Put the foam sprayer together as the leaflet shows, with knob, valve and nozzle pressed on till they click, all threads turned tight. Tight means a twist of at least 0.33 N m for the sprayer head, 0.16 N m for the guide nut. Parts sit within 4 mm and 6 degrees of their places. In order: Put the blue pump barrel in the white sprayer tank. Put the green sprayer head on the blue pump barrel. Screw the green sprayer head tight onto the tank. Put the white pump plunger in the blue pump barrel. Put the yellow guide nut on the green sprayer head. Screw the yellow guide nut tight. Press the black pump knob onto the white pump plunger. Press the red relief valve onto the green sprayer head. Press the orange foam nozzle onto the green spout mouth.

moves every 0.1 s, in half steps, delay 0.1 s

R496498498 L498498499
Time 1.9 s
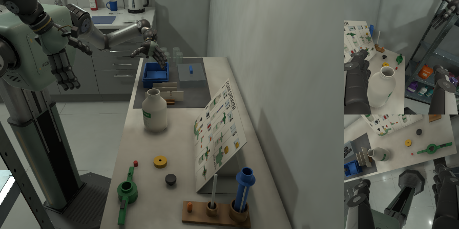C536 R425591438536591522482530406126t500425645i523574647m500574647r477574647e321519401 L470630536503508400405469494126t500576645i523426647m500426647r477426647e396643625

B502504504
B507516514
R501500503 B514530526
L506504511 B519542535
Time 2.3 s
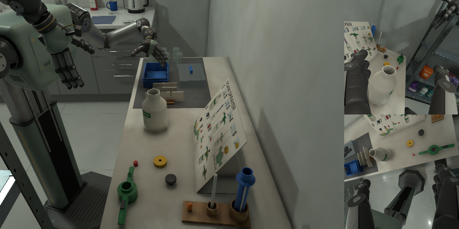C536 R431591444536590524486531406126t500425645i523574647m500574647r477574647e331519405 L472629544508509401405470490126t500576645i523426647m500426647r477426647e397643632

B521547540
B520548540
R496498500 B517540534
B512528524
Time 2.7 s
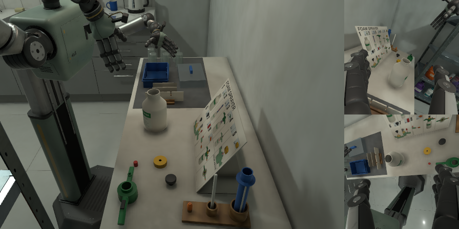C536 R456591474532591527496529404126t500425645i523574647m500574647r477574647e358519420 L485631578519508402407469480126t500576645i523426647m500426647r477426647e397643653

B506512512
B507500510
B517492522
B531489540
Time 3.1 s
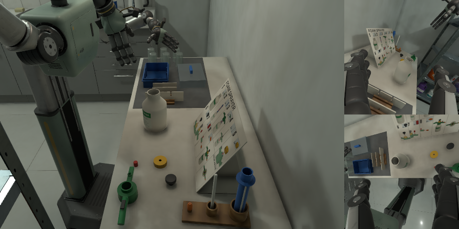C536 R460590477532590529502530405126t500425645i523574647m500574647r477574647e368520420 L484629583524508403408470475126t500576645i523426647m500426647r477426647e395644655

B542488553
B549488559
B549488559
B543489552
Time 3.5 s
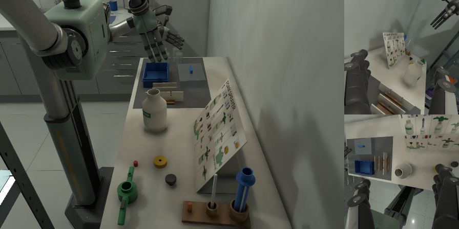C536 R491591486525591534518530406126t500425645i523574647m500574647r477574647e407519413 L496630594540509409414469459126t500576645i523426647m500426647r477426647e393643649

B531492540
B518495524
hold
hold
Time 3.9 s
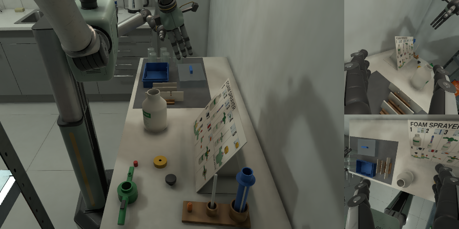C536 R502591491522591536525530408126t500425645i523574647m500574647r477574647e424520412 L498630599547509412418469452126t500576645i523426647m500426647r477426647e392644646

hold
hold
hold
hold
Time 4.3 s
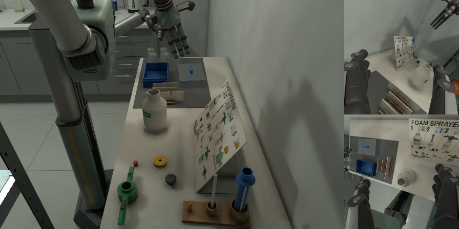C536 R501591492523591535525530408126t500425645i523574647m500574647r477574647e425519412 L497630599547508412417469453126t500576645i523426647m500426647r477426647e392643646

hold
hold
hold
hold
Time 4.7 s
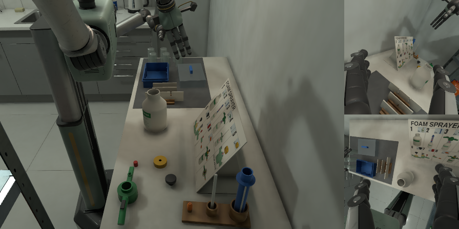C536 R501591491523591535525530408126t500425645i523574647m500574647r477574647e424519412 L498630599547508412417469453126t500576645i523426647m500426647r477426647e392643646

R499496497 L501496498
R501486498e502484501 L501484498e502484501
R499468497e502466501 L498468499e500466500
R496454498e500456500 L496454498e500456500
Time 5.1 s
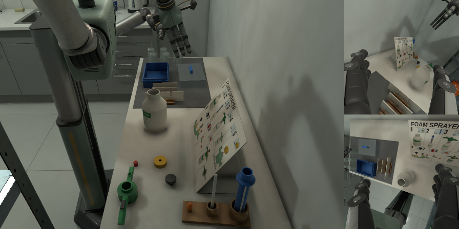C536 R502587491523591535525530408126t500425645i523574647m500574647r477574647e424516412 L498626599547508412417469453126t500576645i523426647m500426647r477426647e392640646

R495446498e497456501 L495446498e502456501
R496448498e499458502 L496446498e504458502
R499456497e501458503 L499454497e502460501
R499460497e502458501 L499460497e502460501
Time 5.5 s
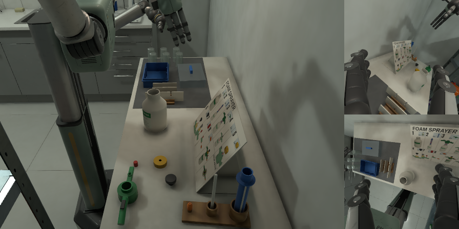C536 R501576491523591535525530408126t500425645i523574647m500574647r477574647e424506412 L498615599547508412417469453126t500576645i523426647m500426647r477426647e393631646

R498462499e503458499 L499460497e500458500
R496470498e505460498 L498468499e496458498
R497484497e504474500 L496484498e496474498
hold
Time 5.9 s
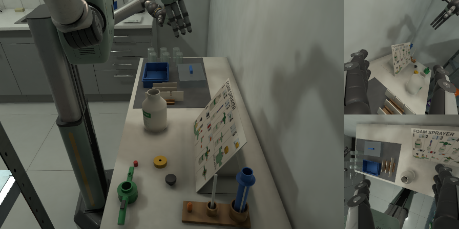C536 R501570491523591535525530408126t500425645i523574647m500574647r477574647e425498412 L498609599547508412417469453126t500576645i523426647m500426647r477426647e392622646

hold
hold
hold
R496498498
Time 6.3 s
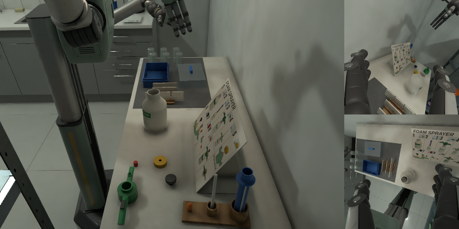C536 R501570491523591535525530408126t500425645i523574647m500574647r477574647e425498412 L498609599547508412417469453126t500576645i523426647m500426647r477426647e392623646

Ri500504499r500504499
Ri500512494r500512494
Ri500518490r500518490
Ri500517490r500517490
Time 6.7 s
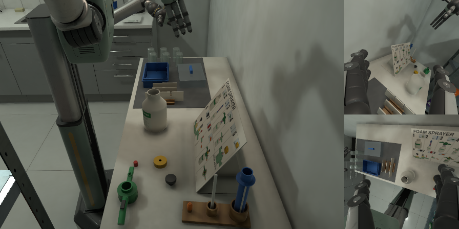C536 R501570491523591535525530408126t500425645i523584642m500574647r477584642e424498412 L498609599547508412417469453126t500576645i523426647m500426647r477426647e392623646

Ri500513491r500513491
Ri500511492r500511492
Ri500509493r500509493
hold
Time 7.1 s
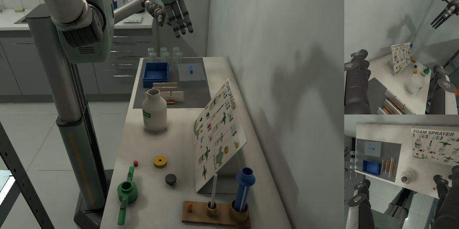C536 R501570491523591535525530408126t500424645i523600631m500574647r477600631e425498412 L498609599547508412417469453126t500576645i523426647m500426647r477426647e392623646

hold
R500496496500502500500
R506492492504506500500
R514488484510514498500
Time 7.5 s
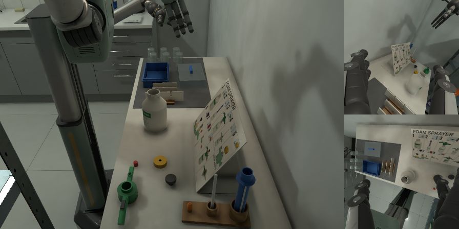C536 R502569491523590536523531408126t500424645i523602629m500574647r477602629e424499412 L498609600547508412417469453126t500576645i523426647m500426647r477426647e392623646

R525482474515522496500
R534476462519528495500
R541472452524536495500
R546472444528542495500
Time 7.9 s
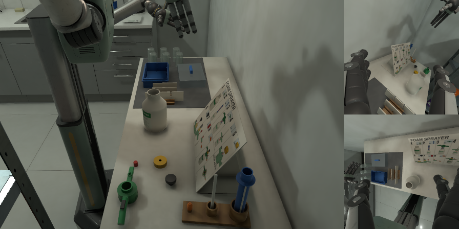C536 R510565484534584543505544410126t500424645i523602629m500574647r477602629e422505404 L498609599547508412417469453126t500576645i523426647m500426647r477426647e392623646

R550474435532548497500
R553478425537552501500
R553486418540554502500e499576443
R554496417543554506500
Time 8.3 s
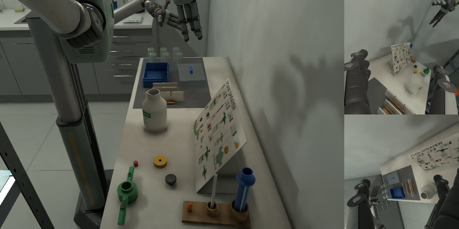C536 R522560469552571548473566430126t500424645i523602629m500574647r477602629e420520392 L498609599547508412417469453126t500576645i523426647m500426647r477426647e392623646

R556510417546556509500
R554526421549556513500e519598452
R552540431547552516500e530602456
R551554444546548520500e540596469
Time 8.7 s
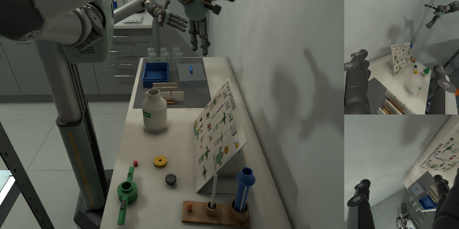C536 R535565452565559548445580475126t500424645i523602629m500574647r477602629e424541381 L498609599547509412417469453126t500576645i523426647m500426647r477426647e392622646

R550566461544546524500e549596478
R548574480539542526500e559594484
R545578498534536526500e566586494
R539582515532532527500e566582503
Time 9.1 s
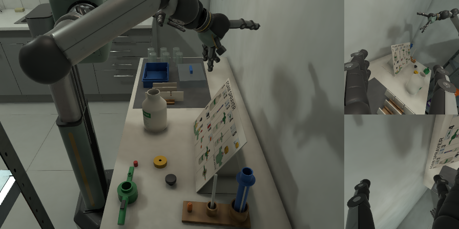C536 R547581447568558545429568519126t500424645i523602629m500574647r477602629e437561378 L498609599547509412417469453126t500576645i523426647m500426647r477426647e392623646

R535578530526526526500e573572512 Le498500499
R531574540522522525500
R527562549516520522500e576554525
R519562552512518523500e571544527
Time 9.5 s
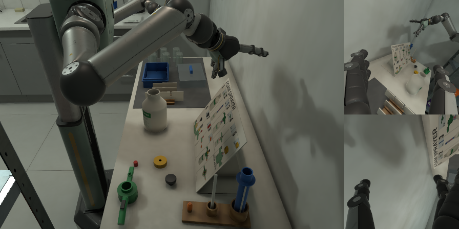C536 R555597455564563544423548542126t500424645i523602629m500574647r477602629e452575382 L498609599547509412417469453126t500576645i523426647m500426647r477426647e392623646

R516550553507514518500e568534530
R513540549504510515500e563530532
R509534545503508512500e554520530
R505526537500508509500e541510522
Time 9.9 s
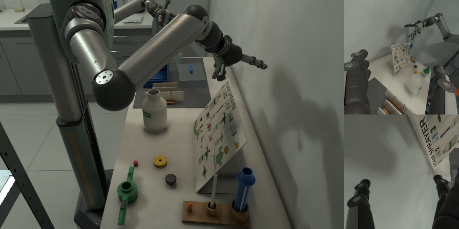C536 R558607466560569541422537551126t500424645i523602629m500574647r477602629e465581388 L498609599547509412417469453126t500576645i523426647m500426647r477426647e392623646

R502518529499506506500
R500510520500502504500
R498506510
hold
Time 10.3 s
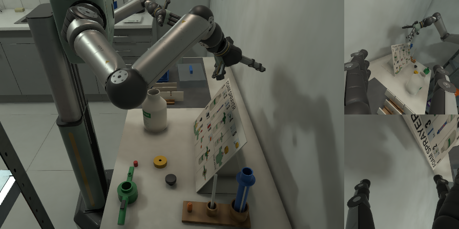C536 R559610471558571540422534553126t500424645i523602629m500574647r477602629e470582391 L498609599547508412417469453126t500576645i523426647m500426647r477426647e392623646

hold
hold
R498498499
R498498499500502500500
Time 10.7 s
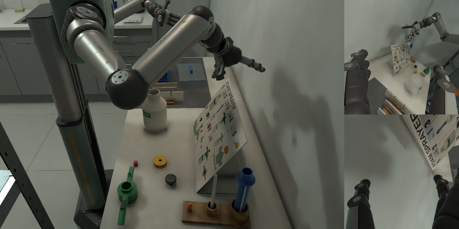C536 R559610471558571540422534553126t500424645i523602629m500574647r477602629e470582391 L498609599547508412417469453126t500576645i523426647m500426647r477426647e392623646

hold
R496496498500500500500
hold
hold
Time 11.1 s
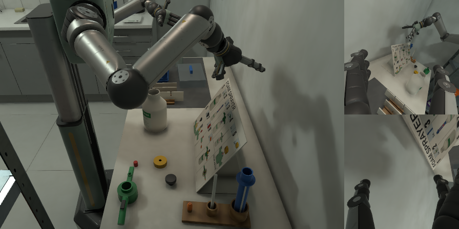C536 R559610471558571539422534553126t500424645i523602629m500574647r477602629e470582391 L498609599547508412417469453126t500576645i523426647m500426647r477426647e392623646

hold
R499502488503506503500t500503500m500497500
R499506478504514511500t500507500m500493500
R497508472508530521500t500510500m500491500e513486506
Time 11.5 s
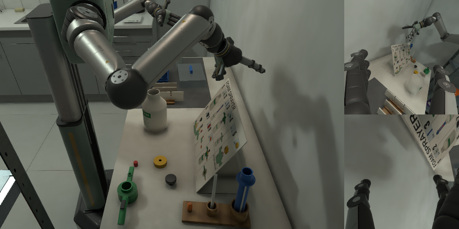C536 R559611468557573538424530558125t500428645i523602629m500570647r477602629e470582391 L498609599547508412417469453126t500576645i523426647m500426647r477426647e392623646

R498508471512548532500t500511500m500490500e526470511
R499506471514558537500t500509500m500490500e536454518
R499506473513564536500t500508499m500489499e539446521
R499506473512568533500t500506499m500489499e538442523
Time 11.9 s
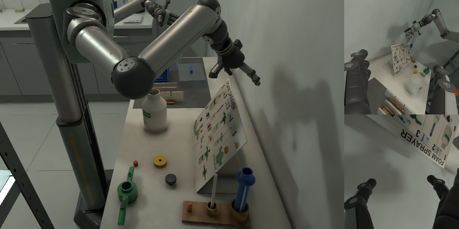C536 R559613462550583523450506586100t500439645i523602629m500557647r477602629e476573394 L498609599547509412417469453126t500576645i523426647m500426647r477426647e392622646

R499506473509568530500t500506500m500489500e533430525 Le501496503
R498506475508570526500t500507500m500490500e529420528
R499506473506572522500t500508500m500494500e527418534
R499506473503572519500t500508500m500495500e528420541
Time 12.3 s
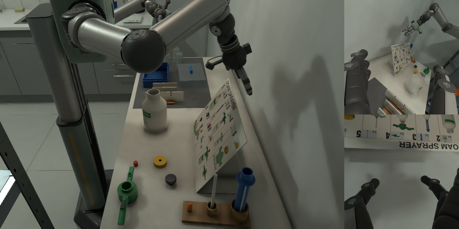C536 R559615456539592505501495600081t500446645i523602629m500545646r477602629e482557399 L498609599547508412417469453126t500576645i523426647m500426647r477426647e392622646

R499506473500574515500t500509499m500495500e526426544
R499508473500576511500t500509499e528432551
R499510471497574507500t500501500m500493500e527442553
R500508470496572505500t500514499i500496503m500473495r500496503e529450559
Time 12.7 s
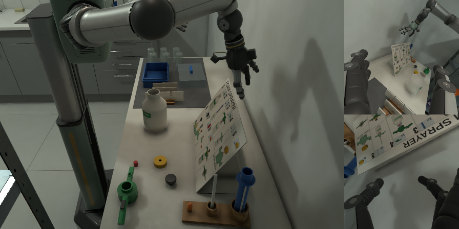C536 R559617449528595485555497584068t500454645i523602629m500540646r477602629e488542410 L498609599547508412417469453126t500576645i523426647m500426647r477426647e392622646

R498510469495566502500t500499500i500501500m500500501r500501500e524460554
R498510471494548499500t500501500i500501499m500507501r500501499e516474538
R498506475496524498500t500503500m500510501e506488516
R496504483498510499500t500501500m500506500
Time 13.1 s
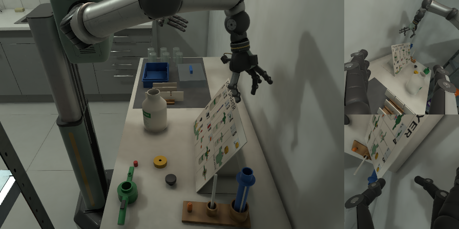C536 R560619443520594472581500559062t500457645i523602629m500537647r477602629e491535417 L498609600547508412417469453126t500576645i523426647m500426647r477426647e392622646

hold
hold
hold
hold
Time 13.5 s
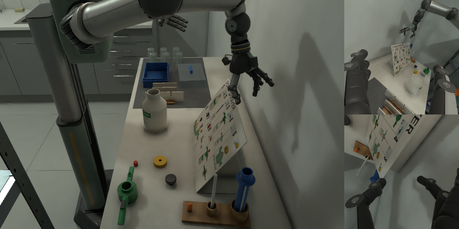C536 R559620442520594472582501558063t500459645i523602629m500540647r477602629e491536417 L498609599547508412417469453126t500576645i523426647m500426647r477426647e392622646

hold
B498497499
B493488496
B486475491
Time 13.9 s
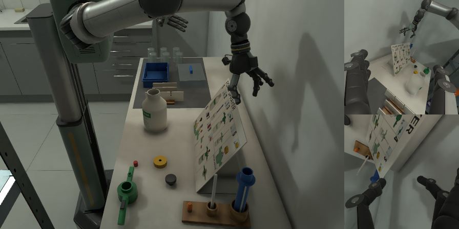C536 R559620440519594471582501557063t500459645i523602629m500540647r477602629e489536415 L498609598547508412417469453126t500576645i523426647m500426647r477426647e391622644

B479463487
B474455485
B471451484
B471450483
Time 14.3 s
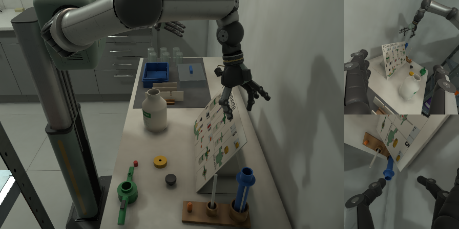C536 R545620412518594471584500554063t500459645i523602629m500540647r477602629e475536391 L491609572543509410415470457126t500576645i523426647m500426647r477426647e387623625

B474454484
B479464487
B485475491
B492487495
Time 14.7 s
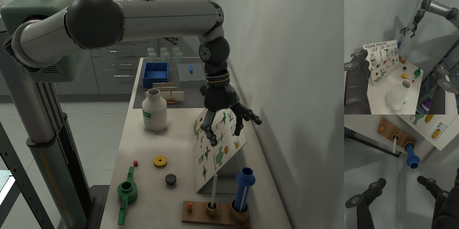C536 R532620388517594471586500550063t500459645i523602629m500540647r477602629e462536371 L485609550539509408413470460126t500576645i523426647m500426647r477426647e384622608

hold
hold
hold
hold
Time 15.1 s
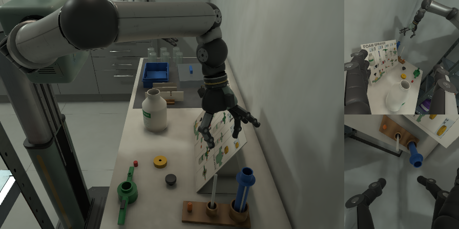C536 R532620390517594470586501550063t500459645i523602629m500540647r477602629e461536371 L486609552539508408414469460126t500576645i523426647m500426647r477426647e384622607

hold
hold
hold
hold
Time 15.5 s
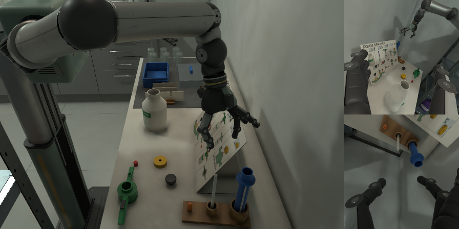C536 R531620388517594470587500550063t500459645i523602629m500540647r477602629e461536370 L485609550539509408413469460126t500576645i523426647m500426647r477426647e383622607

hold
R499500502
R504504500
R515512500e514496519
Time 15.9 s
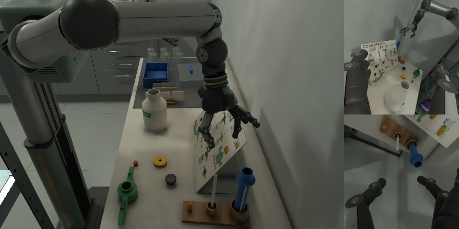C536 R532620389517594470587501550063t500459645i523602629m500540647r477602629e462536371 L485609551539508408413469460126t500576645i523426647m500426647r477426647e383622607

R534520506e527494538
R550528511e538508547
R559542510e545526548
R559552506
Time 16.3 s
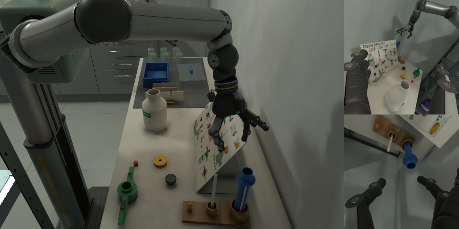C536 R543627391516594470587501550063t500459645i523602629m500540647r477602629e469538380 L485609551539508408413469460126t500576645i523426647m500426647r477426647e383622607

R541552496
R521550487
R506536485
R499524488
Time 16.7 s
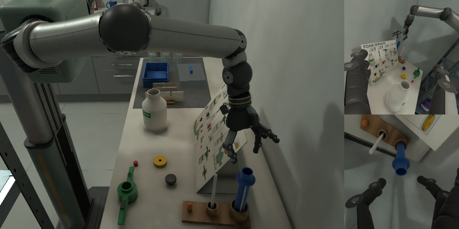C536 R550638390516594470587501550063t500459645i523602629m500540647r477602629e474545384 L485609551539509408413469460126t500576645i523426647m500426647r477426647e383622607

R498512495
hold
hold
hold
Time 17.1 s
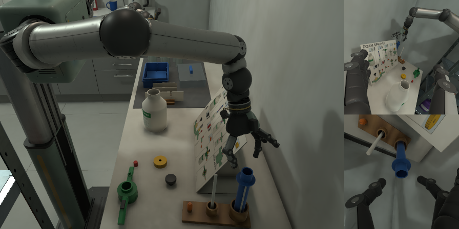C536 R550639389517594470587501550063t500459645i523602629m500540647r477602629e474546383 L485609551539508408413469460126t500576645i523426647m500426647r477426647e383622607

hold
hold
R495498496
R495498496
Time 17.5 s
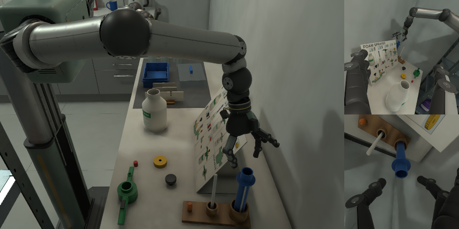C536 R550639389517594470587500550063t500459645i523602629m500540647r477602629e474546383 L485609551539508408413469460126t500576645i523426647m500426647r477426647e383622607

hold
hold
R497506497t500502500m500498500
R500516496t500505500m500495500
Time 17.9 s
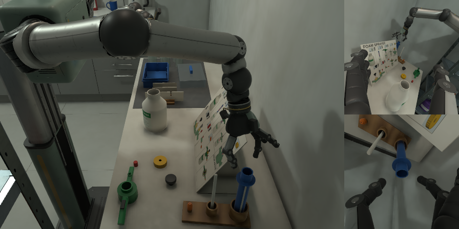C536 R550640389517594470587500550063t500459645i523602629m500540647r477602629e474546383 L485609551539508408413469460126t500576645i523426647m500426647r477426647e383622607

R501528494
R502534490t500505500m500495500
R503534488t500501500m500498500
R503532488t500511499i500498502m500484497r500498502
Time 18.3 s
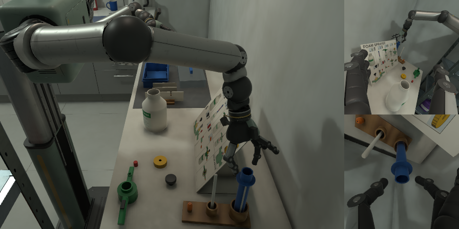C536 R551647387516594470587501550053t500463645i523602629m500534647r477602629e475550383 L485609551539508408413469460126t500576645i523426647m500426647r477426647e383622607

R502526490t500501500i500501500m500499500r500501500
R501518492t500506500i500500501m500492499r500500501
R500508496t500498500i500501499m500506501r500501499
hold
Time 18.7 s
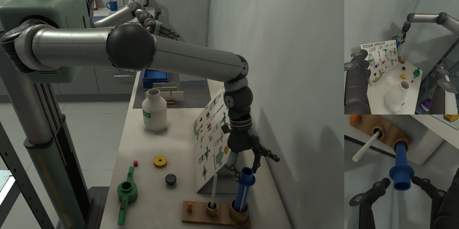C536 R552651386517594470587501550042t500468645i523602630m500528646r477602630e476553383 L485609551539508408413469460126t500576645i523426647m500426647r477426647e383622607

Ri500501499r500501499
Rm500502500
Rt500501500m500498500
Rt500504500m500495500
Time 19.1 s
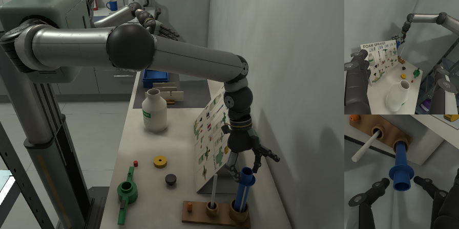C536 R552651386517594470587500550048t500466645i523603629m500532646r477603629e476553383 L485609551539508408413469460126t500576645i523426647m500426647r477426647e383622607

hold
Rt500504500m500495500
Rt500504500m500495500
Rt500504500m500495500
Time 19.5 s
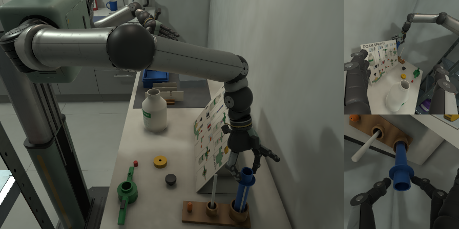C536 R552651386517594470587500550038t500470645i523603629m500526646r477603629e476553383 L485609551539508408413469460126t500576645i523426647m500426647r477426647e383622607

Rt500504500m500495500
Rt500504500m500495500
Rt500504500m500495500
Rm500495499
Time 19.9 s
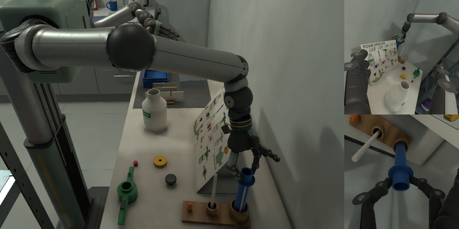C536 R552651386517594470587500550031t500474645i523603629m500522647r477603629e476553383 L485609551539508408413469460126t500576645i523426647m500426647r477426647e383622607

Rt500510497i500495504m500483494r500495504
Rt500518494i500494505m500472488r500494505
R496498498t500521492i500494505m500470485r500494505
R496486498t500522492i500494505m500469485r500494505
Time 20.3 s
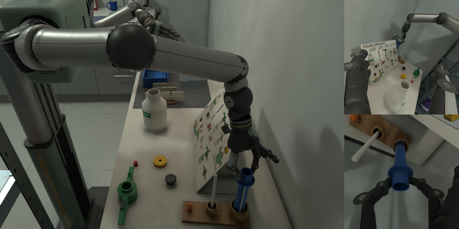C536 R551651386517594470587501550027t500475645i523598633m500520646r477598633e476553383 L485609551539508408413469460126t500576645i523426647m500426647r477426647e383622607

R498470499i500494505r500494505
R498454499i500493505r500493505
R496442498i500493504r500493504
R496438500i500494504r500494504
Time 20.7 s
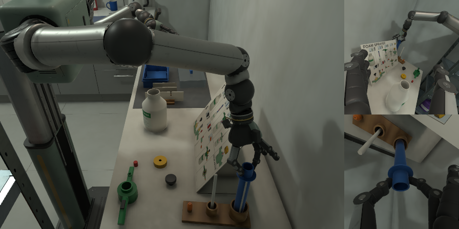C536 R551642386517594470587500550027t500475645i523589639m500520646r477589639e475549382 L485609551539508408413469460126t500576645i523426647m500426647r477426647e383622607

R497434501i500494504r500494504
R495424502500498500500i500493504r500493504
R491412505501492503500i500497502r500497502e487454505
R484404512502484505500e482448505
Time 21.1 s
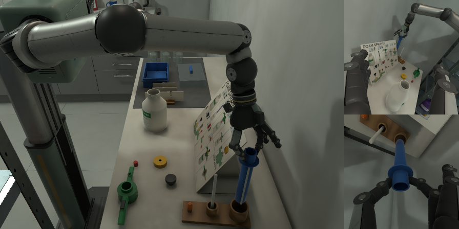C536 R551626386517594471585501553027t500475645i523583643m500520646r477583643e472540382 L485609551539508408413469460126t500576645i523426647m500426647r477426647e383622607

R475400522504478506500i500499500r500499500e477444503
R462410536503468508500i500500499r500500499e466436503
R450422550504460511500e463440499
R440442563506454511500i500497501r500497501e465454491
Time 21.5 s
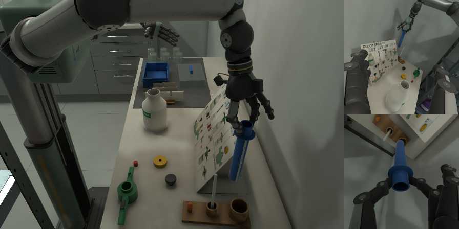C536 R543607394518596477570504571027t500475645i523583643m500520646r477583643e464527381 L485609551539508408413469460126t500576645i523426647m500426647r477426647e383623607

R436460570507450510500i500495502r500495502e462454492
R434476576507450510500e466462494
R434484580507450510500e475476493
R437490584506450507500e480486491
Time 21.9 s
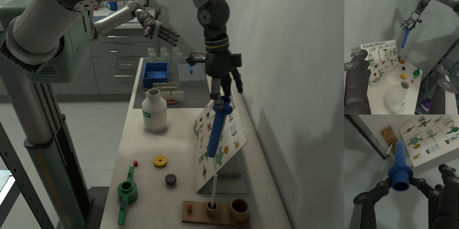C536 R529601411517598488538504592027t500475645i523578645m500520646r477578645e456518378 L485609551539508408413469460126t500576645i523426647m500426647r477426647e383622607

R439494585507450505500e486490492
R440494587507450503500e489492495
R444494589508450501500e493492501
R444494587506450501500
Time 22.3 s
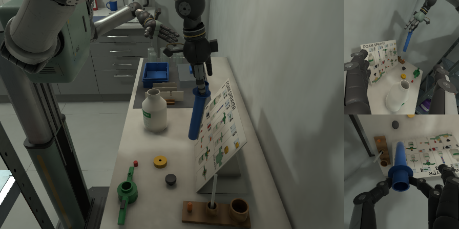C536 R517600430518598499501501600027t500475645i523578645m500520646r477578645e453516377 L485609551539508408413469460126t500576645i523426647m500426647r477426647e384622607

R445492590507448499500
R449492591508450497500
R451490592506450496500
R452488590506450496500
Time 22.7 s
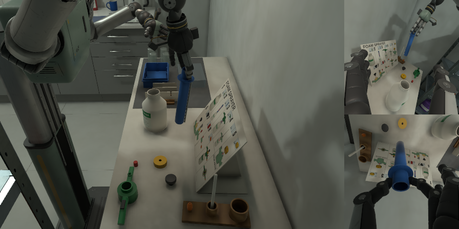C536 R505598451518598510463497593027t500475645i523578645m500520646r477578645e454515380 L485609551539508408413469460126t500576645i523426647m500426647r477426647e384622607

R451488592507450494500
R453490593508450492500
R453490593507452490500
R454490591507456490500
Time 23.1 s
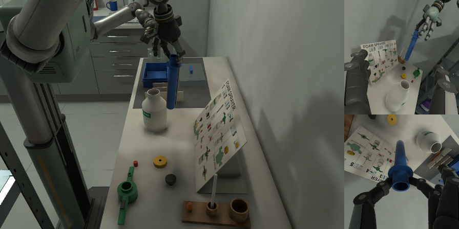C536 R495596472517596521431497572027t500475645i523578645m500520646r477578645e457513387 L485609551539508408413469460126t500576645i523426647m500426647r477426647e384622607

R453490593507460490500e515488546
R454494591506468492500e513486556
R453498588505476493500e516488564
R458506576503486497500e519494561
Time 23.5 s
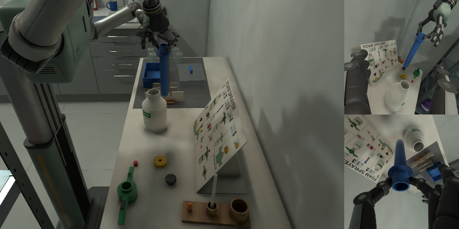C536 R485596493517594528415500552027t500475645i523578645m500520646r477578645e460510399 L485609551539508408413469460126t500576645i523426647m500426647r477426647e384622607

R469514556503494499500e516498553
R481522529
R493522506
R497514497
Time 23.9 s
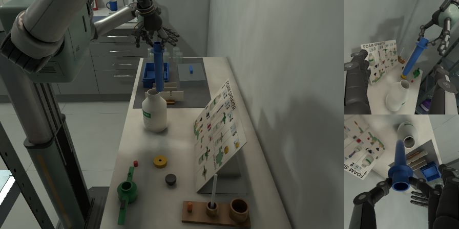C536 R481600501517594529413500550027t500475645i523578645m500520646r477578645e463510407 L485609551539508408413469460126t500576645i523426647m500426647r477426647e384622607

hold
hold
hold
hold
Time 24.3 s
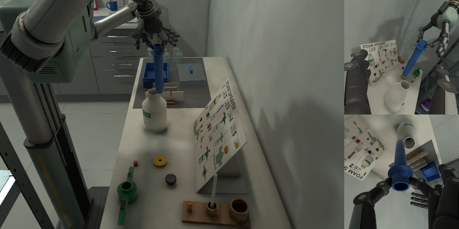C536 R481601501517594530413500550027t500475645i523578645m500520646r477578645e463511407 L485609551539508408413469460126t500576645i523426647m500426647r477426647e384622607

hold
R500500496
hold
hold
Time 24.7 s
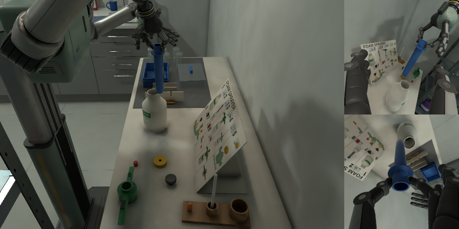C536 R481601501517594529413500550027t500475645i523578645m500520646r477578645e464511407 L485609551539508408413469460126t500576645i523426647m500426647r477426647e384622607

hold
hold
R488500508
R477502518
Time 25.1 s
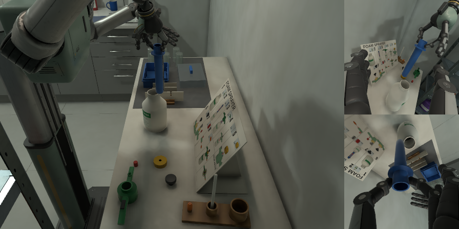C536 R481601502517594530413500550027t500475645i523578645m500520646r477578645e464511408 L485609551539508408413469460126t500576645i523426647m500426647r477426647e384622607

R466504529
R460508537
R468514528499500497500
R480520515
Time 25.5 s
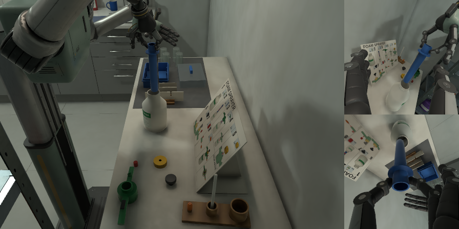C536 R474603509518594529413501550027t500475645i523578645m500520646r477578645e464510416 L485609551539508408413469460126t500576645i523426647m500426647r477426647e384622607

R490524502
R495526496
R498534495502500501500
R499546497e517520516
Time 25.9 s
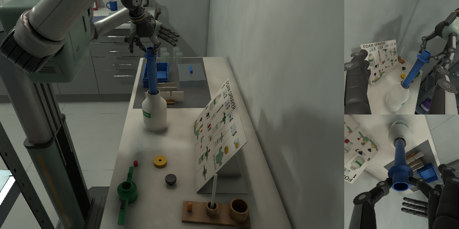C536 R473610509518594529413501550027t500475645i523578645m500520646r477578645e467513419 L485609551539508408413469460126t500576645i523426647m500426647r477426647e384622607

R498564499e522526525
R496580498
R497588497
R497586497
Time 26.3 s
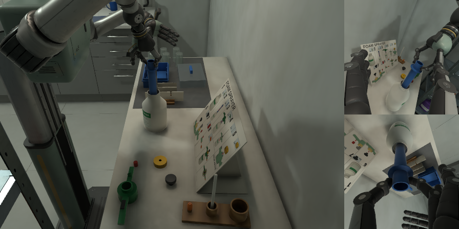C536 R473627509517594529413500550016t500479644i523578645m500513644r477578645e473521424 L485609551539508408413469460126t500576645i523426647m500426647r477426647e384622607

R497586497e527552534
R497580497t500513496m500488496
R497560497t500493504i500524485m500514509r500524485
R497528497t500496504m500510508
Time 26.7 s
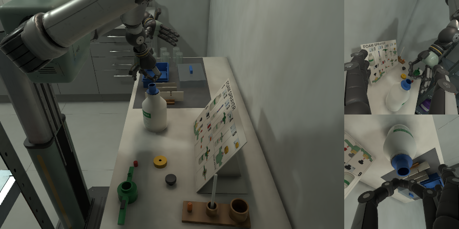C536 R473644509517594530413500550000t500487642i523584642m500501641r477584642e479532430 L485609551539508408413469460126t500576645i523426647m500426647r477426647e384622607

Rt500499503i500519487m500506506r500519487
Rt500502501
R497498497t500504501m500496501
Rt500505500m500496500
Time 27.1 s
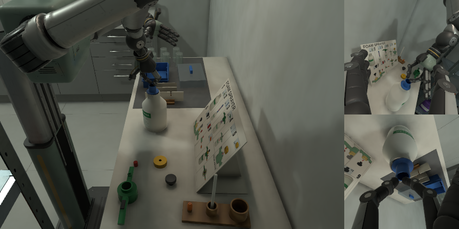C536 R473644509517594530413500550004t500486645i523602630m500507647r477602630e479533430 L485609551539508408413469460126t500576645i523426647m500426647r477426647e384622607

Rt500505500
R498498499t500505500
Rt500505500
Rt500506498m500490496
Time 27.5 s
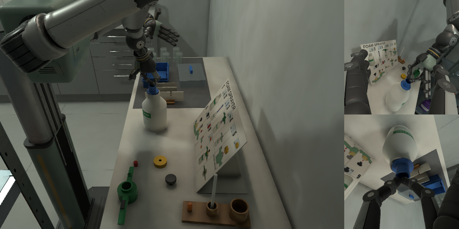C536 R473645509517594530413500550000t500491645i523602630m500506647r477602630e479533430 L485609551539508408413469460126t500576645i523426647m500426647r477426647e384622607

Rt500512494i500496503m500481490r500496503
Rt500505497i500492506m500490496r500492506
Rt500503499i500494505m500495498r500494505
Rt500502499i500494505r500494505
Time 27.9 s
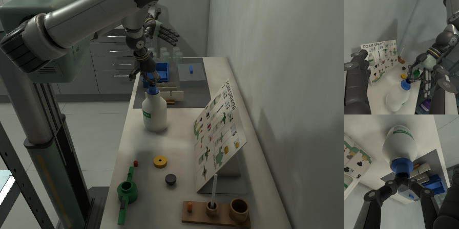C536 R473644509517594530413500550000t500491645i523596634m500505647r477596634e479533430 L485609551539508408413469460126t500576645i523426647m500426647r477426647e384622607

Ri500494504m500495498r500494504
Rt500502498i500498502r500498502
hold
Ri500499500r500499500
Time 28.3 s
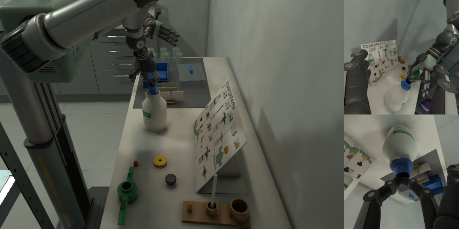C536 R473644509517594530413500550000t500490645i523593637m500505647r477593637e479533430 L485609551539508408413469460126t500576645i523426647m500426647r477426647e384622607

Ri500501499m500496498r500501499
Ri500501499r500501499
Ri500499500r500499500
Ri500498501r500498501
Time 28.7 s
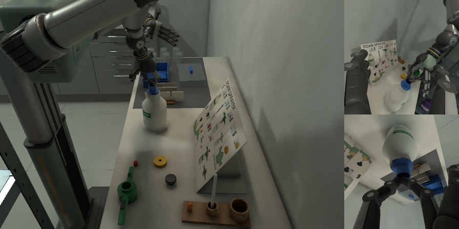C536 R473644509517594530413500550000t500490644i523592637m500504647r477592637e479533430 L485609551539508408413469460126t500576645i523426647m500426647r477426647e384622607

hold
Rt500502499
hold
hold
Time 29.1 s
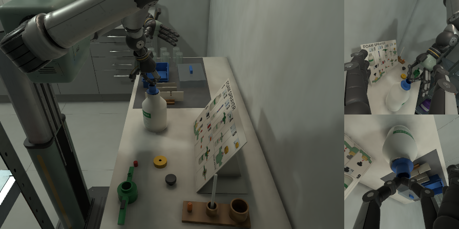C536 R473644509517594530413500550000t500490644i523591638m500504647r477591638e479533430 L485609551539508408413469460126t500576645i523426647m500426647r477426647e384622607

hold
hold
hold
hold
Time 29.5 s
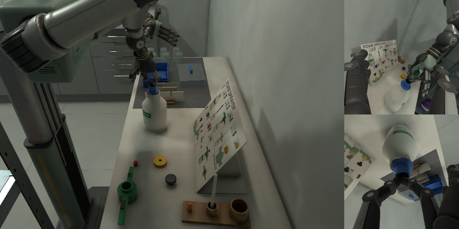C536 R473644509517594530413500550000t500490644i523591638m500504647r477591638e479533430 L485609551539508408413469460126t500576645i523426647m500426647r477426647e384622607

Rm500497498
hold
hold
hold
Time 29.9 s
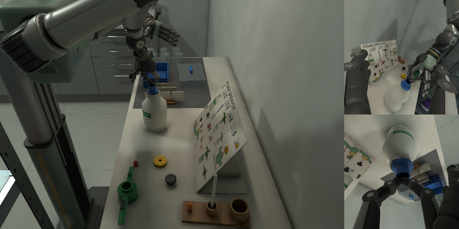C536 R473644509517594530413500550000t500490644i523591638m500505646r477591638e479533430 L485609551539508408413469460126t500576645i523426647m500426647r477426647e384622607

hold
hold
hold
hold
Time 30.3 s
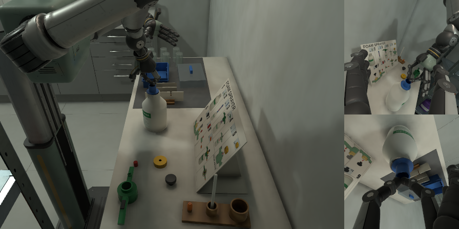C536 R473644509517594530413500550000t500490644i523591638m500505646r477591638e479533430 L485609551539508408413469460126t500576645i523426647m500426647r477426647e384622607

hold
hold
Rt500501499m500497499
Rt500494500i500503498m500507500r500503498
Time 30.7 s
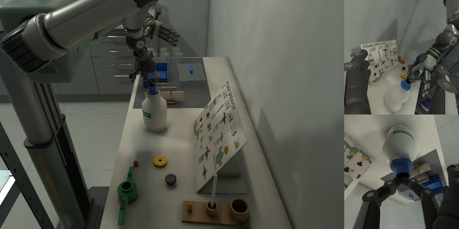C536 R473644509517594530413500550000t500490644i523591638m500505646r477591638e479533430 L485609551539508408413469460126t500576645i523426647m500426647r477426647e384622607

Rt500481501i500508494m500522502r500508494
Rt500474501i500510493m500530501r500510493
Rt500478500i500508494r500508494
Ri500505496r500505496
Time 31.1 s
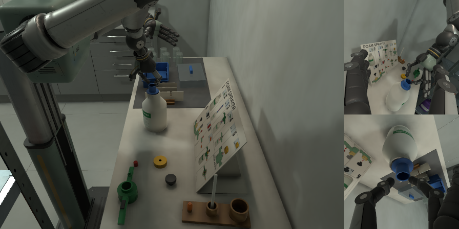C536 R473644509517594530413500550043t500469645i523601631m500530648r477601631e479533430 L485609551539508408413469460126t500576645i523426647m500426647r477426647e384622607

Rt500494499m500505499
Rt500498500
R498500499
R497506503
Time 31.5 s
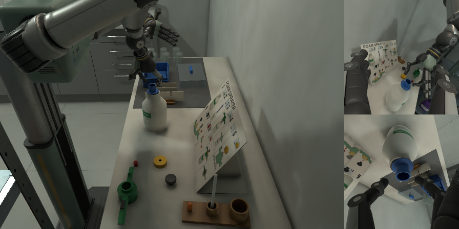C536 R473645509517594530413500550054t500463645i523602630m500535647r477602630e479533430 L485609551539508408413469460126t500576645i523426647m500426647r477426647e384622607

R495514507t500501500m500499500
R497522503
R496526498
R497524497
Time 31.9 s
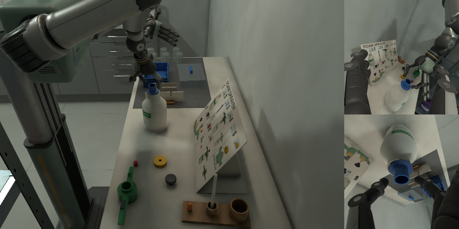C536 R473649511517594530413500550053t500464645i523602630m500534647r477602629e480536432 L485609551539508408413469460126t500576645i523426647m500426647r477426647e384622607

R497518497
hold
hold
hold
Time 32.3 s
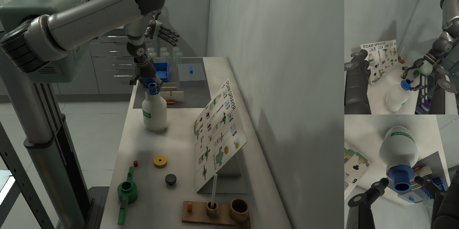C536 R472652510517594530413500550052t500464645i523602630m500534647r477602629e481538433 L485609551539508408413469460126t500576645i523426647m500426647r477426647e384622607

hold
Rt500502500m500498500
R499500497t500505500m500495500
Rm500495500
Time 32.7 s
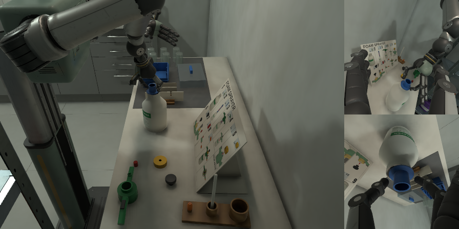C536 R472652510517594530413500550049t500465645i523602630m500532647r477602629e481538433 L485609551539508408413469460126t500576645i523426647m500426647r477426647e384622607

Rt500505500m500495500
Rt500505500m500495500
Rt500505500m500495500
Rt500505500m500495500
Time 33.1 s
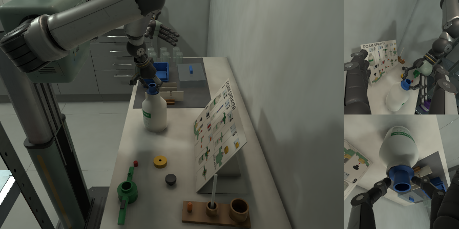C536 R473652510517594530413500550038t500471645i523602630m500526647r477602629e481539433 L485609551539508408413469460126t500576645i523426647m500426647r477426647e384622607

Rt500505500m500495500
Rt500505500m500495500
Rt500505500m500495500
Rt500505498m500492497
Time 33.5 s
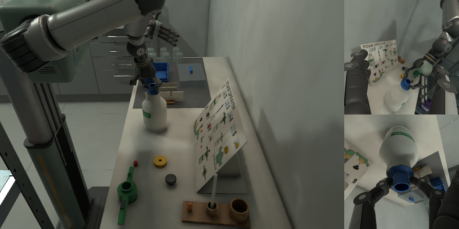C536 R473652510517594530413500550031t500475645i523602630m500523647r477602629e481539433 L485609551539508408413469460126t500576645i523426647m500426647r477426647e384622607

Rt500513495i500497502m500480492r500497503
Rt500520492i500494505m500469486r500494505
Rt500521492i500492507m500469486r500492506
R498496499i500494505m500469486r500494505
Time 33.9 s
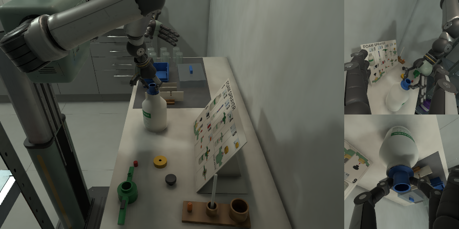C536 R473652510517594530413500550027t500476644i523595636m500521646r477597634e481539433 L485609551539508408413469460126t500576645i523426647m500426647r477426647e384622607

R499490497i500495503r500494505
R500484496r500493505
R501484494i500498501r500495504
R501488492
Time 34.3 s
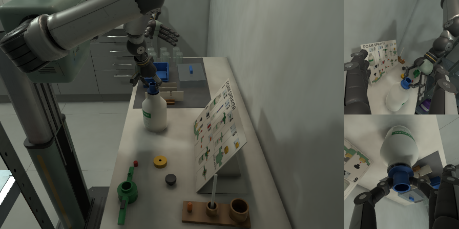C536 R473649510517594530413500550027t500476644i523586642m500521646r477590639e481537432 L485609551539508408413469460126t500576645i523426647m500426647r477426647e384622607

R501492494i500503498r500497502
hold
hold
hold
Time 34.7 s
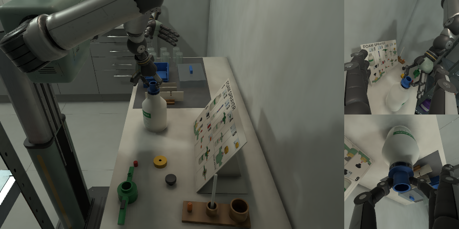C536 R473649509517594530413500550027t500476644i523585642m500521646r477587641e481536431 L485609551539508408413469460126t500576645i523426647m500426647r477426647e384622607

hold
R497506497
R495512496
R497516497
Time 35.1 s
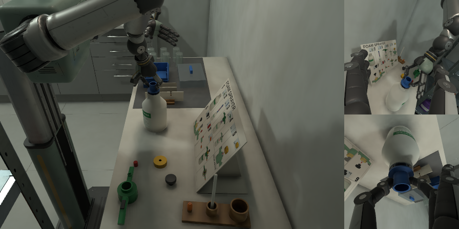C536 R473650509517594530413500550027t500476644i523586642m500521646r477587641e481538431 L485609551539508408413469460126t500576645i523426647m500426647r477426647e384622607

R499514497e500506509
Re499502506
R497500497
hold
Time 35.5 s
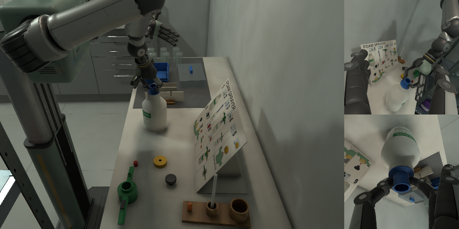C536 R473652509517594530413500550027t500476644i523586642m500521646r477587641e481538432 L485609551539508408413469460126t500576645i523426647m500426647r477426647e384623607

hold
R499500497t500517494m500475490
Rt500510499i500502499m500480494r500498501
Rt500489506i500496502m500503504r500495503
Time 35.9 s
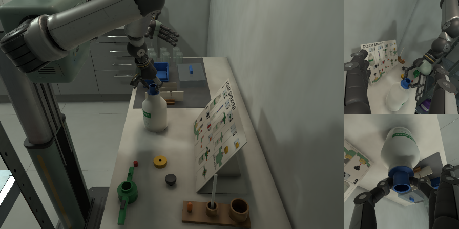C536 R473652509517594530413500550028t500476645i523586642m500521646r477586642e481538432 L485609551539508408413469460126t500576645i523426647m500426647r477426647e384623607

Rt500464505i500491504m500525506r500491504
R499502497t500455501i500493503m500548501r500490504
Rt500459495i500496501m500545497
Rt500477495i500496501m500528495r500496501
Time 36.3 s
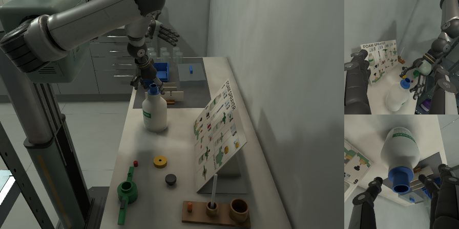C536 R473652509517594530413500550106t500437649i523578646m500561651r477576646e481539432 L485609551539508408413469460126t500576645i523426647m500426647r477426647e384623607

Rt500487496i500496501m500513496
Rm500506498
R497496497t500498498i500497500m500501499r500498500 L497500497
R496486494t500504499i500495500m500496499r500495500 L492510494501500498500
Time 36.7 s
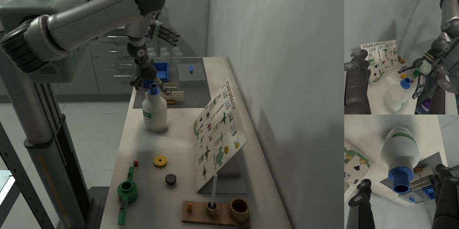C536 R473652509517594530413500550126t500426646i523573647m500573647r477573647e481539432 L485609551539508408413469460126t500576645i523426647m500426647r477426647e384623607

R493472490t500508499i500492500m500492500r500492500 L485522489505500493500
R489460484t500509500i500490500m500490500r500490500 L474540484514498478500
R486456477t500510500i500490500m500490500r500490500 L466552483521498461500
R487470455497500501500t500508500i500490500m500490500r500490500e490472463 L466554483531498448500
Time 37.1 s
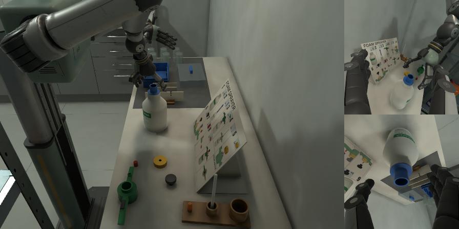C536 R472645506517594530413500550108t500436646i523562647m500561647r477562647e479533427 L480618549542511410410488457126t500576645i523426647m500426647r477426647e376624604

R489494434494500504500t500507500i500490500m500490500r500490500e494484454 L471548485537496440500
R492512414488500508500t500506500i500489500m500489500r500489500e496494448 L474544489541498437500
R493522401483500510500t500506500i500489500m500490500r500489500e496500448 L478542490542498440500
R495528397480500511500t500507499i500496500m500496500r500496500e497502451 L478542490544500440500
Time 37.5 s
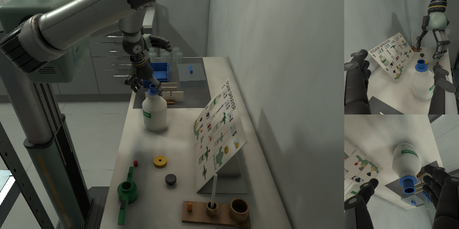C536 R470646488513597522413500550088t500443646i523549647m500549647r477549647e478531416 L475628547550516415418541460126t500576645i523426647m500426647r477426647e364624598

R493530396479500513500t500508499i500496500m500496500r500496500e497506457 L477542492545500441500
R494530399479500513500i500500499m500501500r500501500e496506459 L475540491545500441500
R494532399480500511500t500502500i500496500m500496500r500496500e497512462 L477542492545502441500
R495534397483500510500t500499500i500499500m500499500r500499500e500528445 L478542490549502443500
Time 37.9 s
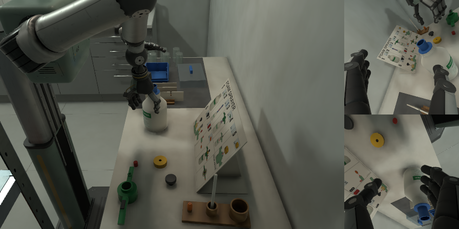C536 R469653466504600507413500550079t500450645i523546646m500547647r477547647e477532406 L470638545558521421446582482126t500576645i523426647m500426647r477426647e354622592

R495534397486500507500t500502500r500498500e499558417 L480542491551502444500
R494536395491500505500t500504500i500498500m500499500e489580390 L480542491550504445500
R488538392t500513500i500494500m500494500r500494500e471590376 L480542491552504446500
R480536395t500503500i500501500m500500499r500500499e451594372 L479544489554504447500
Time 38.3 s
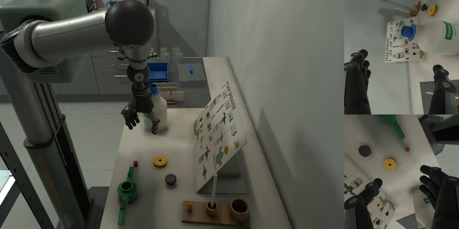C536 R468661443499600500413499550073t500453645i523543647m500544647r477544647e474548382 L467648544566524428485597519126t500576645i523426647m500426647r477426647e345620585

R472534398i500502500m500501500r500501500e435578384 L477544488554504447500
R465534400e420562393 L477542488556504448500
R460534402e406554400 L478540486555504450500
R458534407498502499500e396554409 L476536481556504452500
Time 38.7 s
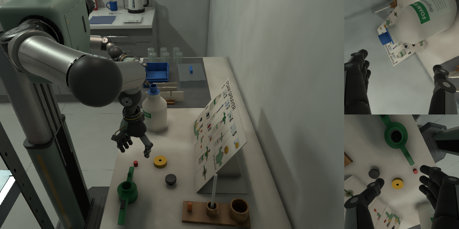C536 R461669422499600501413499549073t500454645i523545647m500545647r477545647e456563357 L462658541573525437521580556126t500576645i523426647m500426647r477426647e338618576

R458536412 L476534474558504453500
R467538431498500499500e408540447 L474528469559504454500
R478540455e437538468 L471526466559504456500
R489536480 L467528460558504458500
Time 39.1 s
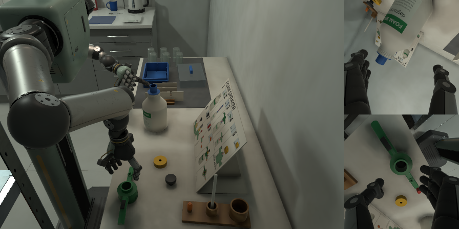C536 R454677407500600500413500550073t500454645i523545647m500545647r477545647e436572344 L457665534580525445544536582126t500576645i523426647m500426647r477426647e331615565

R498530495 L468530453554504462500
R501516503 L477530453540502474500
R501504503 L491526457522500485500
L505518469510500493500
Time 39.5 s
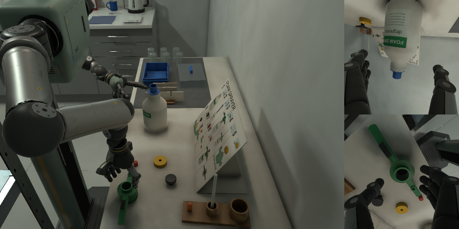C536 R454682406500600500413500550073t500454645i523545647m500545647r477545647e436575344 L452671524584524452550501587126t500576645i523426647m500426647r477426647e327614555

L516510483
L514504493
hold
hold
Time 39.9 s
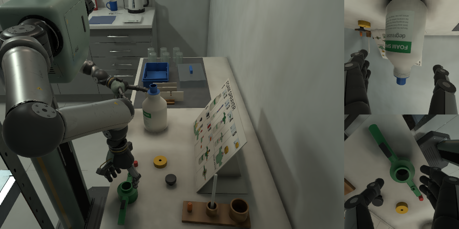C536 R454682406500600500413500550073t500454645i523545647m500545647r477545647e436575344 L455673521584524452550500587126t500576645i523426647m500426647r477426647e329617554

hold
hold
hold
R498498504 L497500503
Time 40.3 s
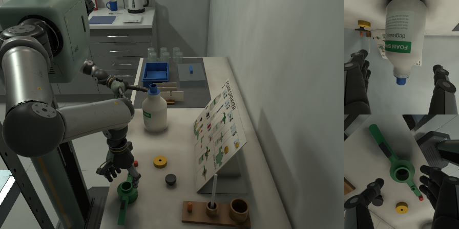C536 R454682406500600500413500550073t500454645i523545647m500545647r477545647e436574344 L455672522584524452550500587126t500576645i523426647m500426647r477426647e328617554

R499498506
hold
hold
L499498502
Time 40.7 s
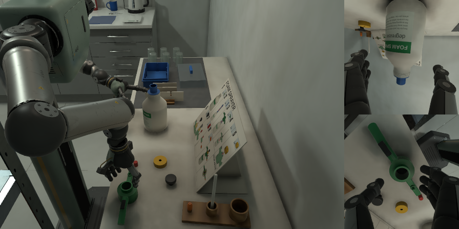C536 R454682406500600500413500550073t500454645i523545647m500545647r477545647e437575344 L454673522584524452550500587126t500576645i523426647m500426647r477426647e328616554

hold
R499504502t500503500i500497500m500498500r500498500 L502500501
R498514504t500505500i500495500m500495500r500495500 L512504499
R498524505i500495500 L525510493500502500500
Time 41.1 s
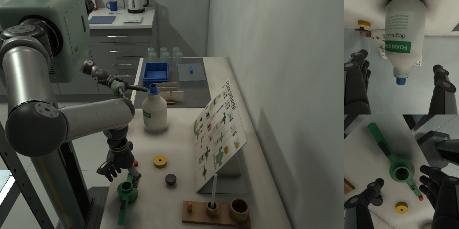C536 R454683407500600500413500550070t500456645i523543647m500543647r477543647e437575344 L456673521584524452550500587126t500576645i523426647m500426647r477426647e329618554

R500534504t500505500i500495500m500495500r500495500 L539518486
R501538503498500499500t500502500i500499500m500499500r500499500 L545522482
R499532502t500508499i500496500m500496499r500496499 L544520480
R497520501t500502500i500498500m500498500r500498500 L541518476
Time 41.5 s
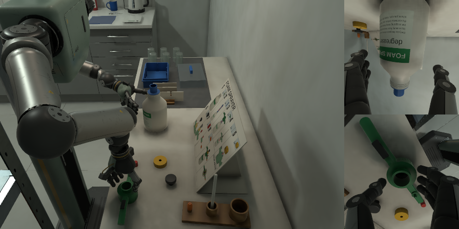C536 R454691407500600499413500550061t500460645i523539647m500539647r477539647e440579346 L465677518584524451551500586126t500576645i523426647m500426647r477426647e336627553

R497508501t500508499i500495500m500495500r500495500 L539520476
R497500501t500498500i500499500m500499500r500499500 L536518478
Rt500498500i500501500 L528512486
Rm500501500r500501500 L517508490
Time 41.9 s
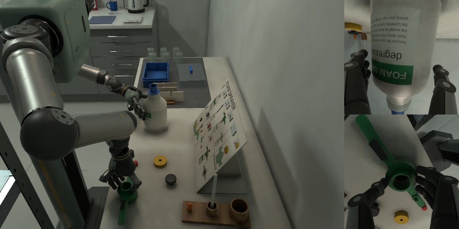C536 R454692407500600500413500550056t500463645i523536647m500536647r477536647e440580346 L473681513584524451551500586126t500576645i523426647m500426647r477426647e343634551

Ri500501500m500501500r500501500 L506504496
hold
hold
hold
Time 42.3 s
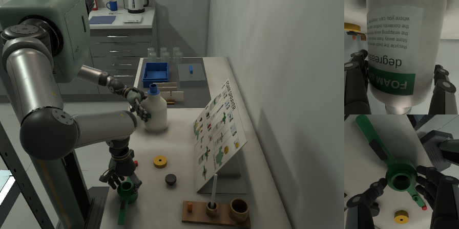C536 R454692407500600500413500550058t500461645i523537647m500537647r477537647e440580346 L474682512584524451551500586126t500576645i523426647m500426647r477426647e344635550

Rt500501500i500499500m500499500r500499500 L499498502
Rt500504500i500495500m500495500r500495500
Rt500505500
Rt500505500i500495500m500495500r500495500
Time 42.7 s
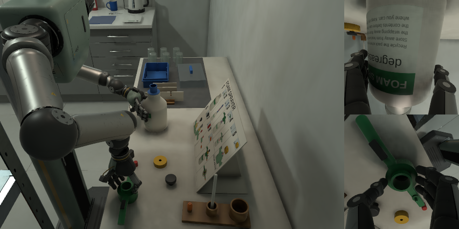C536 R454692407500600500413500550052t500464645i523534647m500534647r477534647e440580346 L475682512584524451551500586126t500576645i523426647m500426647r477426647e344635550

Rt500505500i500495500m500495500r500495500
Rt500505500i500495500m500495500r500495500
Rt500505500i500495500m500495500r500495500
Rt500505500i500495500m500495500r500495500
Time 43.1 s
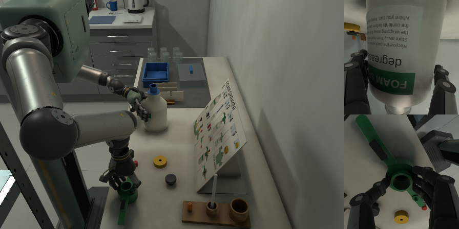C536 R454692407500600500413500550042t500469645i523529647m500529647r477528647e440580346 L475682512584524451551500586126t500576645i523426647m500426647r477426647e344635550

Rt500505500i500495500m500499500r500495500
Rt500499500i500495500r500495500
Rt500499500i500495500r500495500
Ri500495500r500495500
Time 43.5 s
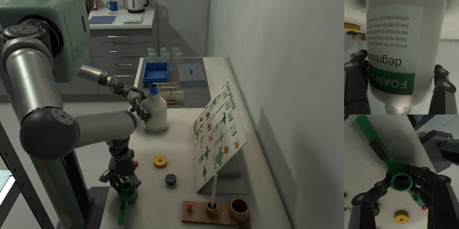C536 R454692407500600500413500550042t500469645i523523647m500529647r477523647e440580346 L475682512584524451551500586126t500576645i523426647m500426647r477426647e344635550

Ri500495500r500495500
Ri500495500r500495500
Ri500495500r500495500
Ri500495500r500495500
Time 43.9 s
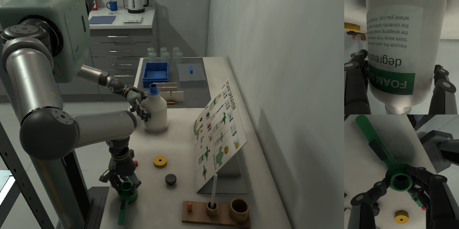C536 R454692407500600500413500550042t500469645i523517647m500529647r477518647e440580346 L475682512584524451551500586126t500576645i523426647m500426647r477426647e344635550

Ri500495500r500500499
Ri500495500r500501500
Ri500494500
Ri500494500
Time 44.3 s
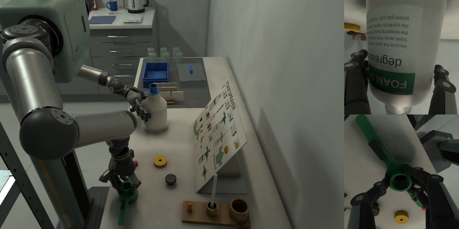C536 R454692407500600500413500550042t500468645i523513647m500528647r477518647e440580346 L475682512584524451551500586126t500576645i523426647m500426647r477426647e344635550

Ri500493499
R499500502i500492499
Rt500504499i500496498m500498499r500497499
Rt500515496i500492496m500492498r500492497
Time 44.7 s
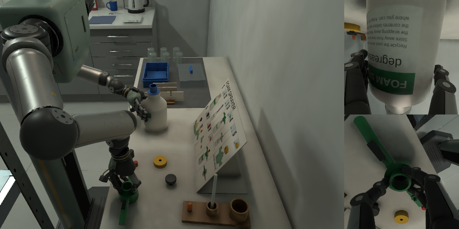C536 R454692407500600499413500550043t500467645i523510648m500528647r477518647e440580346 L475682512584524451551500586126t500576645i523426647m500426647r477426647e344635550

Rt500525492i500487494m500488497r500488496
Rt500528490i500485493m500487497r500487495
Rt500523492i500487494m500489497r500489496
R497488501t500519494i500489495m500491498r500491497
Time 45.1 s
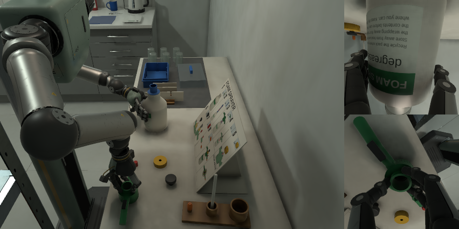C536 R454692407500600500413500550038t500470644i523509647m500526646r477515646e440580346 L475682512584524451551500586126t500576645i523426647m500426647r477426647e344635550

R498474504t500518495
R509464510500498500500
R522458519500494500500
R546454535500482500500t500521493i500488494m500489497r500490496
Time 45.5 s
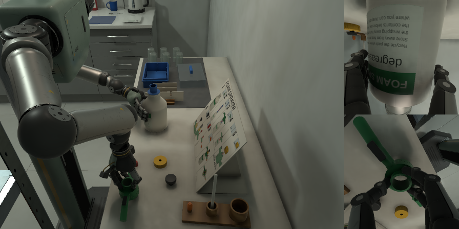C536 R457685409500600500412500548038t500470644i523509647m500526646r477516646e441577347 L474682512584524451551500586126t500576645i523426647m500426647r477426647e344635550

R562452549500466500500t500524492i500486494m500488497r500488496
R565454557500448500500t500526490i500485493m500486496r500487495
R558454558500434500500
R547456553500430500500t500526491
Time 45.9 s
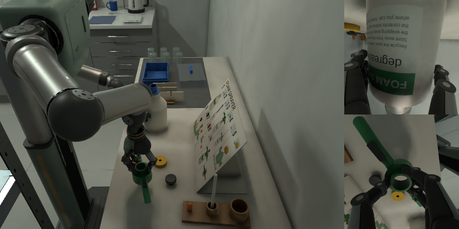C536 R470676420500600500401500513037t500471644i523509647m500526646r477515646e455572356 L475682512584524451551500586126t500576645i523426647m500426647r477426647e344635550

R537458549500428500500
R533458549500426500500e543470541
R531456549501428498500e540464544
R528454551501428498500
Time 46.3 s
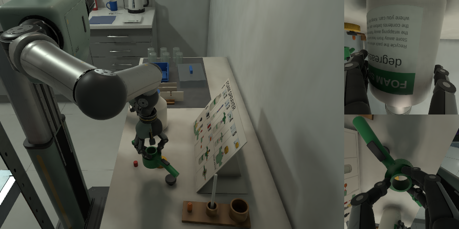C536 R478667430500600500409500459037t500471644i523509647m500526646r477515646e465566365 L474682512584524451551500586126t500576645i523426647m500426647r477426647e344635550

R524454554500428500500
R522454555500426500500e535448555
R520452555500426500500e531438555
R514452554500428500500e524454550
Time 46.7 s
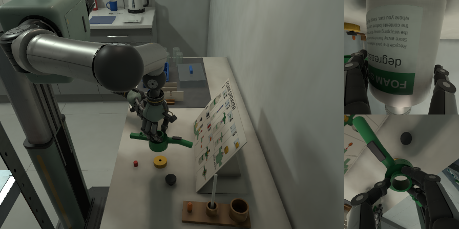C536 R484657442500600499445499416037t500471644i523509647m500526646r477515646e473555376 L475682512584524451551500586126t500576645i523426647m500426647r477426647e344635550

R509452554503428499500e518464545
R506450555503426499500e515460546
R502450555500426500500
R499452556500428500500
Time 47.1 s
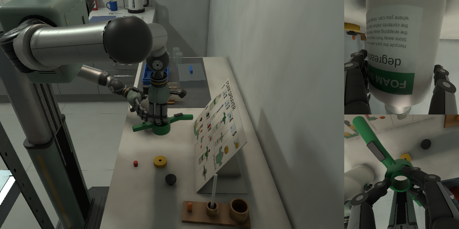C536 R485646454500600500498500400037t500471644i523509647m500526646r477515646e476547387 L475682512584524451551500586126t500576645i523426647m500426647r477426647e344635550

R497452557501428498500
R492452558503426499500
R489454556502428501500
R487456555500428500500
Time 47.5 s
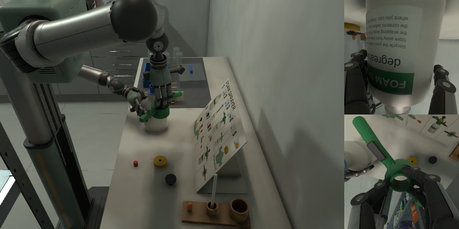C536 R484636466500600500551500414037t500471644i523509647m500526646r477515646e478539397 L475682512584524451551500586126t500576645i523426647m500426647r477426647e344635550

R483458558501426498500e499462556
R478458560501426498500e495458557
R475460563500428500500
R468464573502432501500
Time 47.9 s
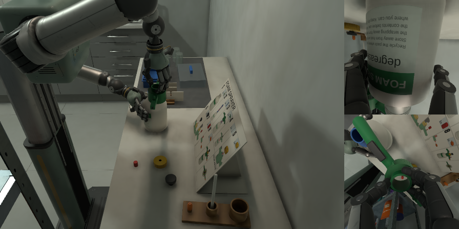C536 R480628480500600499589500455037t500471644i523509647m500526646r477515646e478531410 L475682512584524451551500586126t500576645i523426647m500426647r477426647e344635550

R461472579502442501500
R463490575500458500500
R469514561500476500500
R479526537
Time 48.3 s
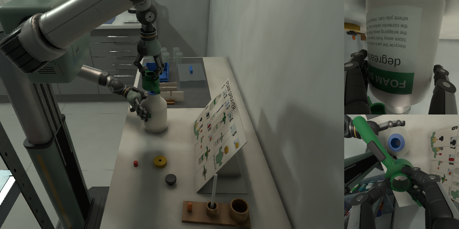C536 R473626496500600499599500486037t500471644i523509647m500526646r477515646e477529426 L474682512584524451551500586126t500576645i523426647m500426647r477426647e344635550

R492528509503498499500
R497518497
R498506495
hold
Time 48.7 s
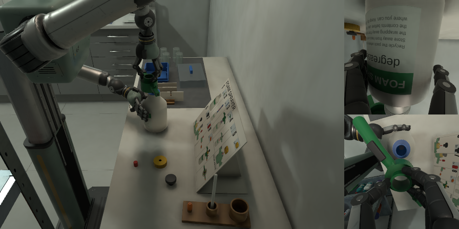C536 R472631497500600500599500487037t500471644i523509647m500526646r477515646e479531428 L475682512584524451551500586126t500576645i523426647m500426647r477426647e344635550

Ri500486494
hold
hold
hold
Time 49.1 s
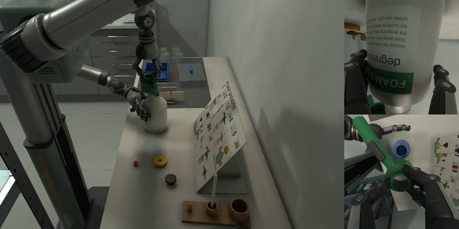C536 R472631497500600500599500487037t500471644i523509647m500526646r477515646e479531428 L474682512584524451551500586126t500576645i523426647m500426647r477426647e344635550

R498498495
hold
R497498497
hold
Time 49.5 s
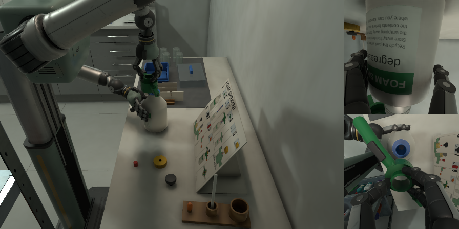C536 R472631497500600500599500487037t500471644i523509647m500526646r477515646e479531428 L475682512584524451551500586126t500576645i523426647m500426647r477426647e344635550

hold
R500500509
R503500523
R504502537
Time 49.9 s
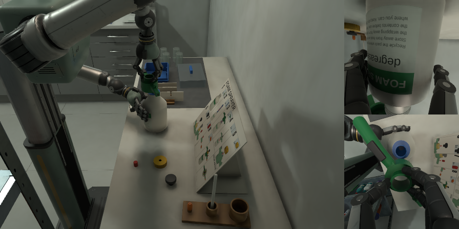C536 R473631499500600500599500487037t500471644i523509647m500526646r477515646e479532430 L475682512584524451551500586126t500576645i523426647m500426647r477426647e344635550

R505502544501500498500
R507504544
R507508540501500498500
R503520523
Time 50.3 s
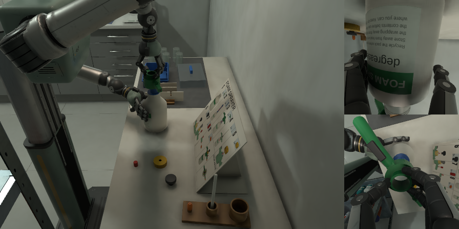C536 R475632509501600500599499487037t500471644i523509647m500526646r477515646e478533439 L475682512584524451551500586126t500576645i523426647m500426647r477426647e344635550

R499530506
R498534499
R499532497
R497528497
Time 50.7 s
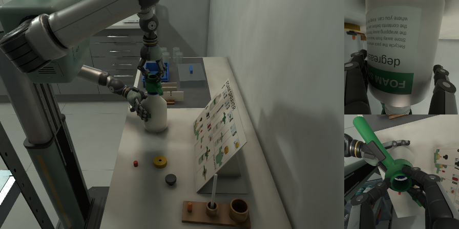C536 R475640510501600500599499487037t500471644i523509647m500526646r477515646e479538442 L475682512584524451551500586126t500576645i523426647m500426647r477426647e344635550

R496520498501500498500
R496516498
R497514497
R499512497
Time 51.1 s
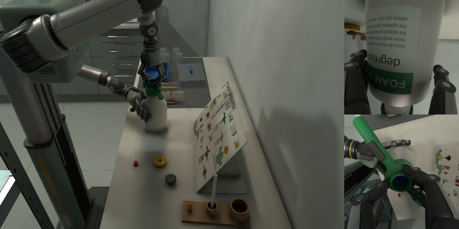C536 R475644510502600501599499487037t500471644i523509647m500526646r477515646e480540443 L475682512584524451551500586126t500576645i523426647m500426647r477426647e344635550

R499508497t500525492m500485495r500486495
R499504497
hold
hold
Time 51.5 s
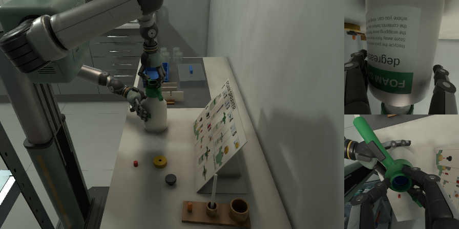C536 R475645511502600501599499487037t500470644i523509647m500525646r477515646e480541443 L474682512584524451551500586126t500576645i523426647m500426647r477426647e344635550

hold
hold
L498500499502500501500t500496500i500504500m500504500r500504500
Lt500495500i500505500m500505500r500505500
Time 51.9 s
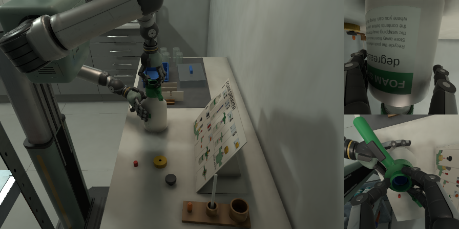C536 R475645511501600501599499487037t500470644i523509647m500525646r477515646e480541443 L474682512584524451551500586126t500575645i523427647m500427647r477427647e344635550

Lt500495500i500505500m500505500r500505500
Lt500496500i500504500m500504500r500504500
Lt500496500i500505500m500505500r500505500
Lm500504500r500504500
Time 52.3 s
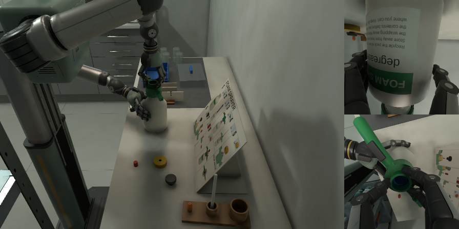C536 R475645511501600501599499487037t500470644i523509647m500525646r477515646e480541443 L474682512584524451551500586118t500569645i523433647m500433647r477434647e344635550

Lt500497500i500499500m500499500r500501500
Lt500497500r500499500
hold
Lt500497500
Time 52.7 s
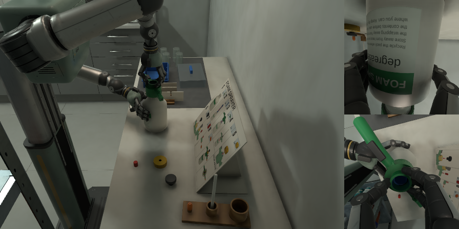C536 R475645511501600501599499487037t500470644i523509647m500525646r477515646e480541443 L474682512584525451551500586115t500565645i523432647m500432647r477433647e344635550

hold
Lt500498499
Lt500499501i500502501m500502501r500503501
Lt500488502i500508502m500508502r500508502
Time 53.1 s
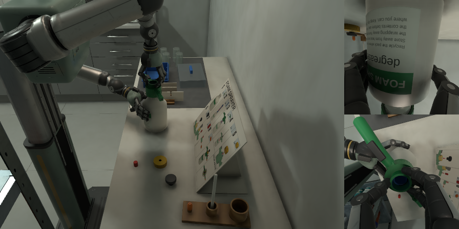C536 R475645511501600501599499487037t500470644i523509647m500525646r477515646e480541443 L475682512584525451551500586114t500564645i523432647m500433647r477433647e344635550

L498498495t500477503i500514503m500514503r500514503
Lt500473502i500515503m500515503r500515503
Lt500473501
L500498496t500472501m500513502r500514502
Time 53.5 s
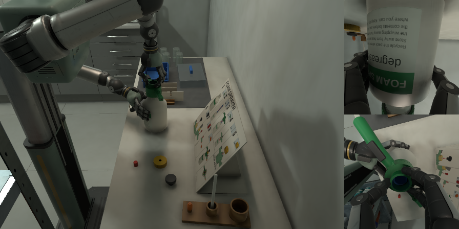C536 R475645511501600501599499487037t500470644i523509647m500525646r477515646e480541443 L474682512584525451551500586109t500562646i523435648m500436648r477436647e344635550

hold
hold
R497504497500518500500t500535485i500482492m500480493r500482492
R497504497500542500500t500538482i500480490m500478492r500480491
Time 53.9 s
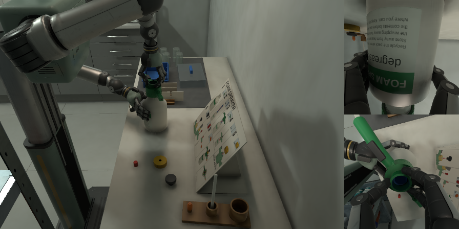C536 R475645511501600501598499482037t500470644i523509647m500525646r477515646e480541443 L474682512584525451550500586109t500562646i523435648m500435647r477436647e344635550

R497504497500574500500
R497504497500600500500
R497504497499610502500e507522499
R497504497499614502500e500504504
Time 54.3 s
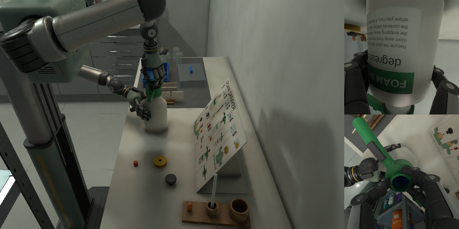C536 R475645510502600500566499425037t500471644i523508646m500525646r477515646e482546443 L474682512584525451551500586109t500562646i523435648m500435647r477436647e344635550

R497504497499614502500
R495502496500614500500e500504504
R497502497500616500500e500500500
R496502498501614503500e498498505
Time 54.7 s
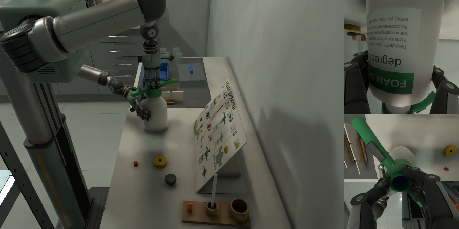C536 R475645510501600498486498401036t500471644i523508646m500525646r477515646e482546443 L474682512584525451551500586109t500562646i523435648m500435647r477436647e344635550

R495502498501614503500e501502498
R496502498500612500500e502506501
R496502498500614500500e502508501
R496502498502614501500e502506496
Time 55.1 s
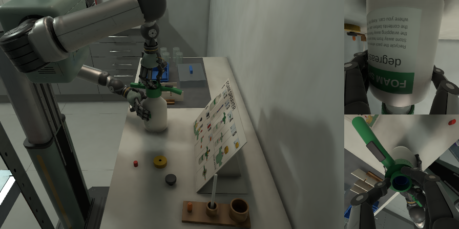C536 R475646510500600498416499446036t500471644i523508646m500525646r477515646e482546443 L474682512584525451551500586109t500562646i523435648m500435647r477436647e344635550

R496502500501612503500e502502496
R496502500501612503500
R496502500500612500500e502502496
R497502501500614500500
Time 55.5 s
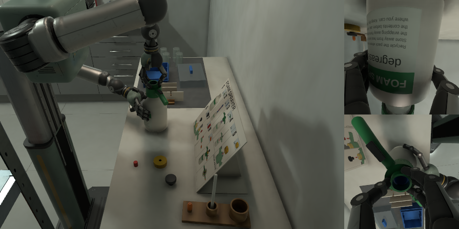C536 R474646510499600499404499527036t500471644i523508646m500525646r477515646e482547442 L475682512584525451551500586109t500562646i523435648m500435647r477436647e344635550

R497502501499614502500e501502498
R498500499501614503500e502504496
R497500501502612501500e502504495
R498500499502612501500e501504498
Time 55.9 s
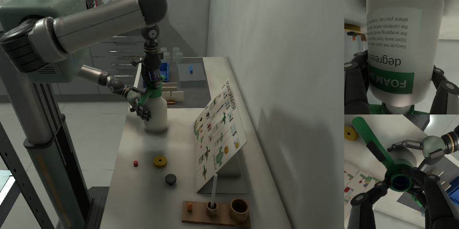C536 R474646510499600500457499590036t500471644i523508646m500525646r477515646e482547442 L475682512584525451551500586109t500562646i523435648m500435647r477436647e344635550

R498500499502614501500e502506496
R500500500502612501500e499500502
R500500500501612503500e500502500
R498500499499608502500
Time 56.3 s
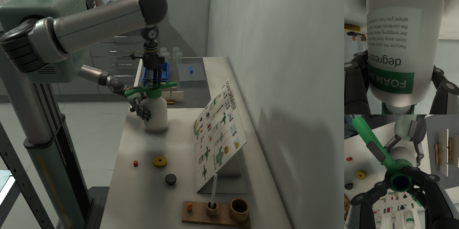C536 R474646511500600501540499592036t500471644i523508646m500525646r477515646e483547441 L475682512584525451551500586109t500562646i523435648m500435647r477436647e344635550

R498500499500590500500e501500498
R498500499503564499500
R498500499500534500500
R498500499500510500500
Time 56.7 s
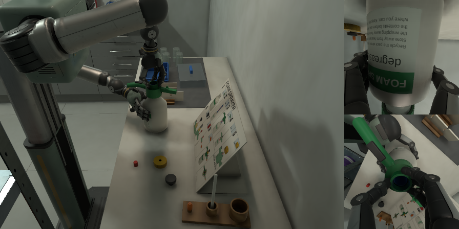C536 R475646511500600501579499561036t500471644i523508646m500525646r477515646e483548441 L475682512584525451551500586109t500562646i523435648m500435647r477436647e344635550

hold
hold
Rt500520494i500490496m500488497r500489496
R498496499t500499500i500499500m500499500r500499500
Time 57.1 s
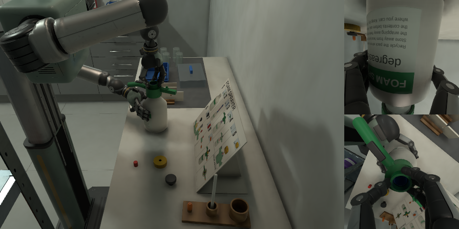C536 R475646511501600501579499561037t500471644i523508646m500525646r477515646e483548441 L475682512584525451551500586109t500562646i523435648m500435647r477436647e344635550

R496494498i500501500m500501500r500501500
R496492498500498500500
R497490497500482500500t500501500m500501500r500501500e496484498
R497490497502460501500t500500499i500500499m500501500e494478499
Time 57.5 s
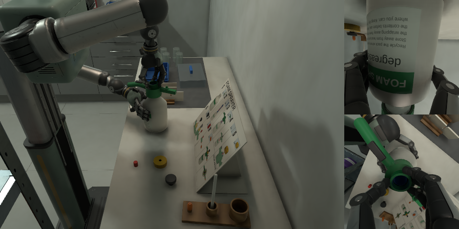C536 R475645511500600501576499565041t500468644i523511647m500527646r477517646e482547441 L475682512584524451551500586109t500562646i523435648m500435647r477435647e344635550

R496492498503430499500t500496500i500504499m500505500r500505500
R496494498501406498500t500491500i500512499m500509500r500514500
R497498497501396498500t500487500i500518499m500510500r500522499
R496498498500394500500t500492501i500517500r500515500e489472510
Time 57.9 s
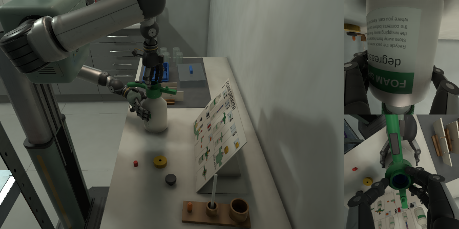C536 R474644511499600502521498598056t500461644i523521646m500535646r477529646e481542442 L474682512584525451551500586109t500562646i523435648m500435647r477435647e344635550

R497498497500394500500t500497500i500514500m500502500r500507500
R499498497501392498500t500501500i500509500e484468512
R497500497501392498500t500503500m500498500r500499500
R497498497501394498500t500503500
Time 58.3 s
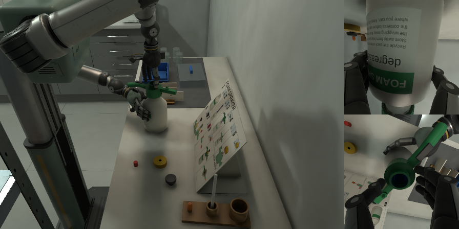C536 R474644510498600500444499583061t500458645i523535646m500537646r477536646e477535445 L475682512584525451551500586109t500562646i523435648m500435647r477436647e344635550

R497498497501392498500t500504500e483468514
R500498496501392498500t500504500
R499498497500392500500
R496498498500392500500e476470520
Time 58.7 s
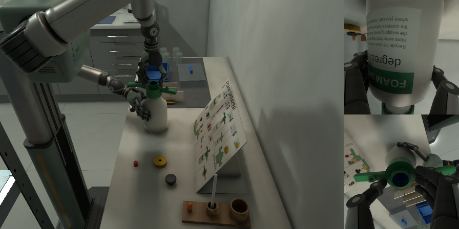C536 R474644510498600499401498516056t500462645i523535646m500536646r477536646e473529448 L475682512584525451551500586109t500562646i523435648m500435647r477436647e344635550

R499498497501394498500
R499498497501392498500e487486510
R499498497501392498500e494494504
R501498498501392498500e499500502
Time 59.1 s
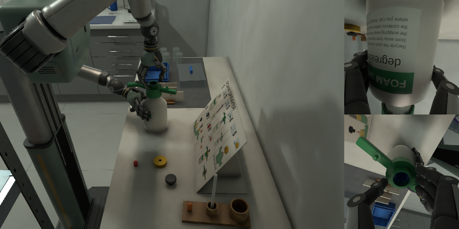C536 R474644510499600498421498439055t500463645i523535646m500536646r477536646e470525451 L475682512584525451551500586109t500562646i523435648m500435647r477435647e344635550

R501498498501392498500e503502499
R498498499500392500500e499498502
R499500497500394500500e500502500
R498500499501394498500e501500498
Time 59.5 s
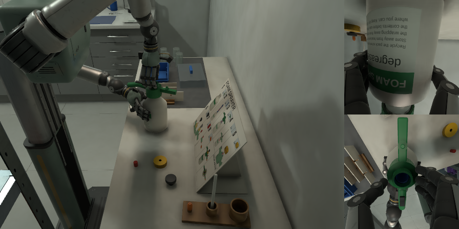C536 R475644510501600498490498401055t500463645i523535646m500536646r477536646e470525451 L475682512584525451551500586109t500562646i523435648m500435647r477435647e344635550

R498498499501392498500e502500496
R498498499501398498500
R498498499501416498500e501502498
R498498499501440498500
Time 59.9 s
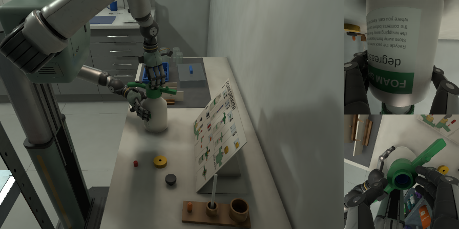C536 R475644510502600499560498420055t500463645i523535646m500536646r477536646e470524451 L475682512584525451551500586109t500562646i523435648m500435647r477435647e344635550

R499498497500468500500
R497498497500490500500
hold
hold
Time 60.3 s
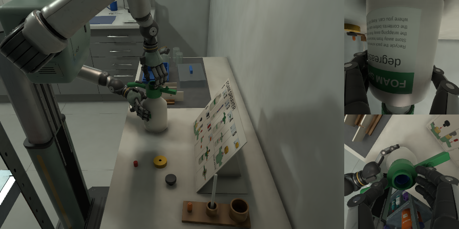C536 R475644510502600500571498429055t500463645i523535646m500536646r477536646e469524451 L475682512584525451551500586109t500562646i523435648m500435647r477435647e344635550

R500504496t500502500i500499500m500499500r500498500
R501508492500502500500t500505500i500495500m500495500r500495500
R499506493t500508500i500492500m500492500r500492500
R497502497500504500500t500511500i500489500m500489500r500490500
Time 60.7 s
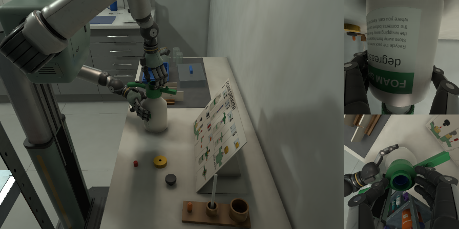C536 R475645510502600499570498429048t500466645i523532646m500532646r477532646e470525451 L475682512584525451551500586109t500562646i523435648m500435647r477435647e344635550

R497500497500512500500t500512500i500489500m500489500r500489500
R497498497500524500500t500503499i500499500m500500501r500499500
R500500496500544500500t500517494i500496498m500493498r500495498
R500500496500566500500t500530487i500489496m500484495r500488496 Lt500473501i500512502m500514502
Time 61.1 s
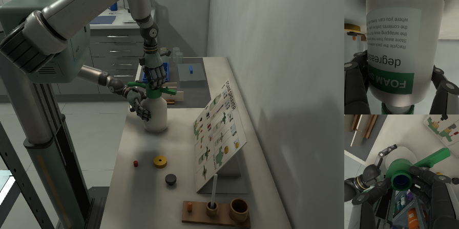C536 R475646510502600499555498417039t500472645i523524646m500529647r477524646e471527450 L474682512584525451551500586109t500562646i523435648m500435647r477435647e344635550

R500500496500588500500t500534484i500485495m500480493r500485495
R498500495499606502500m500475492r500488496
R498500495499614502500t500531485m500473491r500488496
R496500494499614502500t500534483i500487496m500469490r500484495
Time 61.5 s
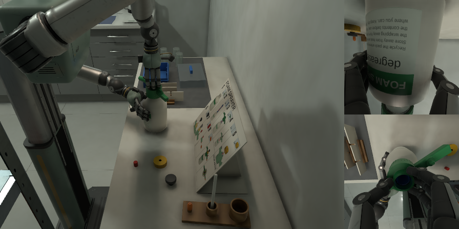C536 R475646510501600498483498401037t500476643i523518644m500530647r477520645e476533447 L474682512584525451551499586109t500561646i523435647m500435647r477435647e344635550

R496500494500614500500
R496500494500612500500e516530488
R495500496499614502500
R495500496499614502500
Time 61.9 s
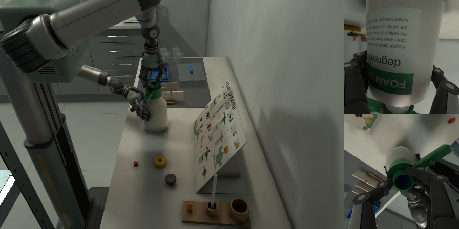C536 R475646509499600498415498448036t500476643i523517644m500530647r477519645e480540444 L474682512584525451551498586109t500561646i523435647m500435647r477435647e344635550

R493500497500614500500
R493500497500614500500e510530491
R495500498500612500500e508522492 Lt500474501i500513502m500516503
R495500498499614502500e502506496
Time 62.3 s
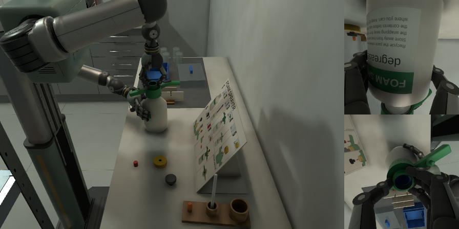C536 R475646509498600499405499531036t500476643i523517644m500530647r477519645e482547441 L475682512584524451551499586109t500561646i523435647m500435647r477435647e344635550

R496500500499614502500
R496500500500614500500e501500498
R496500500500612500500e501498498
R497500501500612500500e500500500
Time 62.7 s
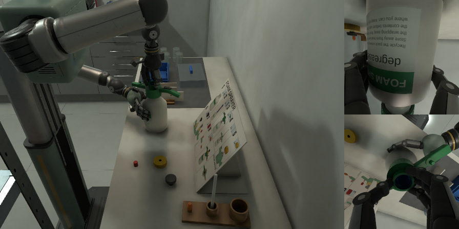C536 R474646510499600501462499592036t500476643i523517644m500530647r477519645e483547441 L475682512584524451551500586109t500561646i523435647m500435647r477435647e344635550

R497500501500612500500e500502500
R500500500500614500500e501502498 L497498497500500500500
R500500500499614502500e499500502
R500500500499610502500
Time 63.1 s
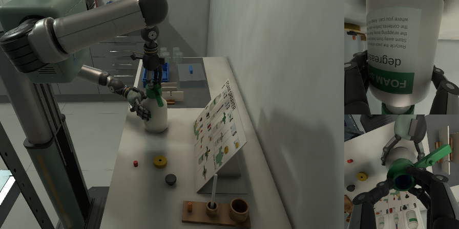C536 R474646510499600502545499590036t500476643i523517644m500530647r477519645e483547440 L475682512584524451551500586109t500562646i523435647m500435647r477435647e344635550

R500500500500590500500e504516500
R501500498500566500500
R501500498500536500500i500489496m500469489
hold
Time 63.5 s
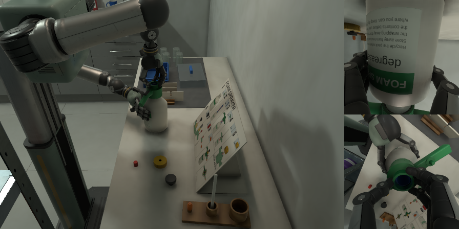C536 R475646510501600502582498557036t500476643i523517644m500530647r477519645e484550440 L475682512584524451551500586109t500562646i523435647m500435647r477436647e345635550

hold
Rt500527489i500492497m500476493r500488496
R501498498t500509497i500497499m500491498r500496499
R501496498t500499500i500501500m500500501r500501500
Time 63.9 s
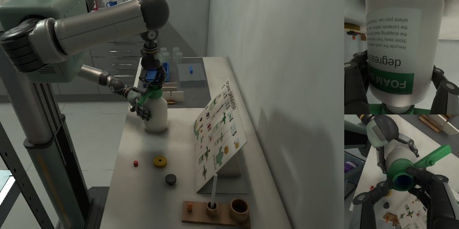C536 R475646510501600502583498556037t500475644i523517644m500530647r477519645e484550440 L475682512584524451551500586109t500562646i523435647m500435647r477436647e345635550

R501494498500496500500m500501500
R498492499500480500500t500501500i500501500m500501500r500501500
R498492499500460500500t500501500i500501500m500501500r500501500
R496494498501432498500t500499499i500503500m500503500r500503500e493478506
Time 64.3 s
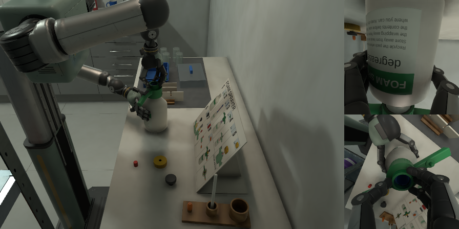C536 R475645510500600502573499568042t500472644i523518644m500531647r477520645e483549440 L475682512584524451551500586109t500562646i523435647m500435647r477436647e344635550

R496496498501406498500t500494500i500510501m500506500r500511501
R497498497500394500500t500490500i500514502m500507500r500515501
R499498497500392500500t500489501i500513502r500512501e489468504
R497498497501392498500t500494500m500501499
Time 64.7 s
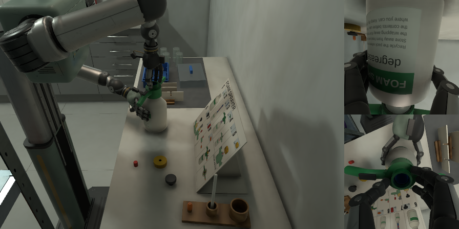C536 R475645510499600501507499600056t500464644i523531646m500538647r477533646e481543441 L474682512584524451551500586109t500562646i523435647m500435647r477435647e344635550

R497498497501392498500t500499500i500504500
R497498497500394500500t500501500i500502500m500498499
R497498497500392500500m500498500e484466512
R496498498501392498500i500501500
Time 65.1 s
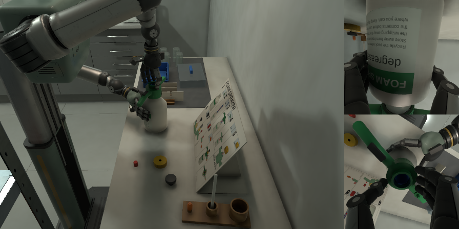C536 R474645509498600500432499573056t500462644i523535646m500536646r477535646e478536444 L474682512584524451551500586109t500562646i523435647m500435647r477435647e344635550

R496498498501392498500
R499498497501392498500
R500498496500392500500e479468517
R499498497500392500500
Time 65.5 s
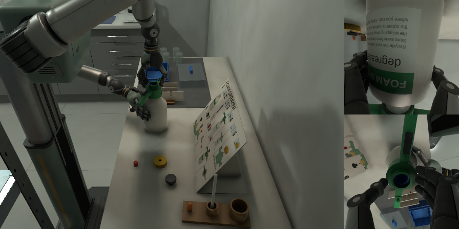C536 R475645509499600499400499501055t500463644i523535646m500535646r477535646e474530448 L475682512584524451551500586109t500562646i523435647m500435647r477435647e344635550

R499498497501392498500
R499498497501392498500
R499498497501392498500e490488507
R499498497501394498500e503504497
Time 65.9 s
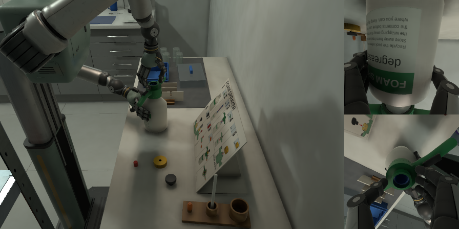C536 R475645509500600498431498427055t500463644i523535646m500535646r477535646e470525451 L474682512584524451551500586109t500562646i523435647m500435647r477435647e344635550

R498500499500394500500e503504499
R501498498500392500500e500500500
R501498498501392498500e502502496
R498498499501394498500e501500498
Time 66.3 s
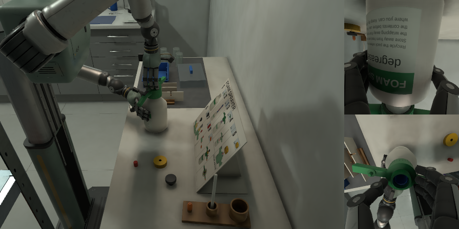C536 R475645509501600498506498400055t500463644i523535646m500535646r477535646e471526450 L475682512584524451551500586109t500562646i523435647m500435647r477435647e344635550

R496498498501396498500e503504497
R498498499501414498500
R498500499500440500500
R496498498500468500500
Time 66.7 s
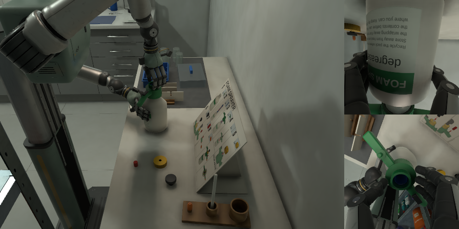C536 R475645510502600499565498424055t500463644i523535646m500535646r477535646e470525451 L475682512584524451551500586109t500562646i523435647m500435647r477435647e344635550

R496498498
hold
R499498497500500500500
hold
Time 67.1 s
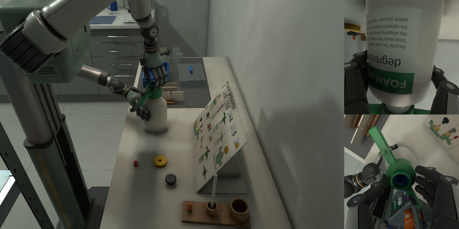C536 R475645510502600499568498427055t500463644i523535646m500535646r477535646e470524451 L474682512584524451551500586109t500562646i523435647m500435647r477435647e344635550

R497500497t500501500i500499500m500498500r500498500
R496504498500502500500t500505500i500495500m500495500r500495500
R496508498t500508500i500492500m500492500r500492500
Rt500511500i500489500m500490500r500490500
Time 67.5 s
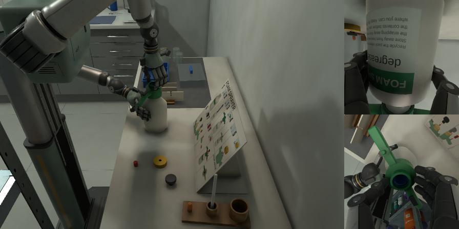C536 R475646510501600499567498426048t500466645i523531646m500531646r477531647e470525451 L475682512584524451551500586109t500562646i523435647m500435647r477435647e344635550

R497500497500502500500t500511500i500488500m500489500r500488500
R497498497500512500500t500502500i500499500m500499500r500499500
R497500497500524500500t500516495i500495498m500492497r500495498
R499500497500544500500t500530487i500489495m500483494r500489495
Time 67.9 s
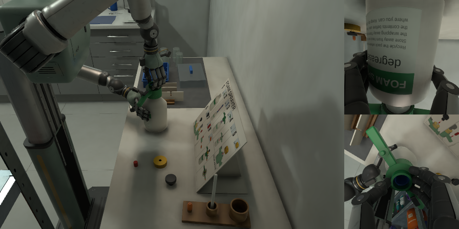C536 R475646510501600499560498420039t500471645i523523646m500528647r477524646e471526451 L474682512584524451551500586109t500562646i523435647m500435647r477435647e344635550

R499500497500566500500t500537482i500484494m500478493r500483494
R498500495500586500500t500528488i500491497r500490497
R498500495500602500500t500526490i500492499m500473493r500488497
R496500494500610500500t500529487i500491498m500471491r500487496
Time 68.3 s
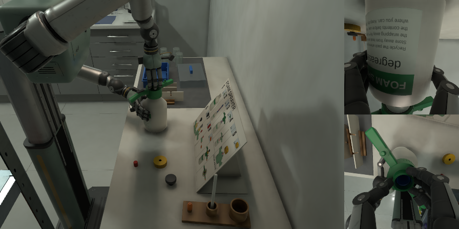C536 R475646510501600498502498400037t500476643i523517644m500530647r477519645e475531448 L474682512584524451551499586109t500562646i523435647m500435647r477435647e344635550

R496500494499610502500t500533484i500489496m500469490r500485495
R496500494499612502500t500535482i500489496r500485495e520534485
R496500494500612500500
R493500495500612500500e515530487
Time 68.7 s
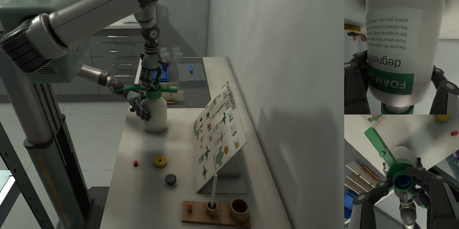C536 R475646509500600498427498431037t500475644i523516644m500529647r477518645e479539445 L474682512584524451551498586109t500562646i523435647m500435647r477435647e344635550

R493500495500612500500e514532489
R495500498499612502500e514532489
R495502498499612502500
R495502498500610500500
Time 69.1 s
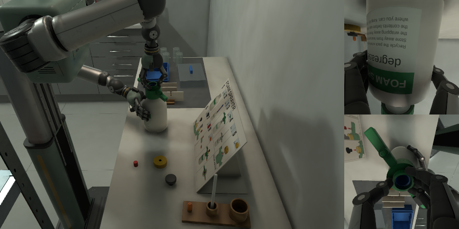C536 R475647509498600499400498509036t500475643i523516644m500529647r477519645e482546442 L474682512584524451551499586109t500562646i523435647m500435647r477435647e344635550

R495500498500612500500e506514492
R496500498500610500500e502504496
R496502500500610500500e501504498
R496500500499612502500e499500502
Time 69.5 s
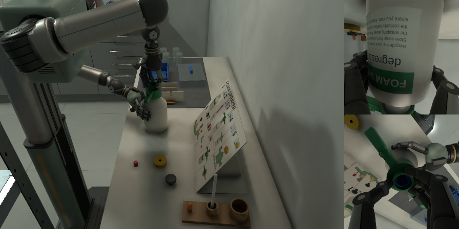C536 R474647509498600500440499580036t500475643i523516644m500530647r477519645e483548441 L475682512584524451551500586109t500562646i523435647m500435647r477435647e344635550

R497500501499612502500e503508499
R497500501500610500500e500500500
R498500499500610500500e499502502
R500500500500610500500e498498504
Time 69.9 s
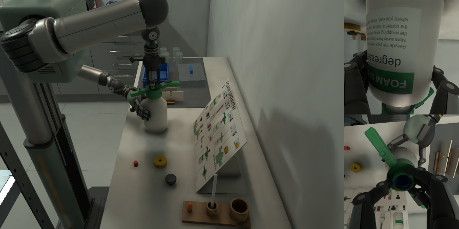C536 R474647510499600501520499598037t500475643i523516644m500530647r477519645e483548440 L475682512584524451551500586109t500562646i523435647m500435647r477435647e344635550

R500500500500608500500e499498502
R500502500500588500500
R500500500500564500500
R501500498500534500500
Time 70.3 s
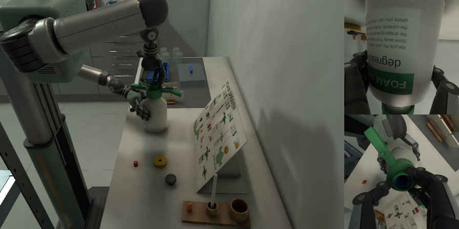C536 R474647510500600502576499565036t500475643i523516644m500530647r477519645e483550440 L474682512583524451551501586109t500562646i523435647m500435647r477435647e344635550

R501502498500512500500
hold
hold
R501500498t500527489i500493498m500476493r500488496
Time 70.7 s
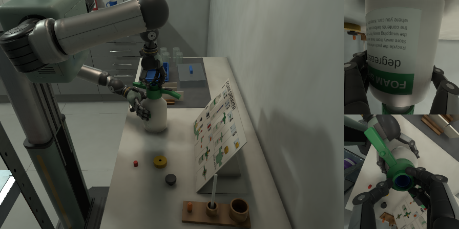C536 R474647510501600502580499561036t500475643i523516644m500530647r477519645e483550440 L474682512583524451551501586109t500562646i523435647m500435647r477435647e344635550

R501498498t500510497i500497499m500491498r500496499
R501496498t500499500i500501500m500500501r500501500
R500494500500496500500m500501500 Lt500475501i500514503
R498494499500480500500i500501500m500501500r500501500
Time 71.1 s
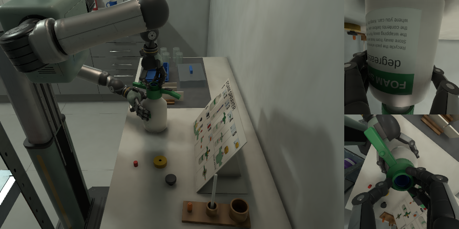C536 R475647510500600502579499562041t500472644i523517644m500531647r477520645e483550440 L475682512584524451551500586109t500562646i523435647m500435647r477435647e344635550

R498492499500460500500t500501500i500501500r500501500e495480502
R496494498501430498500t500499500i500503500m500503500r500503500e492472503
R496496498501404498500t500494500i500511501m500506500r500511501
R497496497501392498500t500490500i500516502m500508500r500516501
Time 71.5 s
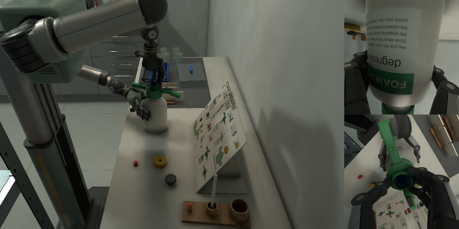C536 R474646510500600502539499592046t500470644i523521645m500534647r477524645e482545441 L474682512584524451551500586109t500562646i523435647m500435647r477436647e344635550

R497498497500390500500t500489500m500505500r500512501e490470507
R497500497500388500500t500494501i500508501m500501500
R496498498501392498500t500499500i500504500
R496498498503390499500t500501500i500502500m500498499e484468512
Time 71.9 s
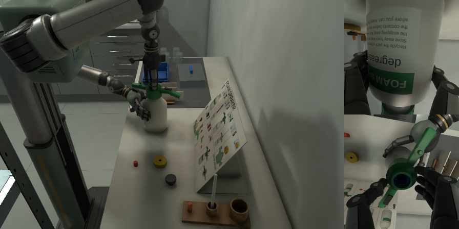C536 R474646510499600501459499591058t500461645i523534646m500538647r477535646e480539443 L474682512584524451551500586109t500562646i523435647m500435647r477436647e344635550

R497498497500390500500
R497498497501390498500
R499498497501390498500
R500498496501392498500e479468519
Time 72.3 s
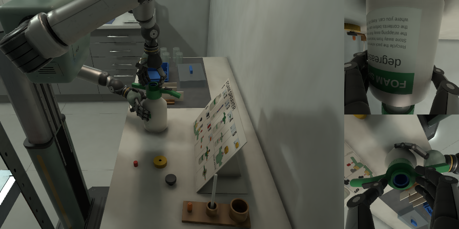C536 R474646509498600499405499531056t500462645i523535646m500536646r477535646e476532446 L474682512584524451551500586109t500562646i523435647m500435647r477436647e344635550

R499498497500390500500
R499498497501390498500
R499498497501392498500e489486510
R499498497501390498500e493492506
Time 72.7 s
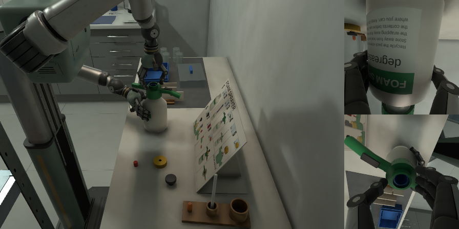C536 R475646509499600498413498450056t500462645i523535646m500536646r477535646e472527450 L474682512584524451551500586109t500562646i523435647m500435647r477436647e344635550

R499498497501390498500e497498501
R499498497501390498500e500502500
R500498500500392500500e499500502
R500498500500392500500e503502499
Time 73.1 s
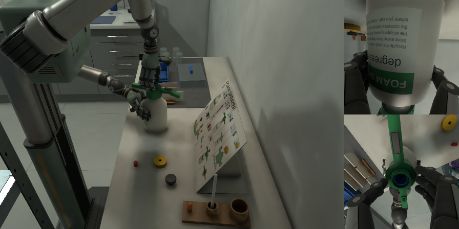C536 R475646509500600498478498402056t500462645i523535646m500536646r477535646e471526450 L475682512584524451551500586109t500562646i523435647m500435647r477436647e344635550

R498498499501390498500
R498500499501390498500e498496499
R498498499501394498500e501500498
R496498498501414498500e505506493
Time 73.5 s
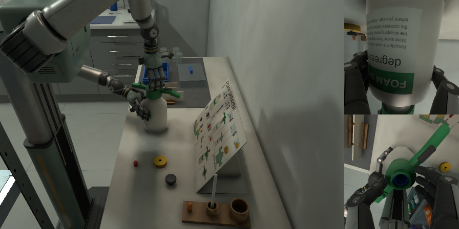C536 R475646510501600499557498418056t500462645i523535646m500536646r477535646e471526451 L474682512584524451551500586109t500562646i523435647m500435647r477436647e344635550

R499498497501438498500
R497500497500468500500
R497498497500490500500
R496498498
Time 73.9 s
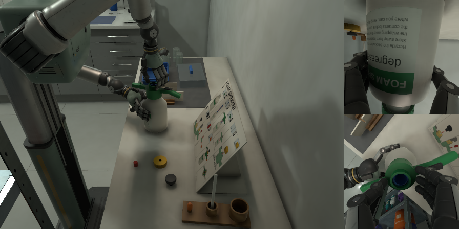C536 R475646509502600500578498438056t500462645i523535646m500536646r477535646e471526450 L475682512584524451551500586109t500562646i523435647m500435647r477436647e344635550

hold
R498500499t500502500i500499500m500499500r500498500
R498504499500502500500t500505500i500495500m500495500r500495500
R498506499t500508500i500492500m500492500r500492500
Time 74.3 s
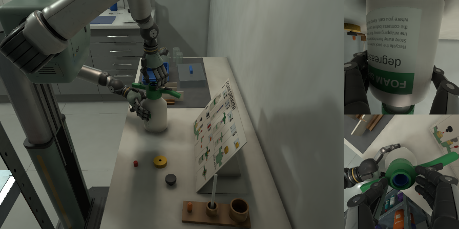C536 R475646510502600500578498438053t500464645i523534646m500535646r477534646e471526451 L474682512584524451551500586109t500562646i523435647m500435647r477436647e344635550

R498504499500502500500t500511500i500489500m500489500r500490500
R498500499500504500500t500512500i500488500m500488500r500488500
R497498497500510500500t500501500i500501500m500501500r500501500
R497500497500522500500t500513496i500497498m500494498r500496498
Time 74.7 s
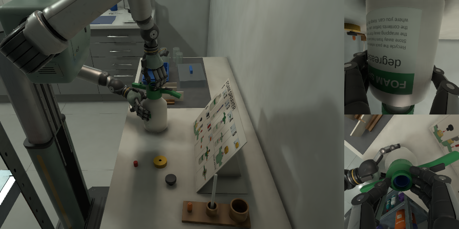C536 R475647510501600499576498434040t500471645i523523647m500528647r477523647e471527451 L475682512584524451551500586109t500562646i523435647m500435647r477436647e344635550

R499500497500542500500t500528488i500490496m500485495r500490496
R500500496500564500500t500537482i500482494m500478493r500482494
R498500495500586500500t500531485i500487496m500476493r500486496
R498500495500602500500t500527489i500492498m500474493r500486496
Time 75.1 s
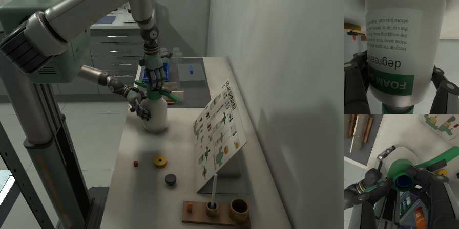C536 R475647510501600499538498408037t500476643i523516644m500531646r477521645e474531449 L474682512584524451551499586109t500562646i523435647m500435647r477435647e344635550

R496500494499606502500t500529487i500492498m500472492r500485495
R496500494499606502500t500532485i500490497m500470491r500483495
R496500494500608500500t500535482i500489496m500470490r500482494
R495500496500610500500
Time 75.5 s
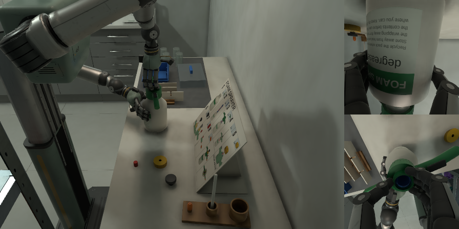C536 R475647510500600498460498409037t500475643i523515644m500530646r477520645e478538446 L474682512584524451551499586109t500562646i523435647m500435647r477435647e344635550

R495500496500608500500r500483494e514528489
R493500495499608502500
R493500495499608502500
R495500498500608500500
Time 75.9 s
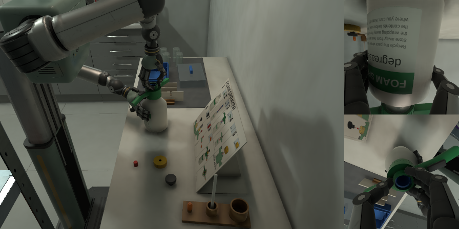C536 R475647509499600498406498467036t500476643i523515644m500530646r477520645e481545443 L474682512584524451551499586109t500562646i523435647m500435647r477435647e344635550

R495500498500608500500e510524487
R495500498500608500500e502504495
R494500499500608500500e502504496
R496500500500606500500e501502498
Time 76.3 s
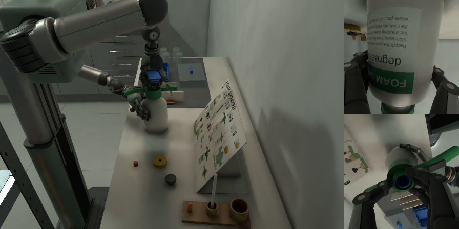C536 R474647509498600500412499547036t500476643i523515644m500530646r477520645e483548442 L475682512584524451551499586109t500562646i523435647m500435647r477436647e344635550

R497500501499608502500e501502498
R497500501499608502500e503508497
R497500501500608500500e501500498
R498500499500606500500
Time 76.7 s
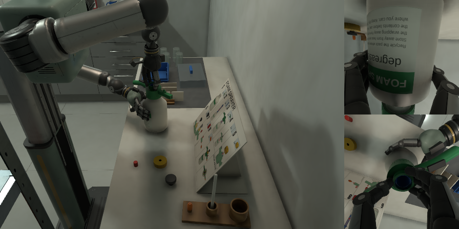C536 R474647510498600501474499596036t500476643i523515644m500530646r477520645e483548441 L475682512584524451551500586109t500562646i523435647m500436647r477436647e344635550

R498500499500590500500e500502500
R500500500500572500500e497488503
R499498502500554500500
R500498500500540500500t500534483i500492498m500470490
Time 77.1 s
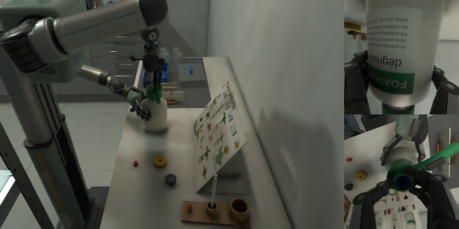C536 R474647510499600501529499596036t500476643i523513643m500530646r477521645e483548441 L474682512583524450551501586109t500562646i523435647m500436647r477436647e344635551

R502500501500524500500
R501500498
R501500498500504500500
hold
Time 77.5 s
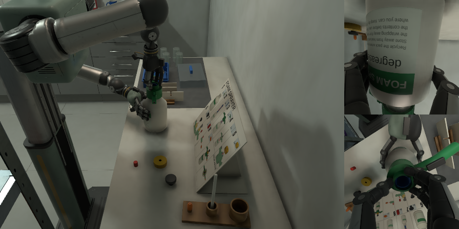C536 R474647510499600501538499592036t500476643i523513644m500529646r477521645e483549441 L475682512583524450551501586109t500562646i523435647m500436647r477436647e345635551

R501500498500504500500
R500500500500516500500
R500500500500526500500
R501500498501518498500
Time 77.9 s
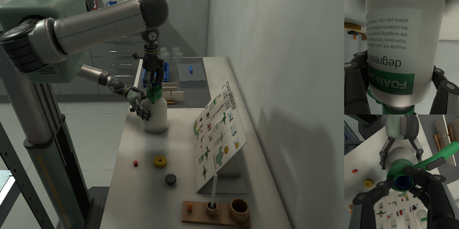C536 R474647510499600502547499588036t500475643i523513644m500530646r477521645e483550440 L474682512583524450551501586109t500562646i523435647m500436647r477436647e344635551

R501500498501508498500
hold
Ri500494497r500481493
Rt500529487i500495498m500474492r500487495
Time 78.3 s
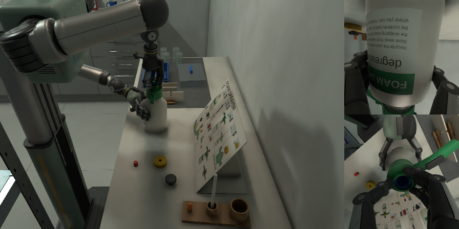C536 R474647510500600502549499587036t500475643i523513644m500530646r477521645e483550440 L474682512583524449552501585109t500562646i523435647m500436647r477436647e345635551

Rt500524493i500507503m500480496r500498501
Rt500500505i500537507m500502504r500523506
Rt500470507i500567499m500526504r500564496
Rt500453502i500572487m500536500r500573484
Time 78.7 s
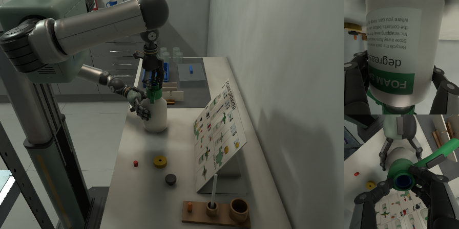C536 R474647510500600502550498587047t500472648i523539651m500537651r477545652e483550440 L474682512583524450551501586109t500562646i523435647m500436647r477436647e345635551

Rt500457499i500557484m500537496r500549484
Rt500469494i500540484r500520489 Li500512502m500513502r500510502
Ri500534482r500512491 Li500511502m500511502r500506501
Rt500492497r500509492 Lt500471502i500512502r500508501
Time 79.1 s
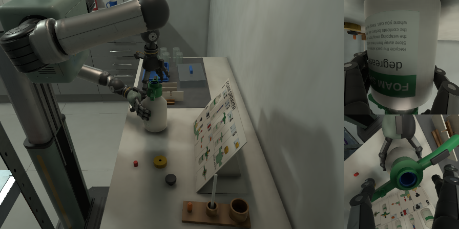C536 R475648510500600502550499586126t500428647i523593637m500572647r477596635e483550440 L475682512583524450551501586110t500564645i523435647m500437648r477438648e344635550

R497494497t500498498i500510491m500499499r500507494 Lt500479502i500510502m500510502r500507501
R497484497t500503499i500506494m500495500 Lt500494501i500504501m500504501r500503501
R497472497t500507499m500492500e495476498 Lt500501499i500501500m500501500r500501500
R501462492t500509499m500490500e490458493 Lt500502500i500500501m500501500r500500501
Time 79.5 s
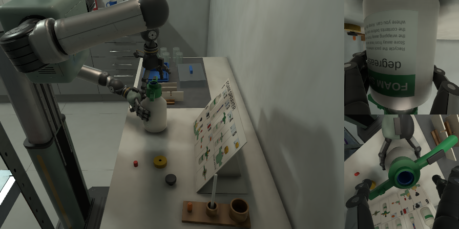C536 R475645510500600502550498586120t500430645i523598633m500568647r477603629e483548440 L474682512584524451551500586112t500564645i523434647m500435647r477437647e344635550

R504458480t500510500m500490500e489448480 Lm500500501
R516466453t500509500m500490500e496460455 Lt500501501i500500501m500499501r500499501
R528476425t500507500m500489500e502476426 Lt500503500i500497500m500497500r500498500
R536484409t500506500m500489500e501488413 Lt500508500i500494500m500494500r500494500
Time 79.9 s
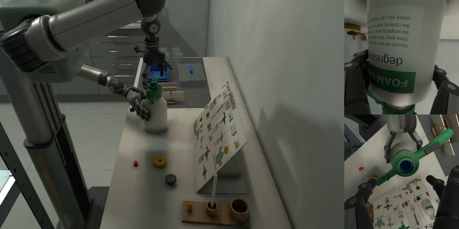C536 R478637501500600502550498586097t500441645i523598633m500555647r477603629e482539430 L474682512584524451551500586116t500567645i523432648m500434648r477435648e344635550

R539488401t500506500m500489500e497490407 Lt500509500i500494499m500494499r500492499
R537490400t500507500m500489500e493492407 Lm500495499
R535490400t500508500m500488500e487494409
R535492400t500509500m500488500e482496411
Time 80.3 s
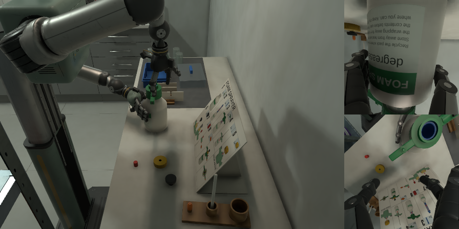C536 R487635479500600502550498586076t500447646i523598633m500541647r477603629e480537409 L475682512584524451551500586126t500576645i523427647m500427647r477427647e344635550

R535492400t500509500m500488500e477496413
R535494400t500509500m500494500e473498418
R533496399498498499500t500509500m500495500 Lr500499500
R533498399498492495500t500509500m500496500
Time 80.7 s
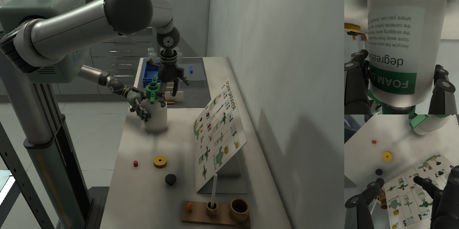C536 R496634457500600502550498587057t500457646i523598633m500531647r477603629e474537390 L474682512584524451551500586126t500576645i523427647m500427647r477426647e344635550

R533498399498486490500t500509500
R531498400497482486500t500510500e456500426
R531500400496478483500t500504499i500504496m500492498r500499501e451500428
R531502400495474481500t500516496i500502498m500475492r500496504e448508429
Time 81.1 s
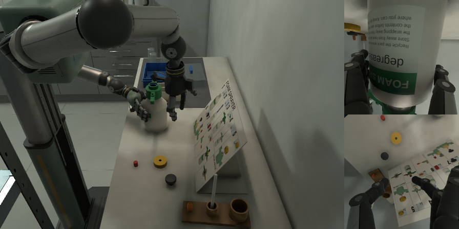C536 R503634435509600502537495593043t500466645i523598633m500527647r477603629e464538373 L474682512584524451551500586126t500576645i523427647m500427647r477426647e344635550

R531502400495474481500t500503499i500505496m500501500r500500501e448524429
R533504401493476482500t500502500r500501499e448530434
R533508399492476483500e446530439
R535508400492474483500e443528445
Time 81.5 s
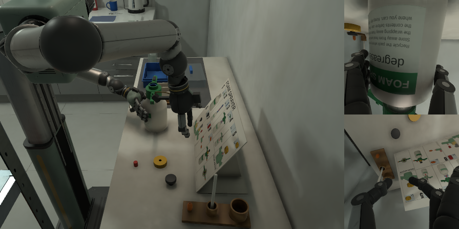C536 R511635413522598501518495598037t500471644i523601631m500526646r477601631e452543358 L474682511584524451551500586126t500576645i523427647m500427647r477426647e344635550

R536508402491476481500r500503497
R535512406492480483500
R535518410492484488500e461544465
R530524432494490493500e477544477
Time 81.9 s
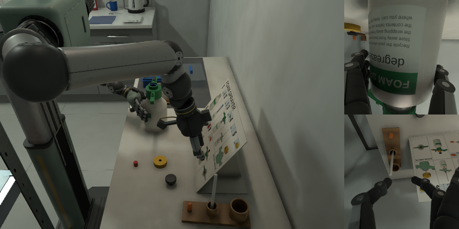C536 R520638392532595500502499600039t500471645i523602630m500528646r477600631e441551348 L474682511584524451551500586126t500576645i523427647m500427647r477426647e344635550

R525528458497496497500
R519528482499498497500
R512526499
R503514503
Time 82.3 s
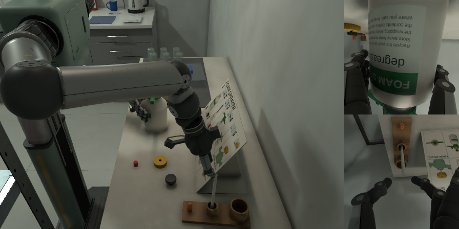C536 R525645386534594500500500600039t500471645i523602630m500528646r477600631e441556347 L475682511584524451551500586126t500576645i523427647m500427647r477426647e344635550

hold
hold
hold
hold
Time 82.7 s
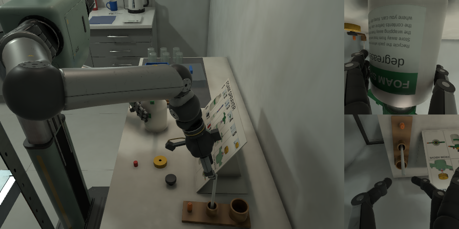C536 R525646386534594500500500600039t500471645i523602630m500528646r477600631e441556347 L474682511584524451551500586126t500576645i523427647m500427647r477426647e344635550

R498498505 L498500504
R499496508 L499500506
R498496505
hold
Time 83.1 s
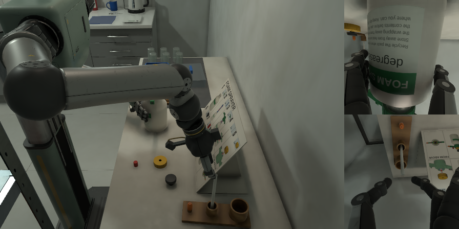C536 R525645387534594500500500600039t500471645i523602630m500528646r477600631e442556347 L475682512584524451551500586126t500576645i523427647m500427647r477426647e344635550

hold
R500510504m500499500r500502498
R506524507498500499500t500504500m500496500
R508534506m500495500
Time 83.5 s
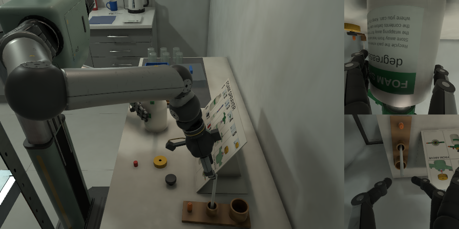C536 R526648387534594500500500600037t500471645i523602630m500526646r477600632e443557348 L474682512584524451551500586126t500576645i523427647m500427647r477426647e344635550

R512538503t500504500m500495500
R511534500t500504500m500496500
R508524501i500501499m500495499
R502512501t500515495i500499501m500477491r500501499
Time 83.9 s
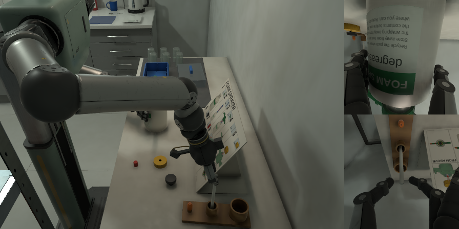C536 R529656387534594500500500600027t500476645i523602630m500521646r477600632e446560350 L475682512584524451551500586126t500576645i523427647m500427647r477426647e344635550

Rt500501500i500501499m500499500r500503497
Rt500508498i500500499m500491497r500502498
Rt500495502i500502498m500511504r500504496
Rt500496502i500503497
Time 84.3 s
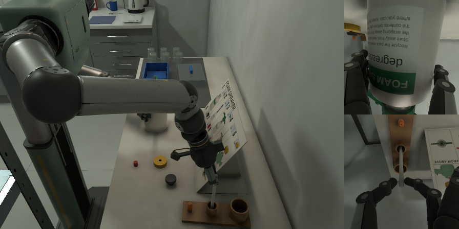C536 R528656387534594500500500600012t500482643i523599632m500512644r477598633e446560350 L475682512584524451551500586126t500576645i523427647m500427647r477426647e344635550

Rt500498502i500503497m500504503r500504496
R501496503t500503501m500498501
R502496501
Rt500505500m500495500
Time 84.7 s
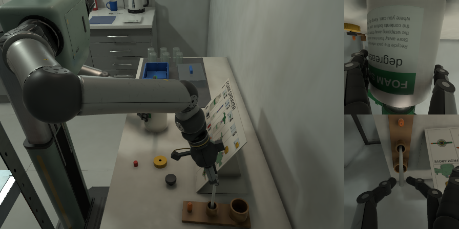C536 R529656387534594500500500600016t500482645i523599632m500516647r477598633e447560350 L475682512584524451551500586126t500576645i523427647m500427647r477426647e344635550

Rt500505500m500495500
Rt500505500m500495500
Rt500505500m500495500
Rt500503500m500498500
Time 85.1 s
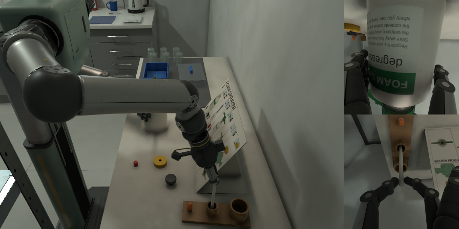C536 R529656387534594500500500600007t500486645i523599633m500511647r477598633e447560350 L475682512584524451551500586126t500576645i523427647m500427647r477426647e344635550

Rt500507497i500503498m500488495r500503497
Rt500514493i500499500m500477488r500501500
Rt500520489i500496503m500469481r500497502
Ri500494505m500471482r500495504
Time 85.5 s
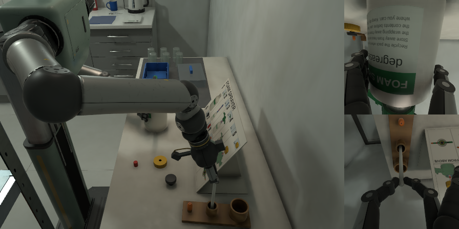C536 R529656387534594500500500600004t500488644i523598633m500510646r477597634e447560350 L475682512584524451551500586126t500576645i523427647m500427647r477426647e344635550

Rt500519490i500494505m500470482r500494505
R497484503i500493505r500493505
R498468504r500495503e499482502
R499450502i500496503r500497502
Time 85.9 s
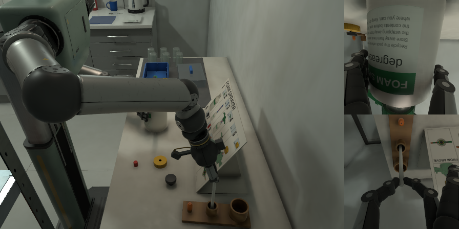C536 R529653387534594500500500600003t500488644i523590639m500509646r477589640e446558350 L475682512584524451551500586126t500576645i523427647m500427647r477426647e344635550

R496442505i500495503r500496502
R490444513499500502500i500496502r500495503
R484452526499494502500i500499501
R474456550498478504500i500498501r500496502
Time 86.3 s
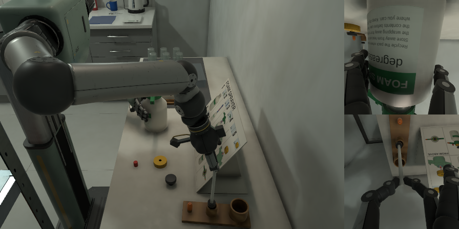C536 R527642390534594500498500600003t500489644i523586642m500509646r477585642e444554349 L475682512584524451551500586126t500576645i523427647m500427647r477426647e344635550

R461460570497460507500
R454458585499442508500i500499500e505476509
R455456587499432506500i500499501r500498501e506472511
R457454588500428504500i500498501r500497501e508472512
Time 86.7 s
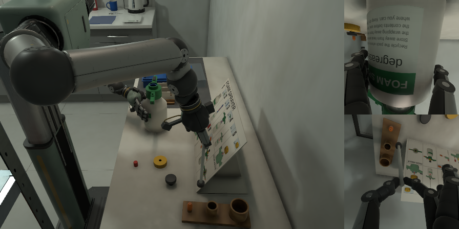C536 R518633406527596511459501591003t500489644i523585642m500509646r477582644e445549351 L475682512584524451551500586126t500576645i523427647m500427647r477426647e344635550

R458452591503424503500e512474516
R463450589504424500500i500501499r500498501e512476516
R465446590506428496500i500500499r500498501e512476516
R465444590508438497500i500499500e515474520
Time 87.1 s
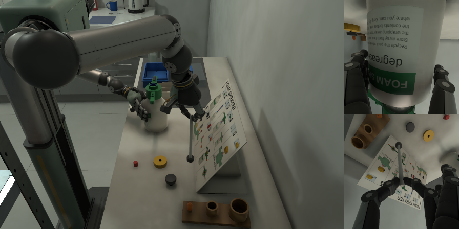C536 R510623426516595526416500555003t500489644i523583643m500509646r477579645e447543354 L475682512584524451551500586126t500576645i523427647m500427647r477426647e344635550

R467444590506452496500i500497501e518470523
R470442589503474497500i500495502e523466532
R469442591503492499500e525462537
R466440592e525460544
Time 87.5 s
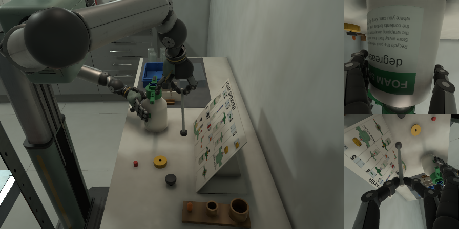C536 R503610445512594532406500534003t500489644i523579645m500509646r477578645e452536361 L475682512584524451551500586126t500576645i523427647m500427647r477426647e344635550

R465444590502500501500e527462549
R464446591e526458555
R462450592
R456456594
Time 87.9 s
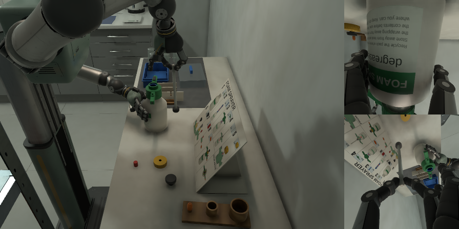C536 R495599465512594532406500534003t500489644i523578645m500509646r477578645e458526373 L475682512584524451551500586126t500576645i523427647m500427647r477426647e344635550

R452460595
R448470595e522464571
R444478593e518466573
R439488589e517472575
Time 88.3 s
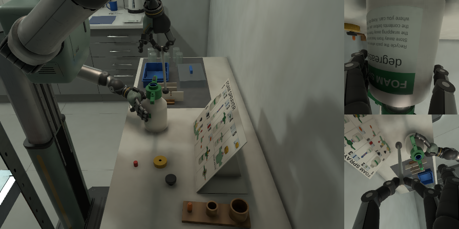C536 R485593486512594532406500535003t500489644i523578645m500509646r477578645e463518389 L475682512584524451551500586126t500576645i523427647m500427647r477426647e344635550

R438496586502498501500e517478575
R444508574
R454518556
R472526529
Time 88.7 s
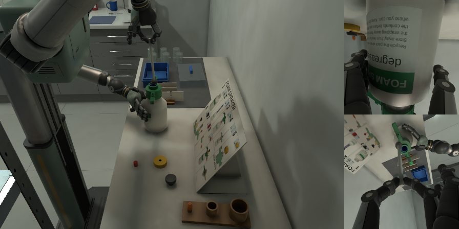C536 R473594502511594532406500534003t500489644i523578645m500509646r477578645e466515404 L475682512584524451551500586126t500576645i523427647m500427647r477426647e344635550

R490526509
R497514497
R498504495
hold
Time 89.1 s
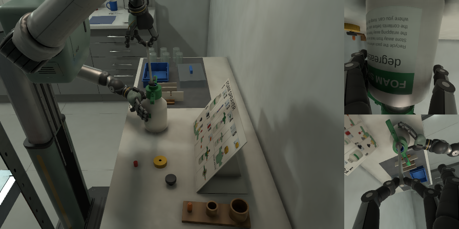C536 R472598503511594532406500534003t500489644i523578645m500509646r477578645e468517406 L475682512584524451551500586126t500576645i523427647m500427647r477426647e344635550

hold
hold
hold
R499500497
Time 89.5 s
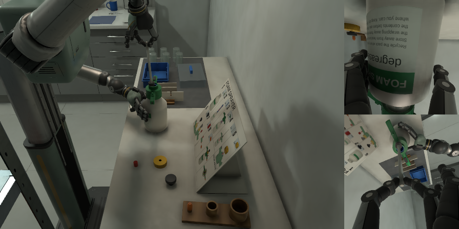C536 R472598503511594532406500534003t500489644i523578645m500509646r477578645e468517406 L475682512584524451551500586126t500576645i523427647m500427647r477426647e344635550

R498500495
hold
hold
hold
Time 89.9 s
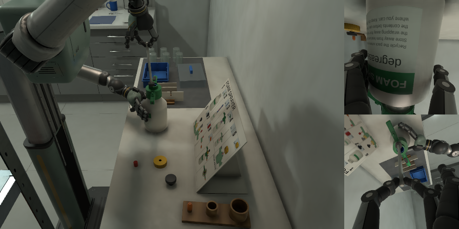C536 R472598503511594532406500534003t500489644i523578645m500509646r477578645e468517405 L475682512584524451551500586126t500576645i523427647m500427647r477426647e344635550

R501500507
R505504518501500503500
R510508526500500504500
R511510529500500504500
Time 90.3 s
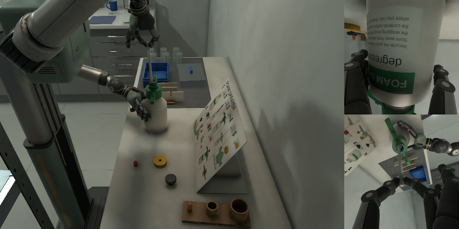C536 R473599506510594532406498534003t500489644i523578645m500509646r477578645e469518409 L475682512584524451551500586126t500576645i523427647m500427647r477426647e344635550

R507512523501500503500
R503514512
R500514504502500501500
R496514498
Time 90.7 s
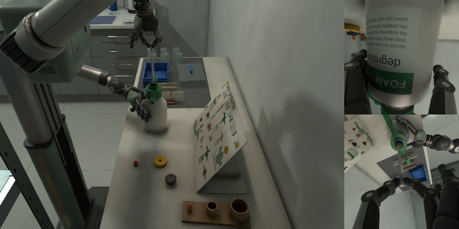C536 R475603510508594533406496534003t500489644i523578645m500509646r477578645e472520412 L475682512584524451551500586126t500576645i523427647m500427647r477426647e344635550

R497514497
R498514499
R498512499
R498508499
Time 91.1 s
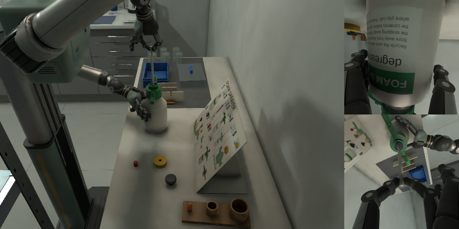C536 R475606510508594533406496534003t500489644i523578645m500509646r477578645e473522413 L475682512584524451551500586126t500576645i523427647m500427647r477426647e344635550

hold
R496500498
hold
hold
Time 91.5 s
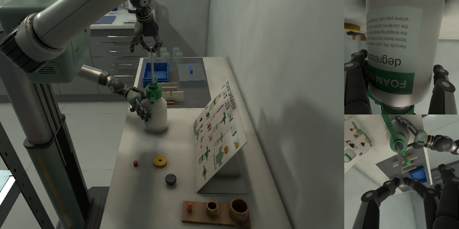C536 R475607510508594533406496534003t500489644i523578645m500509646r477578645e473522413 L475682512584524451551500586126t500576645i523427647m500427647r477426647e344635550

R499510497
R499526497e504506506
R496546498
R498560499
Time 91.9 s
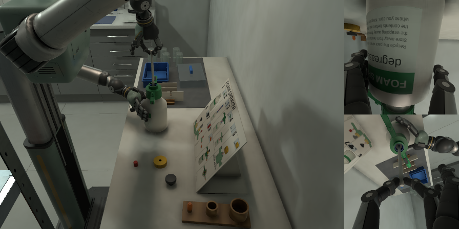C536 R475612510508594533406496534003t500489644i523578645m500509646r477578645e475524414 L475682512584524451551500586126t500576645i523427647m500427647r477426647e344635550

R498570499
R498572499
R496572498
R497570497
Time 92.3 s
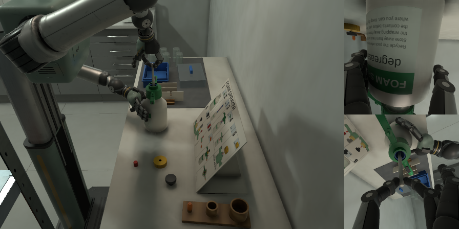C536 R475628510507594533406496533003t500489644i523578645m500509646r477578645e480534417 L475682512584524451551500586126t500576645i523427647m500427647r477426647e344635550

R497564497e514536519
R496556498
R499540497
R499528497
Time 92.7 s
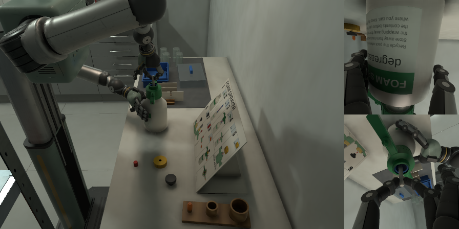C536 R475640510507594534406496533003t500489644i523578645m500509646r477578645e483541419 L475682512584524451551500586126t500576645i523427647m500427647r477426647e344635550

R497520497498502499500
R496514498
hold
hold
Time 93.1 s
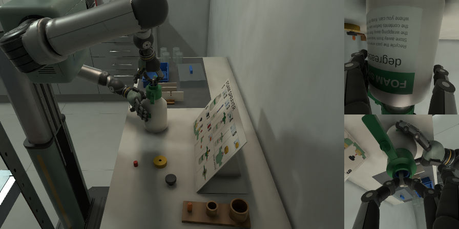C536 R475643510508594533406496534003t500489644i523578645m500510646r477578645e483543421 L474682512584524451551500586126t500576645i523427647m500427647r477426647e344635550

R499504497
hold
hold
hold
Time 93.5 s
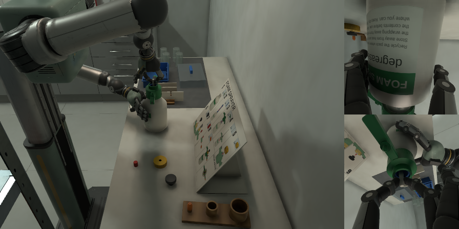C536 R475643510508594533406496534003t500489644i523578645m500510646r477578645e483543421 L475682512584524451551500586126t500576645i523427647m500427647r477426647e344635550

hold
hold
hold
hold
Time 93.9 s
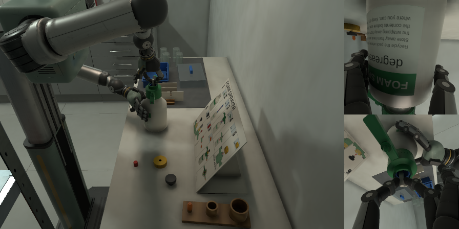C536 R475643510508594533406496534003t500489644i523578645m500510646r477578645e483543421 L475682512584524451551500586126t500576645i523427647m500427647r477426647e344635550

hold
hold
hold
hold
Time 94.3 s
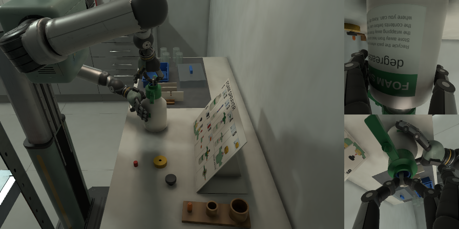C536 R475643510508594533406496534003t500489644i523578645m500510646r477578645e483543421 L475682512584524451551500586126t500576645i523427647m500427647r477426647e344635550

hold
Rt500514494m500475488
Rt500501501m500491497r500499500
Rt500473508i500498501m500513505r500498501
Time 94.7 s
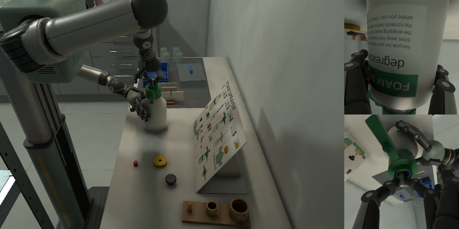C536 R475643510508594533406496534004t500488644i523578645m500510646r477577645e483543420 L475682512584524451551500586126t500576645i523427647m500427647r477426647e344635550

Rt500449505i500497501m500551504r500497501
Rt500443499i500497502m500554503
Rt500459495i500498501m500543498
Rt500475494m500529496 Lt500499500r500503501
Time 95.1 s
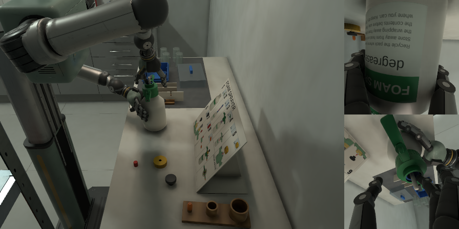C536 R475644510508594533406496534095t500437649i523575646m500549653r477574646e483543420 L474682513584524451551500586126t500577645i523427647m500427647r477423646e344635551

Rt500488496m500523495 Lr500504501
R496498498m500522493
Rt500496498m500524491 Lt500498501r500504502
Rt500498499m500508497 Lt500499501r500501501
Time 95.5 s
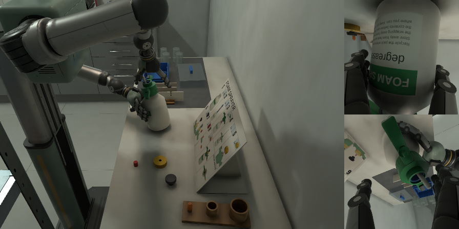C536 R475644510508594533406496534126t500426646i523574647m500576646r477574646e483543421 L475682512584524451551500586126t500576645i523427647m500427647r477426647e344635550

Rm500499500
Rm500494502
Rm500496502
hold
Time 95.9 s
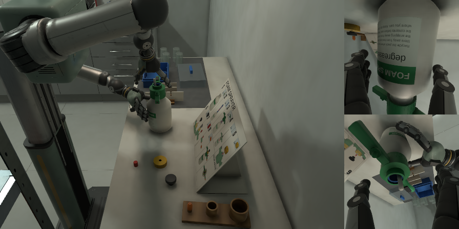C536 R475644510508594533406496534126t500425645i523574647m500575646r477574646e483543421 L475682512584524451551500586126t500575645i523427647m500427647r477427647e344635550

Lt500501500
hold
hold
Lt500499500
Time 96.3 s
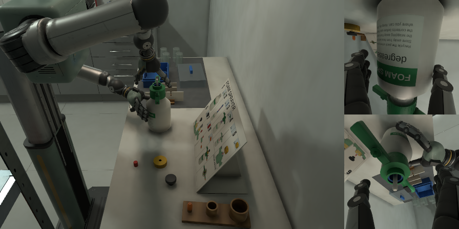C536 R475644510508594533406496534126t500424645i523574647m500574647r477574646e483543421 L475682512584524451551500586126t500576645i523427647m500427647r477427647e344635550

hold
hold
hold
R496486494t500503500i500496500m500496500r500496500
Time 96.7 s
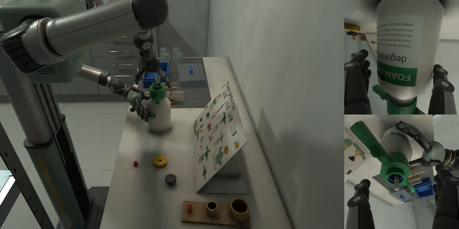C536 R475644510508594533406496534126t500424645i523574647m500574647r477574646e483543421 L475682512584524451551500586126t500575645i523427647m500427647r477427647e344635550

R496472489t500507500i500493500m500493500r500493500
R494460484t500510500i500491500m500491500r500490500
R493456475500498500500t500511500i500490500m500490500r500490500
R494472458496498500500t500509500i500490500m500490500r500490500e486470468
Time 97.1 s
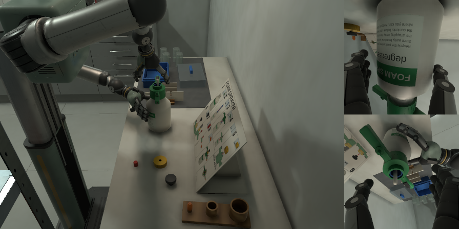C536 R474636506508594533406496534112t500434645i523564647m500564647r477563647e481538416 L475682512584524451551500586126t500575645i523427647m500427647r477427647e344635550

R496498444488496501500t500507500i500489500m500489500r500490500
R498528429479494504500t500506500i500491500m500491500r500496500
R500550421471492507500t500506500i500496500m500496500r500496500
R500562421466492507500t500507499i500497500m500497500r500496500
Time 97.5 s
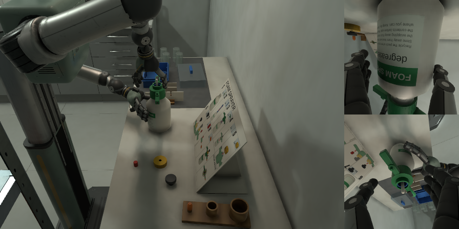C536 R474641491504598519405498530093t500442646i523553647m500553647r477555647e480537412 L475682512584524451551500586126t500575645i523427647m500427647r477427647e344635550

R499566423467492505500t500501500i500497500m500498500
R501568424476494505500t500497499i500499500m500500499r500499500e508520506
R501570422486496503500t500499500i500499500m500499500r500498500
R504572421493498501500t500502500m500501500r500499500
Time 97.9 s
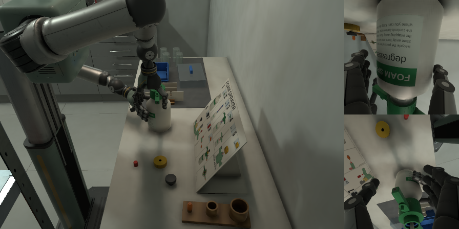C536 R475657474500600501403500526091t500443645i523551647m500552647r477552647e482542413 L475682513584524451551500586126t500575645i523427647m500427647r477427647e344635550

R506572422t500511500i500495500m500495500r500495500
R510572423t500502500i500500499m500499500r500499500
R513572425t500504500i500499500m500498500r500498500e496572429
R521572428t500499500i500502500m500502500r500501500e489590415
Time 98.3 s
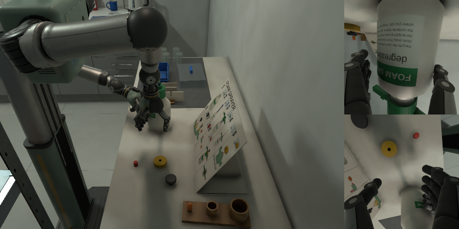C536 R477673458499600500403499525084t500448645i523550646m500550647r477550647e483555400 L475682512584524451551500586126t500575645i523427647m500427647r477427647e344635550

R525572432m500501500e483592425
R522566451499500497500e485572450
R515558471r500501500e491554476
R508542491
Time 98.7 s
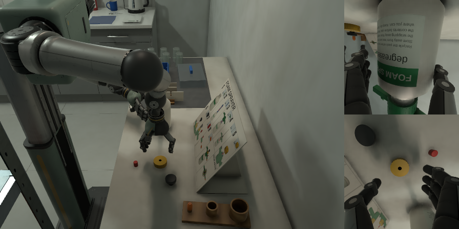C536 R482687447500600500403500525085t500448646i523550647m500550647r477550647e480571388 L475682512584524451551500586126t500575645i523427647m500427647r477427647e344635550

R503532499
R499516502
hold
hold
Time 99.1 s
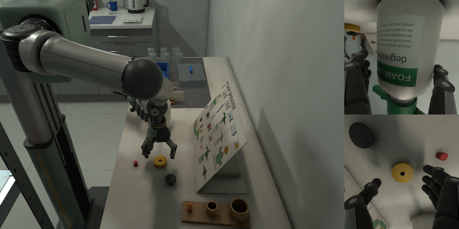C536 R483692447500600500403500525085t500448645i523550647m500550647r477551647e480574388 L475682512584524451551500586126t500575645i523427647m500427647r477427647e344635550

R495510502t500502500i500498500m500499500r500499500
R494522504500502500500t500505500i500495500m500495500r500495500
R495532502
R497536501i500495500m500495500r500495500e499534508
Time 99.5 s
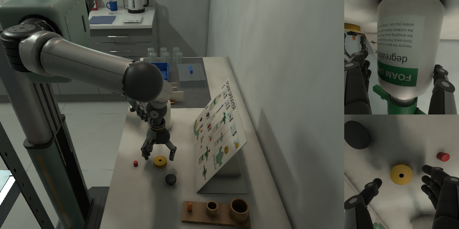C536 R482696447500600500403500526078t500451645i523547647m500547647r477547647e480578390 L475682512584524451551500586126t500575645i523427647m500427647r477427647e344635550

R497532501m500496500r500496500e494540499
R498524499500500500500e493534497
R496512498t500502499
Rt500501500i500498500
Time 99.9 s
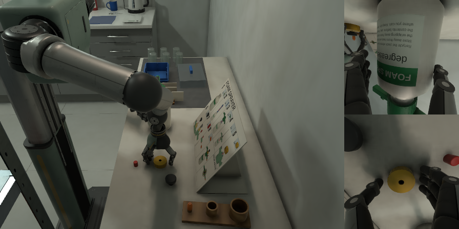C536 R482702447499600500403500526073t500453645i523544647m500544647r477544647e479584389 L475682512584524451551500586126t500575645i523427647m500427647r477427647e344635550

Rt500508500i500494500m500495500r500495500
Rt500501500i500499500m500500499r500500499
Ri500501500m500501500r500501500
hold
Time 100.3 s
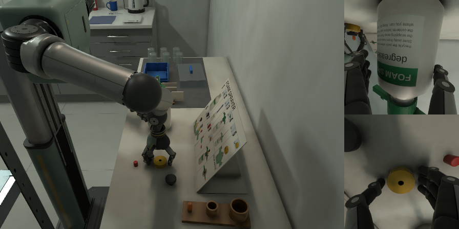C536 R482702448500600500403500526069t500456645i523542647m500542646r477542646e479584389 L475682512584524451551500586126t500575645i523427647m500427647r477427647e344635550

Rt500503500i500496500m500495500r500495500
Rt500505500m500495500r500495500
Ri500495500m500495500r500495500
Rt500505500i500495500m500495500r500495500
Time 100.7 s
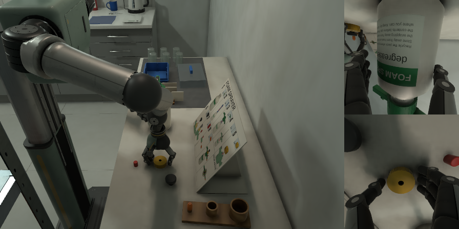C536 R482702447500600500403500526062t500459645i523539647m500539647r477539647e479584389 L475682512584524451551500586126t500575645i523427647m500427647r477427647e344635550

Rt500505500i500495500m500495500r500495500
Rt500505500i500495500m500495500r500495500
Rt500505500i500495500m500495500r500495500
Rt500505500i500495500m500495500r500495500
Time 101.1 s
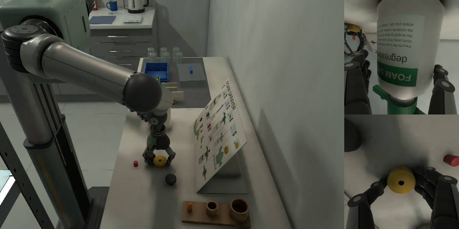C536 R482702447500600500403500526053t500463645i523533647m500534647r477533647e479584389 L475682512584524451551500586126t500575645i523427647m500427647r477427647e344635550

Rt500500499i500495500m500501500r500495500
Ri500495500r500495500
Ri500495500r500495500
Ri500495500r500495500
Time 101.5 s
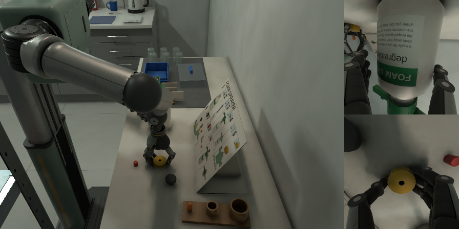C536 R482702447500600500403500526054t500463645i523527647m500535647r477528647e479584389 L475682512584524451551500586126t500575645i523427647m500427647r477427647e344635550

Ri500495500r500495500
Ri500495500r500500499
Ri500495500r500501500
Ri500498500
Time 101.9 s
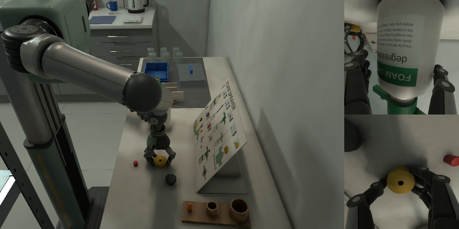C536 R482702447500600500403500526055t500462645i523523647m500535647r477526646e479584389 L475682512584524451551500586126t500575645i523427647m500427647r477427647e344635550

Rt500510499i500495498m500495499r500494499
Rt500521496i500491497m500489498r500488497
Rt500528492i500486495m500486497r500485496
hold
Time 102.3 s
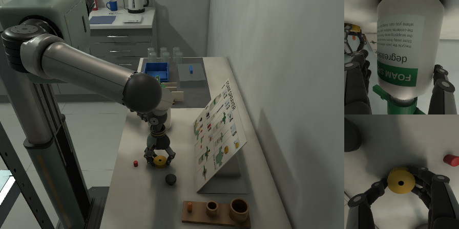C536 R482702447500600500403500526050t500465644i523522647m500532646r477524646e479584389 L475682512584524451551500586126t500575645i523427647m500427647r477427647e344635550

R500492500t500527492i500484495m500485497r500485496
R500478500
R500458504500496500500
R499434513500486500500
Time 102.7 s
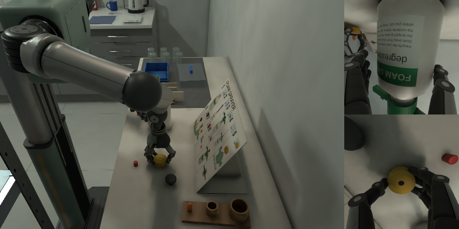C536 R482697448500600500403500525049t500466644i523522646m500532646r477524646e479581388 L475682512584524451551500586126t500575645i523427647m500427647r477427647e344635550

R502418520500470500500
R504412526500450500500
R506418527500436500500
R507428525500430500500e508436526
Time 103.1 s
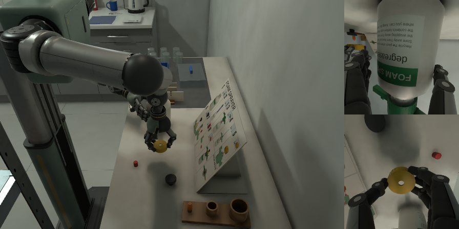C536 R484679453500600500400500490049t500466644i523522646m500532646r477524646e481568390 L475682512584524451551500586126t500575645i523427647m500427647r477427647e344635550

R506434522500428500500
R506436522500426500500
R504436521500428500500
R504434521500428500500
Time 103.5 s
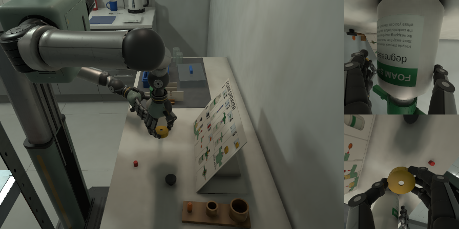C536 R485665457500600500421500439049t500466644i523522646m500532646r477524646e481555394 L475682512584524451551500586126t500575645i523427647m500427647r477427647e344635550

R504436521500428500500
R503438523500426500500
R503436523500426500500e491444520
R502436525500426500500e489444521
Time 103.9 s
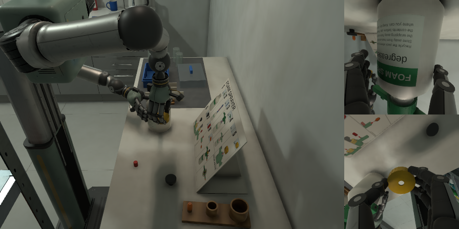C536 R486651462500600500465500406049t500466644i523522646m500532646r477524646e480544398 L475682512584524451551500586126t500575645i523427647m500427647r477427647e344635550

R501438529500426500500e489450521
R498440530500428500500e489454526
R494442534500428500500e489454526
R489448541502428501500e488458532
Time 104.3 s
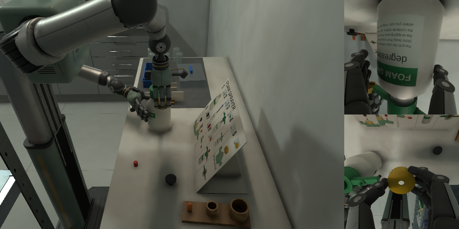C536 R486638469500600499520499402049t500466644i523522646m500532646r477524646e477533403 L475682512584524451551500586126t500575645i523427647m500427647r477427647e344635550

R484454547502426501500
R479462552501426498500
R476472555501428498500
R472480560500428500500
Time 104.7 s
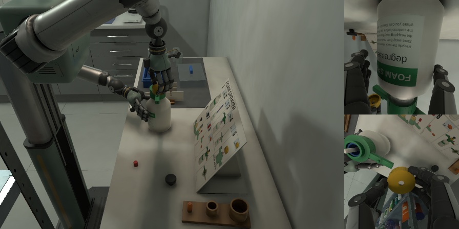C536 R482630480500600500569500428049t500466644i523522646m500532646r477524646e475526413 L475682512584524451551500586126t500575645i523427647m500427647r477427647e344635550

R469488565500430500500
R464492576502434501500
R463500575502448501500
R467510566501468498500
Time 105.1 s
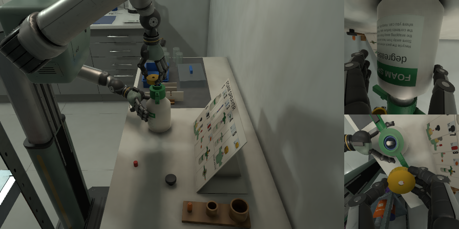C536 R475629495499600500595500468049t500466644i523522646m500532646r477524646e474523428 L475682512584524451551500586126t500575645i523427647m500427647r477427647e344635550

R476518544501486498500
R488524517502496501500
R497520501
R500508496
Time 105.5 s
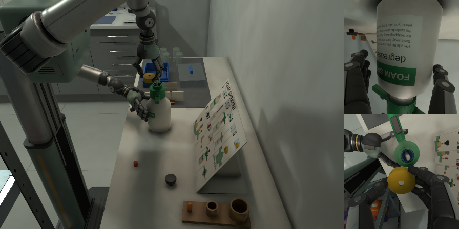C536 R472634502500600500597500474049t500466644i523522646m500532646r477524646e475526435 L475682512584524451551500586126t500575645i523427647m500427647r477427647e344635550

hold
hold
hold
hold
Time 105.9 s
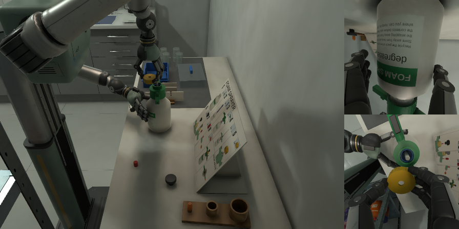C536 R472634502500600500597500474049t500466644i523522646m500532646r477524646e475526435 L475682512584524451551500586126t500575645i523427647m500427647r477427647e344635550

R506500507
R514502517501500498500
R521502527
R523504532501500498500
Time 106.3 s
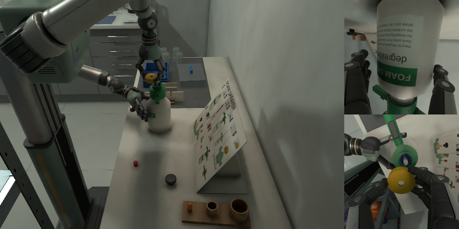C536 R476634506500600500597500474049t500466644i523522646m500532646r477524646e475527438 L475682512584524451551500586126t500575645i523427647m500427647r477427647e344635550

R521512527
R514520517501500498500
R506524507
R500526500
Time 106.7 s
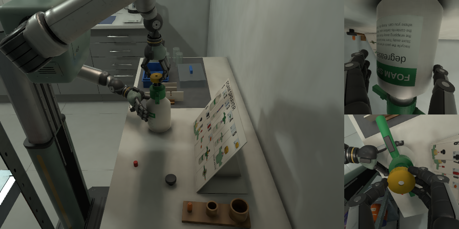C536 R479639510501600500597499474049t500466644i523522646m500532646r477524646e476530443 L475682513584524451551500586126t500575645i523427647m500427647r477427647e344635550

R497522497
R496518498
R496516498
R496514498
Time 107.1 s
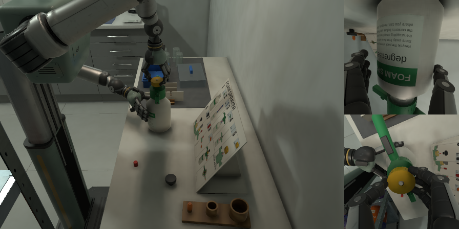C536 R479643510501600501597499474049t500466644i523522646m500532646r477524646e477533444 L475682512584524451551500586126t500575645i523427647m500427647r477427647e344635550

R499510497
R499508497
hold
hold
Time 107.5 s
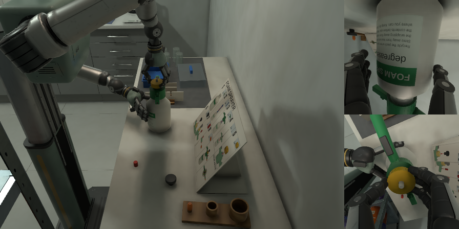C536 R479645510501600501597499474049t500466644i523521646m500532646r477524646e477534445 L474682512584524451551500586126t500575645i523427647m500427647r477427647e344635550

hold
Lt500497500i500503500m500503500r500503500
L498498499503500499500t500495500i500504500m500504500r500504500
L498498499500500500500i500504500m500504500
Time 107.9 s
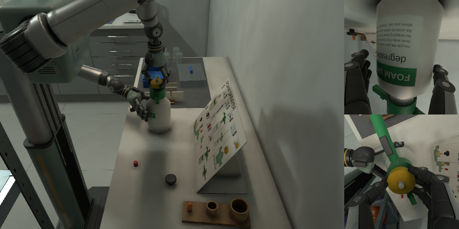C536 R479645510501600501597499474049t500465644i523521646m500532646r477524646e477534445 L475682512584524451551499586125t500572646i523429647m500430647r477430648e344635550

Lt500497499i500504499m500504499r500503499
Lt500502499i500504499m500504499r500503499
Lt500502500i500504500m500504500r500503500
Li500505500m500505500r500504500
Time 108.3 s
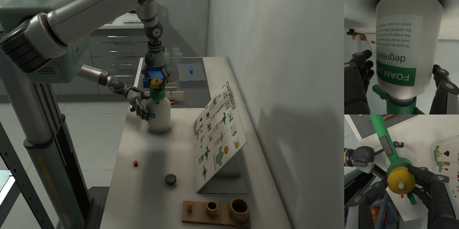C536 R479645510501600501597499474049t500465644i523521646m500532646r477524646e477534445 L475682512584524451551500586120t500573645i523435646m500435646r477434647e344635551

Li500505500m500505500r500504500
Li500505500m500505500r500504500
Li500505500m500505500r500504500
Li500505500m500505500r500504500
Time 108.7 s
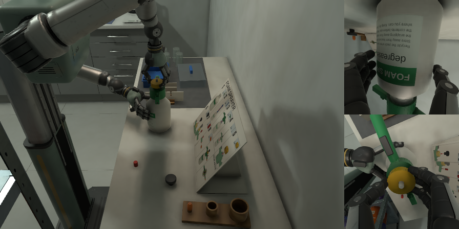C536 R479645510501600501597499474049t500465644i523521646m500532646r477524646e477534445 L474682512584524451551500586115t500574645i523441647m500441647r477439647e344635551

Li500505500m500505500r500504500
Li500505500m500505500r500504500
Li500505500m500500501r500504500
L500498496i500506500m500499500r500504500
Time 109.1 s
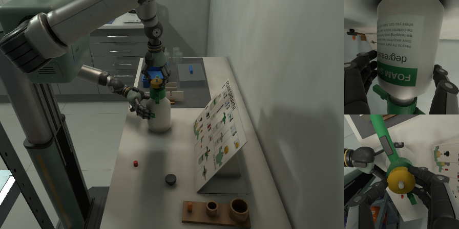C536 R479645511501600501597499474049t500465644i523521646m500532646r477524646e477534445 L474682512584524451551500586112t500574645i523446646m500444646r477443647e344635551

Lt500497500i500501500m500501500r500499500
L500498496t500486503i500505501m500507501r500504501
Lt500475505i500510501m500512501r500509501
Lt500467505i500516501m500516501r500515501
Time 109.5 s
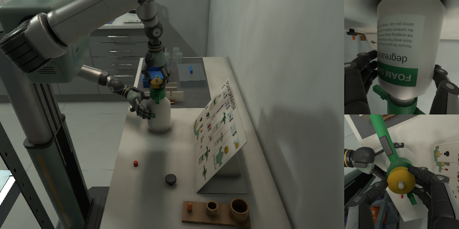C536 R479645511501600501597499474049t500465644i523521646m500532646r477524646e477534445 L475682512584524451551500586109t500571645i523446646m500445647r477444647e344635550

Lt500469504
R498504495500510500500t500530490i500483494m500484497r500484495 Lt500467503i500519500m500519500r500517500
R497504497500528500500t500531489i500482494m500483496r500483495
R497506497500556500500t500532489
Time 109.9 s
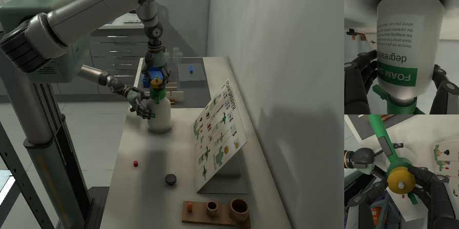C536 R479645511501600501594499465049t500466644i523521646m500532646r477524646e477535445 L475682512584524451551500586108t500571645i523447647m500446647r477445647e344635550

R497506497500588500500e509522500
R497504497499608502500
R497506497499614502500
R497506497499614502500
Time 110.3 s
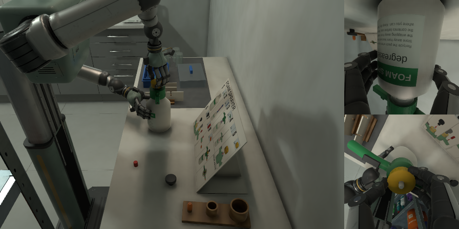C536 R479645511502600499546499411049t500466644i523521646m500532646r477524646e480540444 L475682512584524451551500586108t500571644i523447647m500446647r477445647e344635550

R497504497499614502500
R497506497500612500500
R497506497500614500500e504512502
R497504497499614502500e501504503
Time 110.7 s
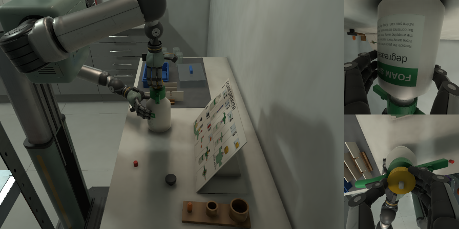C536 R479645510501600499464499407049t500466644i523521646m500532646r477524646e482545443 L475682512584525451551500586108t500571644i523447647m500446647r477445647e344635550

R497504497499614502500e499500502
R497504497499614502500e503508499
R497504497500614500500e502508501
R497504497500616500500e502504496
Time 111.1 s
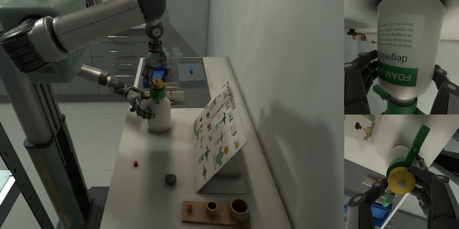C536 R479645510500600498406499466049t500466644i523521646m500532646r477524646e482546443 L475682512584524451551500586108t500571644i523447647m500446647r477445647e344635550

R496504498499614502500e501500498
R496504498499614502500e503508499
R496504498500614500500e504510495
R496502498502614501500e502504495
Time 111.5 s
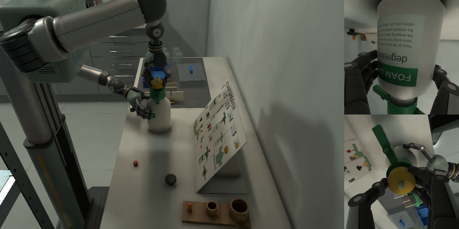C536 R479645510499600499413499549049t500466644i523521646m500532646r477524646e482547442 L475682512584524451551500586108t500571644i523447647m500446647r477445647e344635550

R497502497501614503500
R498502499499614502500e502504496 Lt500465504i500517500m500517500r500515500
R498502499499614502500e501502498
R496502498500614500500e499496497
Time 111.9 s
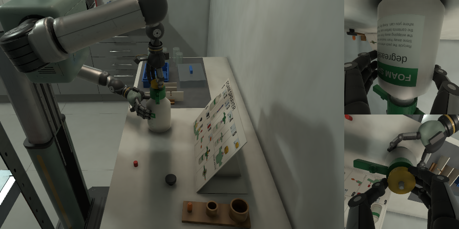C536 R479645511499600500479499598049t500466644i523521646m500532646r477524646e483547441 L475682512584524451551500586108t500571644i523447647m500446647r477445647e344635550

R499502497500614500500
R499502497500614500500e501502498
R499502497502614501500e501500498
R497502497502602501500
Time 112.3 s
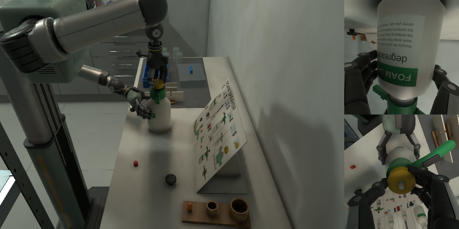C536 R479645511500600501560499580049t500466644i523521646m500532646r477524646e483547441 L475682512584525451551500586108t500571644i523447647m500446647r477445647e344635550

R497502497499578502500
R499502497500550500500
R499502497500522500500
hold
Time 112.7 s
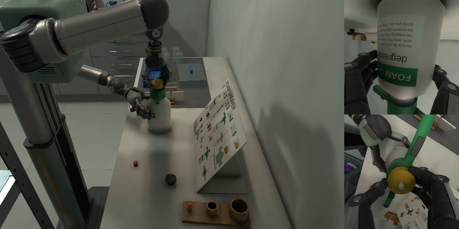C536 R479645511500600501586499551049t500466644i523521647m500532646r477524646e483550440 L475682512584525451551500586108t500571644i523447647m500446647r477445647e344635550

R496502498500502500500
hold
hold
R497500497t500516497i500491498m500491499r500491498
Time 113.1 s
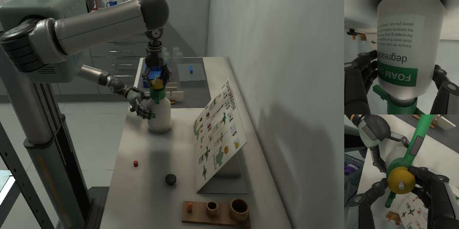C536 R479645511500600501587499550049t500466644i523521647m500532646r477524646e483550440 L475682512584525451551500586108t500571644i523447647m500446647r477445647e344635550

R497498497t500499500i500499500m500499500r500499500
R497496497i500501500m500501500r500501500
R497496497500498500500
R496494498500482500500t500501500i500501500m500501500r500501500
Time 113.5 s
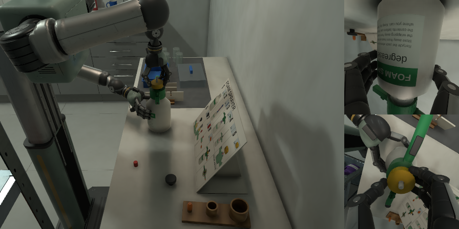C536 R479645511500600501586499551053t500463644i523523647m500534646r477525647e483550440 L475682512584524451551500586108t500571644i523447646m500446647r477445647e344635550

R496492498502460501500t500499500m500501500r500501500e496480500
R496494498503430499500t500496500i500504500m500505500r500505500
R497496497501406498500t500491500i500512499m500508500r500513499
R498498499501396498500t500490500i500517499m500509500r500517499
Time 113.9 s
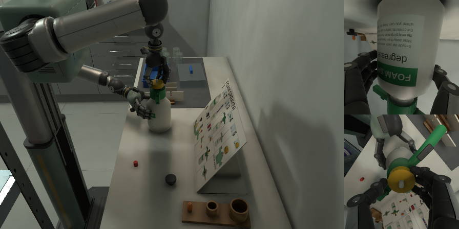C536 R478644511499600501552499586060t500460644i523528647m500538646r477531647e482546441 L475682512584524451551500586108t500571644i523447647m500446647r477445647e344635550

R498498499501392498500t500493500m500506500r500512499e489468506
R496498498501392498500t500498500i500508500m500502500r500506500
R497498497500392500500t500501500m500499500
R497498497500392500500e485470513
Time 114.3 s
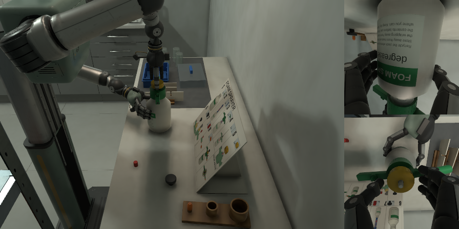C536 R478644511498600500473499596071t500455645i523542647m500543646r477542646e480539443 L475682512584525451551500586108t500571644i523447647m500446647r477445647e344635550

R499498497501394498500
R499498497501392498500r500499500
R496498498500392500500e482468516
R496498498501394498500
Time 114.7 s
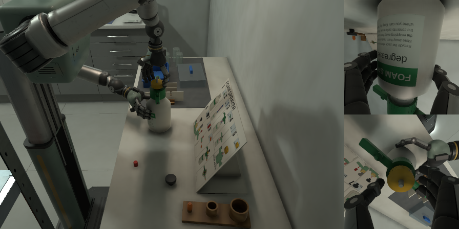C536 R479644510498600499411499546069t500455645i523542647m500542646r477542646e476532446 L475682512584525451551500586108t500571644i523447647m500446647r477445647e344635550

R497498497501392498500
R499498497501392498500e477470518
R499498497500392500500e483478514
R498498499500392500500e490488509
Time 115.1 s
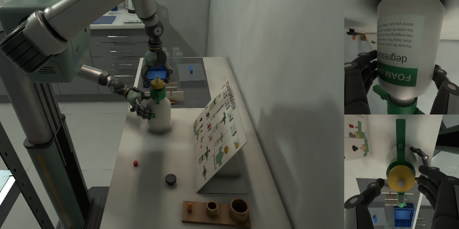C536 R479644510499600498406499466069t500455645i523542647m500542646r477542646e471527450 L475682512584525451551500586108t500571644i523447647m500446647r477445647e344635550

R499498497503394499500e498500499
R499498497501392498500e498498499
R499498497501392498500e499500502
R498498499501392498500e503502499
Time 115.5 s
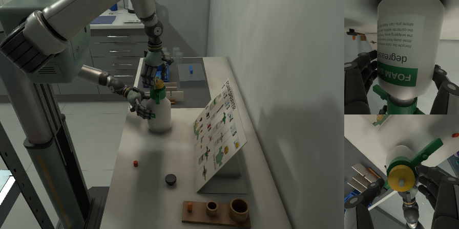C536 R479644510501600498460499408069t500455645i523542647m500542646r477542646e471526450 L475682512584525451551500586108t500571644i523447647m500446647r477445647e344635550

R498498499501394498500e500498500
R498498499501394498500e501500498
R496498498500396500500
R497498497500416500500e497496501
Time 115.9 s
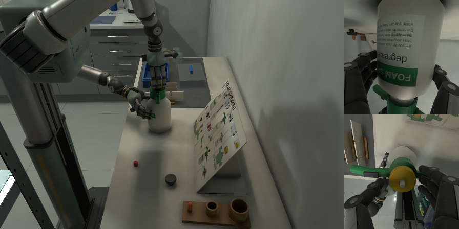C536 R479644510501600499538499407069t500455645i523542647m500542646r477542646e470525450 L475682512584524451551500586108t500571644i523447647m500446647r477445647e344635550

R499498497501438498500e507506494
R498500499501466498500
R498498499500490500500 Lt500464504
R499498497
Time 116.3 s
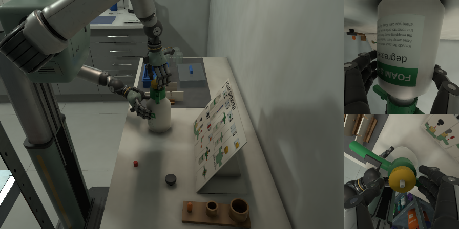C536 R479644511501600500563499423069t500455645i523542647m500542646r477542646e471526450 L475682512584525451551500586108t500571644i523447647m500446647r477445647e344635550

R497498497
Rt500502500i500498500m500498500r500498500
R498502495t500506500i500495500m500495500r500495500
R499508493500502500500t500509500i500491500m500491500r500492500
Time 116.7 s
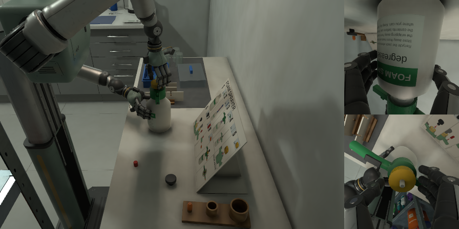C536 R479644510501600499563499422066t500457645i523540647m500541646r477540646e471526450 L475682512584525451551500586108t500571644i523447647m500446647r477445647e344635550

Rt500511500i500489500m500489500r500489500
R499500497500504500500t500512500i500489500m500488500r500488500
R498498499500512500500t500504500i500495500m500495500r500494500
R499498497500522500500t500498500i500495500m500501500r500495500
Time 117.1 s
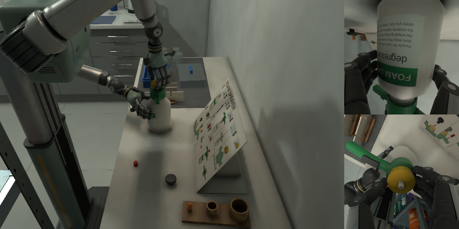C536 R479645510501600499559499419051t500464645i523529647m500533647r477529647e472527450 L475682512584525451551500586108t500571644i523447646m500446647r477445647e344635550

R499500497500544500500t500506499i500497499m500496499
R499500497500566500500t500519496i500491498m500490498r500492498
R498500495500588500500t500531490i500486496m500484496r500487496
R498500495500602500500t500533489i500486496m500481496r500485496
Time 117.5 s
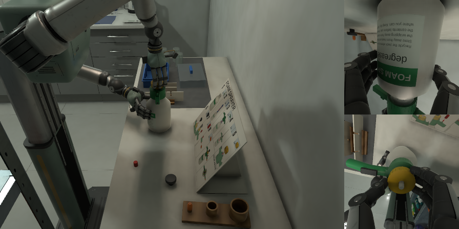C536 R479645510501600499516499401049t500466645i523524646m500533647r477526646e475531447 L475682512583524451551500586108t500571644i523447646m500446647r477445647e344635550

R498500495500610500500t500533488i500487496m500479495r500484495
R498500495499610502500
R498500495499610502500r500485496e515532491
R497500497499612502500
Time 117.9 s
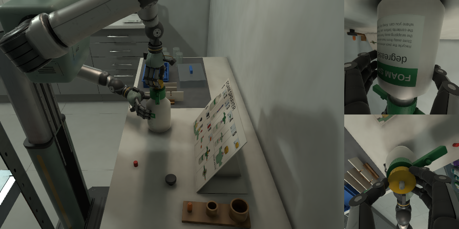C536 R479645510500600499437499422048t500467644i523523646m500533647r477525646e479538444 L475682512584525451551500586108t500571644i523447646m500446647r477445647e344635550

R495502496499610502500
R495502496497610501500e512530492
R495502496497612501500
R497502497499610502500
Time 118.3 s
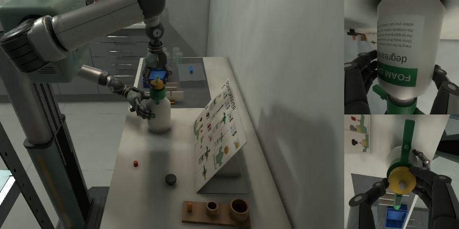C536 R479645510499600499400499495048t500467644i523523646m500533647r477526646e482545442 L475682512584525451551500586108t500571644i523447646m500446647r477445647e344635550

R497502497499610502500e503506493
R497502497499610502500
R495502498499610502500e502502496
R496502498499610502500e502500496
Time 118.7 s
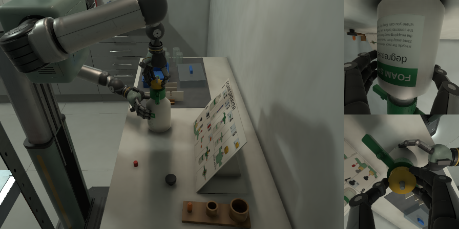C536 R479645510498600500429499571048t500467644i523524646m500534647r477526646e483547441 L475682512584525451551500586108t500571644i523447646m500446647r477445647e344635550

R497502497500612500500e502502496
R497502497500612500500e502504496
R499502497500610500500e503506493
R499500497502612501500e500498496
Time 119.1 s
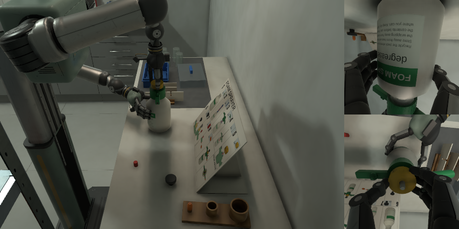C536 R479645510499600501506499600048t500468644i523524646m500534647r477526646e483548440 L475682512584525451551500586108t500571644i523447646m500446647r477445647e344635550

R499502497501612503500
R499502497499606502500e504518500
R501500498500586500500e498496504
R499502497500564500500
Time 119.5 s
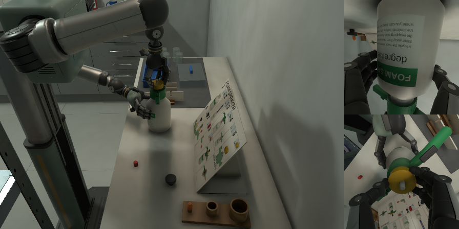C536 R479645510500600501573499568048t500468644i523524646m500534647r477526646e483548440 L475682512584525451551500586108t500571644i523447646m500446647r477445647e344635550

R499502497500534500500e500498500
hold
hold
R500500496501500498500
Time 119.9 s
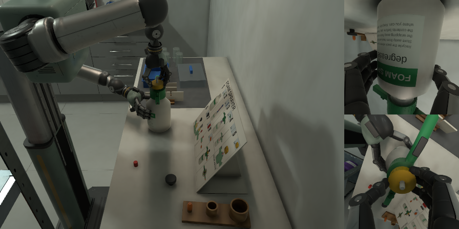C536 R479645510500600501583499556048t500468644i523524646m500534647r477526646e483548440 L475682512584525451551500586108t500571644i523447646m500446647r477445647e344635550

hold
hold
Rt500524493i500489497m500483497r500488497 Lt500463504m500517500
R499498497t500508498i500496499m500494499r500496499
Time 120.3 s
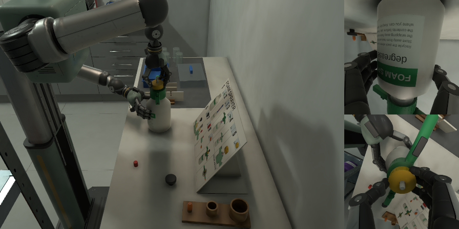C536 R479645510500600502583499556048t500467644i523524646m500534647r477526646e483548440 L475682512584525451551500586108t500571644i523447646m500446647r477445647e344635550

R499496497t500499500i500501500m500501500r500501500
R499494497500496500500
R499494497500480500500i500501500m500501500
R498492499500460500500t500500499i500501500r500501500
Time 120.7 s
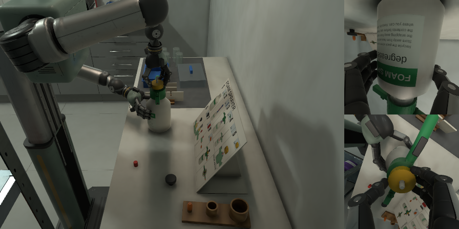C536 R479645510500600501579499561053t500465644i523526646m500535647r477527646e483547440 L475682512584525451551500586108t500571644i523447646m500445647r477444647e344635550

R498494499501430498500t500498500i500502500m500503500r500503500
R498496499501404498500t500493500i500508500m500506500r500509500e490472507
R497498497501392498500t500489501i500516500m500509500r500513500
R496498498500390500500t500491501i500514500r500512500e487468510
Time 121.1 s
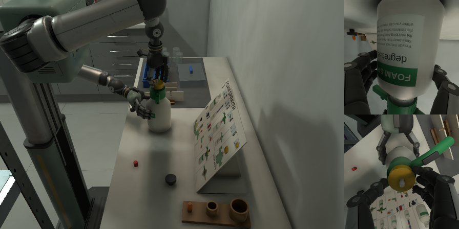C536 R479644510499600501526499597063t500460644i523534646m500541647r477535646e481542441 L475682512584525451551500586108t500571644i523447646m500445647r477444647e344635550

R496498498500390500500t500496500i500508500m500503499
R496498498501390498500m500499500
R497498497501392498500t500501500m500498500e484468512
R497498497500390500500
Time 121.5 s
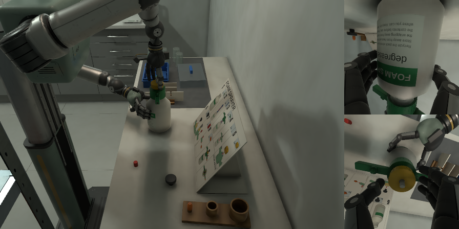C536 R479644510499600500446499584069t500456645i523542646m500543647r477542646e478535444 L475682512584525451551500586108t500571644i523447646m500445647r477444647e344635550

R497498497500390500500e479466517
R499498497503392499500
R499498497501392498500
R499498497501390498500
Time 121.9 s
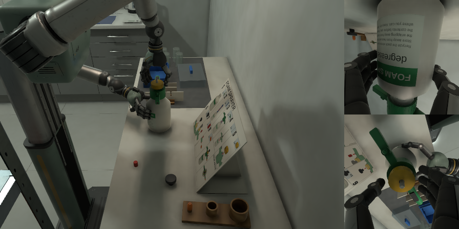C536 R479644510499600499401499517068t500456645i523542646m500542647r477542646e473529448 L475682512584524451551500586108t500571644i523447646m500445647r477444647e344635550

R498498499501392498500e485484513
R499498497501390498500e492490509
R499498497500390500500e498498504
R499498497501392498500e503506497
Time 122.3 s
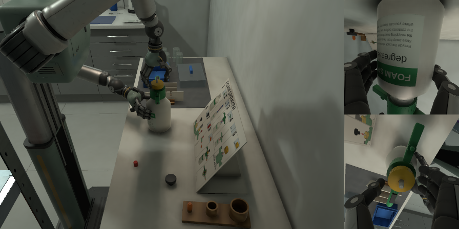C536 R479644510499600498421498439068t500456645i523542646m500542647r477542646e471526450 L475682512584525451551500586108t500571644i523447646m500445647r477444647e344635550

R496500498501390498500e501502498
R498498499501390498500e500500500
R498498499501392498500e503502499
R498498499501392498500e498496499
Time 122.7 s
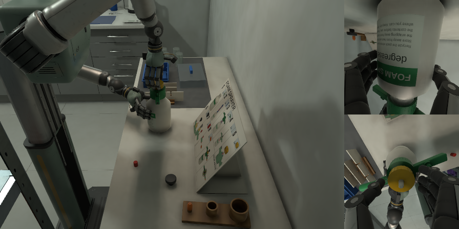C536 R479644510501600499491499400068t500456645i523542646m500542647r477542646e471526450 L475682512584525451551500586108t500571644i523447646m500445647r477444647e344635550

R497498497501390498500e497496501
R497498497501394498500e497496501
R498498499500414500500e500498500
R498498499500438500500e506508496
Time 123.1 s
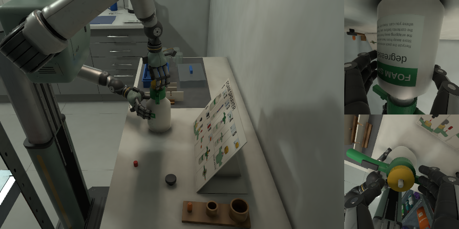C536 R479644510501600500562499422068t500456645i523542646m500542647r477542646e471525450 L475682512584525451551500586108t500571644i523447646m500445647r477444647e344635550

R498500499500468500500
R499500497501490498500
hold
hold
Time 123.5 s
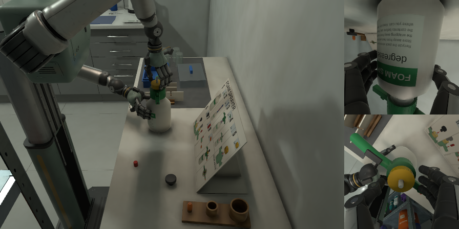C536 R479645510502600500573499432068t500456645i523542646m500542647r477542646e471526449 L475682512584525451551500586108t500571644i523447646m500445647r477444647e344635550

R496502498500502500500t500502500i500498500m500498500r500498500
R498506499t500505500i500495500m500495500r500495500
R498504499500502500500t500509500i500491500m500492500r500491500
R497500497500504500500t500511500i500489500m500490500r500489500
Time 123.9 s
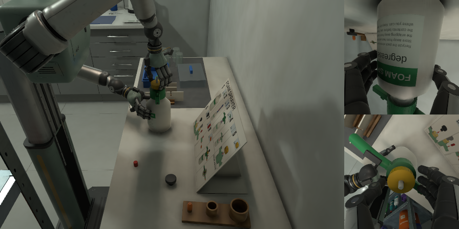C536 R479645510502600500572499431060t500460645i523538646m500538647r477538646e472527450 L475682512584525451551500586108t500571644i523447646m500445647r477444647e344635550

R497500497500512500500t500512500i500488500m500488500r500488500
R497500497500524500500t500502500i500499500m500499500r500499500
R499500497500546500500t500513497i500497499m500494499r500497499
R500500496500568500500t500525492i500492498m500487497r500492498
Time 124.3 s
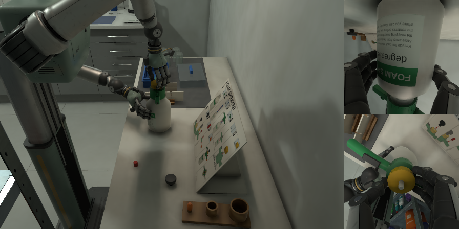C536 R479645510502600500557499418052t500465645i523530646m500534647r477530646e473529449 L475682512584524451551500586108t500571644i523447646m500445647r477444647e344635550

R500500496499590502500t500531489i500487497m500483496r500487497 Lt500462504
R498500495499606502500t500528490m500481495
R498500495500614500500t500531489i500488497m500475494r500485496
R498500495500618500500
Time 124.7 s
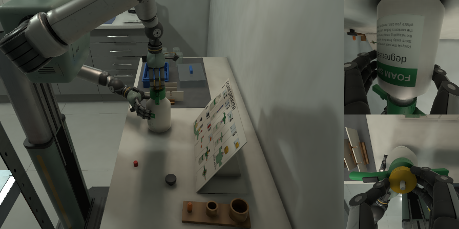C536 R479645510501600499485499401049t500468644i523525645m500535647r477527646e477535446 L475682512584525451551500586108t500570645i523447646m500445646r477444647e344635550

R498500495499616502500e515532491
R495502496499616502500
R495502496499614502500
R495502496499616502500
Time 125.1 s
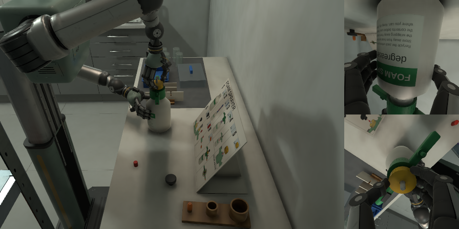C536 R479645510500600499414499449049t500468644i523525645m500535647r477527646e481543443 L475682512584525451551500586108t500570645i523447646m500445646r477444646e344635550

R495502496499616502500e510528491
R495502496499614502500e504512495
R495502498499616502500e503508499
R495502498499616502500e503512497
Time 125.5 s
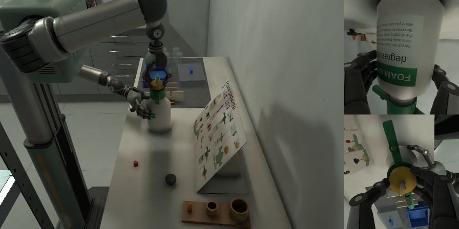C536 R479646510499600499406499533049t500469644i523525645m500535647r477527646e482546441 L475682512584525451551500586108t500570645i523447646m500445646r477444646e344635550

R496502498499616502500e502504495
R496500498499614502500
R496500498499614502500e502502496
R498502499500616500500
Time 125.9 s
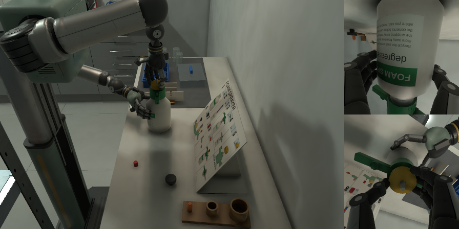C536 R479646510498600500465499594049t500469644i523525645m500535647r477527646e483548441 L475682512584525451551500586108t500570645i523447646m500445646r477444647e344635550

R498502499500616500500e502502496
R500500500502614501500e501502498
R500502500500616500500e501502498
R500502500500610500500e500500500
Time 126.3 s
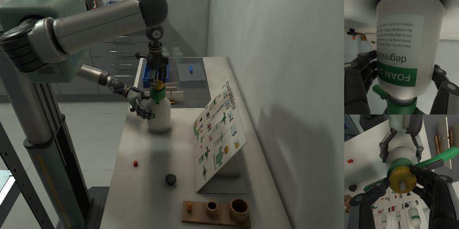C536 R479646510499600501550500587049t500469644i523525645m500535647r477527646e483549440 L475682512584524451551500586108t500570645i523447646m500445646r477444647e344635550

R501502498500592500500
R501502498502568501500
R501502498503536499500e502506496
R502502496501512498500
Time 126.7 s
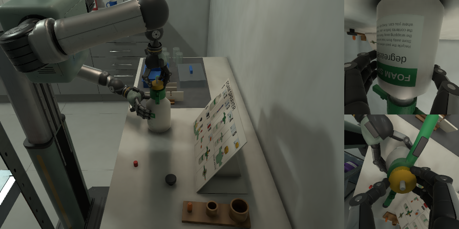C536 R479646510500600502586499551049t500469644i523525645m500535647r477527646e484550440 L475682512584525451551500586108t500570645i523447646m500445646r477444647e344635550

hold
hold
R501500498t500523493i500492498m500481496r500489497
R501498498t500508498i500497499m500493499r500496499
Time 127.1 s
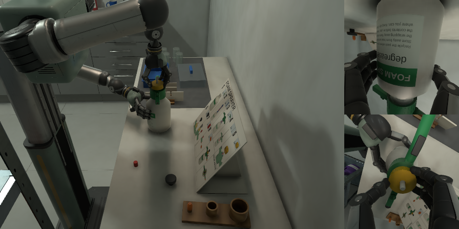C536 R479646510500600501587499550049t500468644i523525645m500535647r477527646e483550440 L475682512584525451551500586108t500570645i523446646m500445646r477444647e344635550

R501496498t500499500i500501500m500501500r500501500
R501494498500496500500
R499494497500480500500i500501500m500501500r500501500
R499494497501460498500t500501500i500501500m500501500r500501500
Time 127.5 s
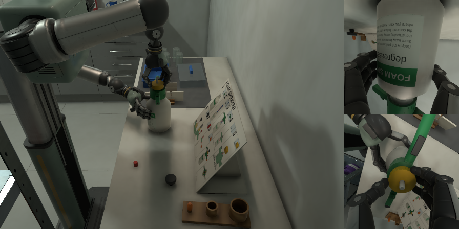C536 R479645510500600501583500555053t500466644i523526646m500536647r477528646e483549440 L475682512584525451551500586108t500570645i523446646m500445646r477444647e344635550

R498494499501430498500t500498500i500503500m500503500r500503500
R498496499501404498500t500494500i500510500m500506500r500509500e491470505
R498498499503392499500t500489500i500514501m500509500r500512501
R496498498500390500500t500490500m500506500r500510501
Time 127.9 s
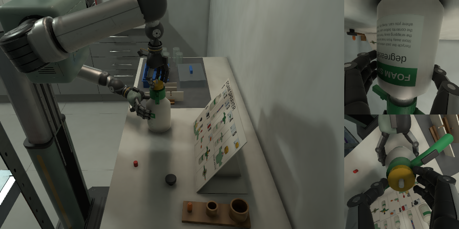C536 R479645510499600502532499595063t500461644i523535646m500542647r477536646e482544441 L475682512584525451551500586108t500570645i523447646m500445646r477444647e344635550

R496498498500390500500t500495500m500502499
R496498498501392498500t500499500i500503500m500499500r500503500e486466511
R497498497501392498500m500498500
R497498497501392498500
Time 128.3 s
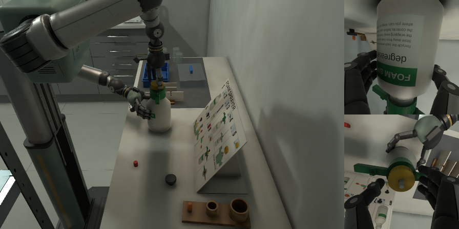C536 R479645510499600500452499588070t500456644i523541647m500543647r477541647e479537444 L475682512584525451551500586108t500570645i523447646m500445646r477444647e344635550

R497498497501390498500e480466515
R497498497500390500500
R498498499500390500500
R498498499501390498500
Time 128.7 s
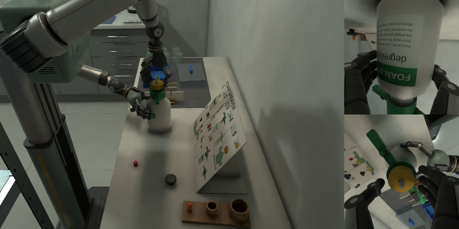C536 R479645510498600499403499523069t500456644i523542646m500543647r477542647e474530447 L475682512584525451551500586108t500570645i523447646m500445646r477444647e344635550

R499498497501392498500e477468518
R499498497501390498500e486482511
R499498497501390498500e500500500
R499498497500392500500e500500500
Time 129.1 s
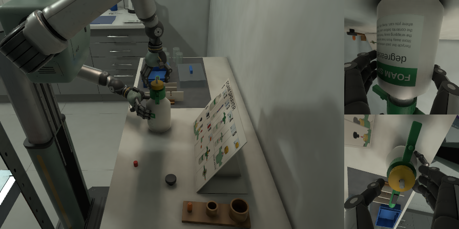C536 R479645510500600498418499443069t500456644i523542646m500542647r477542647e472527450 L475682512584524451551500586108t500570645i523447646m500445646r477444647e344635550

R499498497500392500500e500500500
R498498499501390498500e500500500
R498498499501390498500e501500498
R496498498501390498500e501500498
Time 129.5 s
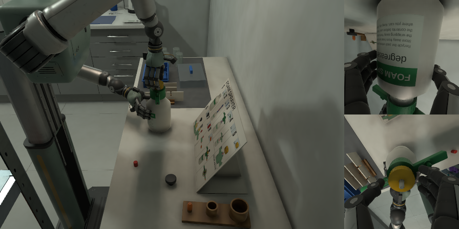C536 R479645510501600498486498401069t500456644i523542646m500542647r477542647e471527450 L475682512584525451551500586108t500570645i523447646m500445646r477444647e344635550

R496500498501392498500e498496499
R498500499501396498500e498496499
R499498497500414500500e502500496
R499498497500438500500
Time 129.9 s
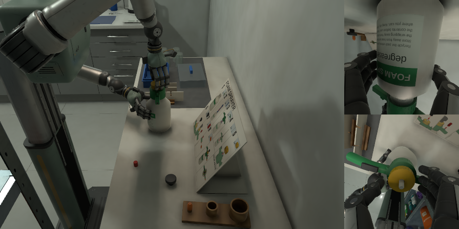C536 R479645510501600499558499418069t500456644i523542646m500542647r477542647e471526450 L475682512584524451551500586108t500570645i523447646m500445646r477444647e344635550

R498498499501466498500
hold
hold
hold
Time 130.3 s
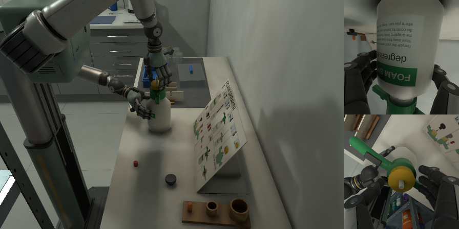C536 R479645510502600500569498428069t500456644i523542646m500542647r477542647e471525450 L475682512584524451551500586108t500570645i523447646m500445646r477444647e344635550

R498504495500502500500t500504500i500496500m500497500r500497500
R498510495t500508500i500493500m500493500r500493500
R497508497500502500500t500511500i500490500m500490500r500490500
R498500499500504500500t500512500i500489500m500489500r500488500 Lt500462503i500517499r500517501
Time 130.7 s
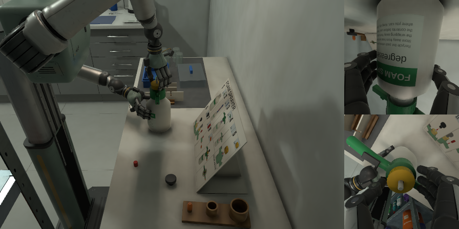C536 R479646510502600500568499427057t500462645i523536647m500537647r477536647e471526450 L475682512584525451551500586108t500570645i523447646m500445646r477444647e344635550

R499498497500512500500t500512500i500489500m500488500r500489500
R497498497500524500500t500507499i500498499m500497499r500498499
R500500496500546500500t500518495i500495498m500491497r500495498
R500500496500568500500t500529490i500490497m500484496r500490497
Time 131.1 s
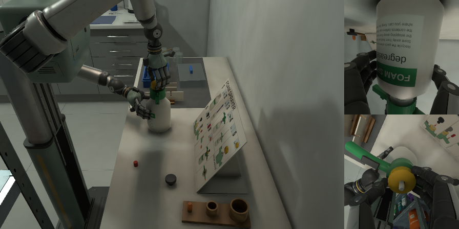C536 R479646510502600499553499415051t500466645i523528646m500535647r477528646e473528449 L475681512584524451551500586108t500569645i523446646m500444646r477443647e344635550

R500500496499590502500t500529489m500481495r500489497
R498500495499606502500t500531489i500487497m500476494r500485496
R498500495500614500500
R498500495500616500500e517530486
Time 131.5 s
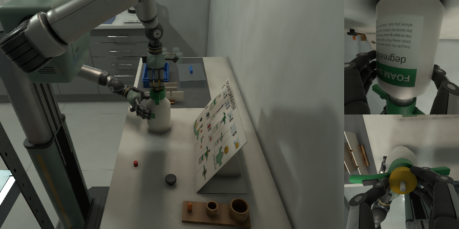C536 R479646510501600499480499402049t500468644i523525645m500535647r477527646e477535446 L475681512584524451551499586108t500569645i523446646m500444646r477443647e344635550

R495500496499616502500 L498500499
R495500496499616502500
R495500496499614502500
R497500497499614502500e514532489
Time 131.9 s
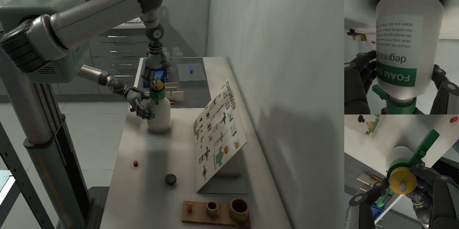C536 R479646510499600498412499453049t500468644i523525645m500535647r477527646e481542443 L475682512584524451551499586108t500569645i523446646m500444646r477443647e344635550

R495500496500614500500
R495500496500616500500
R496500498499614502500e504512495
R496500498499614502500e501502498
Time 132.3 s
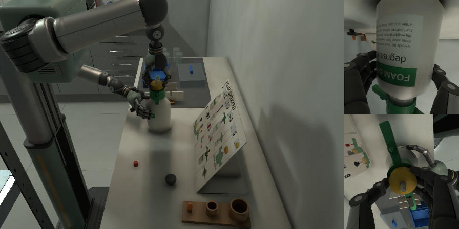C536 R479646509498600499407499537049t500468644i523525645m500535647r477527646e483548441 L475682512584524451551500586108t500569645i523446646m500444646r477443647e344635550

R496500498500614500500e500496496
R496500498500610500500e502504496
R498500499500598500500
R499498497500578500500e502504496
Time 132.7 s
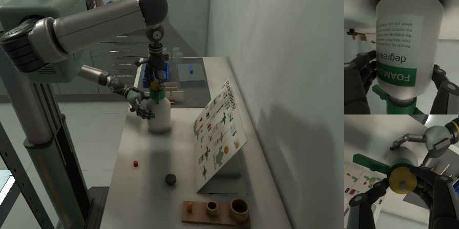C536 R479647510499600500463499593049t500468644i523525645m500535646r477527646e483549440 L475682512584524451551500586108t500569645i523446646m500444646r477443647e344635550

R501500498500558500500e497488501
R500500500500544500500
R500500500500526500500
hold
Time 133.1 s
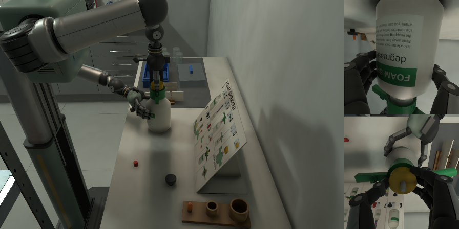C536 R478647510499600501495499600049t500468644i523525645m500535646r477527646e483548440 L475682512583524450551501586108t500569645i523446646m500444646r477443647e345635551

hold
R501500498500506500500
R499500497500510500500
hold
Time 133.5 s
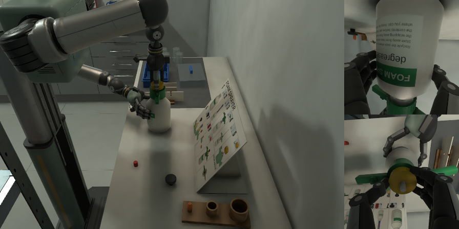C536 R479647510498600501499499600049t500468644i523525645m500535646r477527646e483549440 L475682512583524450551501586108t500569645i523446646m500444646r477443647e345635551

hold
Rt500525492i500494499m500478495r500490498
Rt500521497i500502502m500484499r500498501
Rt500499505i500525506m500504504r500525505
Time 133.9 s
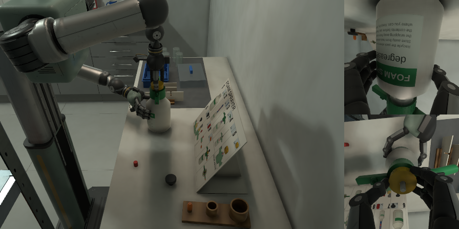C536 R478647510498600501500499600050t500468644i523526646m500536647r477528646e483549440 L475682512583524450551500586108t500569645i523446646m500444646r477443647e345635551

Rt500473506i500553498m500526503r500554496
Rt500457500i500562488m500533499r500566484
Rt500461496i500546484m500527497r500550480
Rt500474495m500522496
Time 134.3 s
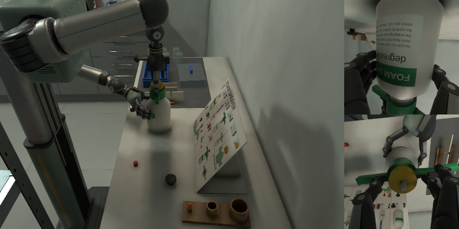C536 R479647510499600502500498600079t500450651i523587641m500547652r477593637e483549440 L475682512583524451551500586108t500569645i523446646m500444646r477443647e344635550

Rt500472493i500513491m500529494r500509492 Lt500464503i500519500r500519500
R498500495t500470491i500510492m500534492r500504497
Rt500466489m500540489r500504496
Rt500464487m500545485r500504497
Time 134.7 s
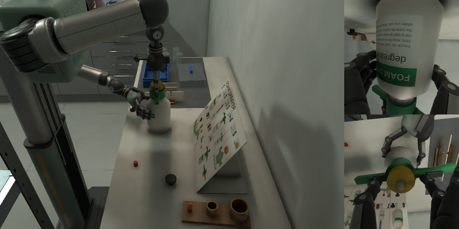C536 R479646510499600502500498600079t500449652i523600631m500546653r477601631e483549440 L475682512584524451551500586108t500569645i523446646m500444646r477443646e344635550

Rt500460484i500503497m500551481
Rt500459483m500555477
Rt500457481m500559473
Rt500455480m500562470
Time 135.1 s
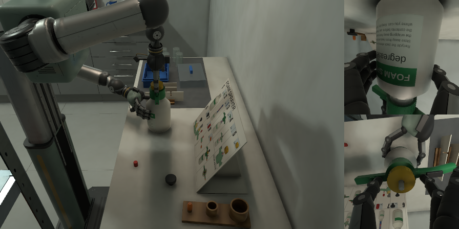C536 R479646510499600502500498600080t500449651i523600632m500547653r477602630e483549439 L475682512584524451551500586108t500569645i523446646m500444646r477443646e344635550

Rt500453479m500564467
Rt500452479m500564466
Rt500452480
Rm500560468
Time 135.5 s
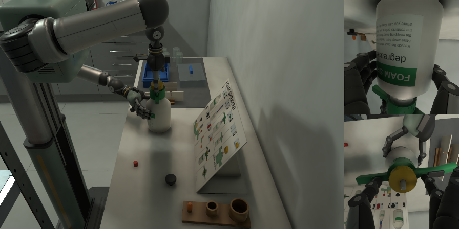C536 R479646510499600502500498600083t500449648i523600632m500550655r477602630e483549439 L475682512584524451551500586108t500569645i523446646m500444646r477443646e344635550

Rt500453481
hold
hold
hold
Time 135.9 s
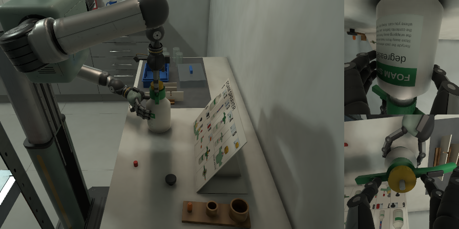C536 R479646510499600502500498600083t500448648i523600632m500548654r477602630e483549439 L475682512584524451551500586108t500569645i523446646m500444646r477443646e344635550

Rm500562467
hold
hold
R496488498t500479495i500503498m500535487r500501499 Lt500480504i500511501m500510501r500510501
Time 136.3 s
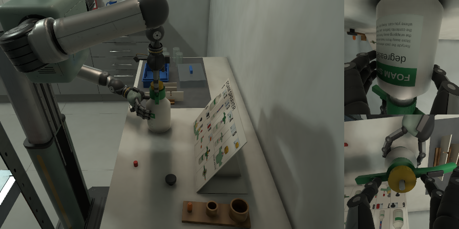C536 R479646510499600502500498600083t500448648i523600632m500549654r477602630e483549439 L475682512584524451551500586108t500569645i523446646m500444646r477443646e344635550

R497474497t500495496m500522491 L496498500t500498500i500501500m500501500r500501500
R503456493t500500497m500516493e492466494 Lt500501500i500499500m500499500r500499500
R510450482t500509498m500498497e487448485 L493496501
R528458460t500506499m500489500e488448467 L488492503t500500501i500499500m500499500r500499500
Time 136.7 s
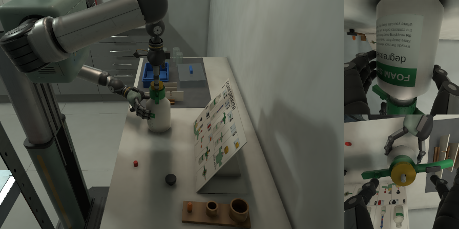C536 R480639508499600501500499600100t500447645i523602629m500564646r477601631e482542438 L474682512584524451551500586112t500572644i523444646m500443646r477442646e344635550

R548470436501500498500t500504499m500488500e494462443 L476488509t500500501i500499500m500499500
R559484421500502496500t500500499m500489500 L460482517t500504500i500496500m500496500r500496500
R562498414499504493500t500503500m500489500 L447474527i500490500m500491500r500492500e457456509
R555516409499506488500t500500501i500499501m500490501r500501499 L440470533t500504499i500486500m500488500r500489500
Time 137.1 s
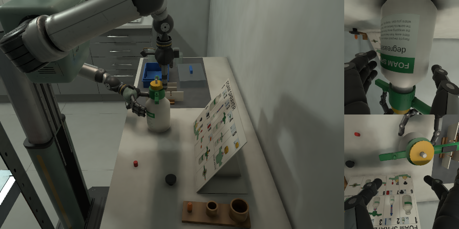C536 R493635493502600501502499600082t500450645i523602629m500550646r477601631e481536424 L466678517584525451551500586119t500574644i523440646m500438646r477438646e337628552

R543528407497506486500t500516500i500495504m500471497r500499501 L441470531t500502500i500486500m500488500r500488500
R527542407496506485500t500497500i500501500m500499500r500502498 L453478523m500492500
R515552411496506485500t500499500m500505500e498516440 L472486514t500500501i500496501
R503560409497506486500t500499500m500509501e498530436 L487494505
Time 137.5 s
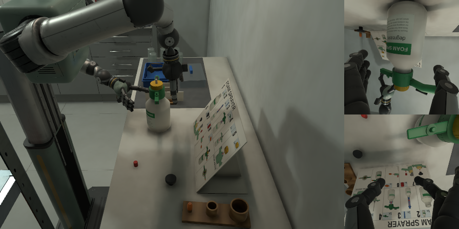C536 R500644473512599498506501600070t500453645i523601630m500540647r477601631e481540409 L456673522584525451551500586126t500577644i523425646m500426646r477426646e330618555

R494562410498506484500t500500499i500501499m500505500r500503497e497540431
R486564411496506483500
R479564414496506483500 L498498499i500501500
R473566416498506484500
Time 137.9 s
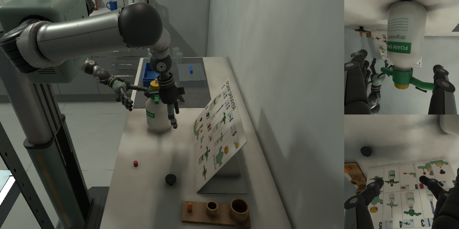C536 R498658454524597496511501599074t500453645i523602629m500545647r477601631e480549395 L456673522584524451551500586126t500576645i523426647m500426646r477426646e329618555

R471564417497506486500
R468564418497506486500e481560435
R467566420499506487500e469588417
R466568418499504488500e448598403
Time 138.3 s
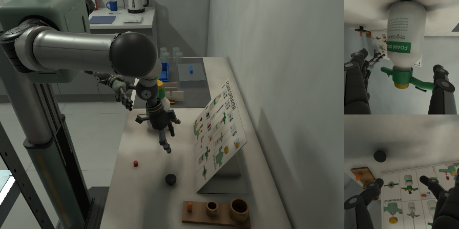C536 R492672436533594494515500599074t500453645i523602629m500545647r477601631e475563379 L456673523584524451551500586126t500576645i523426647m500426646r477426646e329618555

R469566421498504490500e435592408
R479560438499502493500e436572426
R492552459e452544451
R501542478
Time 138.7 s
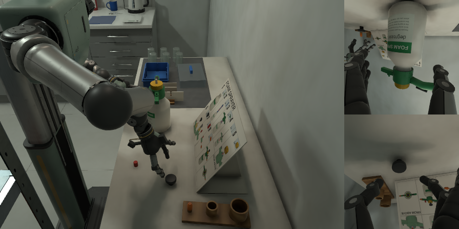C536 R488686422538592493517500599074t500453645i523602629m500545647r477601631e462579363 L456673522584525451551500586126t500576645i523426647m500426646r477426646e329618555

R507528494
R505514502
hold
hold
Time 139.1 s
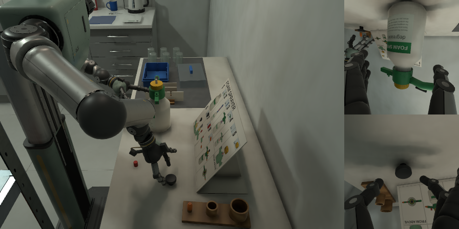C536 R489690422538592493517500599074t500453645i523602629m500545647r477601631e461581362 L456673522584525451551500586126t500576645i523426647m500426646r477426646e330618555

hold
hold
hold
R499498502 L498500504
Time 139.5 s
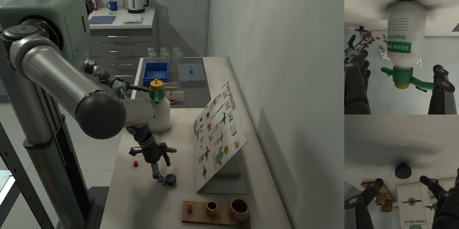C536 R489690422538592494517500599074t500453645i523602629m500545647r477601631e461581362 L456673522584524451551500586126t500576645i523426647m500426646r477426646e330618555

R498498504
L497500503
R497498501
hold
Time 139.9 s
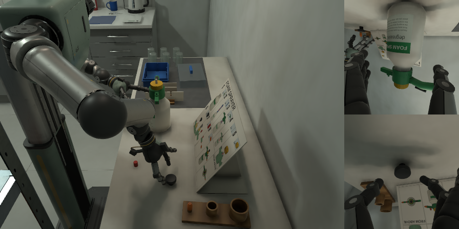C536 R489690422538592494517500599074t500453645i523602629m500545647r477601631e462581363 L456673523584524451551500586126t500576645i523426647m500426646r477426646e330618555

Rt500502500m500498500r500502498 L497498501
R504508502t500506500m500495500 L490492507
R507518503499502497500 L486484518
R510528502t500505500m500495500 L490466537
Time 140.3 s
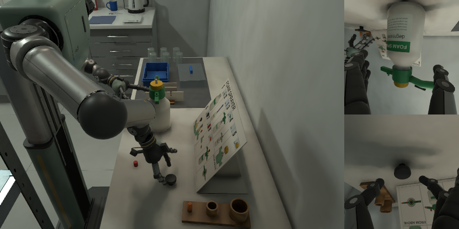C536 R490692422538592493517500598067t500457645i523602629m500541647r477600632e462582364 L455671524584525451551500586126t500576645i523426647m500426646r477426646e328616556

R513532499498500499500m500495499e498526504 L499450556
R512530499t500514499i500497503m500479497r500501499e494528499 L510438568e496478535
R507522499t500502500i500501500m500499500r500503497e492522499 L522432571e503500512
R504510500r500504496 L533432569e517530492
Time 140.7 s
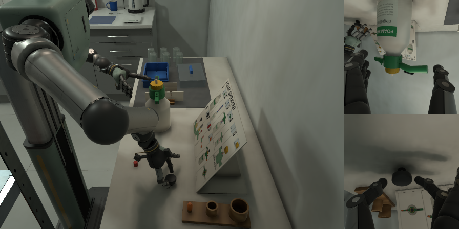C536 R493699422538592492518501598047t500465644i523602630m500529645r477599632e462587364 L457659539584525451551500586126t500576645i523426647m500426646r477426646e327612562

Ri500501499r500504496 L544436565e533554488
Rr500503498 L552440560e551568503
L561444555e559558535
Ri500502498r500503497 L572450549e568546565
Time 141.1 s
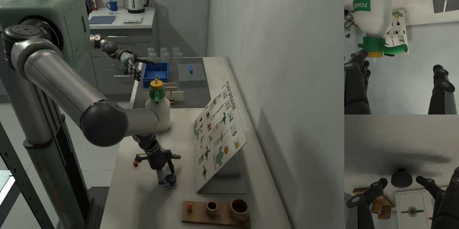C536 R493699422539592493518501598058t500461645i523601631m500537646r477601631e461588364 L469645552584525451551500586126t500576645i523426647m500426646r477426646e337625564

L579454539500500500500
L587460525501498503500
L592466510502496510500
L591472492506490527500
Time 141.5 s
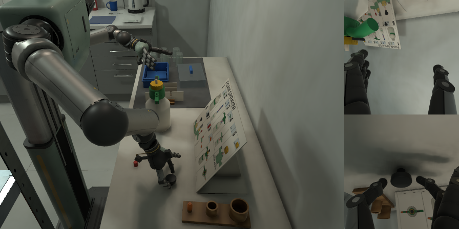C536 R493699422539592493517501598059t500461645i523601631m500537646r477602629e461588364 L489637558583528452550502587126t500576645i523426647m500426646r477426646e357632582

L586476483508484541500
L567480481509482539500
L545486482509484530500
L531490483507488523500
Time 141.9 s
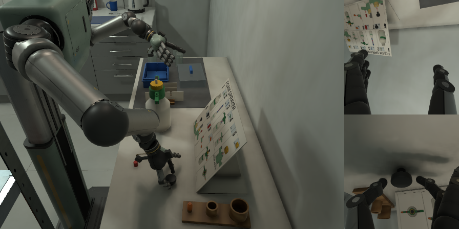C536 R494699422539592493518501598059t500461645i523601631m500537646r477603629e461588364 L504633554577552464538508592126t500576645i523426647m500426646r477426646e385626605

L529490484506488520500
L530492482506488522500
L529492484506488520500
L523494486506490516500e593446521
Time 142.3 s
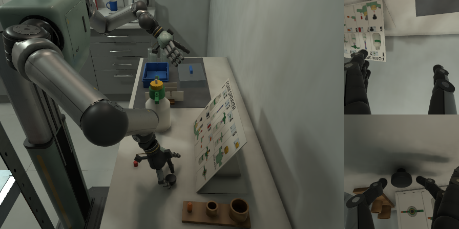C536 R493699422539592493518501598059t500461645i523601631m500537646r477603629e461588364 L511632551571565473528508595126t500576645i523426647m500426646r477426646e409612616

L516494488503492512500e578458506
L514492489503490512500e577476494
L513490486503492512500e582486481
L517490481503492512500e584474482
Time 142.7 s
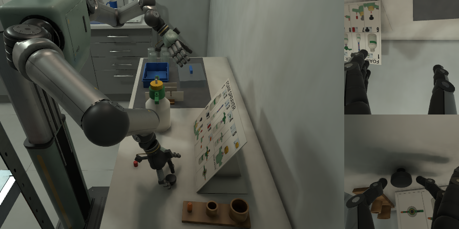C536 R493699422539592493518501598059t500461645i523601631m500537646r477603629e461588364 L515631548566572480521508597126t500576645i523426647m500426646r477426646e425605616

L519492482506492511500e579454489
L519492482506492511500e570438494
L515490485503492512500e563426495
L515488485504492511500e561418490
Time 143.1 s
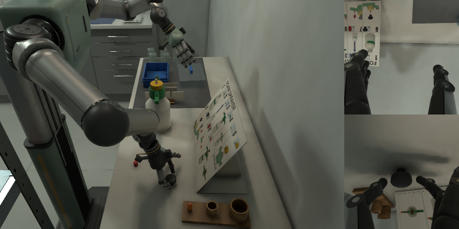C536 R494699422539592493518501598059t500461645i523601631m500537646r477603629e461588364 L520630544561578486514506599126t500576645i523426647m500426646r477426646e441592614

L514486484504492511500e557416485
L515486480504492511500e555418478
L515486480505492509500e552424470
L516484479505492509500e550430465
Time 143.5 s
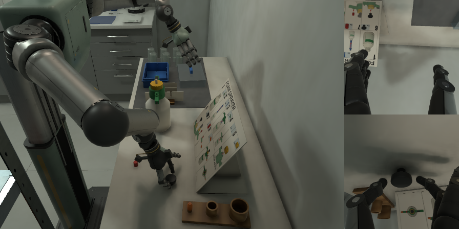C536 R493699422539592493518501598059t500461645i523601631m500537646r477603629e461588364 L524627541555583493508503600126t500576645i523426647m500426646r477426646e452574610

L516482483505492509500e546434464
L515480487504494506500e533446471
L513480490e520464478
Le512482488
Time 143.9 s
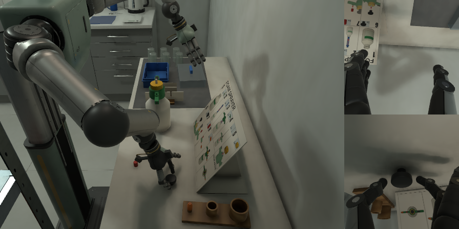C536 R494699422539592493517501598059t500461645i523601631m500537646r477603629e461588364 L527624538552586498503500600126t500576645i523426647m500426646r477426646e459562605

L498496499500500500500
hold
L498498499
hold
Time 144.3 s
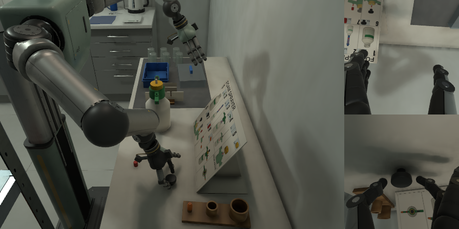C536 R493699422539592493517501598059t500461645i523601631m500537646r477603629e461588364 L528623538552586498503500600126t500576645i523426647m500426646r477426646e459562604

hold
R498500499 L496498498
R496500498
L498498499
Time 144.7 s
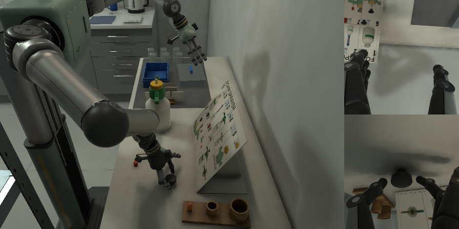C536 R493699422539592493517501598059t500461645i523601631m500537646r477603629e461588364 L528623537552586498503500600126t500576645i523426647m500426646r477426646e459562604

hold
L498498499
Rt500501500i500502498m500499500
Rt500504500m500496500
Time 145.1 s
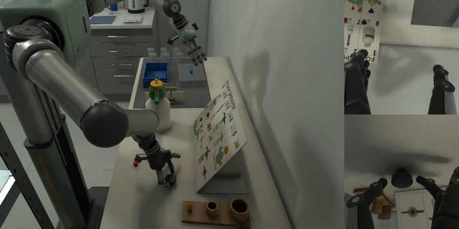C536 R493699422539592493517501598059t500461645i523601631m500537646r477603629e461588364 L528623537552586498503500600126t500576645i523426647m500426646r477426646e459562604

Rt500505500m500495500
Rm500495500
Rt500505500m500495500
Rt500505500m500495500
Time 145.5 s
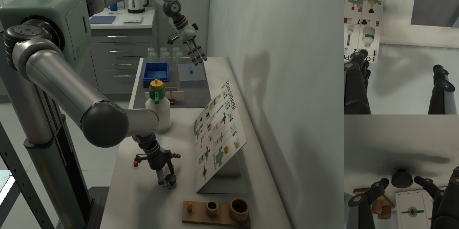C536 R493699422539592493517501598049t500466645i523600631m500532647r477603629e461588364 L528623537552586498503500600126t500576645i523426647m500426646r477426646e459562604

Rm500495500
Rt500504500m500495500
Rt500504500m500495500
Rt500504500m500499500
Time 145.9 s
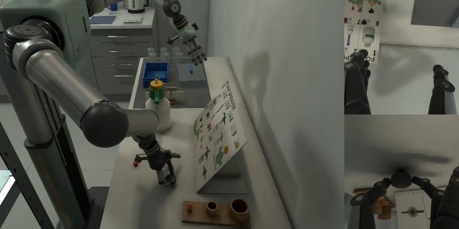C536 R493699422539592493518501598040t500470645i523600631m500527647r477603629e461588364 L528623537552586498503500600126t500576645i523426647m500426646r477426646e459562604

Rt500510498i500501499m500484496r500498502
Rt500524491i500499501m500463483r500495505
Rt500536482i500496503m500447466r500494505
R500488500t500538481i500494505m500448465r500494505
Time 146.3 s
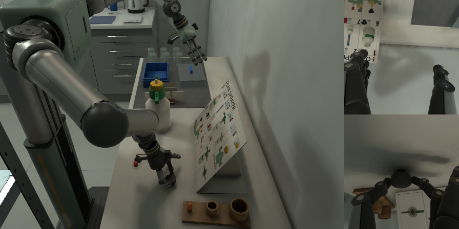C536 R493699422539592493517501598035t500472644i523598633m500525646r477599633e461588364 L528623537552586498503500600126t500576645i523426647m500426646r477426646e459562604

R500474500t500538481i500493505m500447464r500494505
R505456513499494502500i500493505m500446464r500494505
R513438530501484503500i500494504r500493505
R522424545500464504500i500494504r500495503
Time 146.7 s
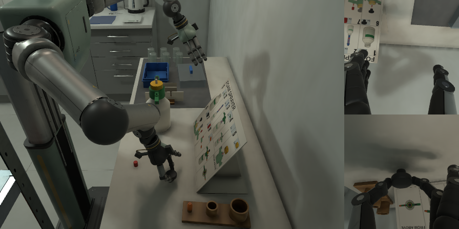C536 R495690425538592495512500599035t500473644i523590639m500525646r477592638e462584363 L528623537552586498503500600126t500576645i523426647m500426646r477426646e459562604

R528418556499444508500e515444505
R530416561499432508500i500496502r500497502e513440506
R530416561502430505500r500495503e506444501
R527416564504428500500e503450499
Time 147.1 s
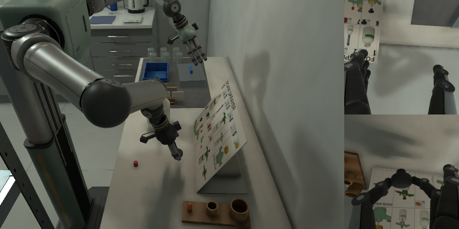C536 R501672438532594512465500594035t500473644i523585642m500525646r477587641e464571364 L528623537552586498503500600126t500576645i523426647m500426646r477426646e459562604

R522418564505428498500i500497502r500497501
R518416569504438495500i500496502r500498501
R512420573505452493500r500497501
R500424579504470495500i500499500r500496502
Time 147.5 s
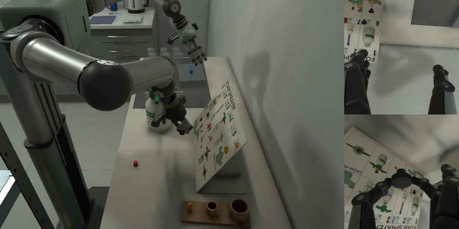C536 R505655453526592528426500568035t500473644i523581644m500525646r477583643e466562366 L528623537552586498503500600126t500576645i523426647m500426646r477426646e459562604

R488428582i500498500e537456555
R476436585i500498501r500497501e541456566
R463440589e541458577
R455448587e537462580
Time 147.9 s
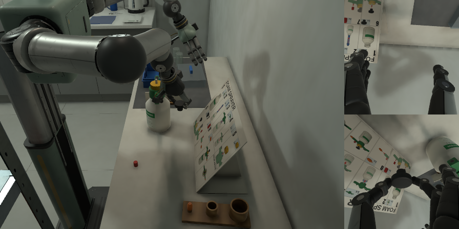C536 R501641471525592530423500564035t500473644i523579645m500525646r477578645e474553379 L528623537552586498503500600126t500576645i523426647m500426646r477426646e459562604

R451452588e534466582
R446458588e530466587
R444462587e524468594
R444464587e518466593
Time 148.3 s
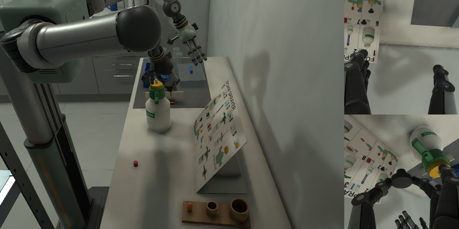C536 R490632491525592530423500564035t500473644i523579645m500525646r477578645e480545399 L528623537552586498503500600126t500576645i523426647m500426646r477426646e459562604

R444466587e512470597
R450476579502498501500e505478587
R459488563
R476504535
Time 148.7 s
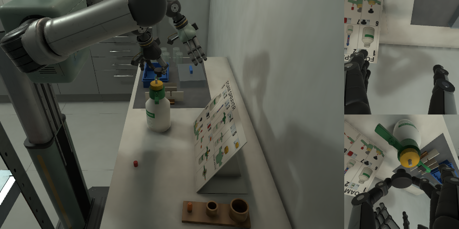C536 R480627508525592530423500564035t500473644i523579645m500525646r477578645e482539419 L528623538552586498503500600126t500576645i523426647m500426646r477426646e460562604

R489516510
R496516498
hold
hold
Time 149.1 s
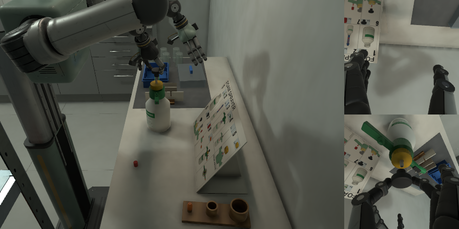C536 R479630510525592530423500564035t500473644i523579645m500525646r477578645e483541422 L528623537552586498503500600126t500576645i523426647m500426646r477426646e460562604

hold
hold
hold
R498498495
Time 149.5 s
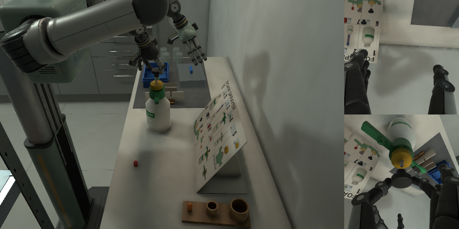C536 R478630510525592530423500564035t500473644i523579645m500525646r477578645e483541422 L528623538552586498503500600126t500576645i523426647m500426646r477426646e459562604

R499498493
hold
hold
hold
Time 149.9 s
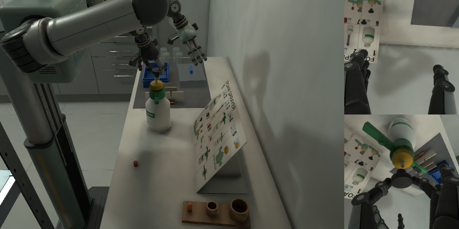C536 R479630509525592530423500564035t500473644i523579645m500525646r477578645e483541421 L528623537552586498503500600126t500576645i523426647m500426646r477426646e460562604

R494508499
R491516500
R493518501
R496518500
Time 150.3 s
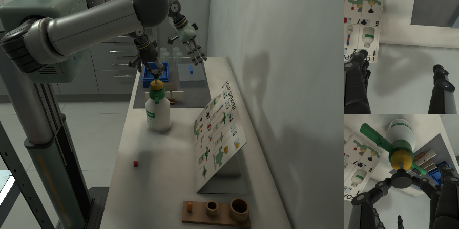C536 R478633510525592530423500564035t500473644i523579645m500525646r477578645e483543422 L528623538552586498503500600126t500576645i523426647m500426646r477426646e460562604

R496518498
R497516497
R497512497
R496510498500502500500
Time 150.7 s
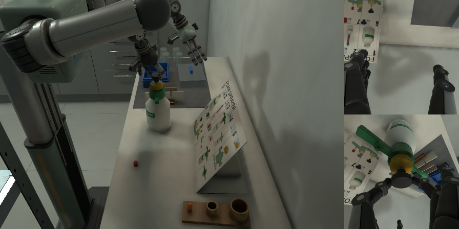C536 R478636510525592530423500564035t500473644i523579645m500525646r477578645e484545423 L528623538552586498503500600126t500576645i523426647m500426646r477426646e460562604

hold
hold
hold
R497502497
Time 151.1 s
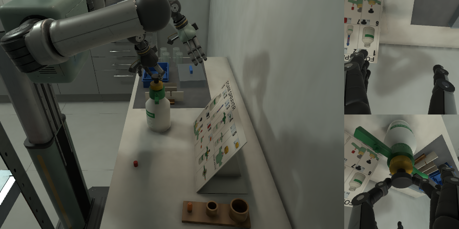C536 R478637510525592530423500564035t500473644i523579645m500525646r477578645e484546424 L528623538552586498503500600126t500576645i523426647m500426646r477426646e460562604

R497506497
R497510497
R497516497
R497522497
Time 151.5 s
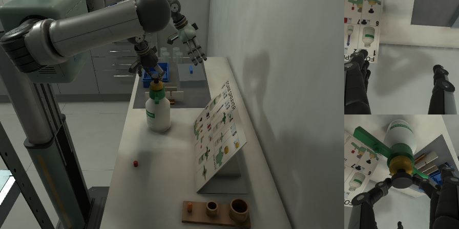C536 R478638510525592531423500564035t500473643i523579645m500526646r477578645e484547424 L528623537552586498503500600126t500576645i523426647m500426646r477426646e460562604

R497528497
R498532495
R498530495
R498524495
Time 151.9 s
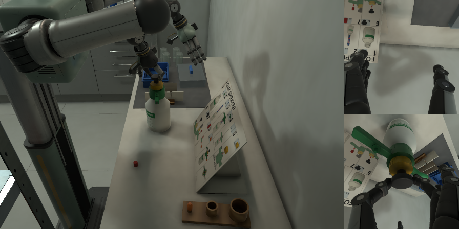C536 R478638510526591531423500564035t500474643i523579645m500526646r477578645e485547424 L527623537552585498503500600126t500576645i523426647m500426646r477426646e460562604

R497514497
R497502497
R497490497
R497478497
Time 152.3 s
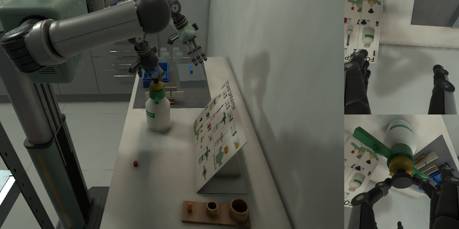C536 R478637510525592530423499564035t500473643i523579645m500526646r477578645e484547423 L528623538552586498503500600126t500576645i523426647m500426646r477426646e460562604

R496466498e493474497
R495464496
R496466498
R498472499
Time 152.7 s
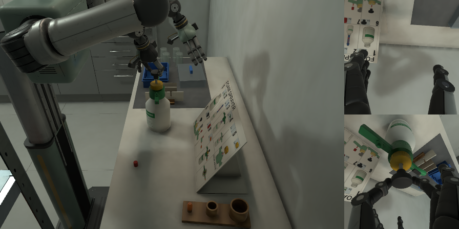C536 R477630510525592530423500564035t500473643i523579645m500526646r477578645e483541423 L528623538552586498503500600126t500576645i523426647m500426646r477426646e460562604

R499478497
hold
hold
hold
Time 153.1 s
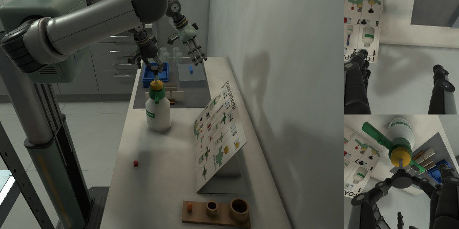C536 R478628510525592530423500564035t500473643i523579645m500526646r477578645e482540422 L528623538552586498503500600126t500576645i523426647m500426646r477426646e460562604

R496498498
hold
R496498498
hold
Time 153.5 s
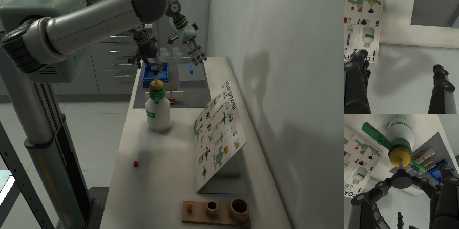C536 R478628510525592530423500564035t500473643i523579645m500526646r477578645e482540422 L528623538552586498503500600126t500576645i523426647m500426646r477426646e460562604

hold
hold
R496508498
R496520498
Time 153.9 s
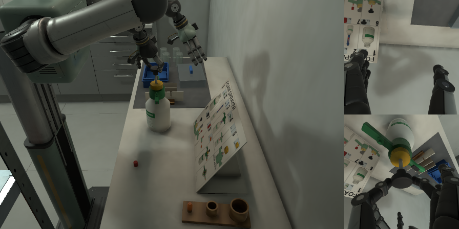C536 R477629510525592530423500564035t500473643i523579645m500526646r477578645e482540422 L528623538552586498503500600126t500576645i523426647m500426646r477426646e460562604

R497528497
R497532497
R497530497
R497522497
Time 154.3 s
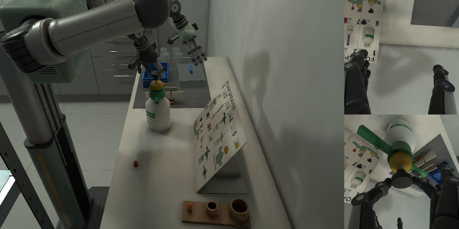C536 R477635510525592530423500564035t500473643i523579645m500526646r477578645e484545424 L528623538552586498503500600126t500576645i523426647m500426646r477426646e460562604

R497516497
R496512498
R496506498
hold
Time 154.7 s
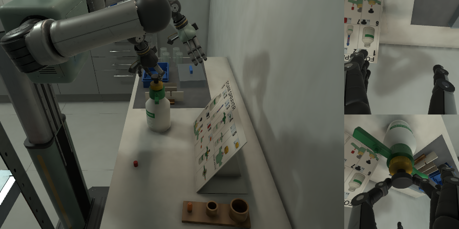C536 R477638510525592530423500564035t500473643i523579645m500526646r477578645e484547424 L528623538552586498503500600126t500576645i523426647m500426646r477426646e460562604

hold
Rt500520493m500468487
R497500497t500500501m500499500
Rt500499500m500500501
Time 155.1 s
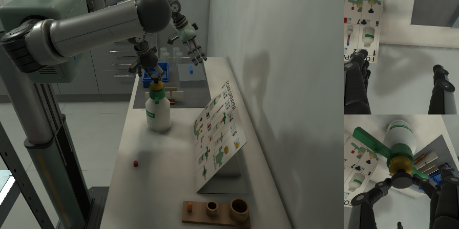C536 R477638510525592530423500564037t500472643i523579645m500527646r477578645e484547424 L528623538552586498503500600126t500576645i523426647m500426646r477426646e460562604

R495498496
R492486492t500500499m500499500
R490474487t500500499m500500499
R494464480t500496500i500502499m500504499r500502499
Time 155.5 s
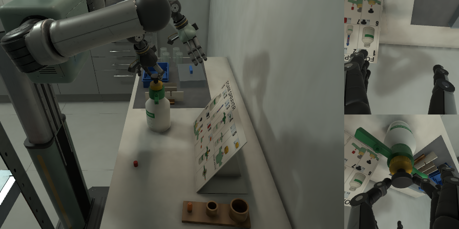C536 R477635509525592530423500564040t500471643i523579645m500528647r477578645e484545423 L528623538552586498503500600126t500576645i523426647m500426646r477426646e460562604

R499462467500502500500t500490501i500512493m500509499r500512494e489468465
R516470444499510502500i500514492m500509500r500514492e490478443
R534486421497518503500t500493501i500515491r500514492e491494426
R546498409496532505500i500513491r500513491e490500423
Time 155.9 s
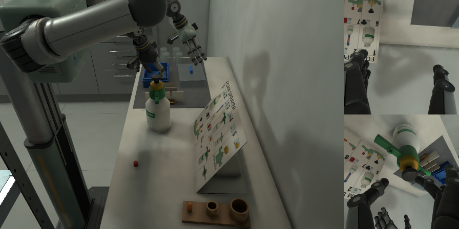C536 R480629498526593527428500570057t500462644i523592637m500537646r477592638e482540411 L528623538552586498503500600126t500576645i523426647m500426646r477426646e460562604

R551506404497542507500i500509492r500510492e487504431
R548514405496548505500
R545520406497548503500i500504497r500504497
R538530408497548501500i500502498e484494458
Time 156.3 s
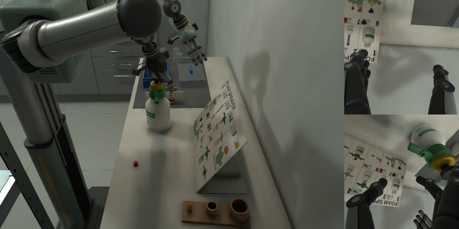C536 R492632477530594516456499590059t500461645i523599633m500537646r477599632e479542397 L528623537552586498503500600126t500576645i523426647m500426646r477426646e459562604

R534540408498550499500i500504496e486494468
R528552412497550497500e497518472
R515566417497548497500e504538480
R502576426498546495500
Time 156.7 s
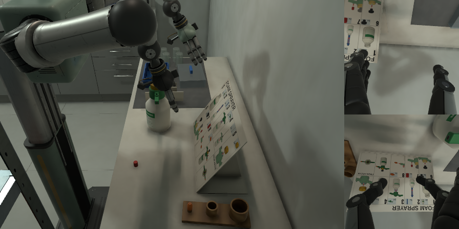C536 R498644458534594502492500600059t500461645i523602629m500537646r477602629e477545390 L528623537552586498503500600126t500576645i523426647m500426646r477426646e459562604

R486584437500542496500
R473588447500530496500
R461590455500518496500
R453590458499508497500
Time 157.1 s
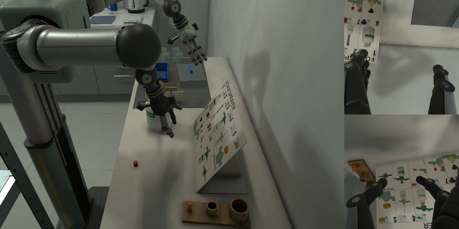C536 R494663445537593494516500599059t500461645i523603629m500537646r477603629e479558388 L528623537552586498503500600126t500576645i523426647m500426646r477426646e459562604

R451588457
R453580458
R458570457e474568456
R470550465e469556456
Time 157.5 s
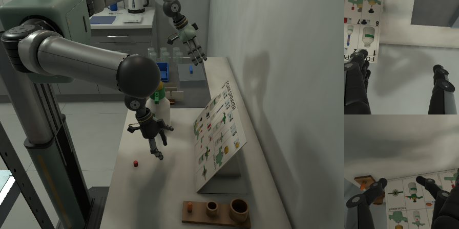C536 R484681436537593493517500599059t500461645i523603629m500537646r477603629e476574381 L528623537552586498503500600126t500576645i523426647m500426646r477426646e459562604

R483530475e471538461
R492512488e482518477
R495502496e492506492
Re498500499
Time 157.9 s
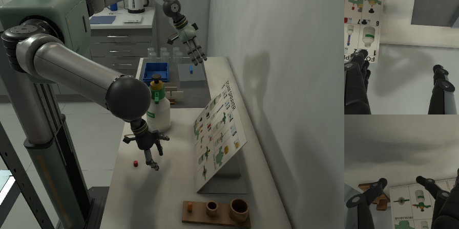C536 R482686433537593494517500599059t500461645i523603629m500537646r477603629e473579376 L528623537552586498503500600126t500576645i523426647m500426646r477426646e459562604

hold
hold
hold
B498503497
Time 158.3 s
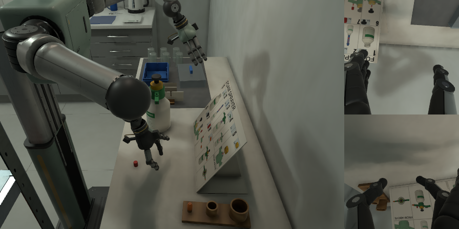C536 R482685433537593494517500599059t500461645i523603629m500537646r477603629e473579376 L528623537552586498503500600126t500576645i523426647m500426646r477426646e459562604

B491512490
R497498501 B481524480
B473535471
B468542465
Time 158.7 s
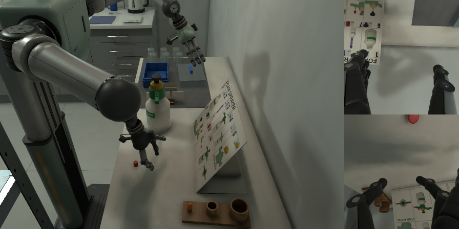C536 R473686436536593492522500597059t500461645i523603629m500537646r477603629e460579380 L524623537551586496509500600126t500576645i523426647m500426646r477426646e459562609

B467544463
R498498504498500499500 B469541466
B475533472
B483522481
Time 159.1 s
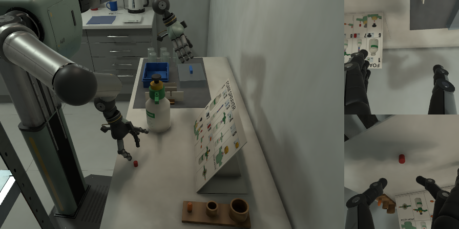C536 R453685447536592487532501595059t500461645i523603629m500537646r477603629e436579391 L515623543551585490519501598126t500576645i523426647m500426646r477426646e459562618

B494508492
L501498487502500501500
hold
R497500497
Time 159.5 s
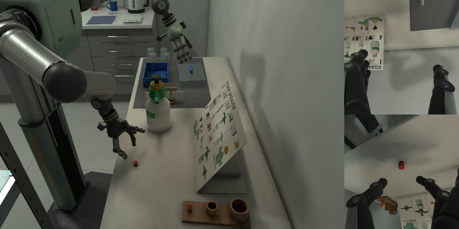C536 R452686446535593487534500594059t500461645i523603629m500537646r477603629e433579392 L515623541550586490520500598126t500576645i523426647m500426646r477426646e460562618

hold
L491496511
hold
hold
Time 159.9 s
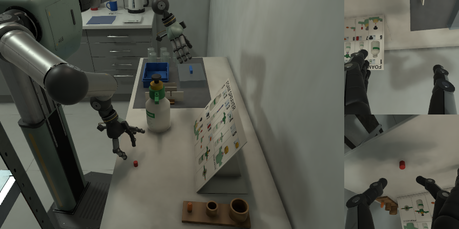C536 R452685447535593487533500594059t500461645i523603629m500537646r477603629e433579393 L514623542551586489520500598126t500576645i523426647m500426646r477426646e459562619

hold
hold
R493504501t500501500m500499500 L487498490502502501500t500498500i500502500m500502500r500502500e502486495
R488510503t500505500m500495500 L470498483504508502500t500495500i500505500m500506500r500506500e505474489
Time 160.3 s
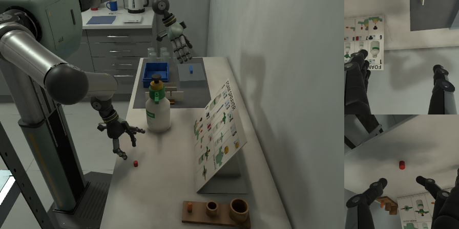C536 R452686447535593487534500594059t500461645i523603629m500537646r477603629e433580393 L514623541550586490521500598126t500576645i523427647m500426646r477426646e459561619

R493518501 L457494474510526507500t500492500i500508500m500509500r500508500e505456485
R503524499501502498500t500501500m500499500e487526494 L447492466519544512500t500490500i500510500m500510500r500510500e505436478
R503526497t500510499i500497503m500484497r500497502e482532490 L444488463521558516500t500490500i500510500m500510500r500510500e500426474
R504520495500500500500t500501500i500500501m500499500r500500499e484526491 L444484463523566517500t500492499i500505500m500505500r500505500e492416473
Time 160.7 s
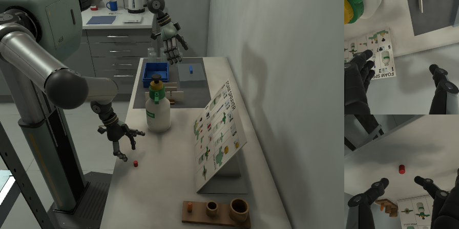C536 R452691447536593487534500594048t500465645i523602629m500531646r477602630e431585392 L503622535540591487549491587109t500565646i523438647m500438647r477438647e459548615

R503508497t500507499i500499501m500491499r500500501e490514493 L445484465521570518500t500493499i500504500m500505500r500505500e494430473
Rt500498500i500501499m500506501r500502499 L446486468517572516500t500499500i500501500m500502500r500501500e500462476
Rt500498501 L446490468512574516500t500495502i500507501m500507501r500507501e507484479
Rt500497501i500503497 L447498466509572515500t500502500i500502500m500502500r500502500e511494481
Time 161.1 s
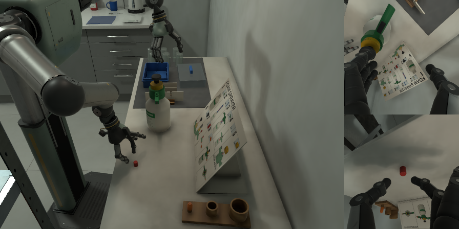C536 R452692447536593487534500594044t500468644i523600631m500530646r477603629e430586391 L491619527520597483588490547100t500560646i523442647m500443647r477442647e459537609

R497500501 L450508465504574515500t500498500i500502500r500502500e513498475
L452520464501572513500t500496500i500501500m500502500r500502500
Ri500504497 L461536465498558510500t500484500i500507500m500508500r500508500
L470550469498540505500t500499499i500500499m500499500r500499500
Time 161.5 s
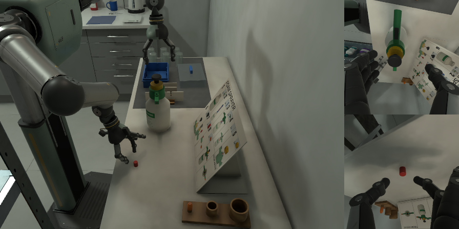C536 R452692447536593487534500594048t500466645i523601631m500532646r477603629e430586391 L481624519501598480600499497090t500555646i523446647m500447647r477447647e462539604

Ri500502498 L482548481498522504500
L492534492
L496516498i500498500
hold
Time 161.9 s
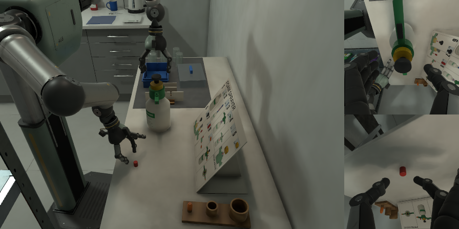C536 R452692447535593487534500594048t500466645i523603629m500532646r477603629e430586391 L479632516497598479599500487095t500557645i523445646m500444647r477444647e465543602

hold
hold
hold
hold
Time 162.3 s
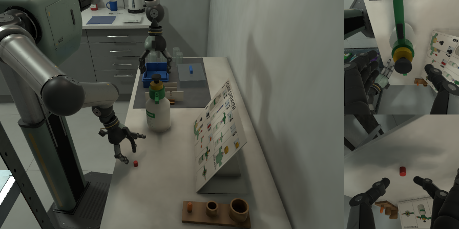C536 R452692447536593487534500594048t500466645i523603629m500532646r477603629e430586391 L479632516497598479599500487096t500558645i523444646m500444647r477444647e465543602

R499498502
R500498504
L497500503
hold
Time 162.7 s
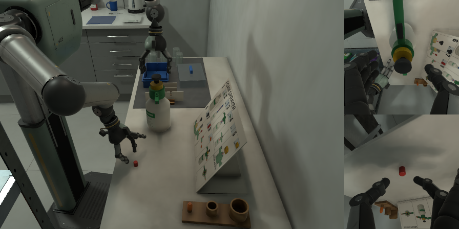C536 R453692447536593487534500594048t500466645i523603629m500532646r477603629e430587391 L479632516497598479599500487096t500558645i523444646m500444647r477444647e465543602

hold
hold
R503510499t500504500m500497500 L499508497t500496500i500504500m500503500r500502500
R507522499t500505500m500496500 L501522494i500502500m500501500r500501500
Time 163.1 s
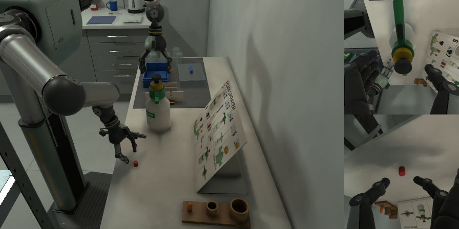C536 R453693447536593487534500594047t500467645i523603629m500532646r477603629e430587391 L479633516497598479599500487095t500557645i523445646m500445647r477444647e465544602

R512530497t500505500m500496500 L502538490t500487501i500506501m500505501r500505501
R515534496498500499500t500505500m500496501 L501548487t500498500i500502500m500502500r500502500
R511532494m500496501 L499552488t500498500i500503500m500502500
R508524497t500510497i500498502m500486496r500499501 L498552490t500490500i500507500m500507500r500506500e514524478
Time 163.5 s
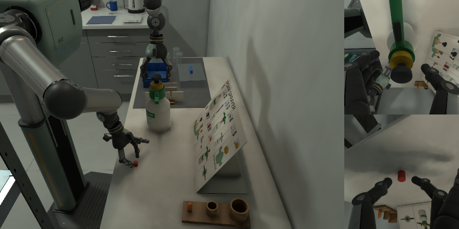C536 R456701446535592486534501594037t500472645i523603629m500527647r477603629e430591392 L480643513497598479599500487085t500551645i523449647m500448647r477447647e468549598

R503512499501500498500t500501500i500499500m500498500r500500499 L496548489t500503500i500499500m500500499r500501500
Ri500500499 L496546489m500499500
R498498499i500501499 L496538494
Rr500502498 L495528496r500499499
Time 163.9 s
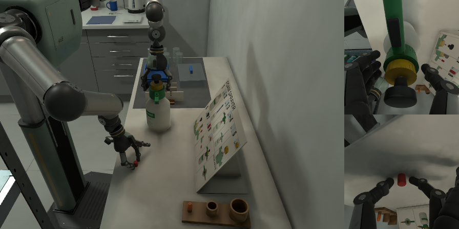C536 R457702446536592487534500594032t500474645i523602629m500524647r477599632e429591392 L479653511497598479599500487086t500552645i523449647m500449647r477449647e471554594

Rr500502498 L496514498m500499500
hold
hold
Rr500502498
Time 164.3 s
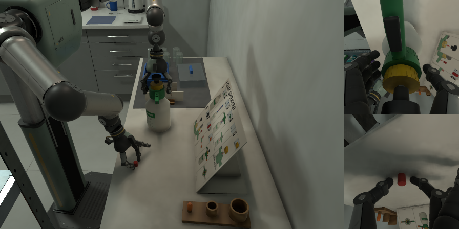C536 R457702446536592487534500594033t500474645i523603629m500525647r477598633e429591392 L479656511497598479599500487088t500554645i523448647m500448647r477448646e471556594

Rr500505496
Rt500504500m500496500 Lt500496500i500503500m500503500r500504500
R497498503t500505500m500494500 Lt500495500i500505500m500504500r500506500
Rt500505500 Lm500504500
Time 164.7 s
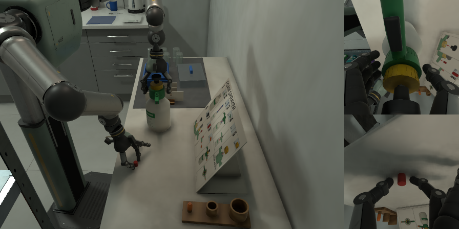C536 R457702446536592487534500594028t500476645i523603629m500522647r477601631e429591392 L479655511497598479599500487084t500551645i523450647m500450647r477451646e471556594

Rt500505500m500494500 Li500505500m500504500r500506501
Rt500505500m500494500 Lt500498500i500505500m500504500r500506501
Rt500505500m500494500 Lt500498500i500505500m500504500r500505500
Rt500505500m500494500 Lt500497500i500505500m500505500r500505500
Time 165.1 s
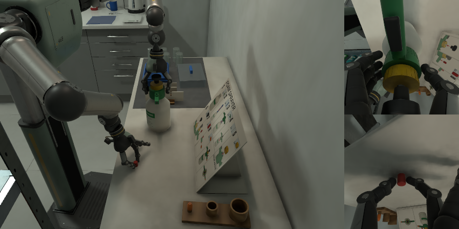C536 R457702446536592487534500594016t500481645i523603629m500515647r477601630e429591392 L479655511497598479599500487077t500549645i523456647m500455647r477458647e471556594

Rt500501500m500498499 Lt500496500i500505500m500505500r500505500
Rt500512495i500497502m500480491r500499500 Li500505500m500505500r500505500
Rt500524488i500494505m500464478r500497503 Lt500496500i500505500m500500499r500505500
Rt500532481i500494505m500455466r500494505 Lt500496500i500505500m500499500r500505500
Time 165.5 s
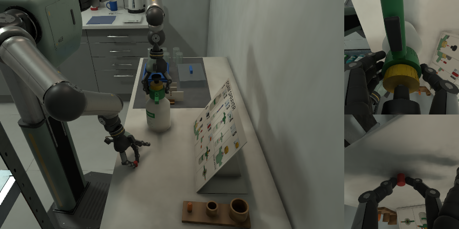C536 R457702446536592487534500594011t500483645i523600631m500513646r477599633e429591392 L479655511497598479599500487070t500545645i523462647m500458647r477463647e471556594

Ri500494505m500456467r500494505 Lt500496500i500505500r500505500
R499492502t500531482i500494505m500456467r500493505 L500500500t500501500i500505500r500500499
R499480502i500493505 L500502500t500494499i500503499m500503500r500504499
R504458506499496502500i500493504m500455467r500496503e511474500 L497506501t500480497i500509498m500511499r500511498
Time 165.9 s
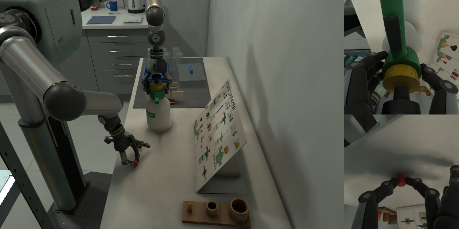C536 R457700446536592487534500594010t500485644i523593637m500513646r477591638e429591392 L479656511497598479599500487070t500544645i523465647m500457647r477464646e471556594

R508436517500488504500i500493504r500495503e517456505 L497508501t500466492i500516497m500518498r500518497
R518422530499474508500i500493504 Lt500463490i500518497m500519498r500520496
R527418538499454513500i500493504r500498501 L497506503t500462489i500520496m500520497r500521496
R532422542498438514500i500493504r500497501
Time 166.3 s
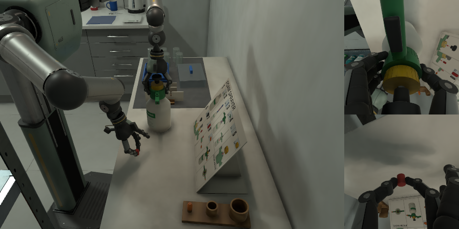C536 R460685452533594493514502599010t500485644i523584642m500513646r477587641e432579392 L480656511497598479599500487065t500542645i523466646m500459646r477466646e471556594

R532422542498430514500i500494503r500497502
R533424545501428513500r500496502
R533426545502430510500r500496502e502446501
R532426542504430506500e501450503
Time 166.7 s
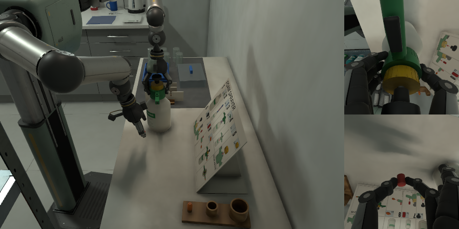C536 R467669461523597508461502592010t500485644i523579645m500513646r477582643e433567391 L480656511497598479599500487065t500542645i523466646m500459646r477466646e471556594

R533426540507428503500e495452498
R529426539509428500500i500499500r500498501e494460499
R530420537510426498500e497462503
R523424538511430496500e499466506
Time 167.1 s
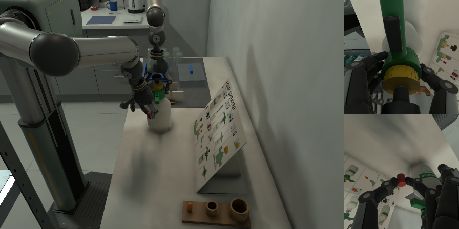C536 R474652470514596524418497558010t500485644i523577645m500513646r477580644e432557391 L480656511497598479599500487065t500542645i523466646m500459646r477466646e471556594

R516424544512432492500e500466509
R512434558513440490500e511472520
R511448579510456491500e529480539
R511468584507474494500e537486549
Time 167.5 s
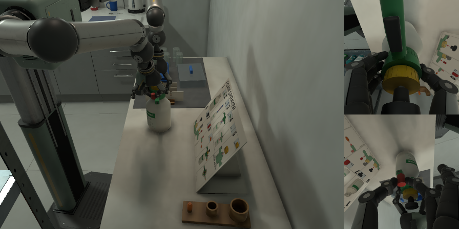C536 R477638483506593536402499517010t500485644i523577645m500513646r477580645e434550396 L480656511497598479599500487065t500542645i523466646m500459646r477466646e471556594

R514488572e537496549
R508506547
R502518520500500500500
R499518502
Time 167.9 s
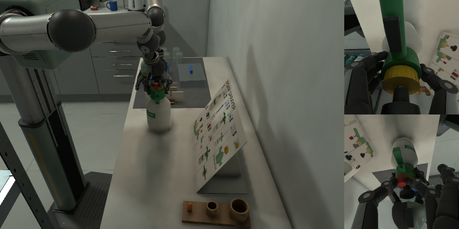C536 R479639494504593538401500512010t500485644i523577645m500513646r477580645e440551404 L480656511497598479599500487065t500542645i523466646m500459646r477466646e471556594

hold
hold
hold
hold
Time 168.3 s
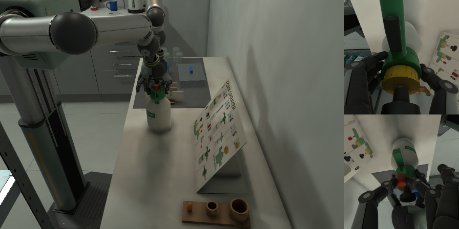C536 R479640493505592538401500512010t500485644i523577645m500513646r477580645e440551404 L480656511497598479599500487065t500542645i523466646m500459646r477466646e471556594

R498508504504500502500
R498516504505500504500
R497518503505500504500
R497518503
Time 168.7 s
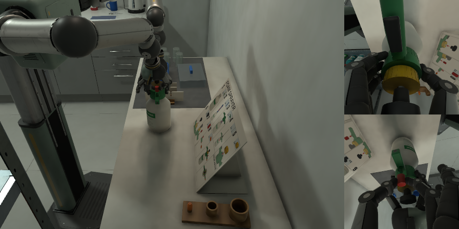C536 R479643494502591540401497512010t500485644i523577645m500513646r477580645e440554403 L480656511497598479599500487065t500542645i523466646m500459646r477466646e471556594

R497516501502500501500
R499512502
hold
R497504501
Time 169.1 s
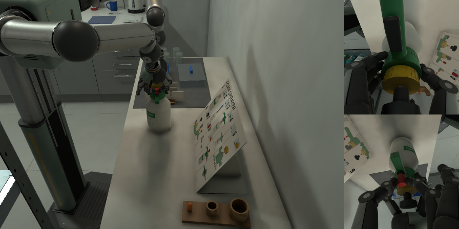C536 R479645494502591541401497512010t500485644i523577645m500513646r477580645e441556403 L480656511497598479599500487065t500542645i523466646m500459646r477466646e471556594

hold
hold
R497508501
R497514501
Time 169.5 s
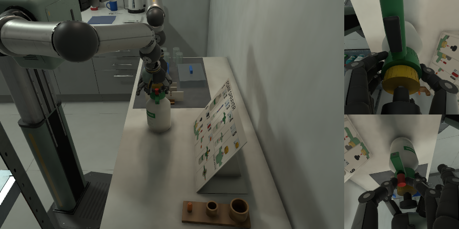C536 R479645494502591541401497512010t500485644i523577645m500513646r477580645e441556403 L480656511497598479599500487065t500542645i523466646m500459646r477466646e471556594

R498518499 L495508502
R498524499
R497524501 L495510502
R497522501
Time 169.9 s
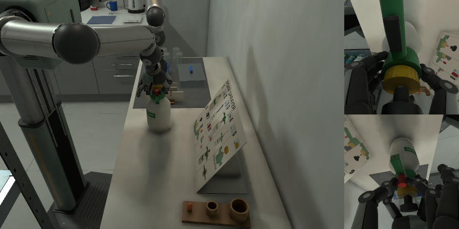C536 R479647494502591542401497512010t500485643i523577645m500513646r477580645e441557403 L480656511497598479599500488065t500542645i523466646m500459646r477466646e471556594

R497516501
R496508500 L497508501
R497502501 L497506503
R497496501 L495506502
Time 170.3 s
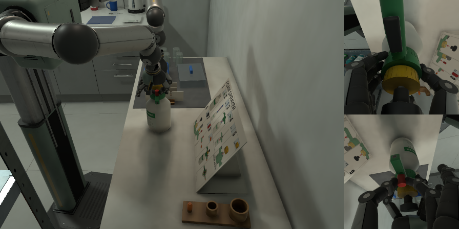C536 R479647494502591541401497512010t500485643i523577645m500513646r477580645e441557403 L480656511497598479599500487065t500542645i523466646m500459646r477466646e471556594

hold
hold
R497502501
R497506501
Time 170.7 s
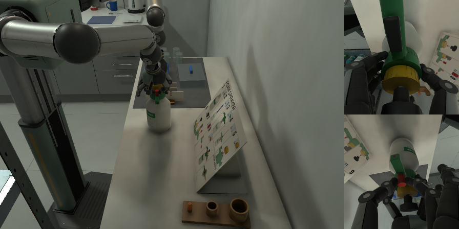C536 R479647494502591541401496512010t500485643i523577645m500513646r477580645e441557403 L480656511497598479599500487065t500542645i523466646m500459646r477466646e471556594

R497506501
hold
hold
R497502501t500516493m500474487
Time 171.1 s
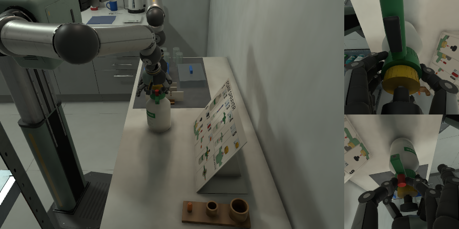C536 R479647494502591541401497512010t500485643i523577645m500513646r477580645e441557403 L480656511497598479599500487065t500542645i523466646m500459646r477466646e471556594

R497500501t500499500m500499500
R498498499m500500501
R496496498m500500499
R498486495t500500499m500500499
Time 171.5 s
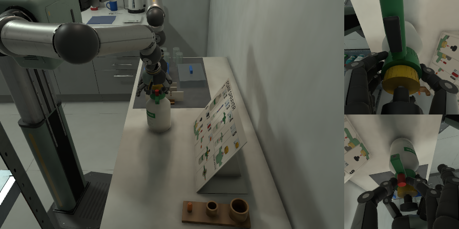C536 R479646494502591541401497512015t500483644i523577645m500515647r477580645e441557403 L480656511497598479599500487065t500542645i523466646m500459646r477466646e471556594

R499472488t500500499
R496456479t500496500i500502499m500504500r500501499
R497448468498500499500t500490501i500512494m500510500r500512493e478462481
R501448444495496496500t500487501i500514492m500512500r500516490e468460473
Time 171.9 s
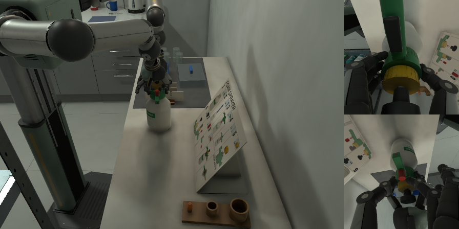C536 R479638490502591541401497512022t500480644i523581644m500519646r477582643e437552399 L480656511497598479599500487065t500542645i523466646m500459646r477466646e471556594

R505458419491490492500t500486501i500517490m500513500r500515490
R509482404482482486500i500514490r500512491
R512504398476478481500i500510493r500508494
R514518399473474477500t500498500i500506495r500506496
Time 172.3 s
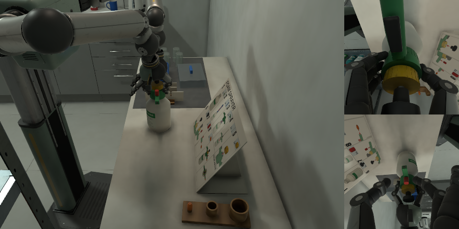C536 R481634469508595530400508500046t500467645i523599632m500531646r477599632e429546392 L480656511497598479599500487065t500542645i523466646m500459646r477466646e471556594

R512528403468472477500e481486488
R513536405466472478500i500501499r500501499e488490493
R515542406465472480500i500503498e492498492
R514548408466472483500r500502498e496506494
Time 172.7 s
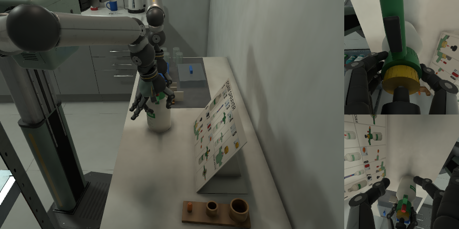C536 R485642448519598510406521475047t500467645i523601631m500532646r477600631e425544389 L480656511497598479599500487065t500542645i523466646m500459646r477466646e471556594

R513550410465472485500i500502498r500503497e499514493
R514552412463472484500e502536490
R516554413463472486500e503544488
R518560414461472489500e505554489
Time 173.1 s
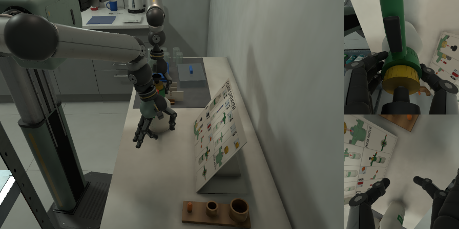C536 R489653427530595490416521449047t500467645i523603629m500532646r477600631e424550386 L480656511497598479599500487065t500542645i523466646m500459646r477466646e471556594

R519562417461472489500e506560492
R520564419460474491500e505562493
R523564423462476492500e504562495
R528568427467480494500e508562497
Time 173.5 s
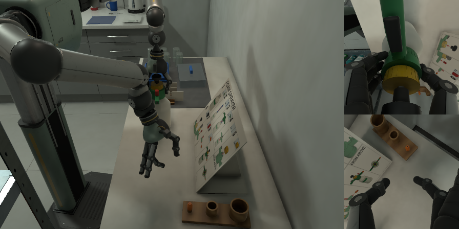C536 R495667409540587471430508429047t500467645i523603629m500532646r477600631e424563384 L480656511497598479599500487065t500542645i523466646m500459646r477466646e471556594

R530570432476486496500e501562503
R530566447486492498500e503560503
R526558461493496497500
R521544477
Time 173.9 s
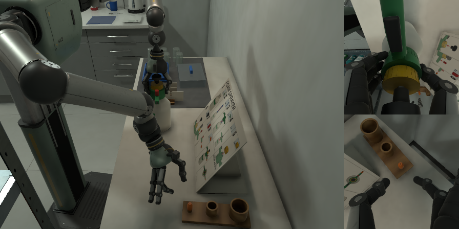C536 R502682396543582463436499423047t500467645i523603629m500532646r477600631e425575384 L480656511497598479599500487065t500542645i523466646m500459646r477466646e471556594

R516528488
R508512497
hold
hold
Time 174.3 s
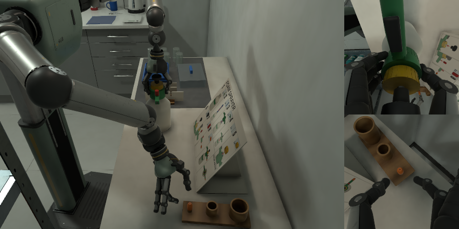C536 R504686395544582463436500423047t500467645i523603629m500532646r477600631e426577385 L480656511497598479599500487065t500542645i523466646m500459646r477466646e471556594

R497498501
hold
R502502501t500503500m500497500r500502498
R507510499t500504500m500495500
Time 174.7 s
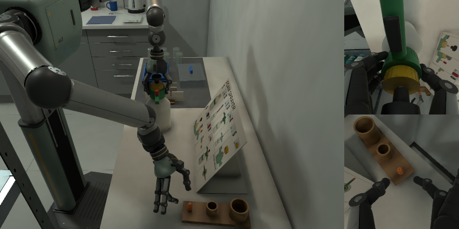C536 R504686394544582463436500423047t500467645i523603629m500531646r477600631e426577385 L480656511497598479599500487065t500542645i523466646m500459646r477466646e471556594

R511518496499500502500t500504500
R514526493t500504500m500495500
R517528490t500504500
R516530488t500508498i500498502m500488497r500502498
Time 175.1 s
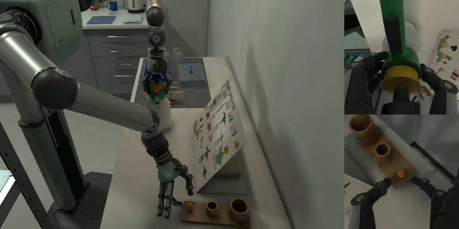C536 R508692393543582463436499423037t500471645i523603629m500526646r477599632e428581388 L480656511497598479599500487065t500542645i523466646m500459646r477466646e471556594

R514524489t500500501i500499500m500499500r500503497
R508518491t500503500m500496500
R504512495t500499501i500501499m500504502
Rm500503501
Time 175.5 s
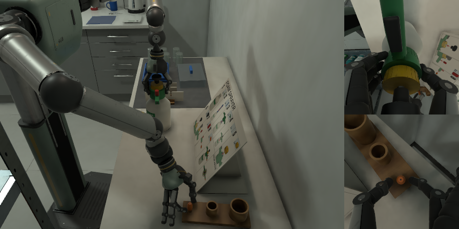C536 R510697391543582463436499423029t500474645i523602629m500522646r477599632e430584390 L480656511497598479599500487065t500542645i523466646m500459646r477466646e471556594

hold
hold
hold
Rt500503500m500496500
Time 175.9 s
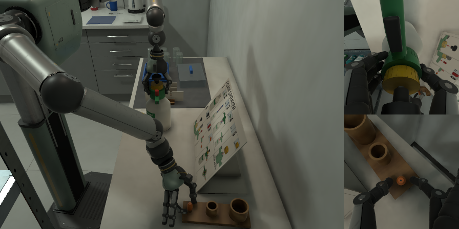C536 R510697391544582463436499423033t500474645i523603629m500524647r477599632e430584390 L480656511497598479599500487065t500542645i523466646m500459646r477466646e471556594

Rt500505500m500495500
Rt500505500m500495500
Rt500505500m500494500
Rt500505500m500495500
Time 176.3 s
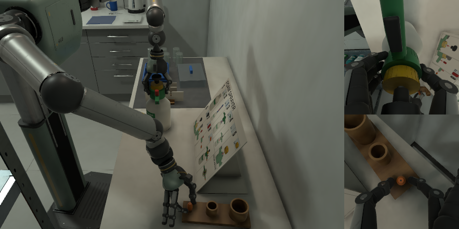C536 R510697391544582463436499423022t500479645i523603629m500519647r477599632e430584390 L480656511497598479599500487065t500542645i523466646m500459646r477466646e471556594

Rt500505500m500494500
Rt500505500m500494500
Rt500505500m500494500
Rt500511496i500497503m500482492r500502498
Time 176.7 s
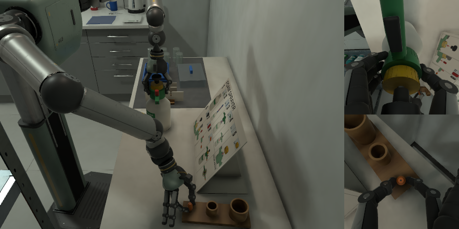C536 R510697390544582463436499423015t500482645i523603629m500515648r477599632e430584390 L480656511497598479599500487065t500542645i523466646m500459646r477466646e471556594

Rt500523488i500494505m500465478r500499500
Rt500532481i500494505m500455465r500496503
Rt500531481i500494505r500495504
R499492502t500532481i500494505m500455466r500496503
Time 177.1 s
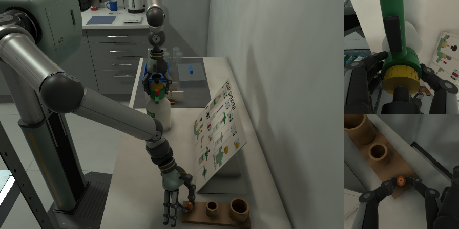C536 R510697390544582463436499423010t500485644i523597634m500513646r477592638e430584390 L480656511497598479599500487065t500542645i523466646m500459646r477466646e471556594

R499478502t500531482i500494505
R498460504i500493505r500498501
R498442505502502501500
R494426515510504502500r500498501
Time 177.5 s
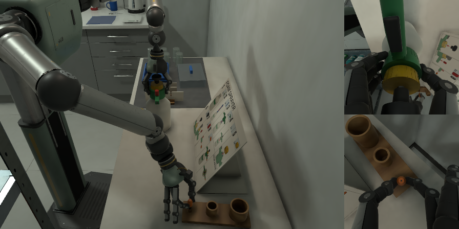C536 R510689391543582463435500424010t500485644i523590640m500513646r477589640e428579388 L480656511497598479599500487065t500542645i523466646m500459646r477466646e471556594

R488412532520506504500i500498501r500496502
R484410547534512508500i500498501r500495503
R480414557547518512500
R476418564555522515500i500497502r500495502e480462485
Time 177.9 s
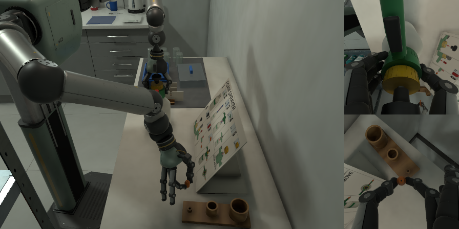C536 R507670400536591481429514431010t500485644i523587641m500513646r477585642e422570382 L480656511497598479599500487065t500542645i523466646m500459646r477466646e471556594

R474424569557522520500
R473430576558524523500
R470434579557524525500i500499500r500496502
R469440580555524529500
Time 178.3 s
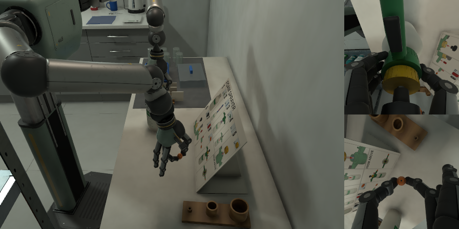C536 R500655416521597515415525454010t500485644i523584643m500513646r477580644e419565379 L480656511497598479599500487065t500542645i523466646m500459646r477466646e471556594

R470444583554524532500
R469450585553524534500i500497501
R468456589552522536500
R469464591551520538500i500496502
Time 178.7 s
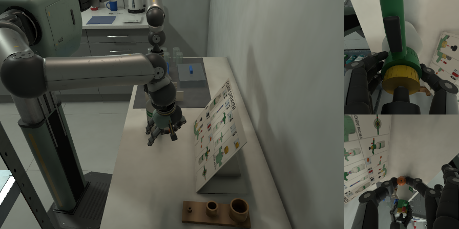C536 R493643435503587549404516479010t500485644i523582643m500513646r477578645e419567380 L480656511497598479599500487065t500542645i523466646m500459646r477466646e471556594

R466470597550520541500i500496502
R466482597546516540500
R468496597539512535500
R471514592531510529500
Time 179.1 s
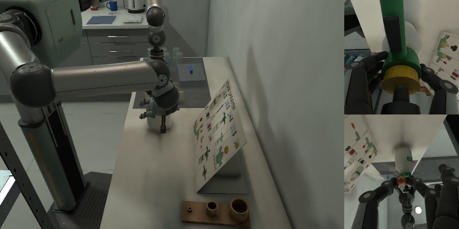C536 R486639456488565575401491493010t500485644i523578645m500513646r477578645e421576381 L480656511497598479599500487065t500542645i523466646m500459646r477466646e471556594

R475536581518506519500
R481544557509502508500
R490534533
R495522515
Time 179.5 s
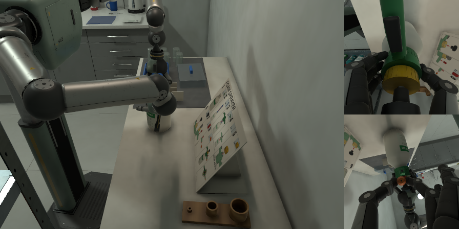C536 R482647469485557581402482494010t500485644i523578645m500513646r477578645e422585384 L480656511497598479599500487065t500542645i523466646m500459646r477466646e471556594

hold
hold
hold
R497504507
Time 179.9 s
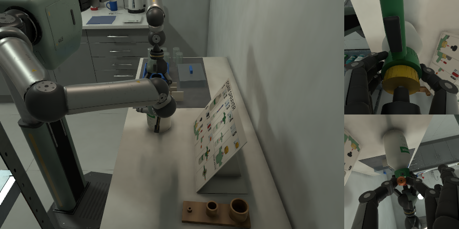C536 R482648470485557581402483494010t500485644i523578645m500513646r477578645e423586384 L480656511497598479599500487065t500542645i523466646m500459646r477466646e471556594

R494510515
R491516520500498500500
R491518525500496500500
R493516525
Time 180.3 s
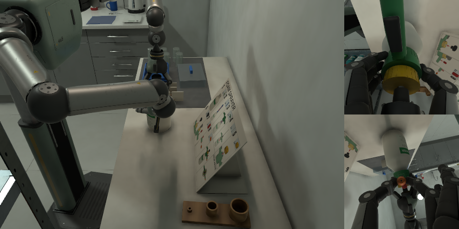C536 R481651473484557581402483492010t500485644i523578645m500513646r477578645e424588386 L480656511497598479599500487065t500542645i523466646m500459646r477466646e471556594

R494512524500498500500e512502512
R496506520
R497500516
R496498514
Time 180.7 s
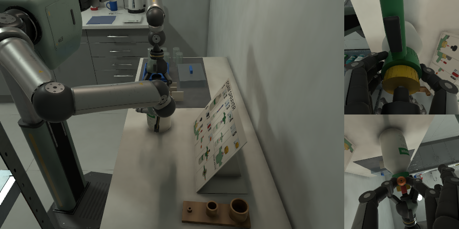C536 R480653478483556581402482491010t500485644i523578645m500513646r477578645e425589387 L480656511497598479599500487065t500542645i523466646m500459646r477466646e471556594

R497498512
hold
R498498505
hold
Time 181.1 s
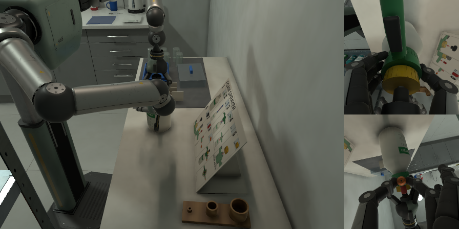C536 R480653479483557581402482492010t500485644i523578645m500513646r477578645e425589388 L480656511497598479599500487065t500542645i523466646m500459646r477466646e471556594

hold
R498498510
R498498514 L496506500
R496498518 L498506495
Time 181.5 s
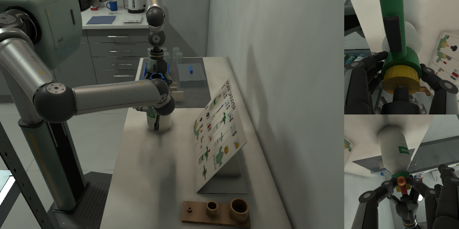C536 R480653480483557581402482492010t500485644i523578645m500513646r477578645e426589388 L480656511497598479599500487065t500542645i523466646m500459646r477466646e471556594

R497498523 L497506488
R496498524 L496506483t500463490i500519497m500521496
R497498523 L497506481
R495498515 L497506488498500499500
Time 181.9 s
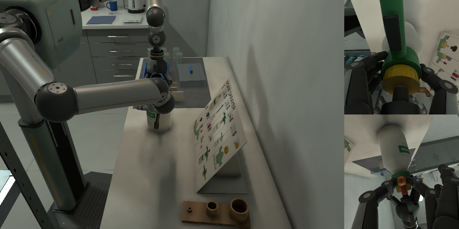C536 R480653481483557580402482492010t500485644i523578645m500513646r477578645e426589388 L480656510497598481599501487065t500541644i523465646m500459646r477466646e472556592

R497498507 L496506494
R497498501 L496506500
R498498495 L496506505
R498498495 L496506505t500463489i500520496m500520497
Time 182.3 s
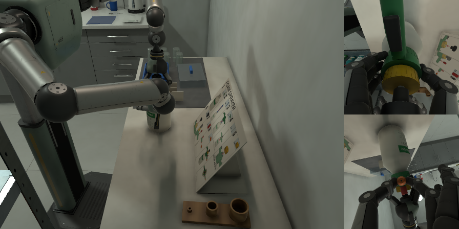C536 R480653481483557581402483491010t500485644i523578645m500513646r477578645e426589388 L480656510497598479599500487065t500541644i523466646m500459646r477466647e471556593

hold
R498498499 L495506502
R498498504 L496506498
R498498505
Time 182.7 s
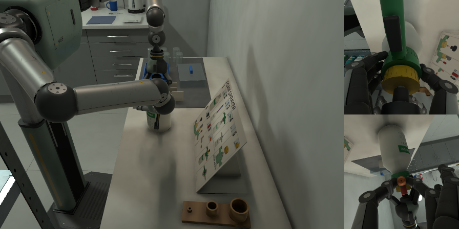C536 R480653481483557581402483492010t500485644i523578645m500513646r477578645e426589388 L480656510497598480599500487065t500541644i523466646m500459646r477466647e472556593

hold
hold
R498498499t500517493m500474487 L496498500t500481497i500510499m500510499r500511498
R499496497t500499500m500499500 L497492503t500500501i500501500m500500501r500501500
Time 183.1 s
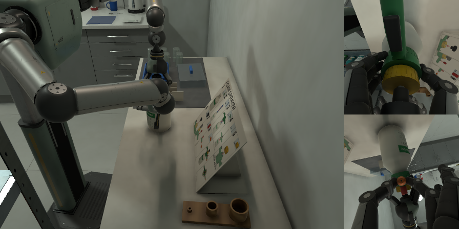C536 R480653481483557581402483491011t500485644i523578645m500513646r477578645e426590388 L480656510497598480599500487065t500542644i523465646m500459646r477466647e471556593

R498496495m500499500 L497492503t500501500i500499500m500499500r500499500
R498496495m500500499 L496490505
R498492490t500500499m500500499 L496482505t500499500i500499500m500499500r500499500
R501486483t500500499 L497472507t500500499i500499500m500499500
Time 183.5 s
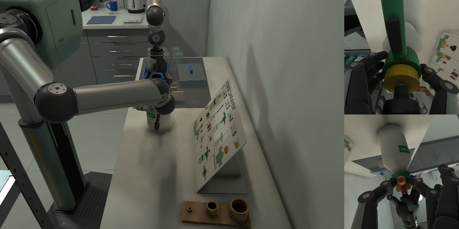C536 R481652479483557581402482491015t500482644i523578645m500516647r477578645e425589388 L479654511497598480599500487069t500545645i523464646m500458647r477463647e471555594

R503478473t500496500i500502499m500504500r500502499 L499460508t500503500i500495500m500495500r500496500e492476508
R504474465t500491500i500513493m500509500r500513493 L500450511t500507500i500488500m500492500r500488499e489468510
R505468459t500491501i500516491m500509500r500519489 L499444513t500511500i500486500m500490500r500484499e487468514
R507464453t500494501i500515491r500518488 L499444513t500511500i500486500m500489500r500486500e487472514
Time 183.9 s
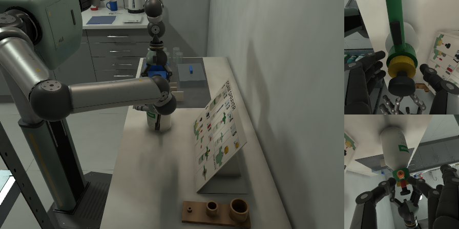C536 R482647471483557581402483492028t500476644i523588640m500522646r477588640e424585385 L480644513498598479599500487082t500550645i523455647m500450647r477453647e468549597

R508464451i500512491r500512491 L499444513t500508500i500490500m500491500r500490500e487472514
R507464453i500508493r500508494 L501440513t500504500m500495500r500495500e485470513
R505472463 L500428515i500497500m500499500e482466516
R503482479i500503498r500503498 L498416519m500501500e477462518
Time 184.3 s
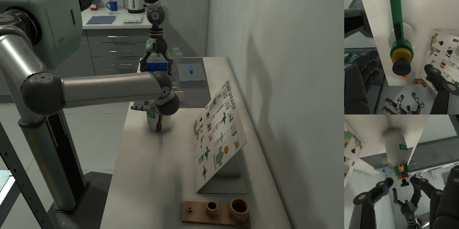C536 R484640461483557581402482492033t500474645i523597634m500525646r477601630e423579383 L480630516497598480599500488097t500557645i523445647m500442647r477444647e465542602

R501490492i500502498 L500414520e475460517
Ri500504497 L499426517m500501500e479466513
Ri500504496 L499444513
R497500503 L499466508
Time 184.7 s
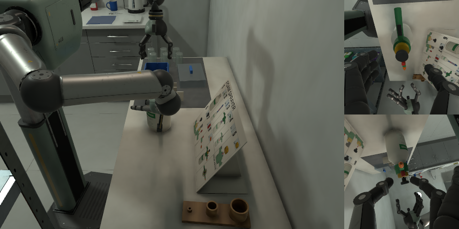C536 R485639460483557581402482492033t500474645i523600631m500525646r477601630e423578383 L480614519498598479599500488097t500557645i523445647m500443647r477444647e459534605

Rr500502498 L498484504
hold
hold
hold
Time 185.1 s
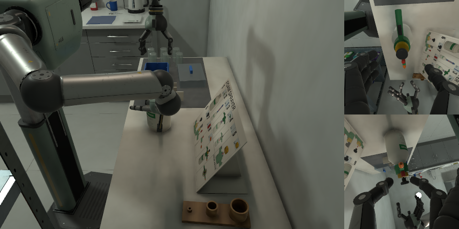C536 R485639460483557581402482491033t500474645i523602629m500525646r477601631e423578383 L480612520497598480599500487097t500557645i523445647m500443647r477444647e459533606

hold
hold
R495498502
hold
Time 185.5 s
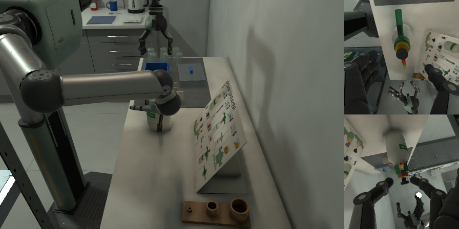C536 R484639460483557581402482491033t500474645i523602629m500525646r477601631e423578383 L480612520497598480599500487097t500557645i523445647m500443647r477444647e459533606

hold
hold
hold
hold
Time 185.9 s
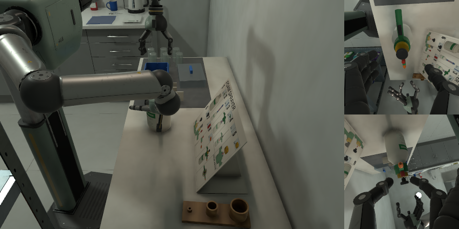C536 R484639460483557581402482491033t500474645i523602629m500525646r477601631e423578383 L480612520497598480599500487097t500557645i523445647m500443647r477444647e459533606

hold
hold
hold
hold
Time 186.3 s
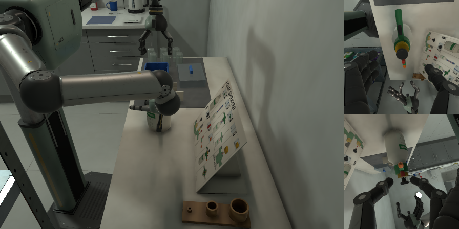C536 R484639460483557581402482492033t500474645i523602629m500525646r477601631e423578383 L480612520497598480599500487097t500557645i523445647m500443647r477444647e459533606

hold
hold
hold
hold
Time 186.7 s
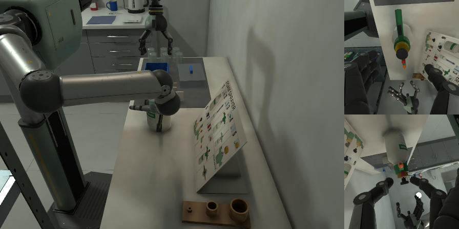C536 R484639460483557581402482492033t500474645i523602629m500525646r477601631e423578383 L480612520497598480599500487097t500557645i523445647m500443647r477444647e459533606

hold
hold
hold
hold
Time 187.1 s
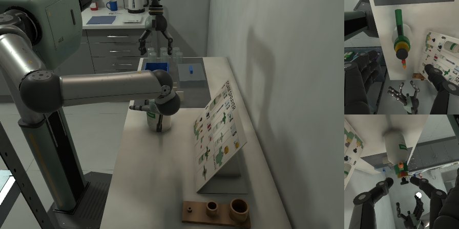C536 R484639460483557581402482491033t500474645i523602629m500525646r477601631e423578383 L480612520497598480599500487097t500557645i523445647m500443647r477444647e459533606

done
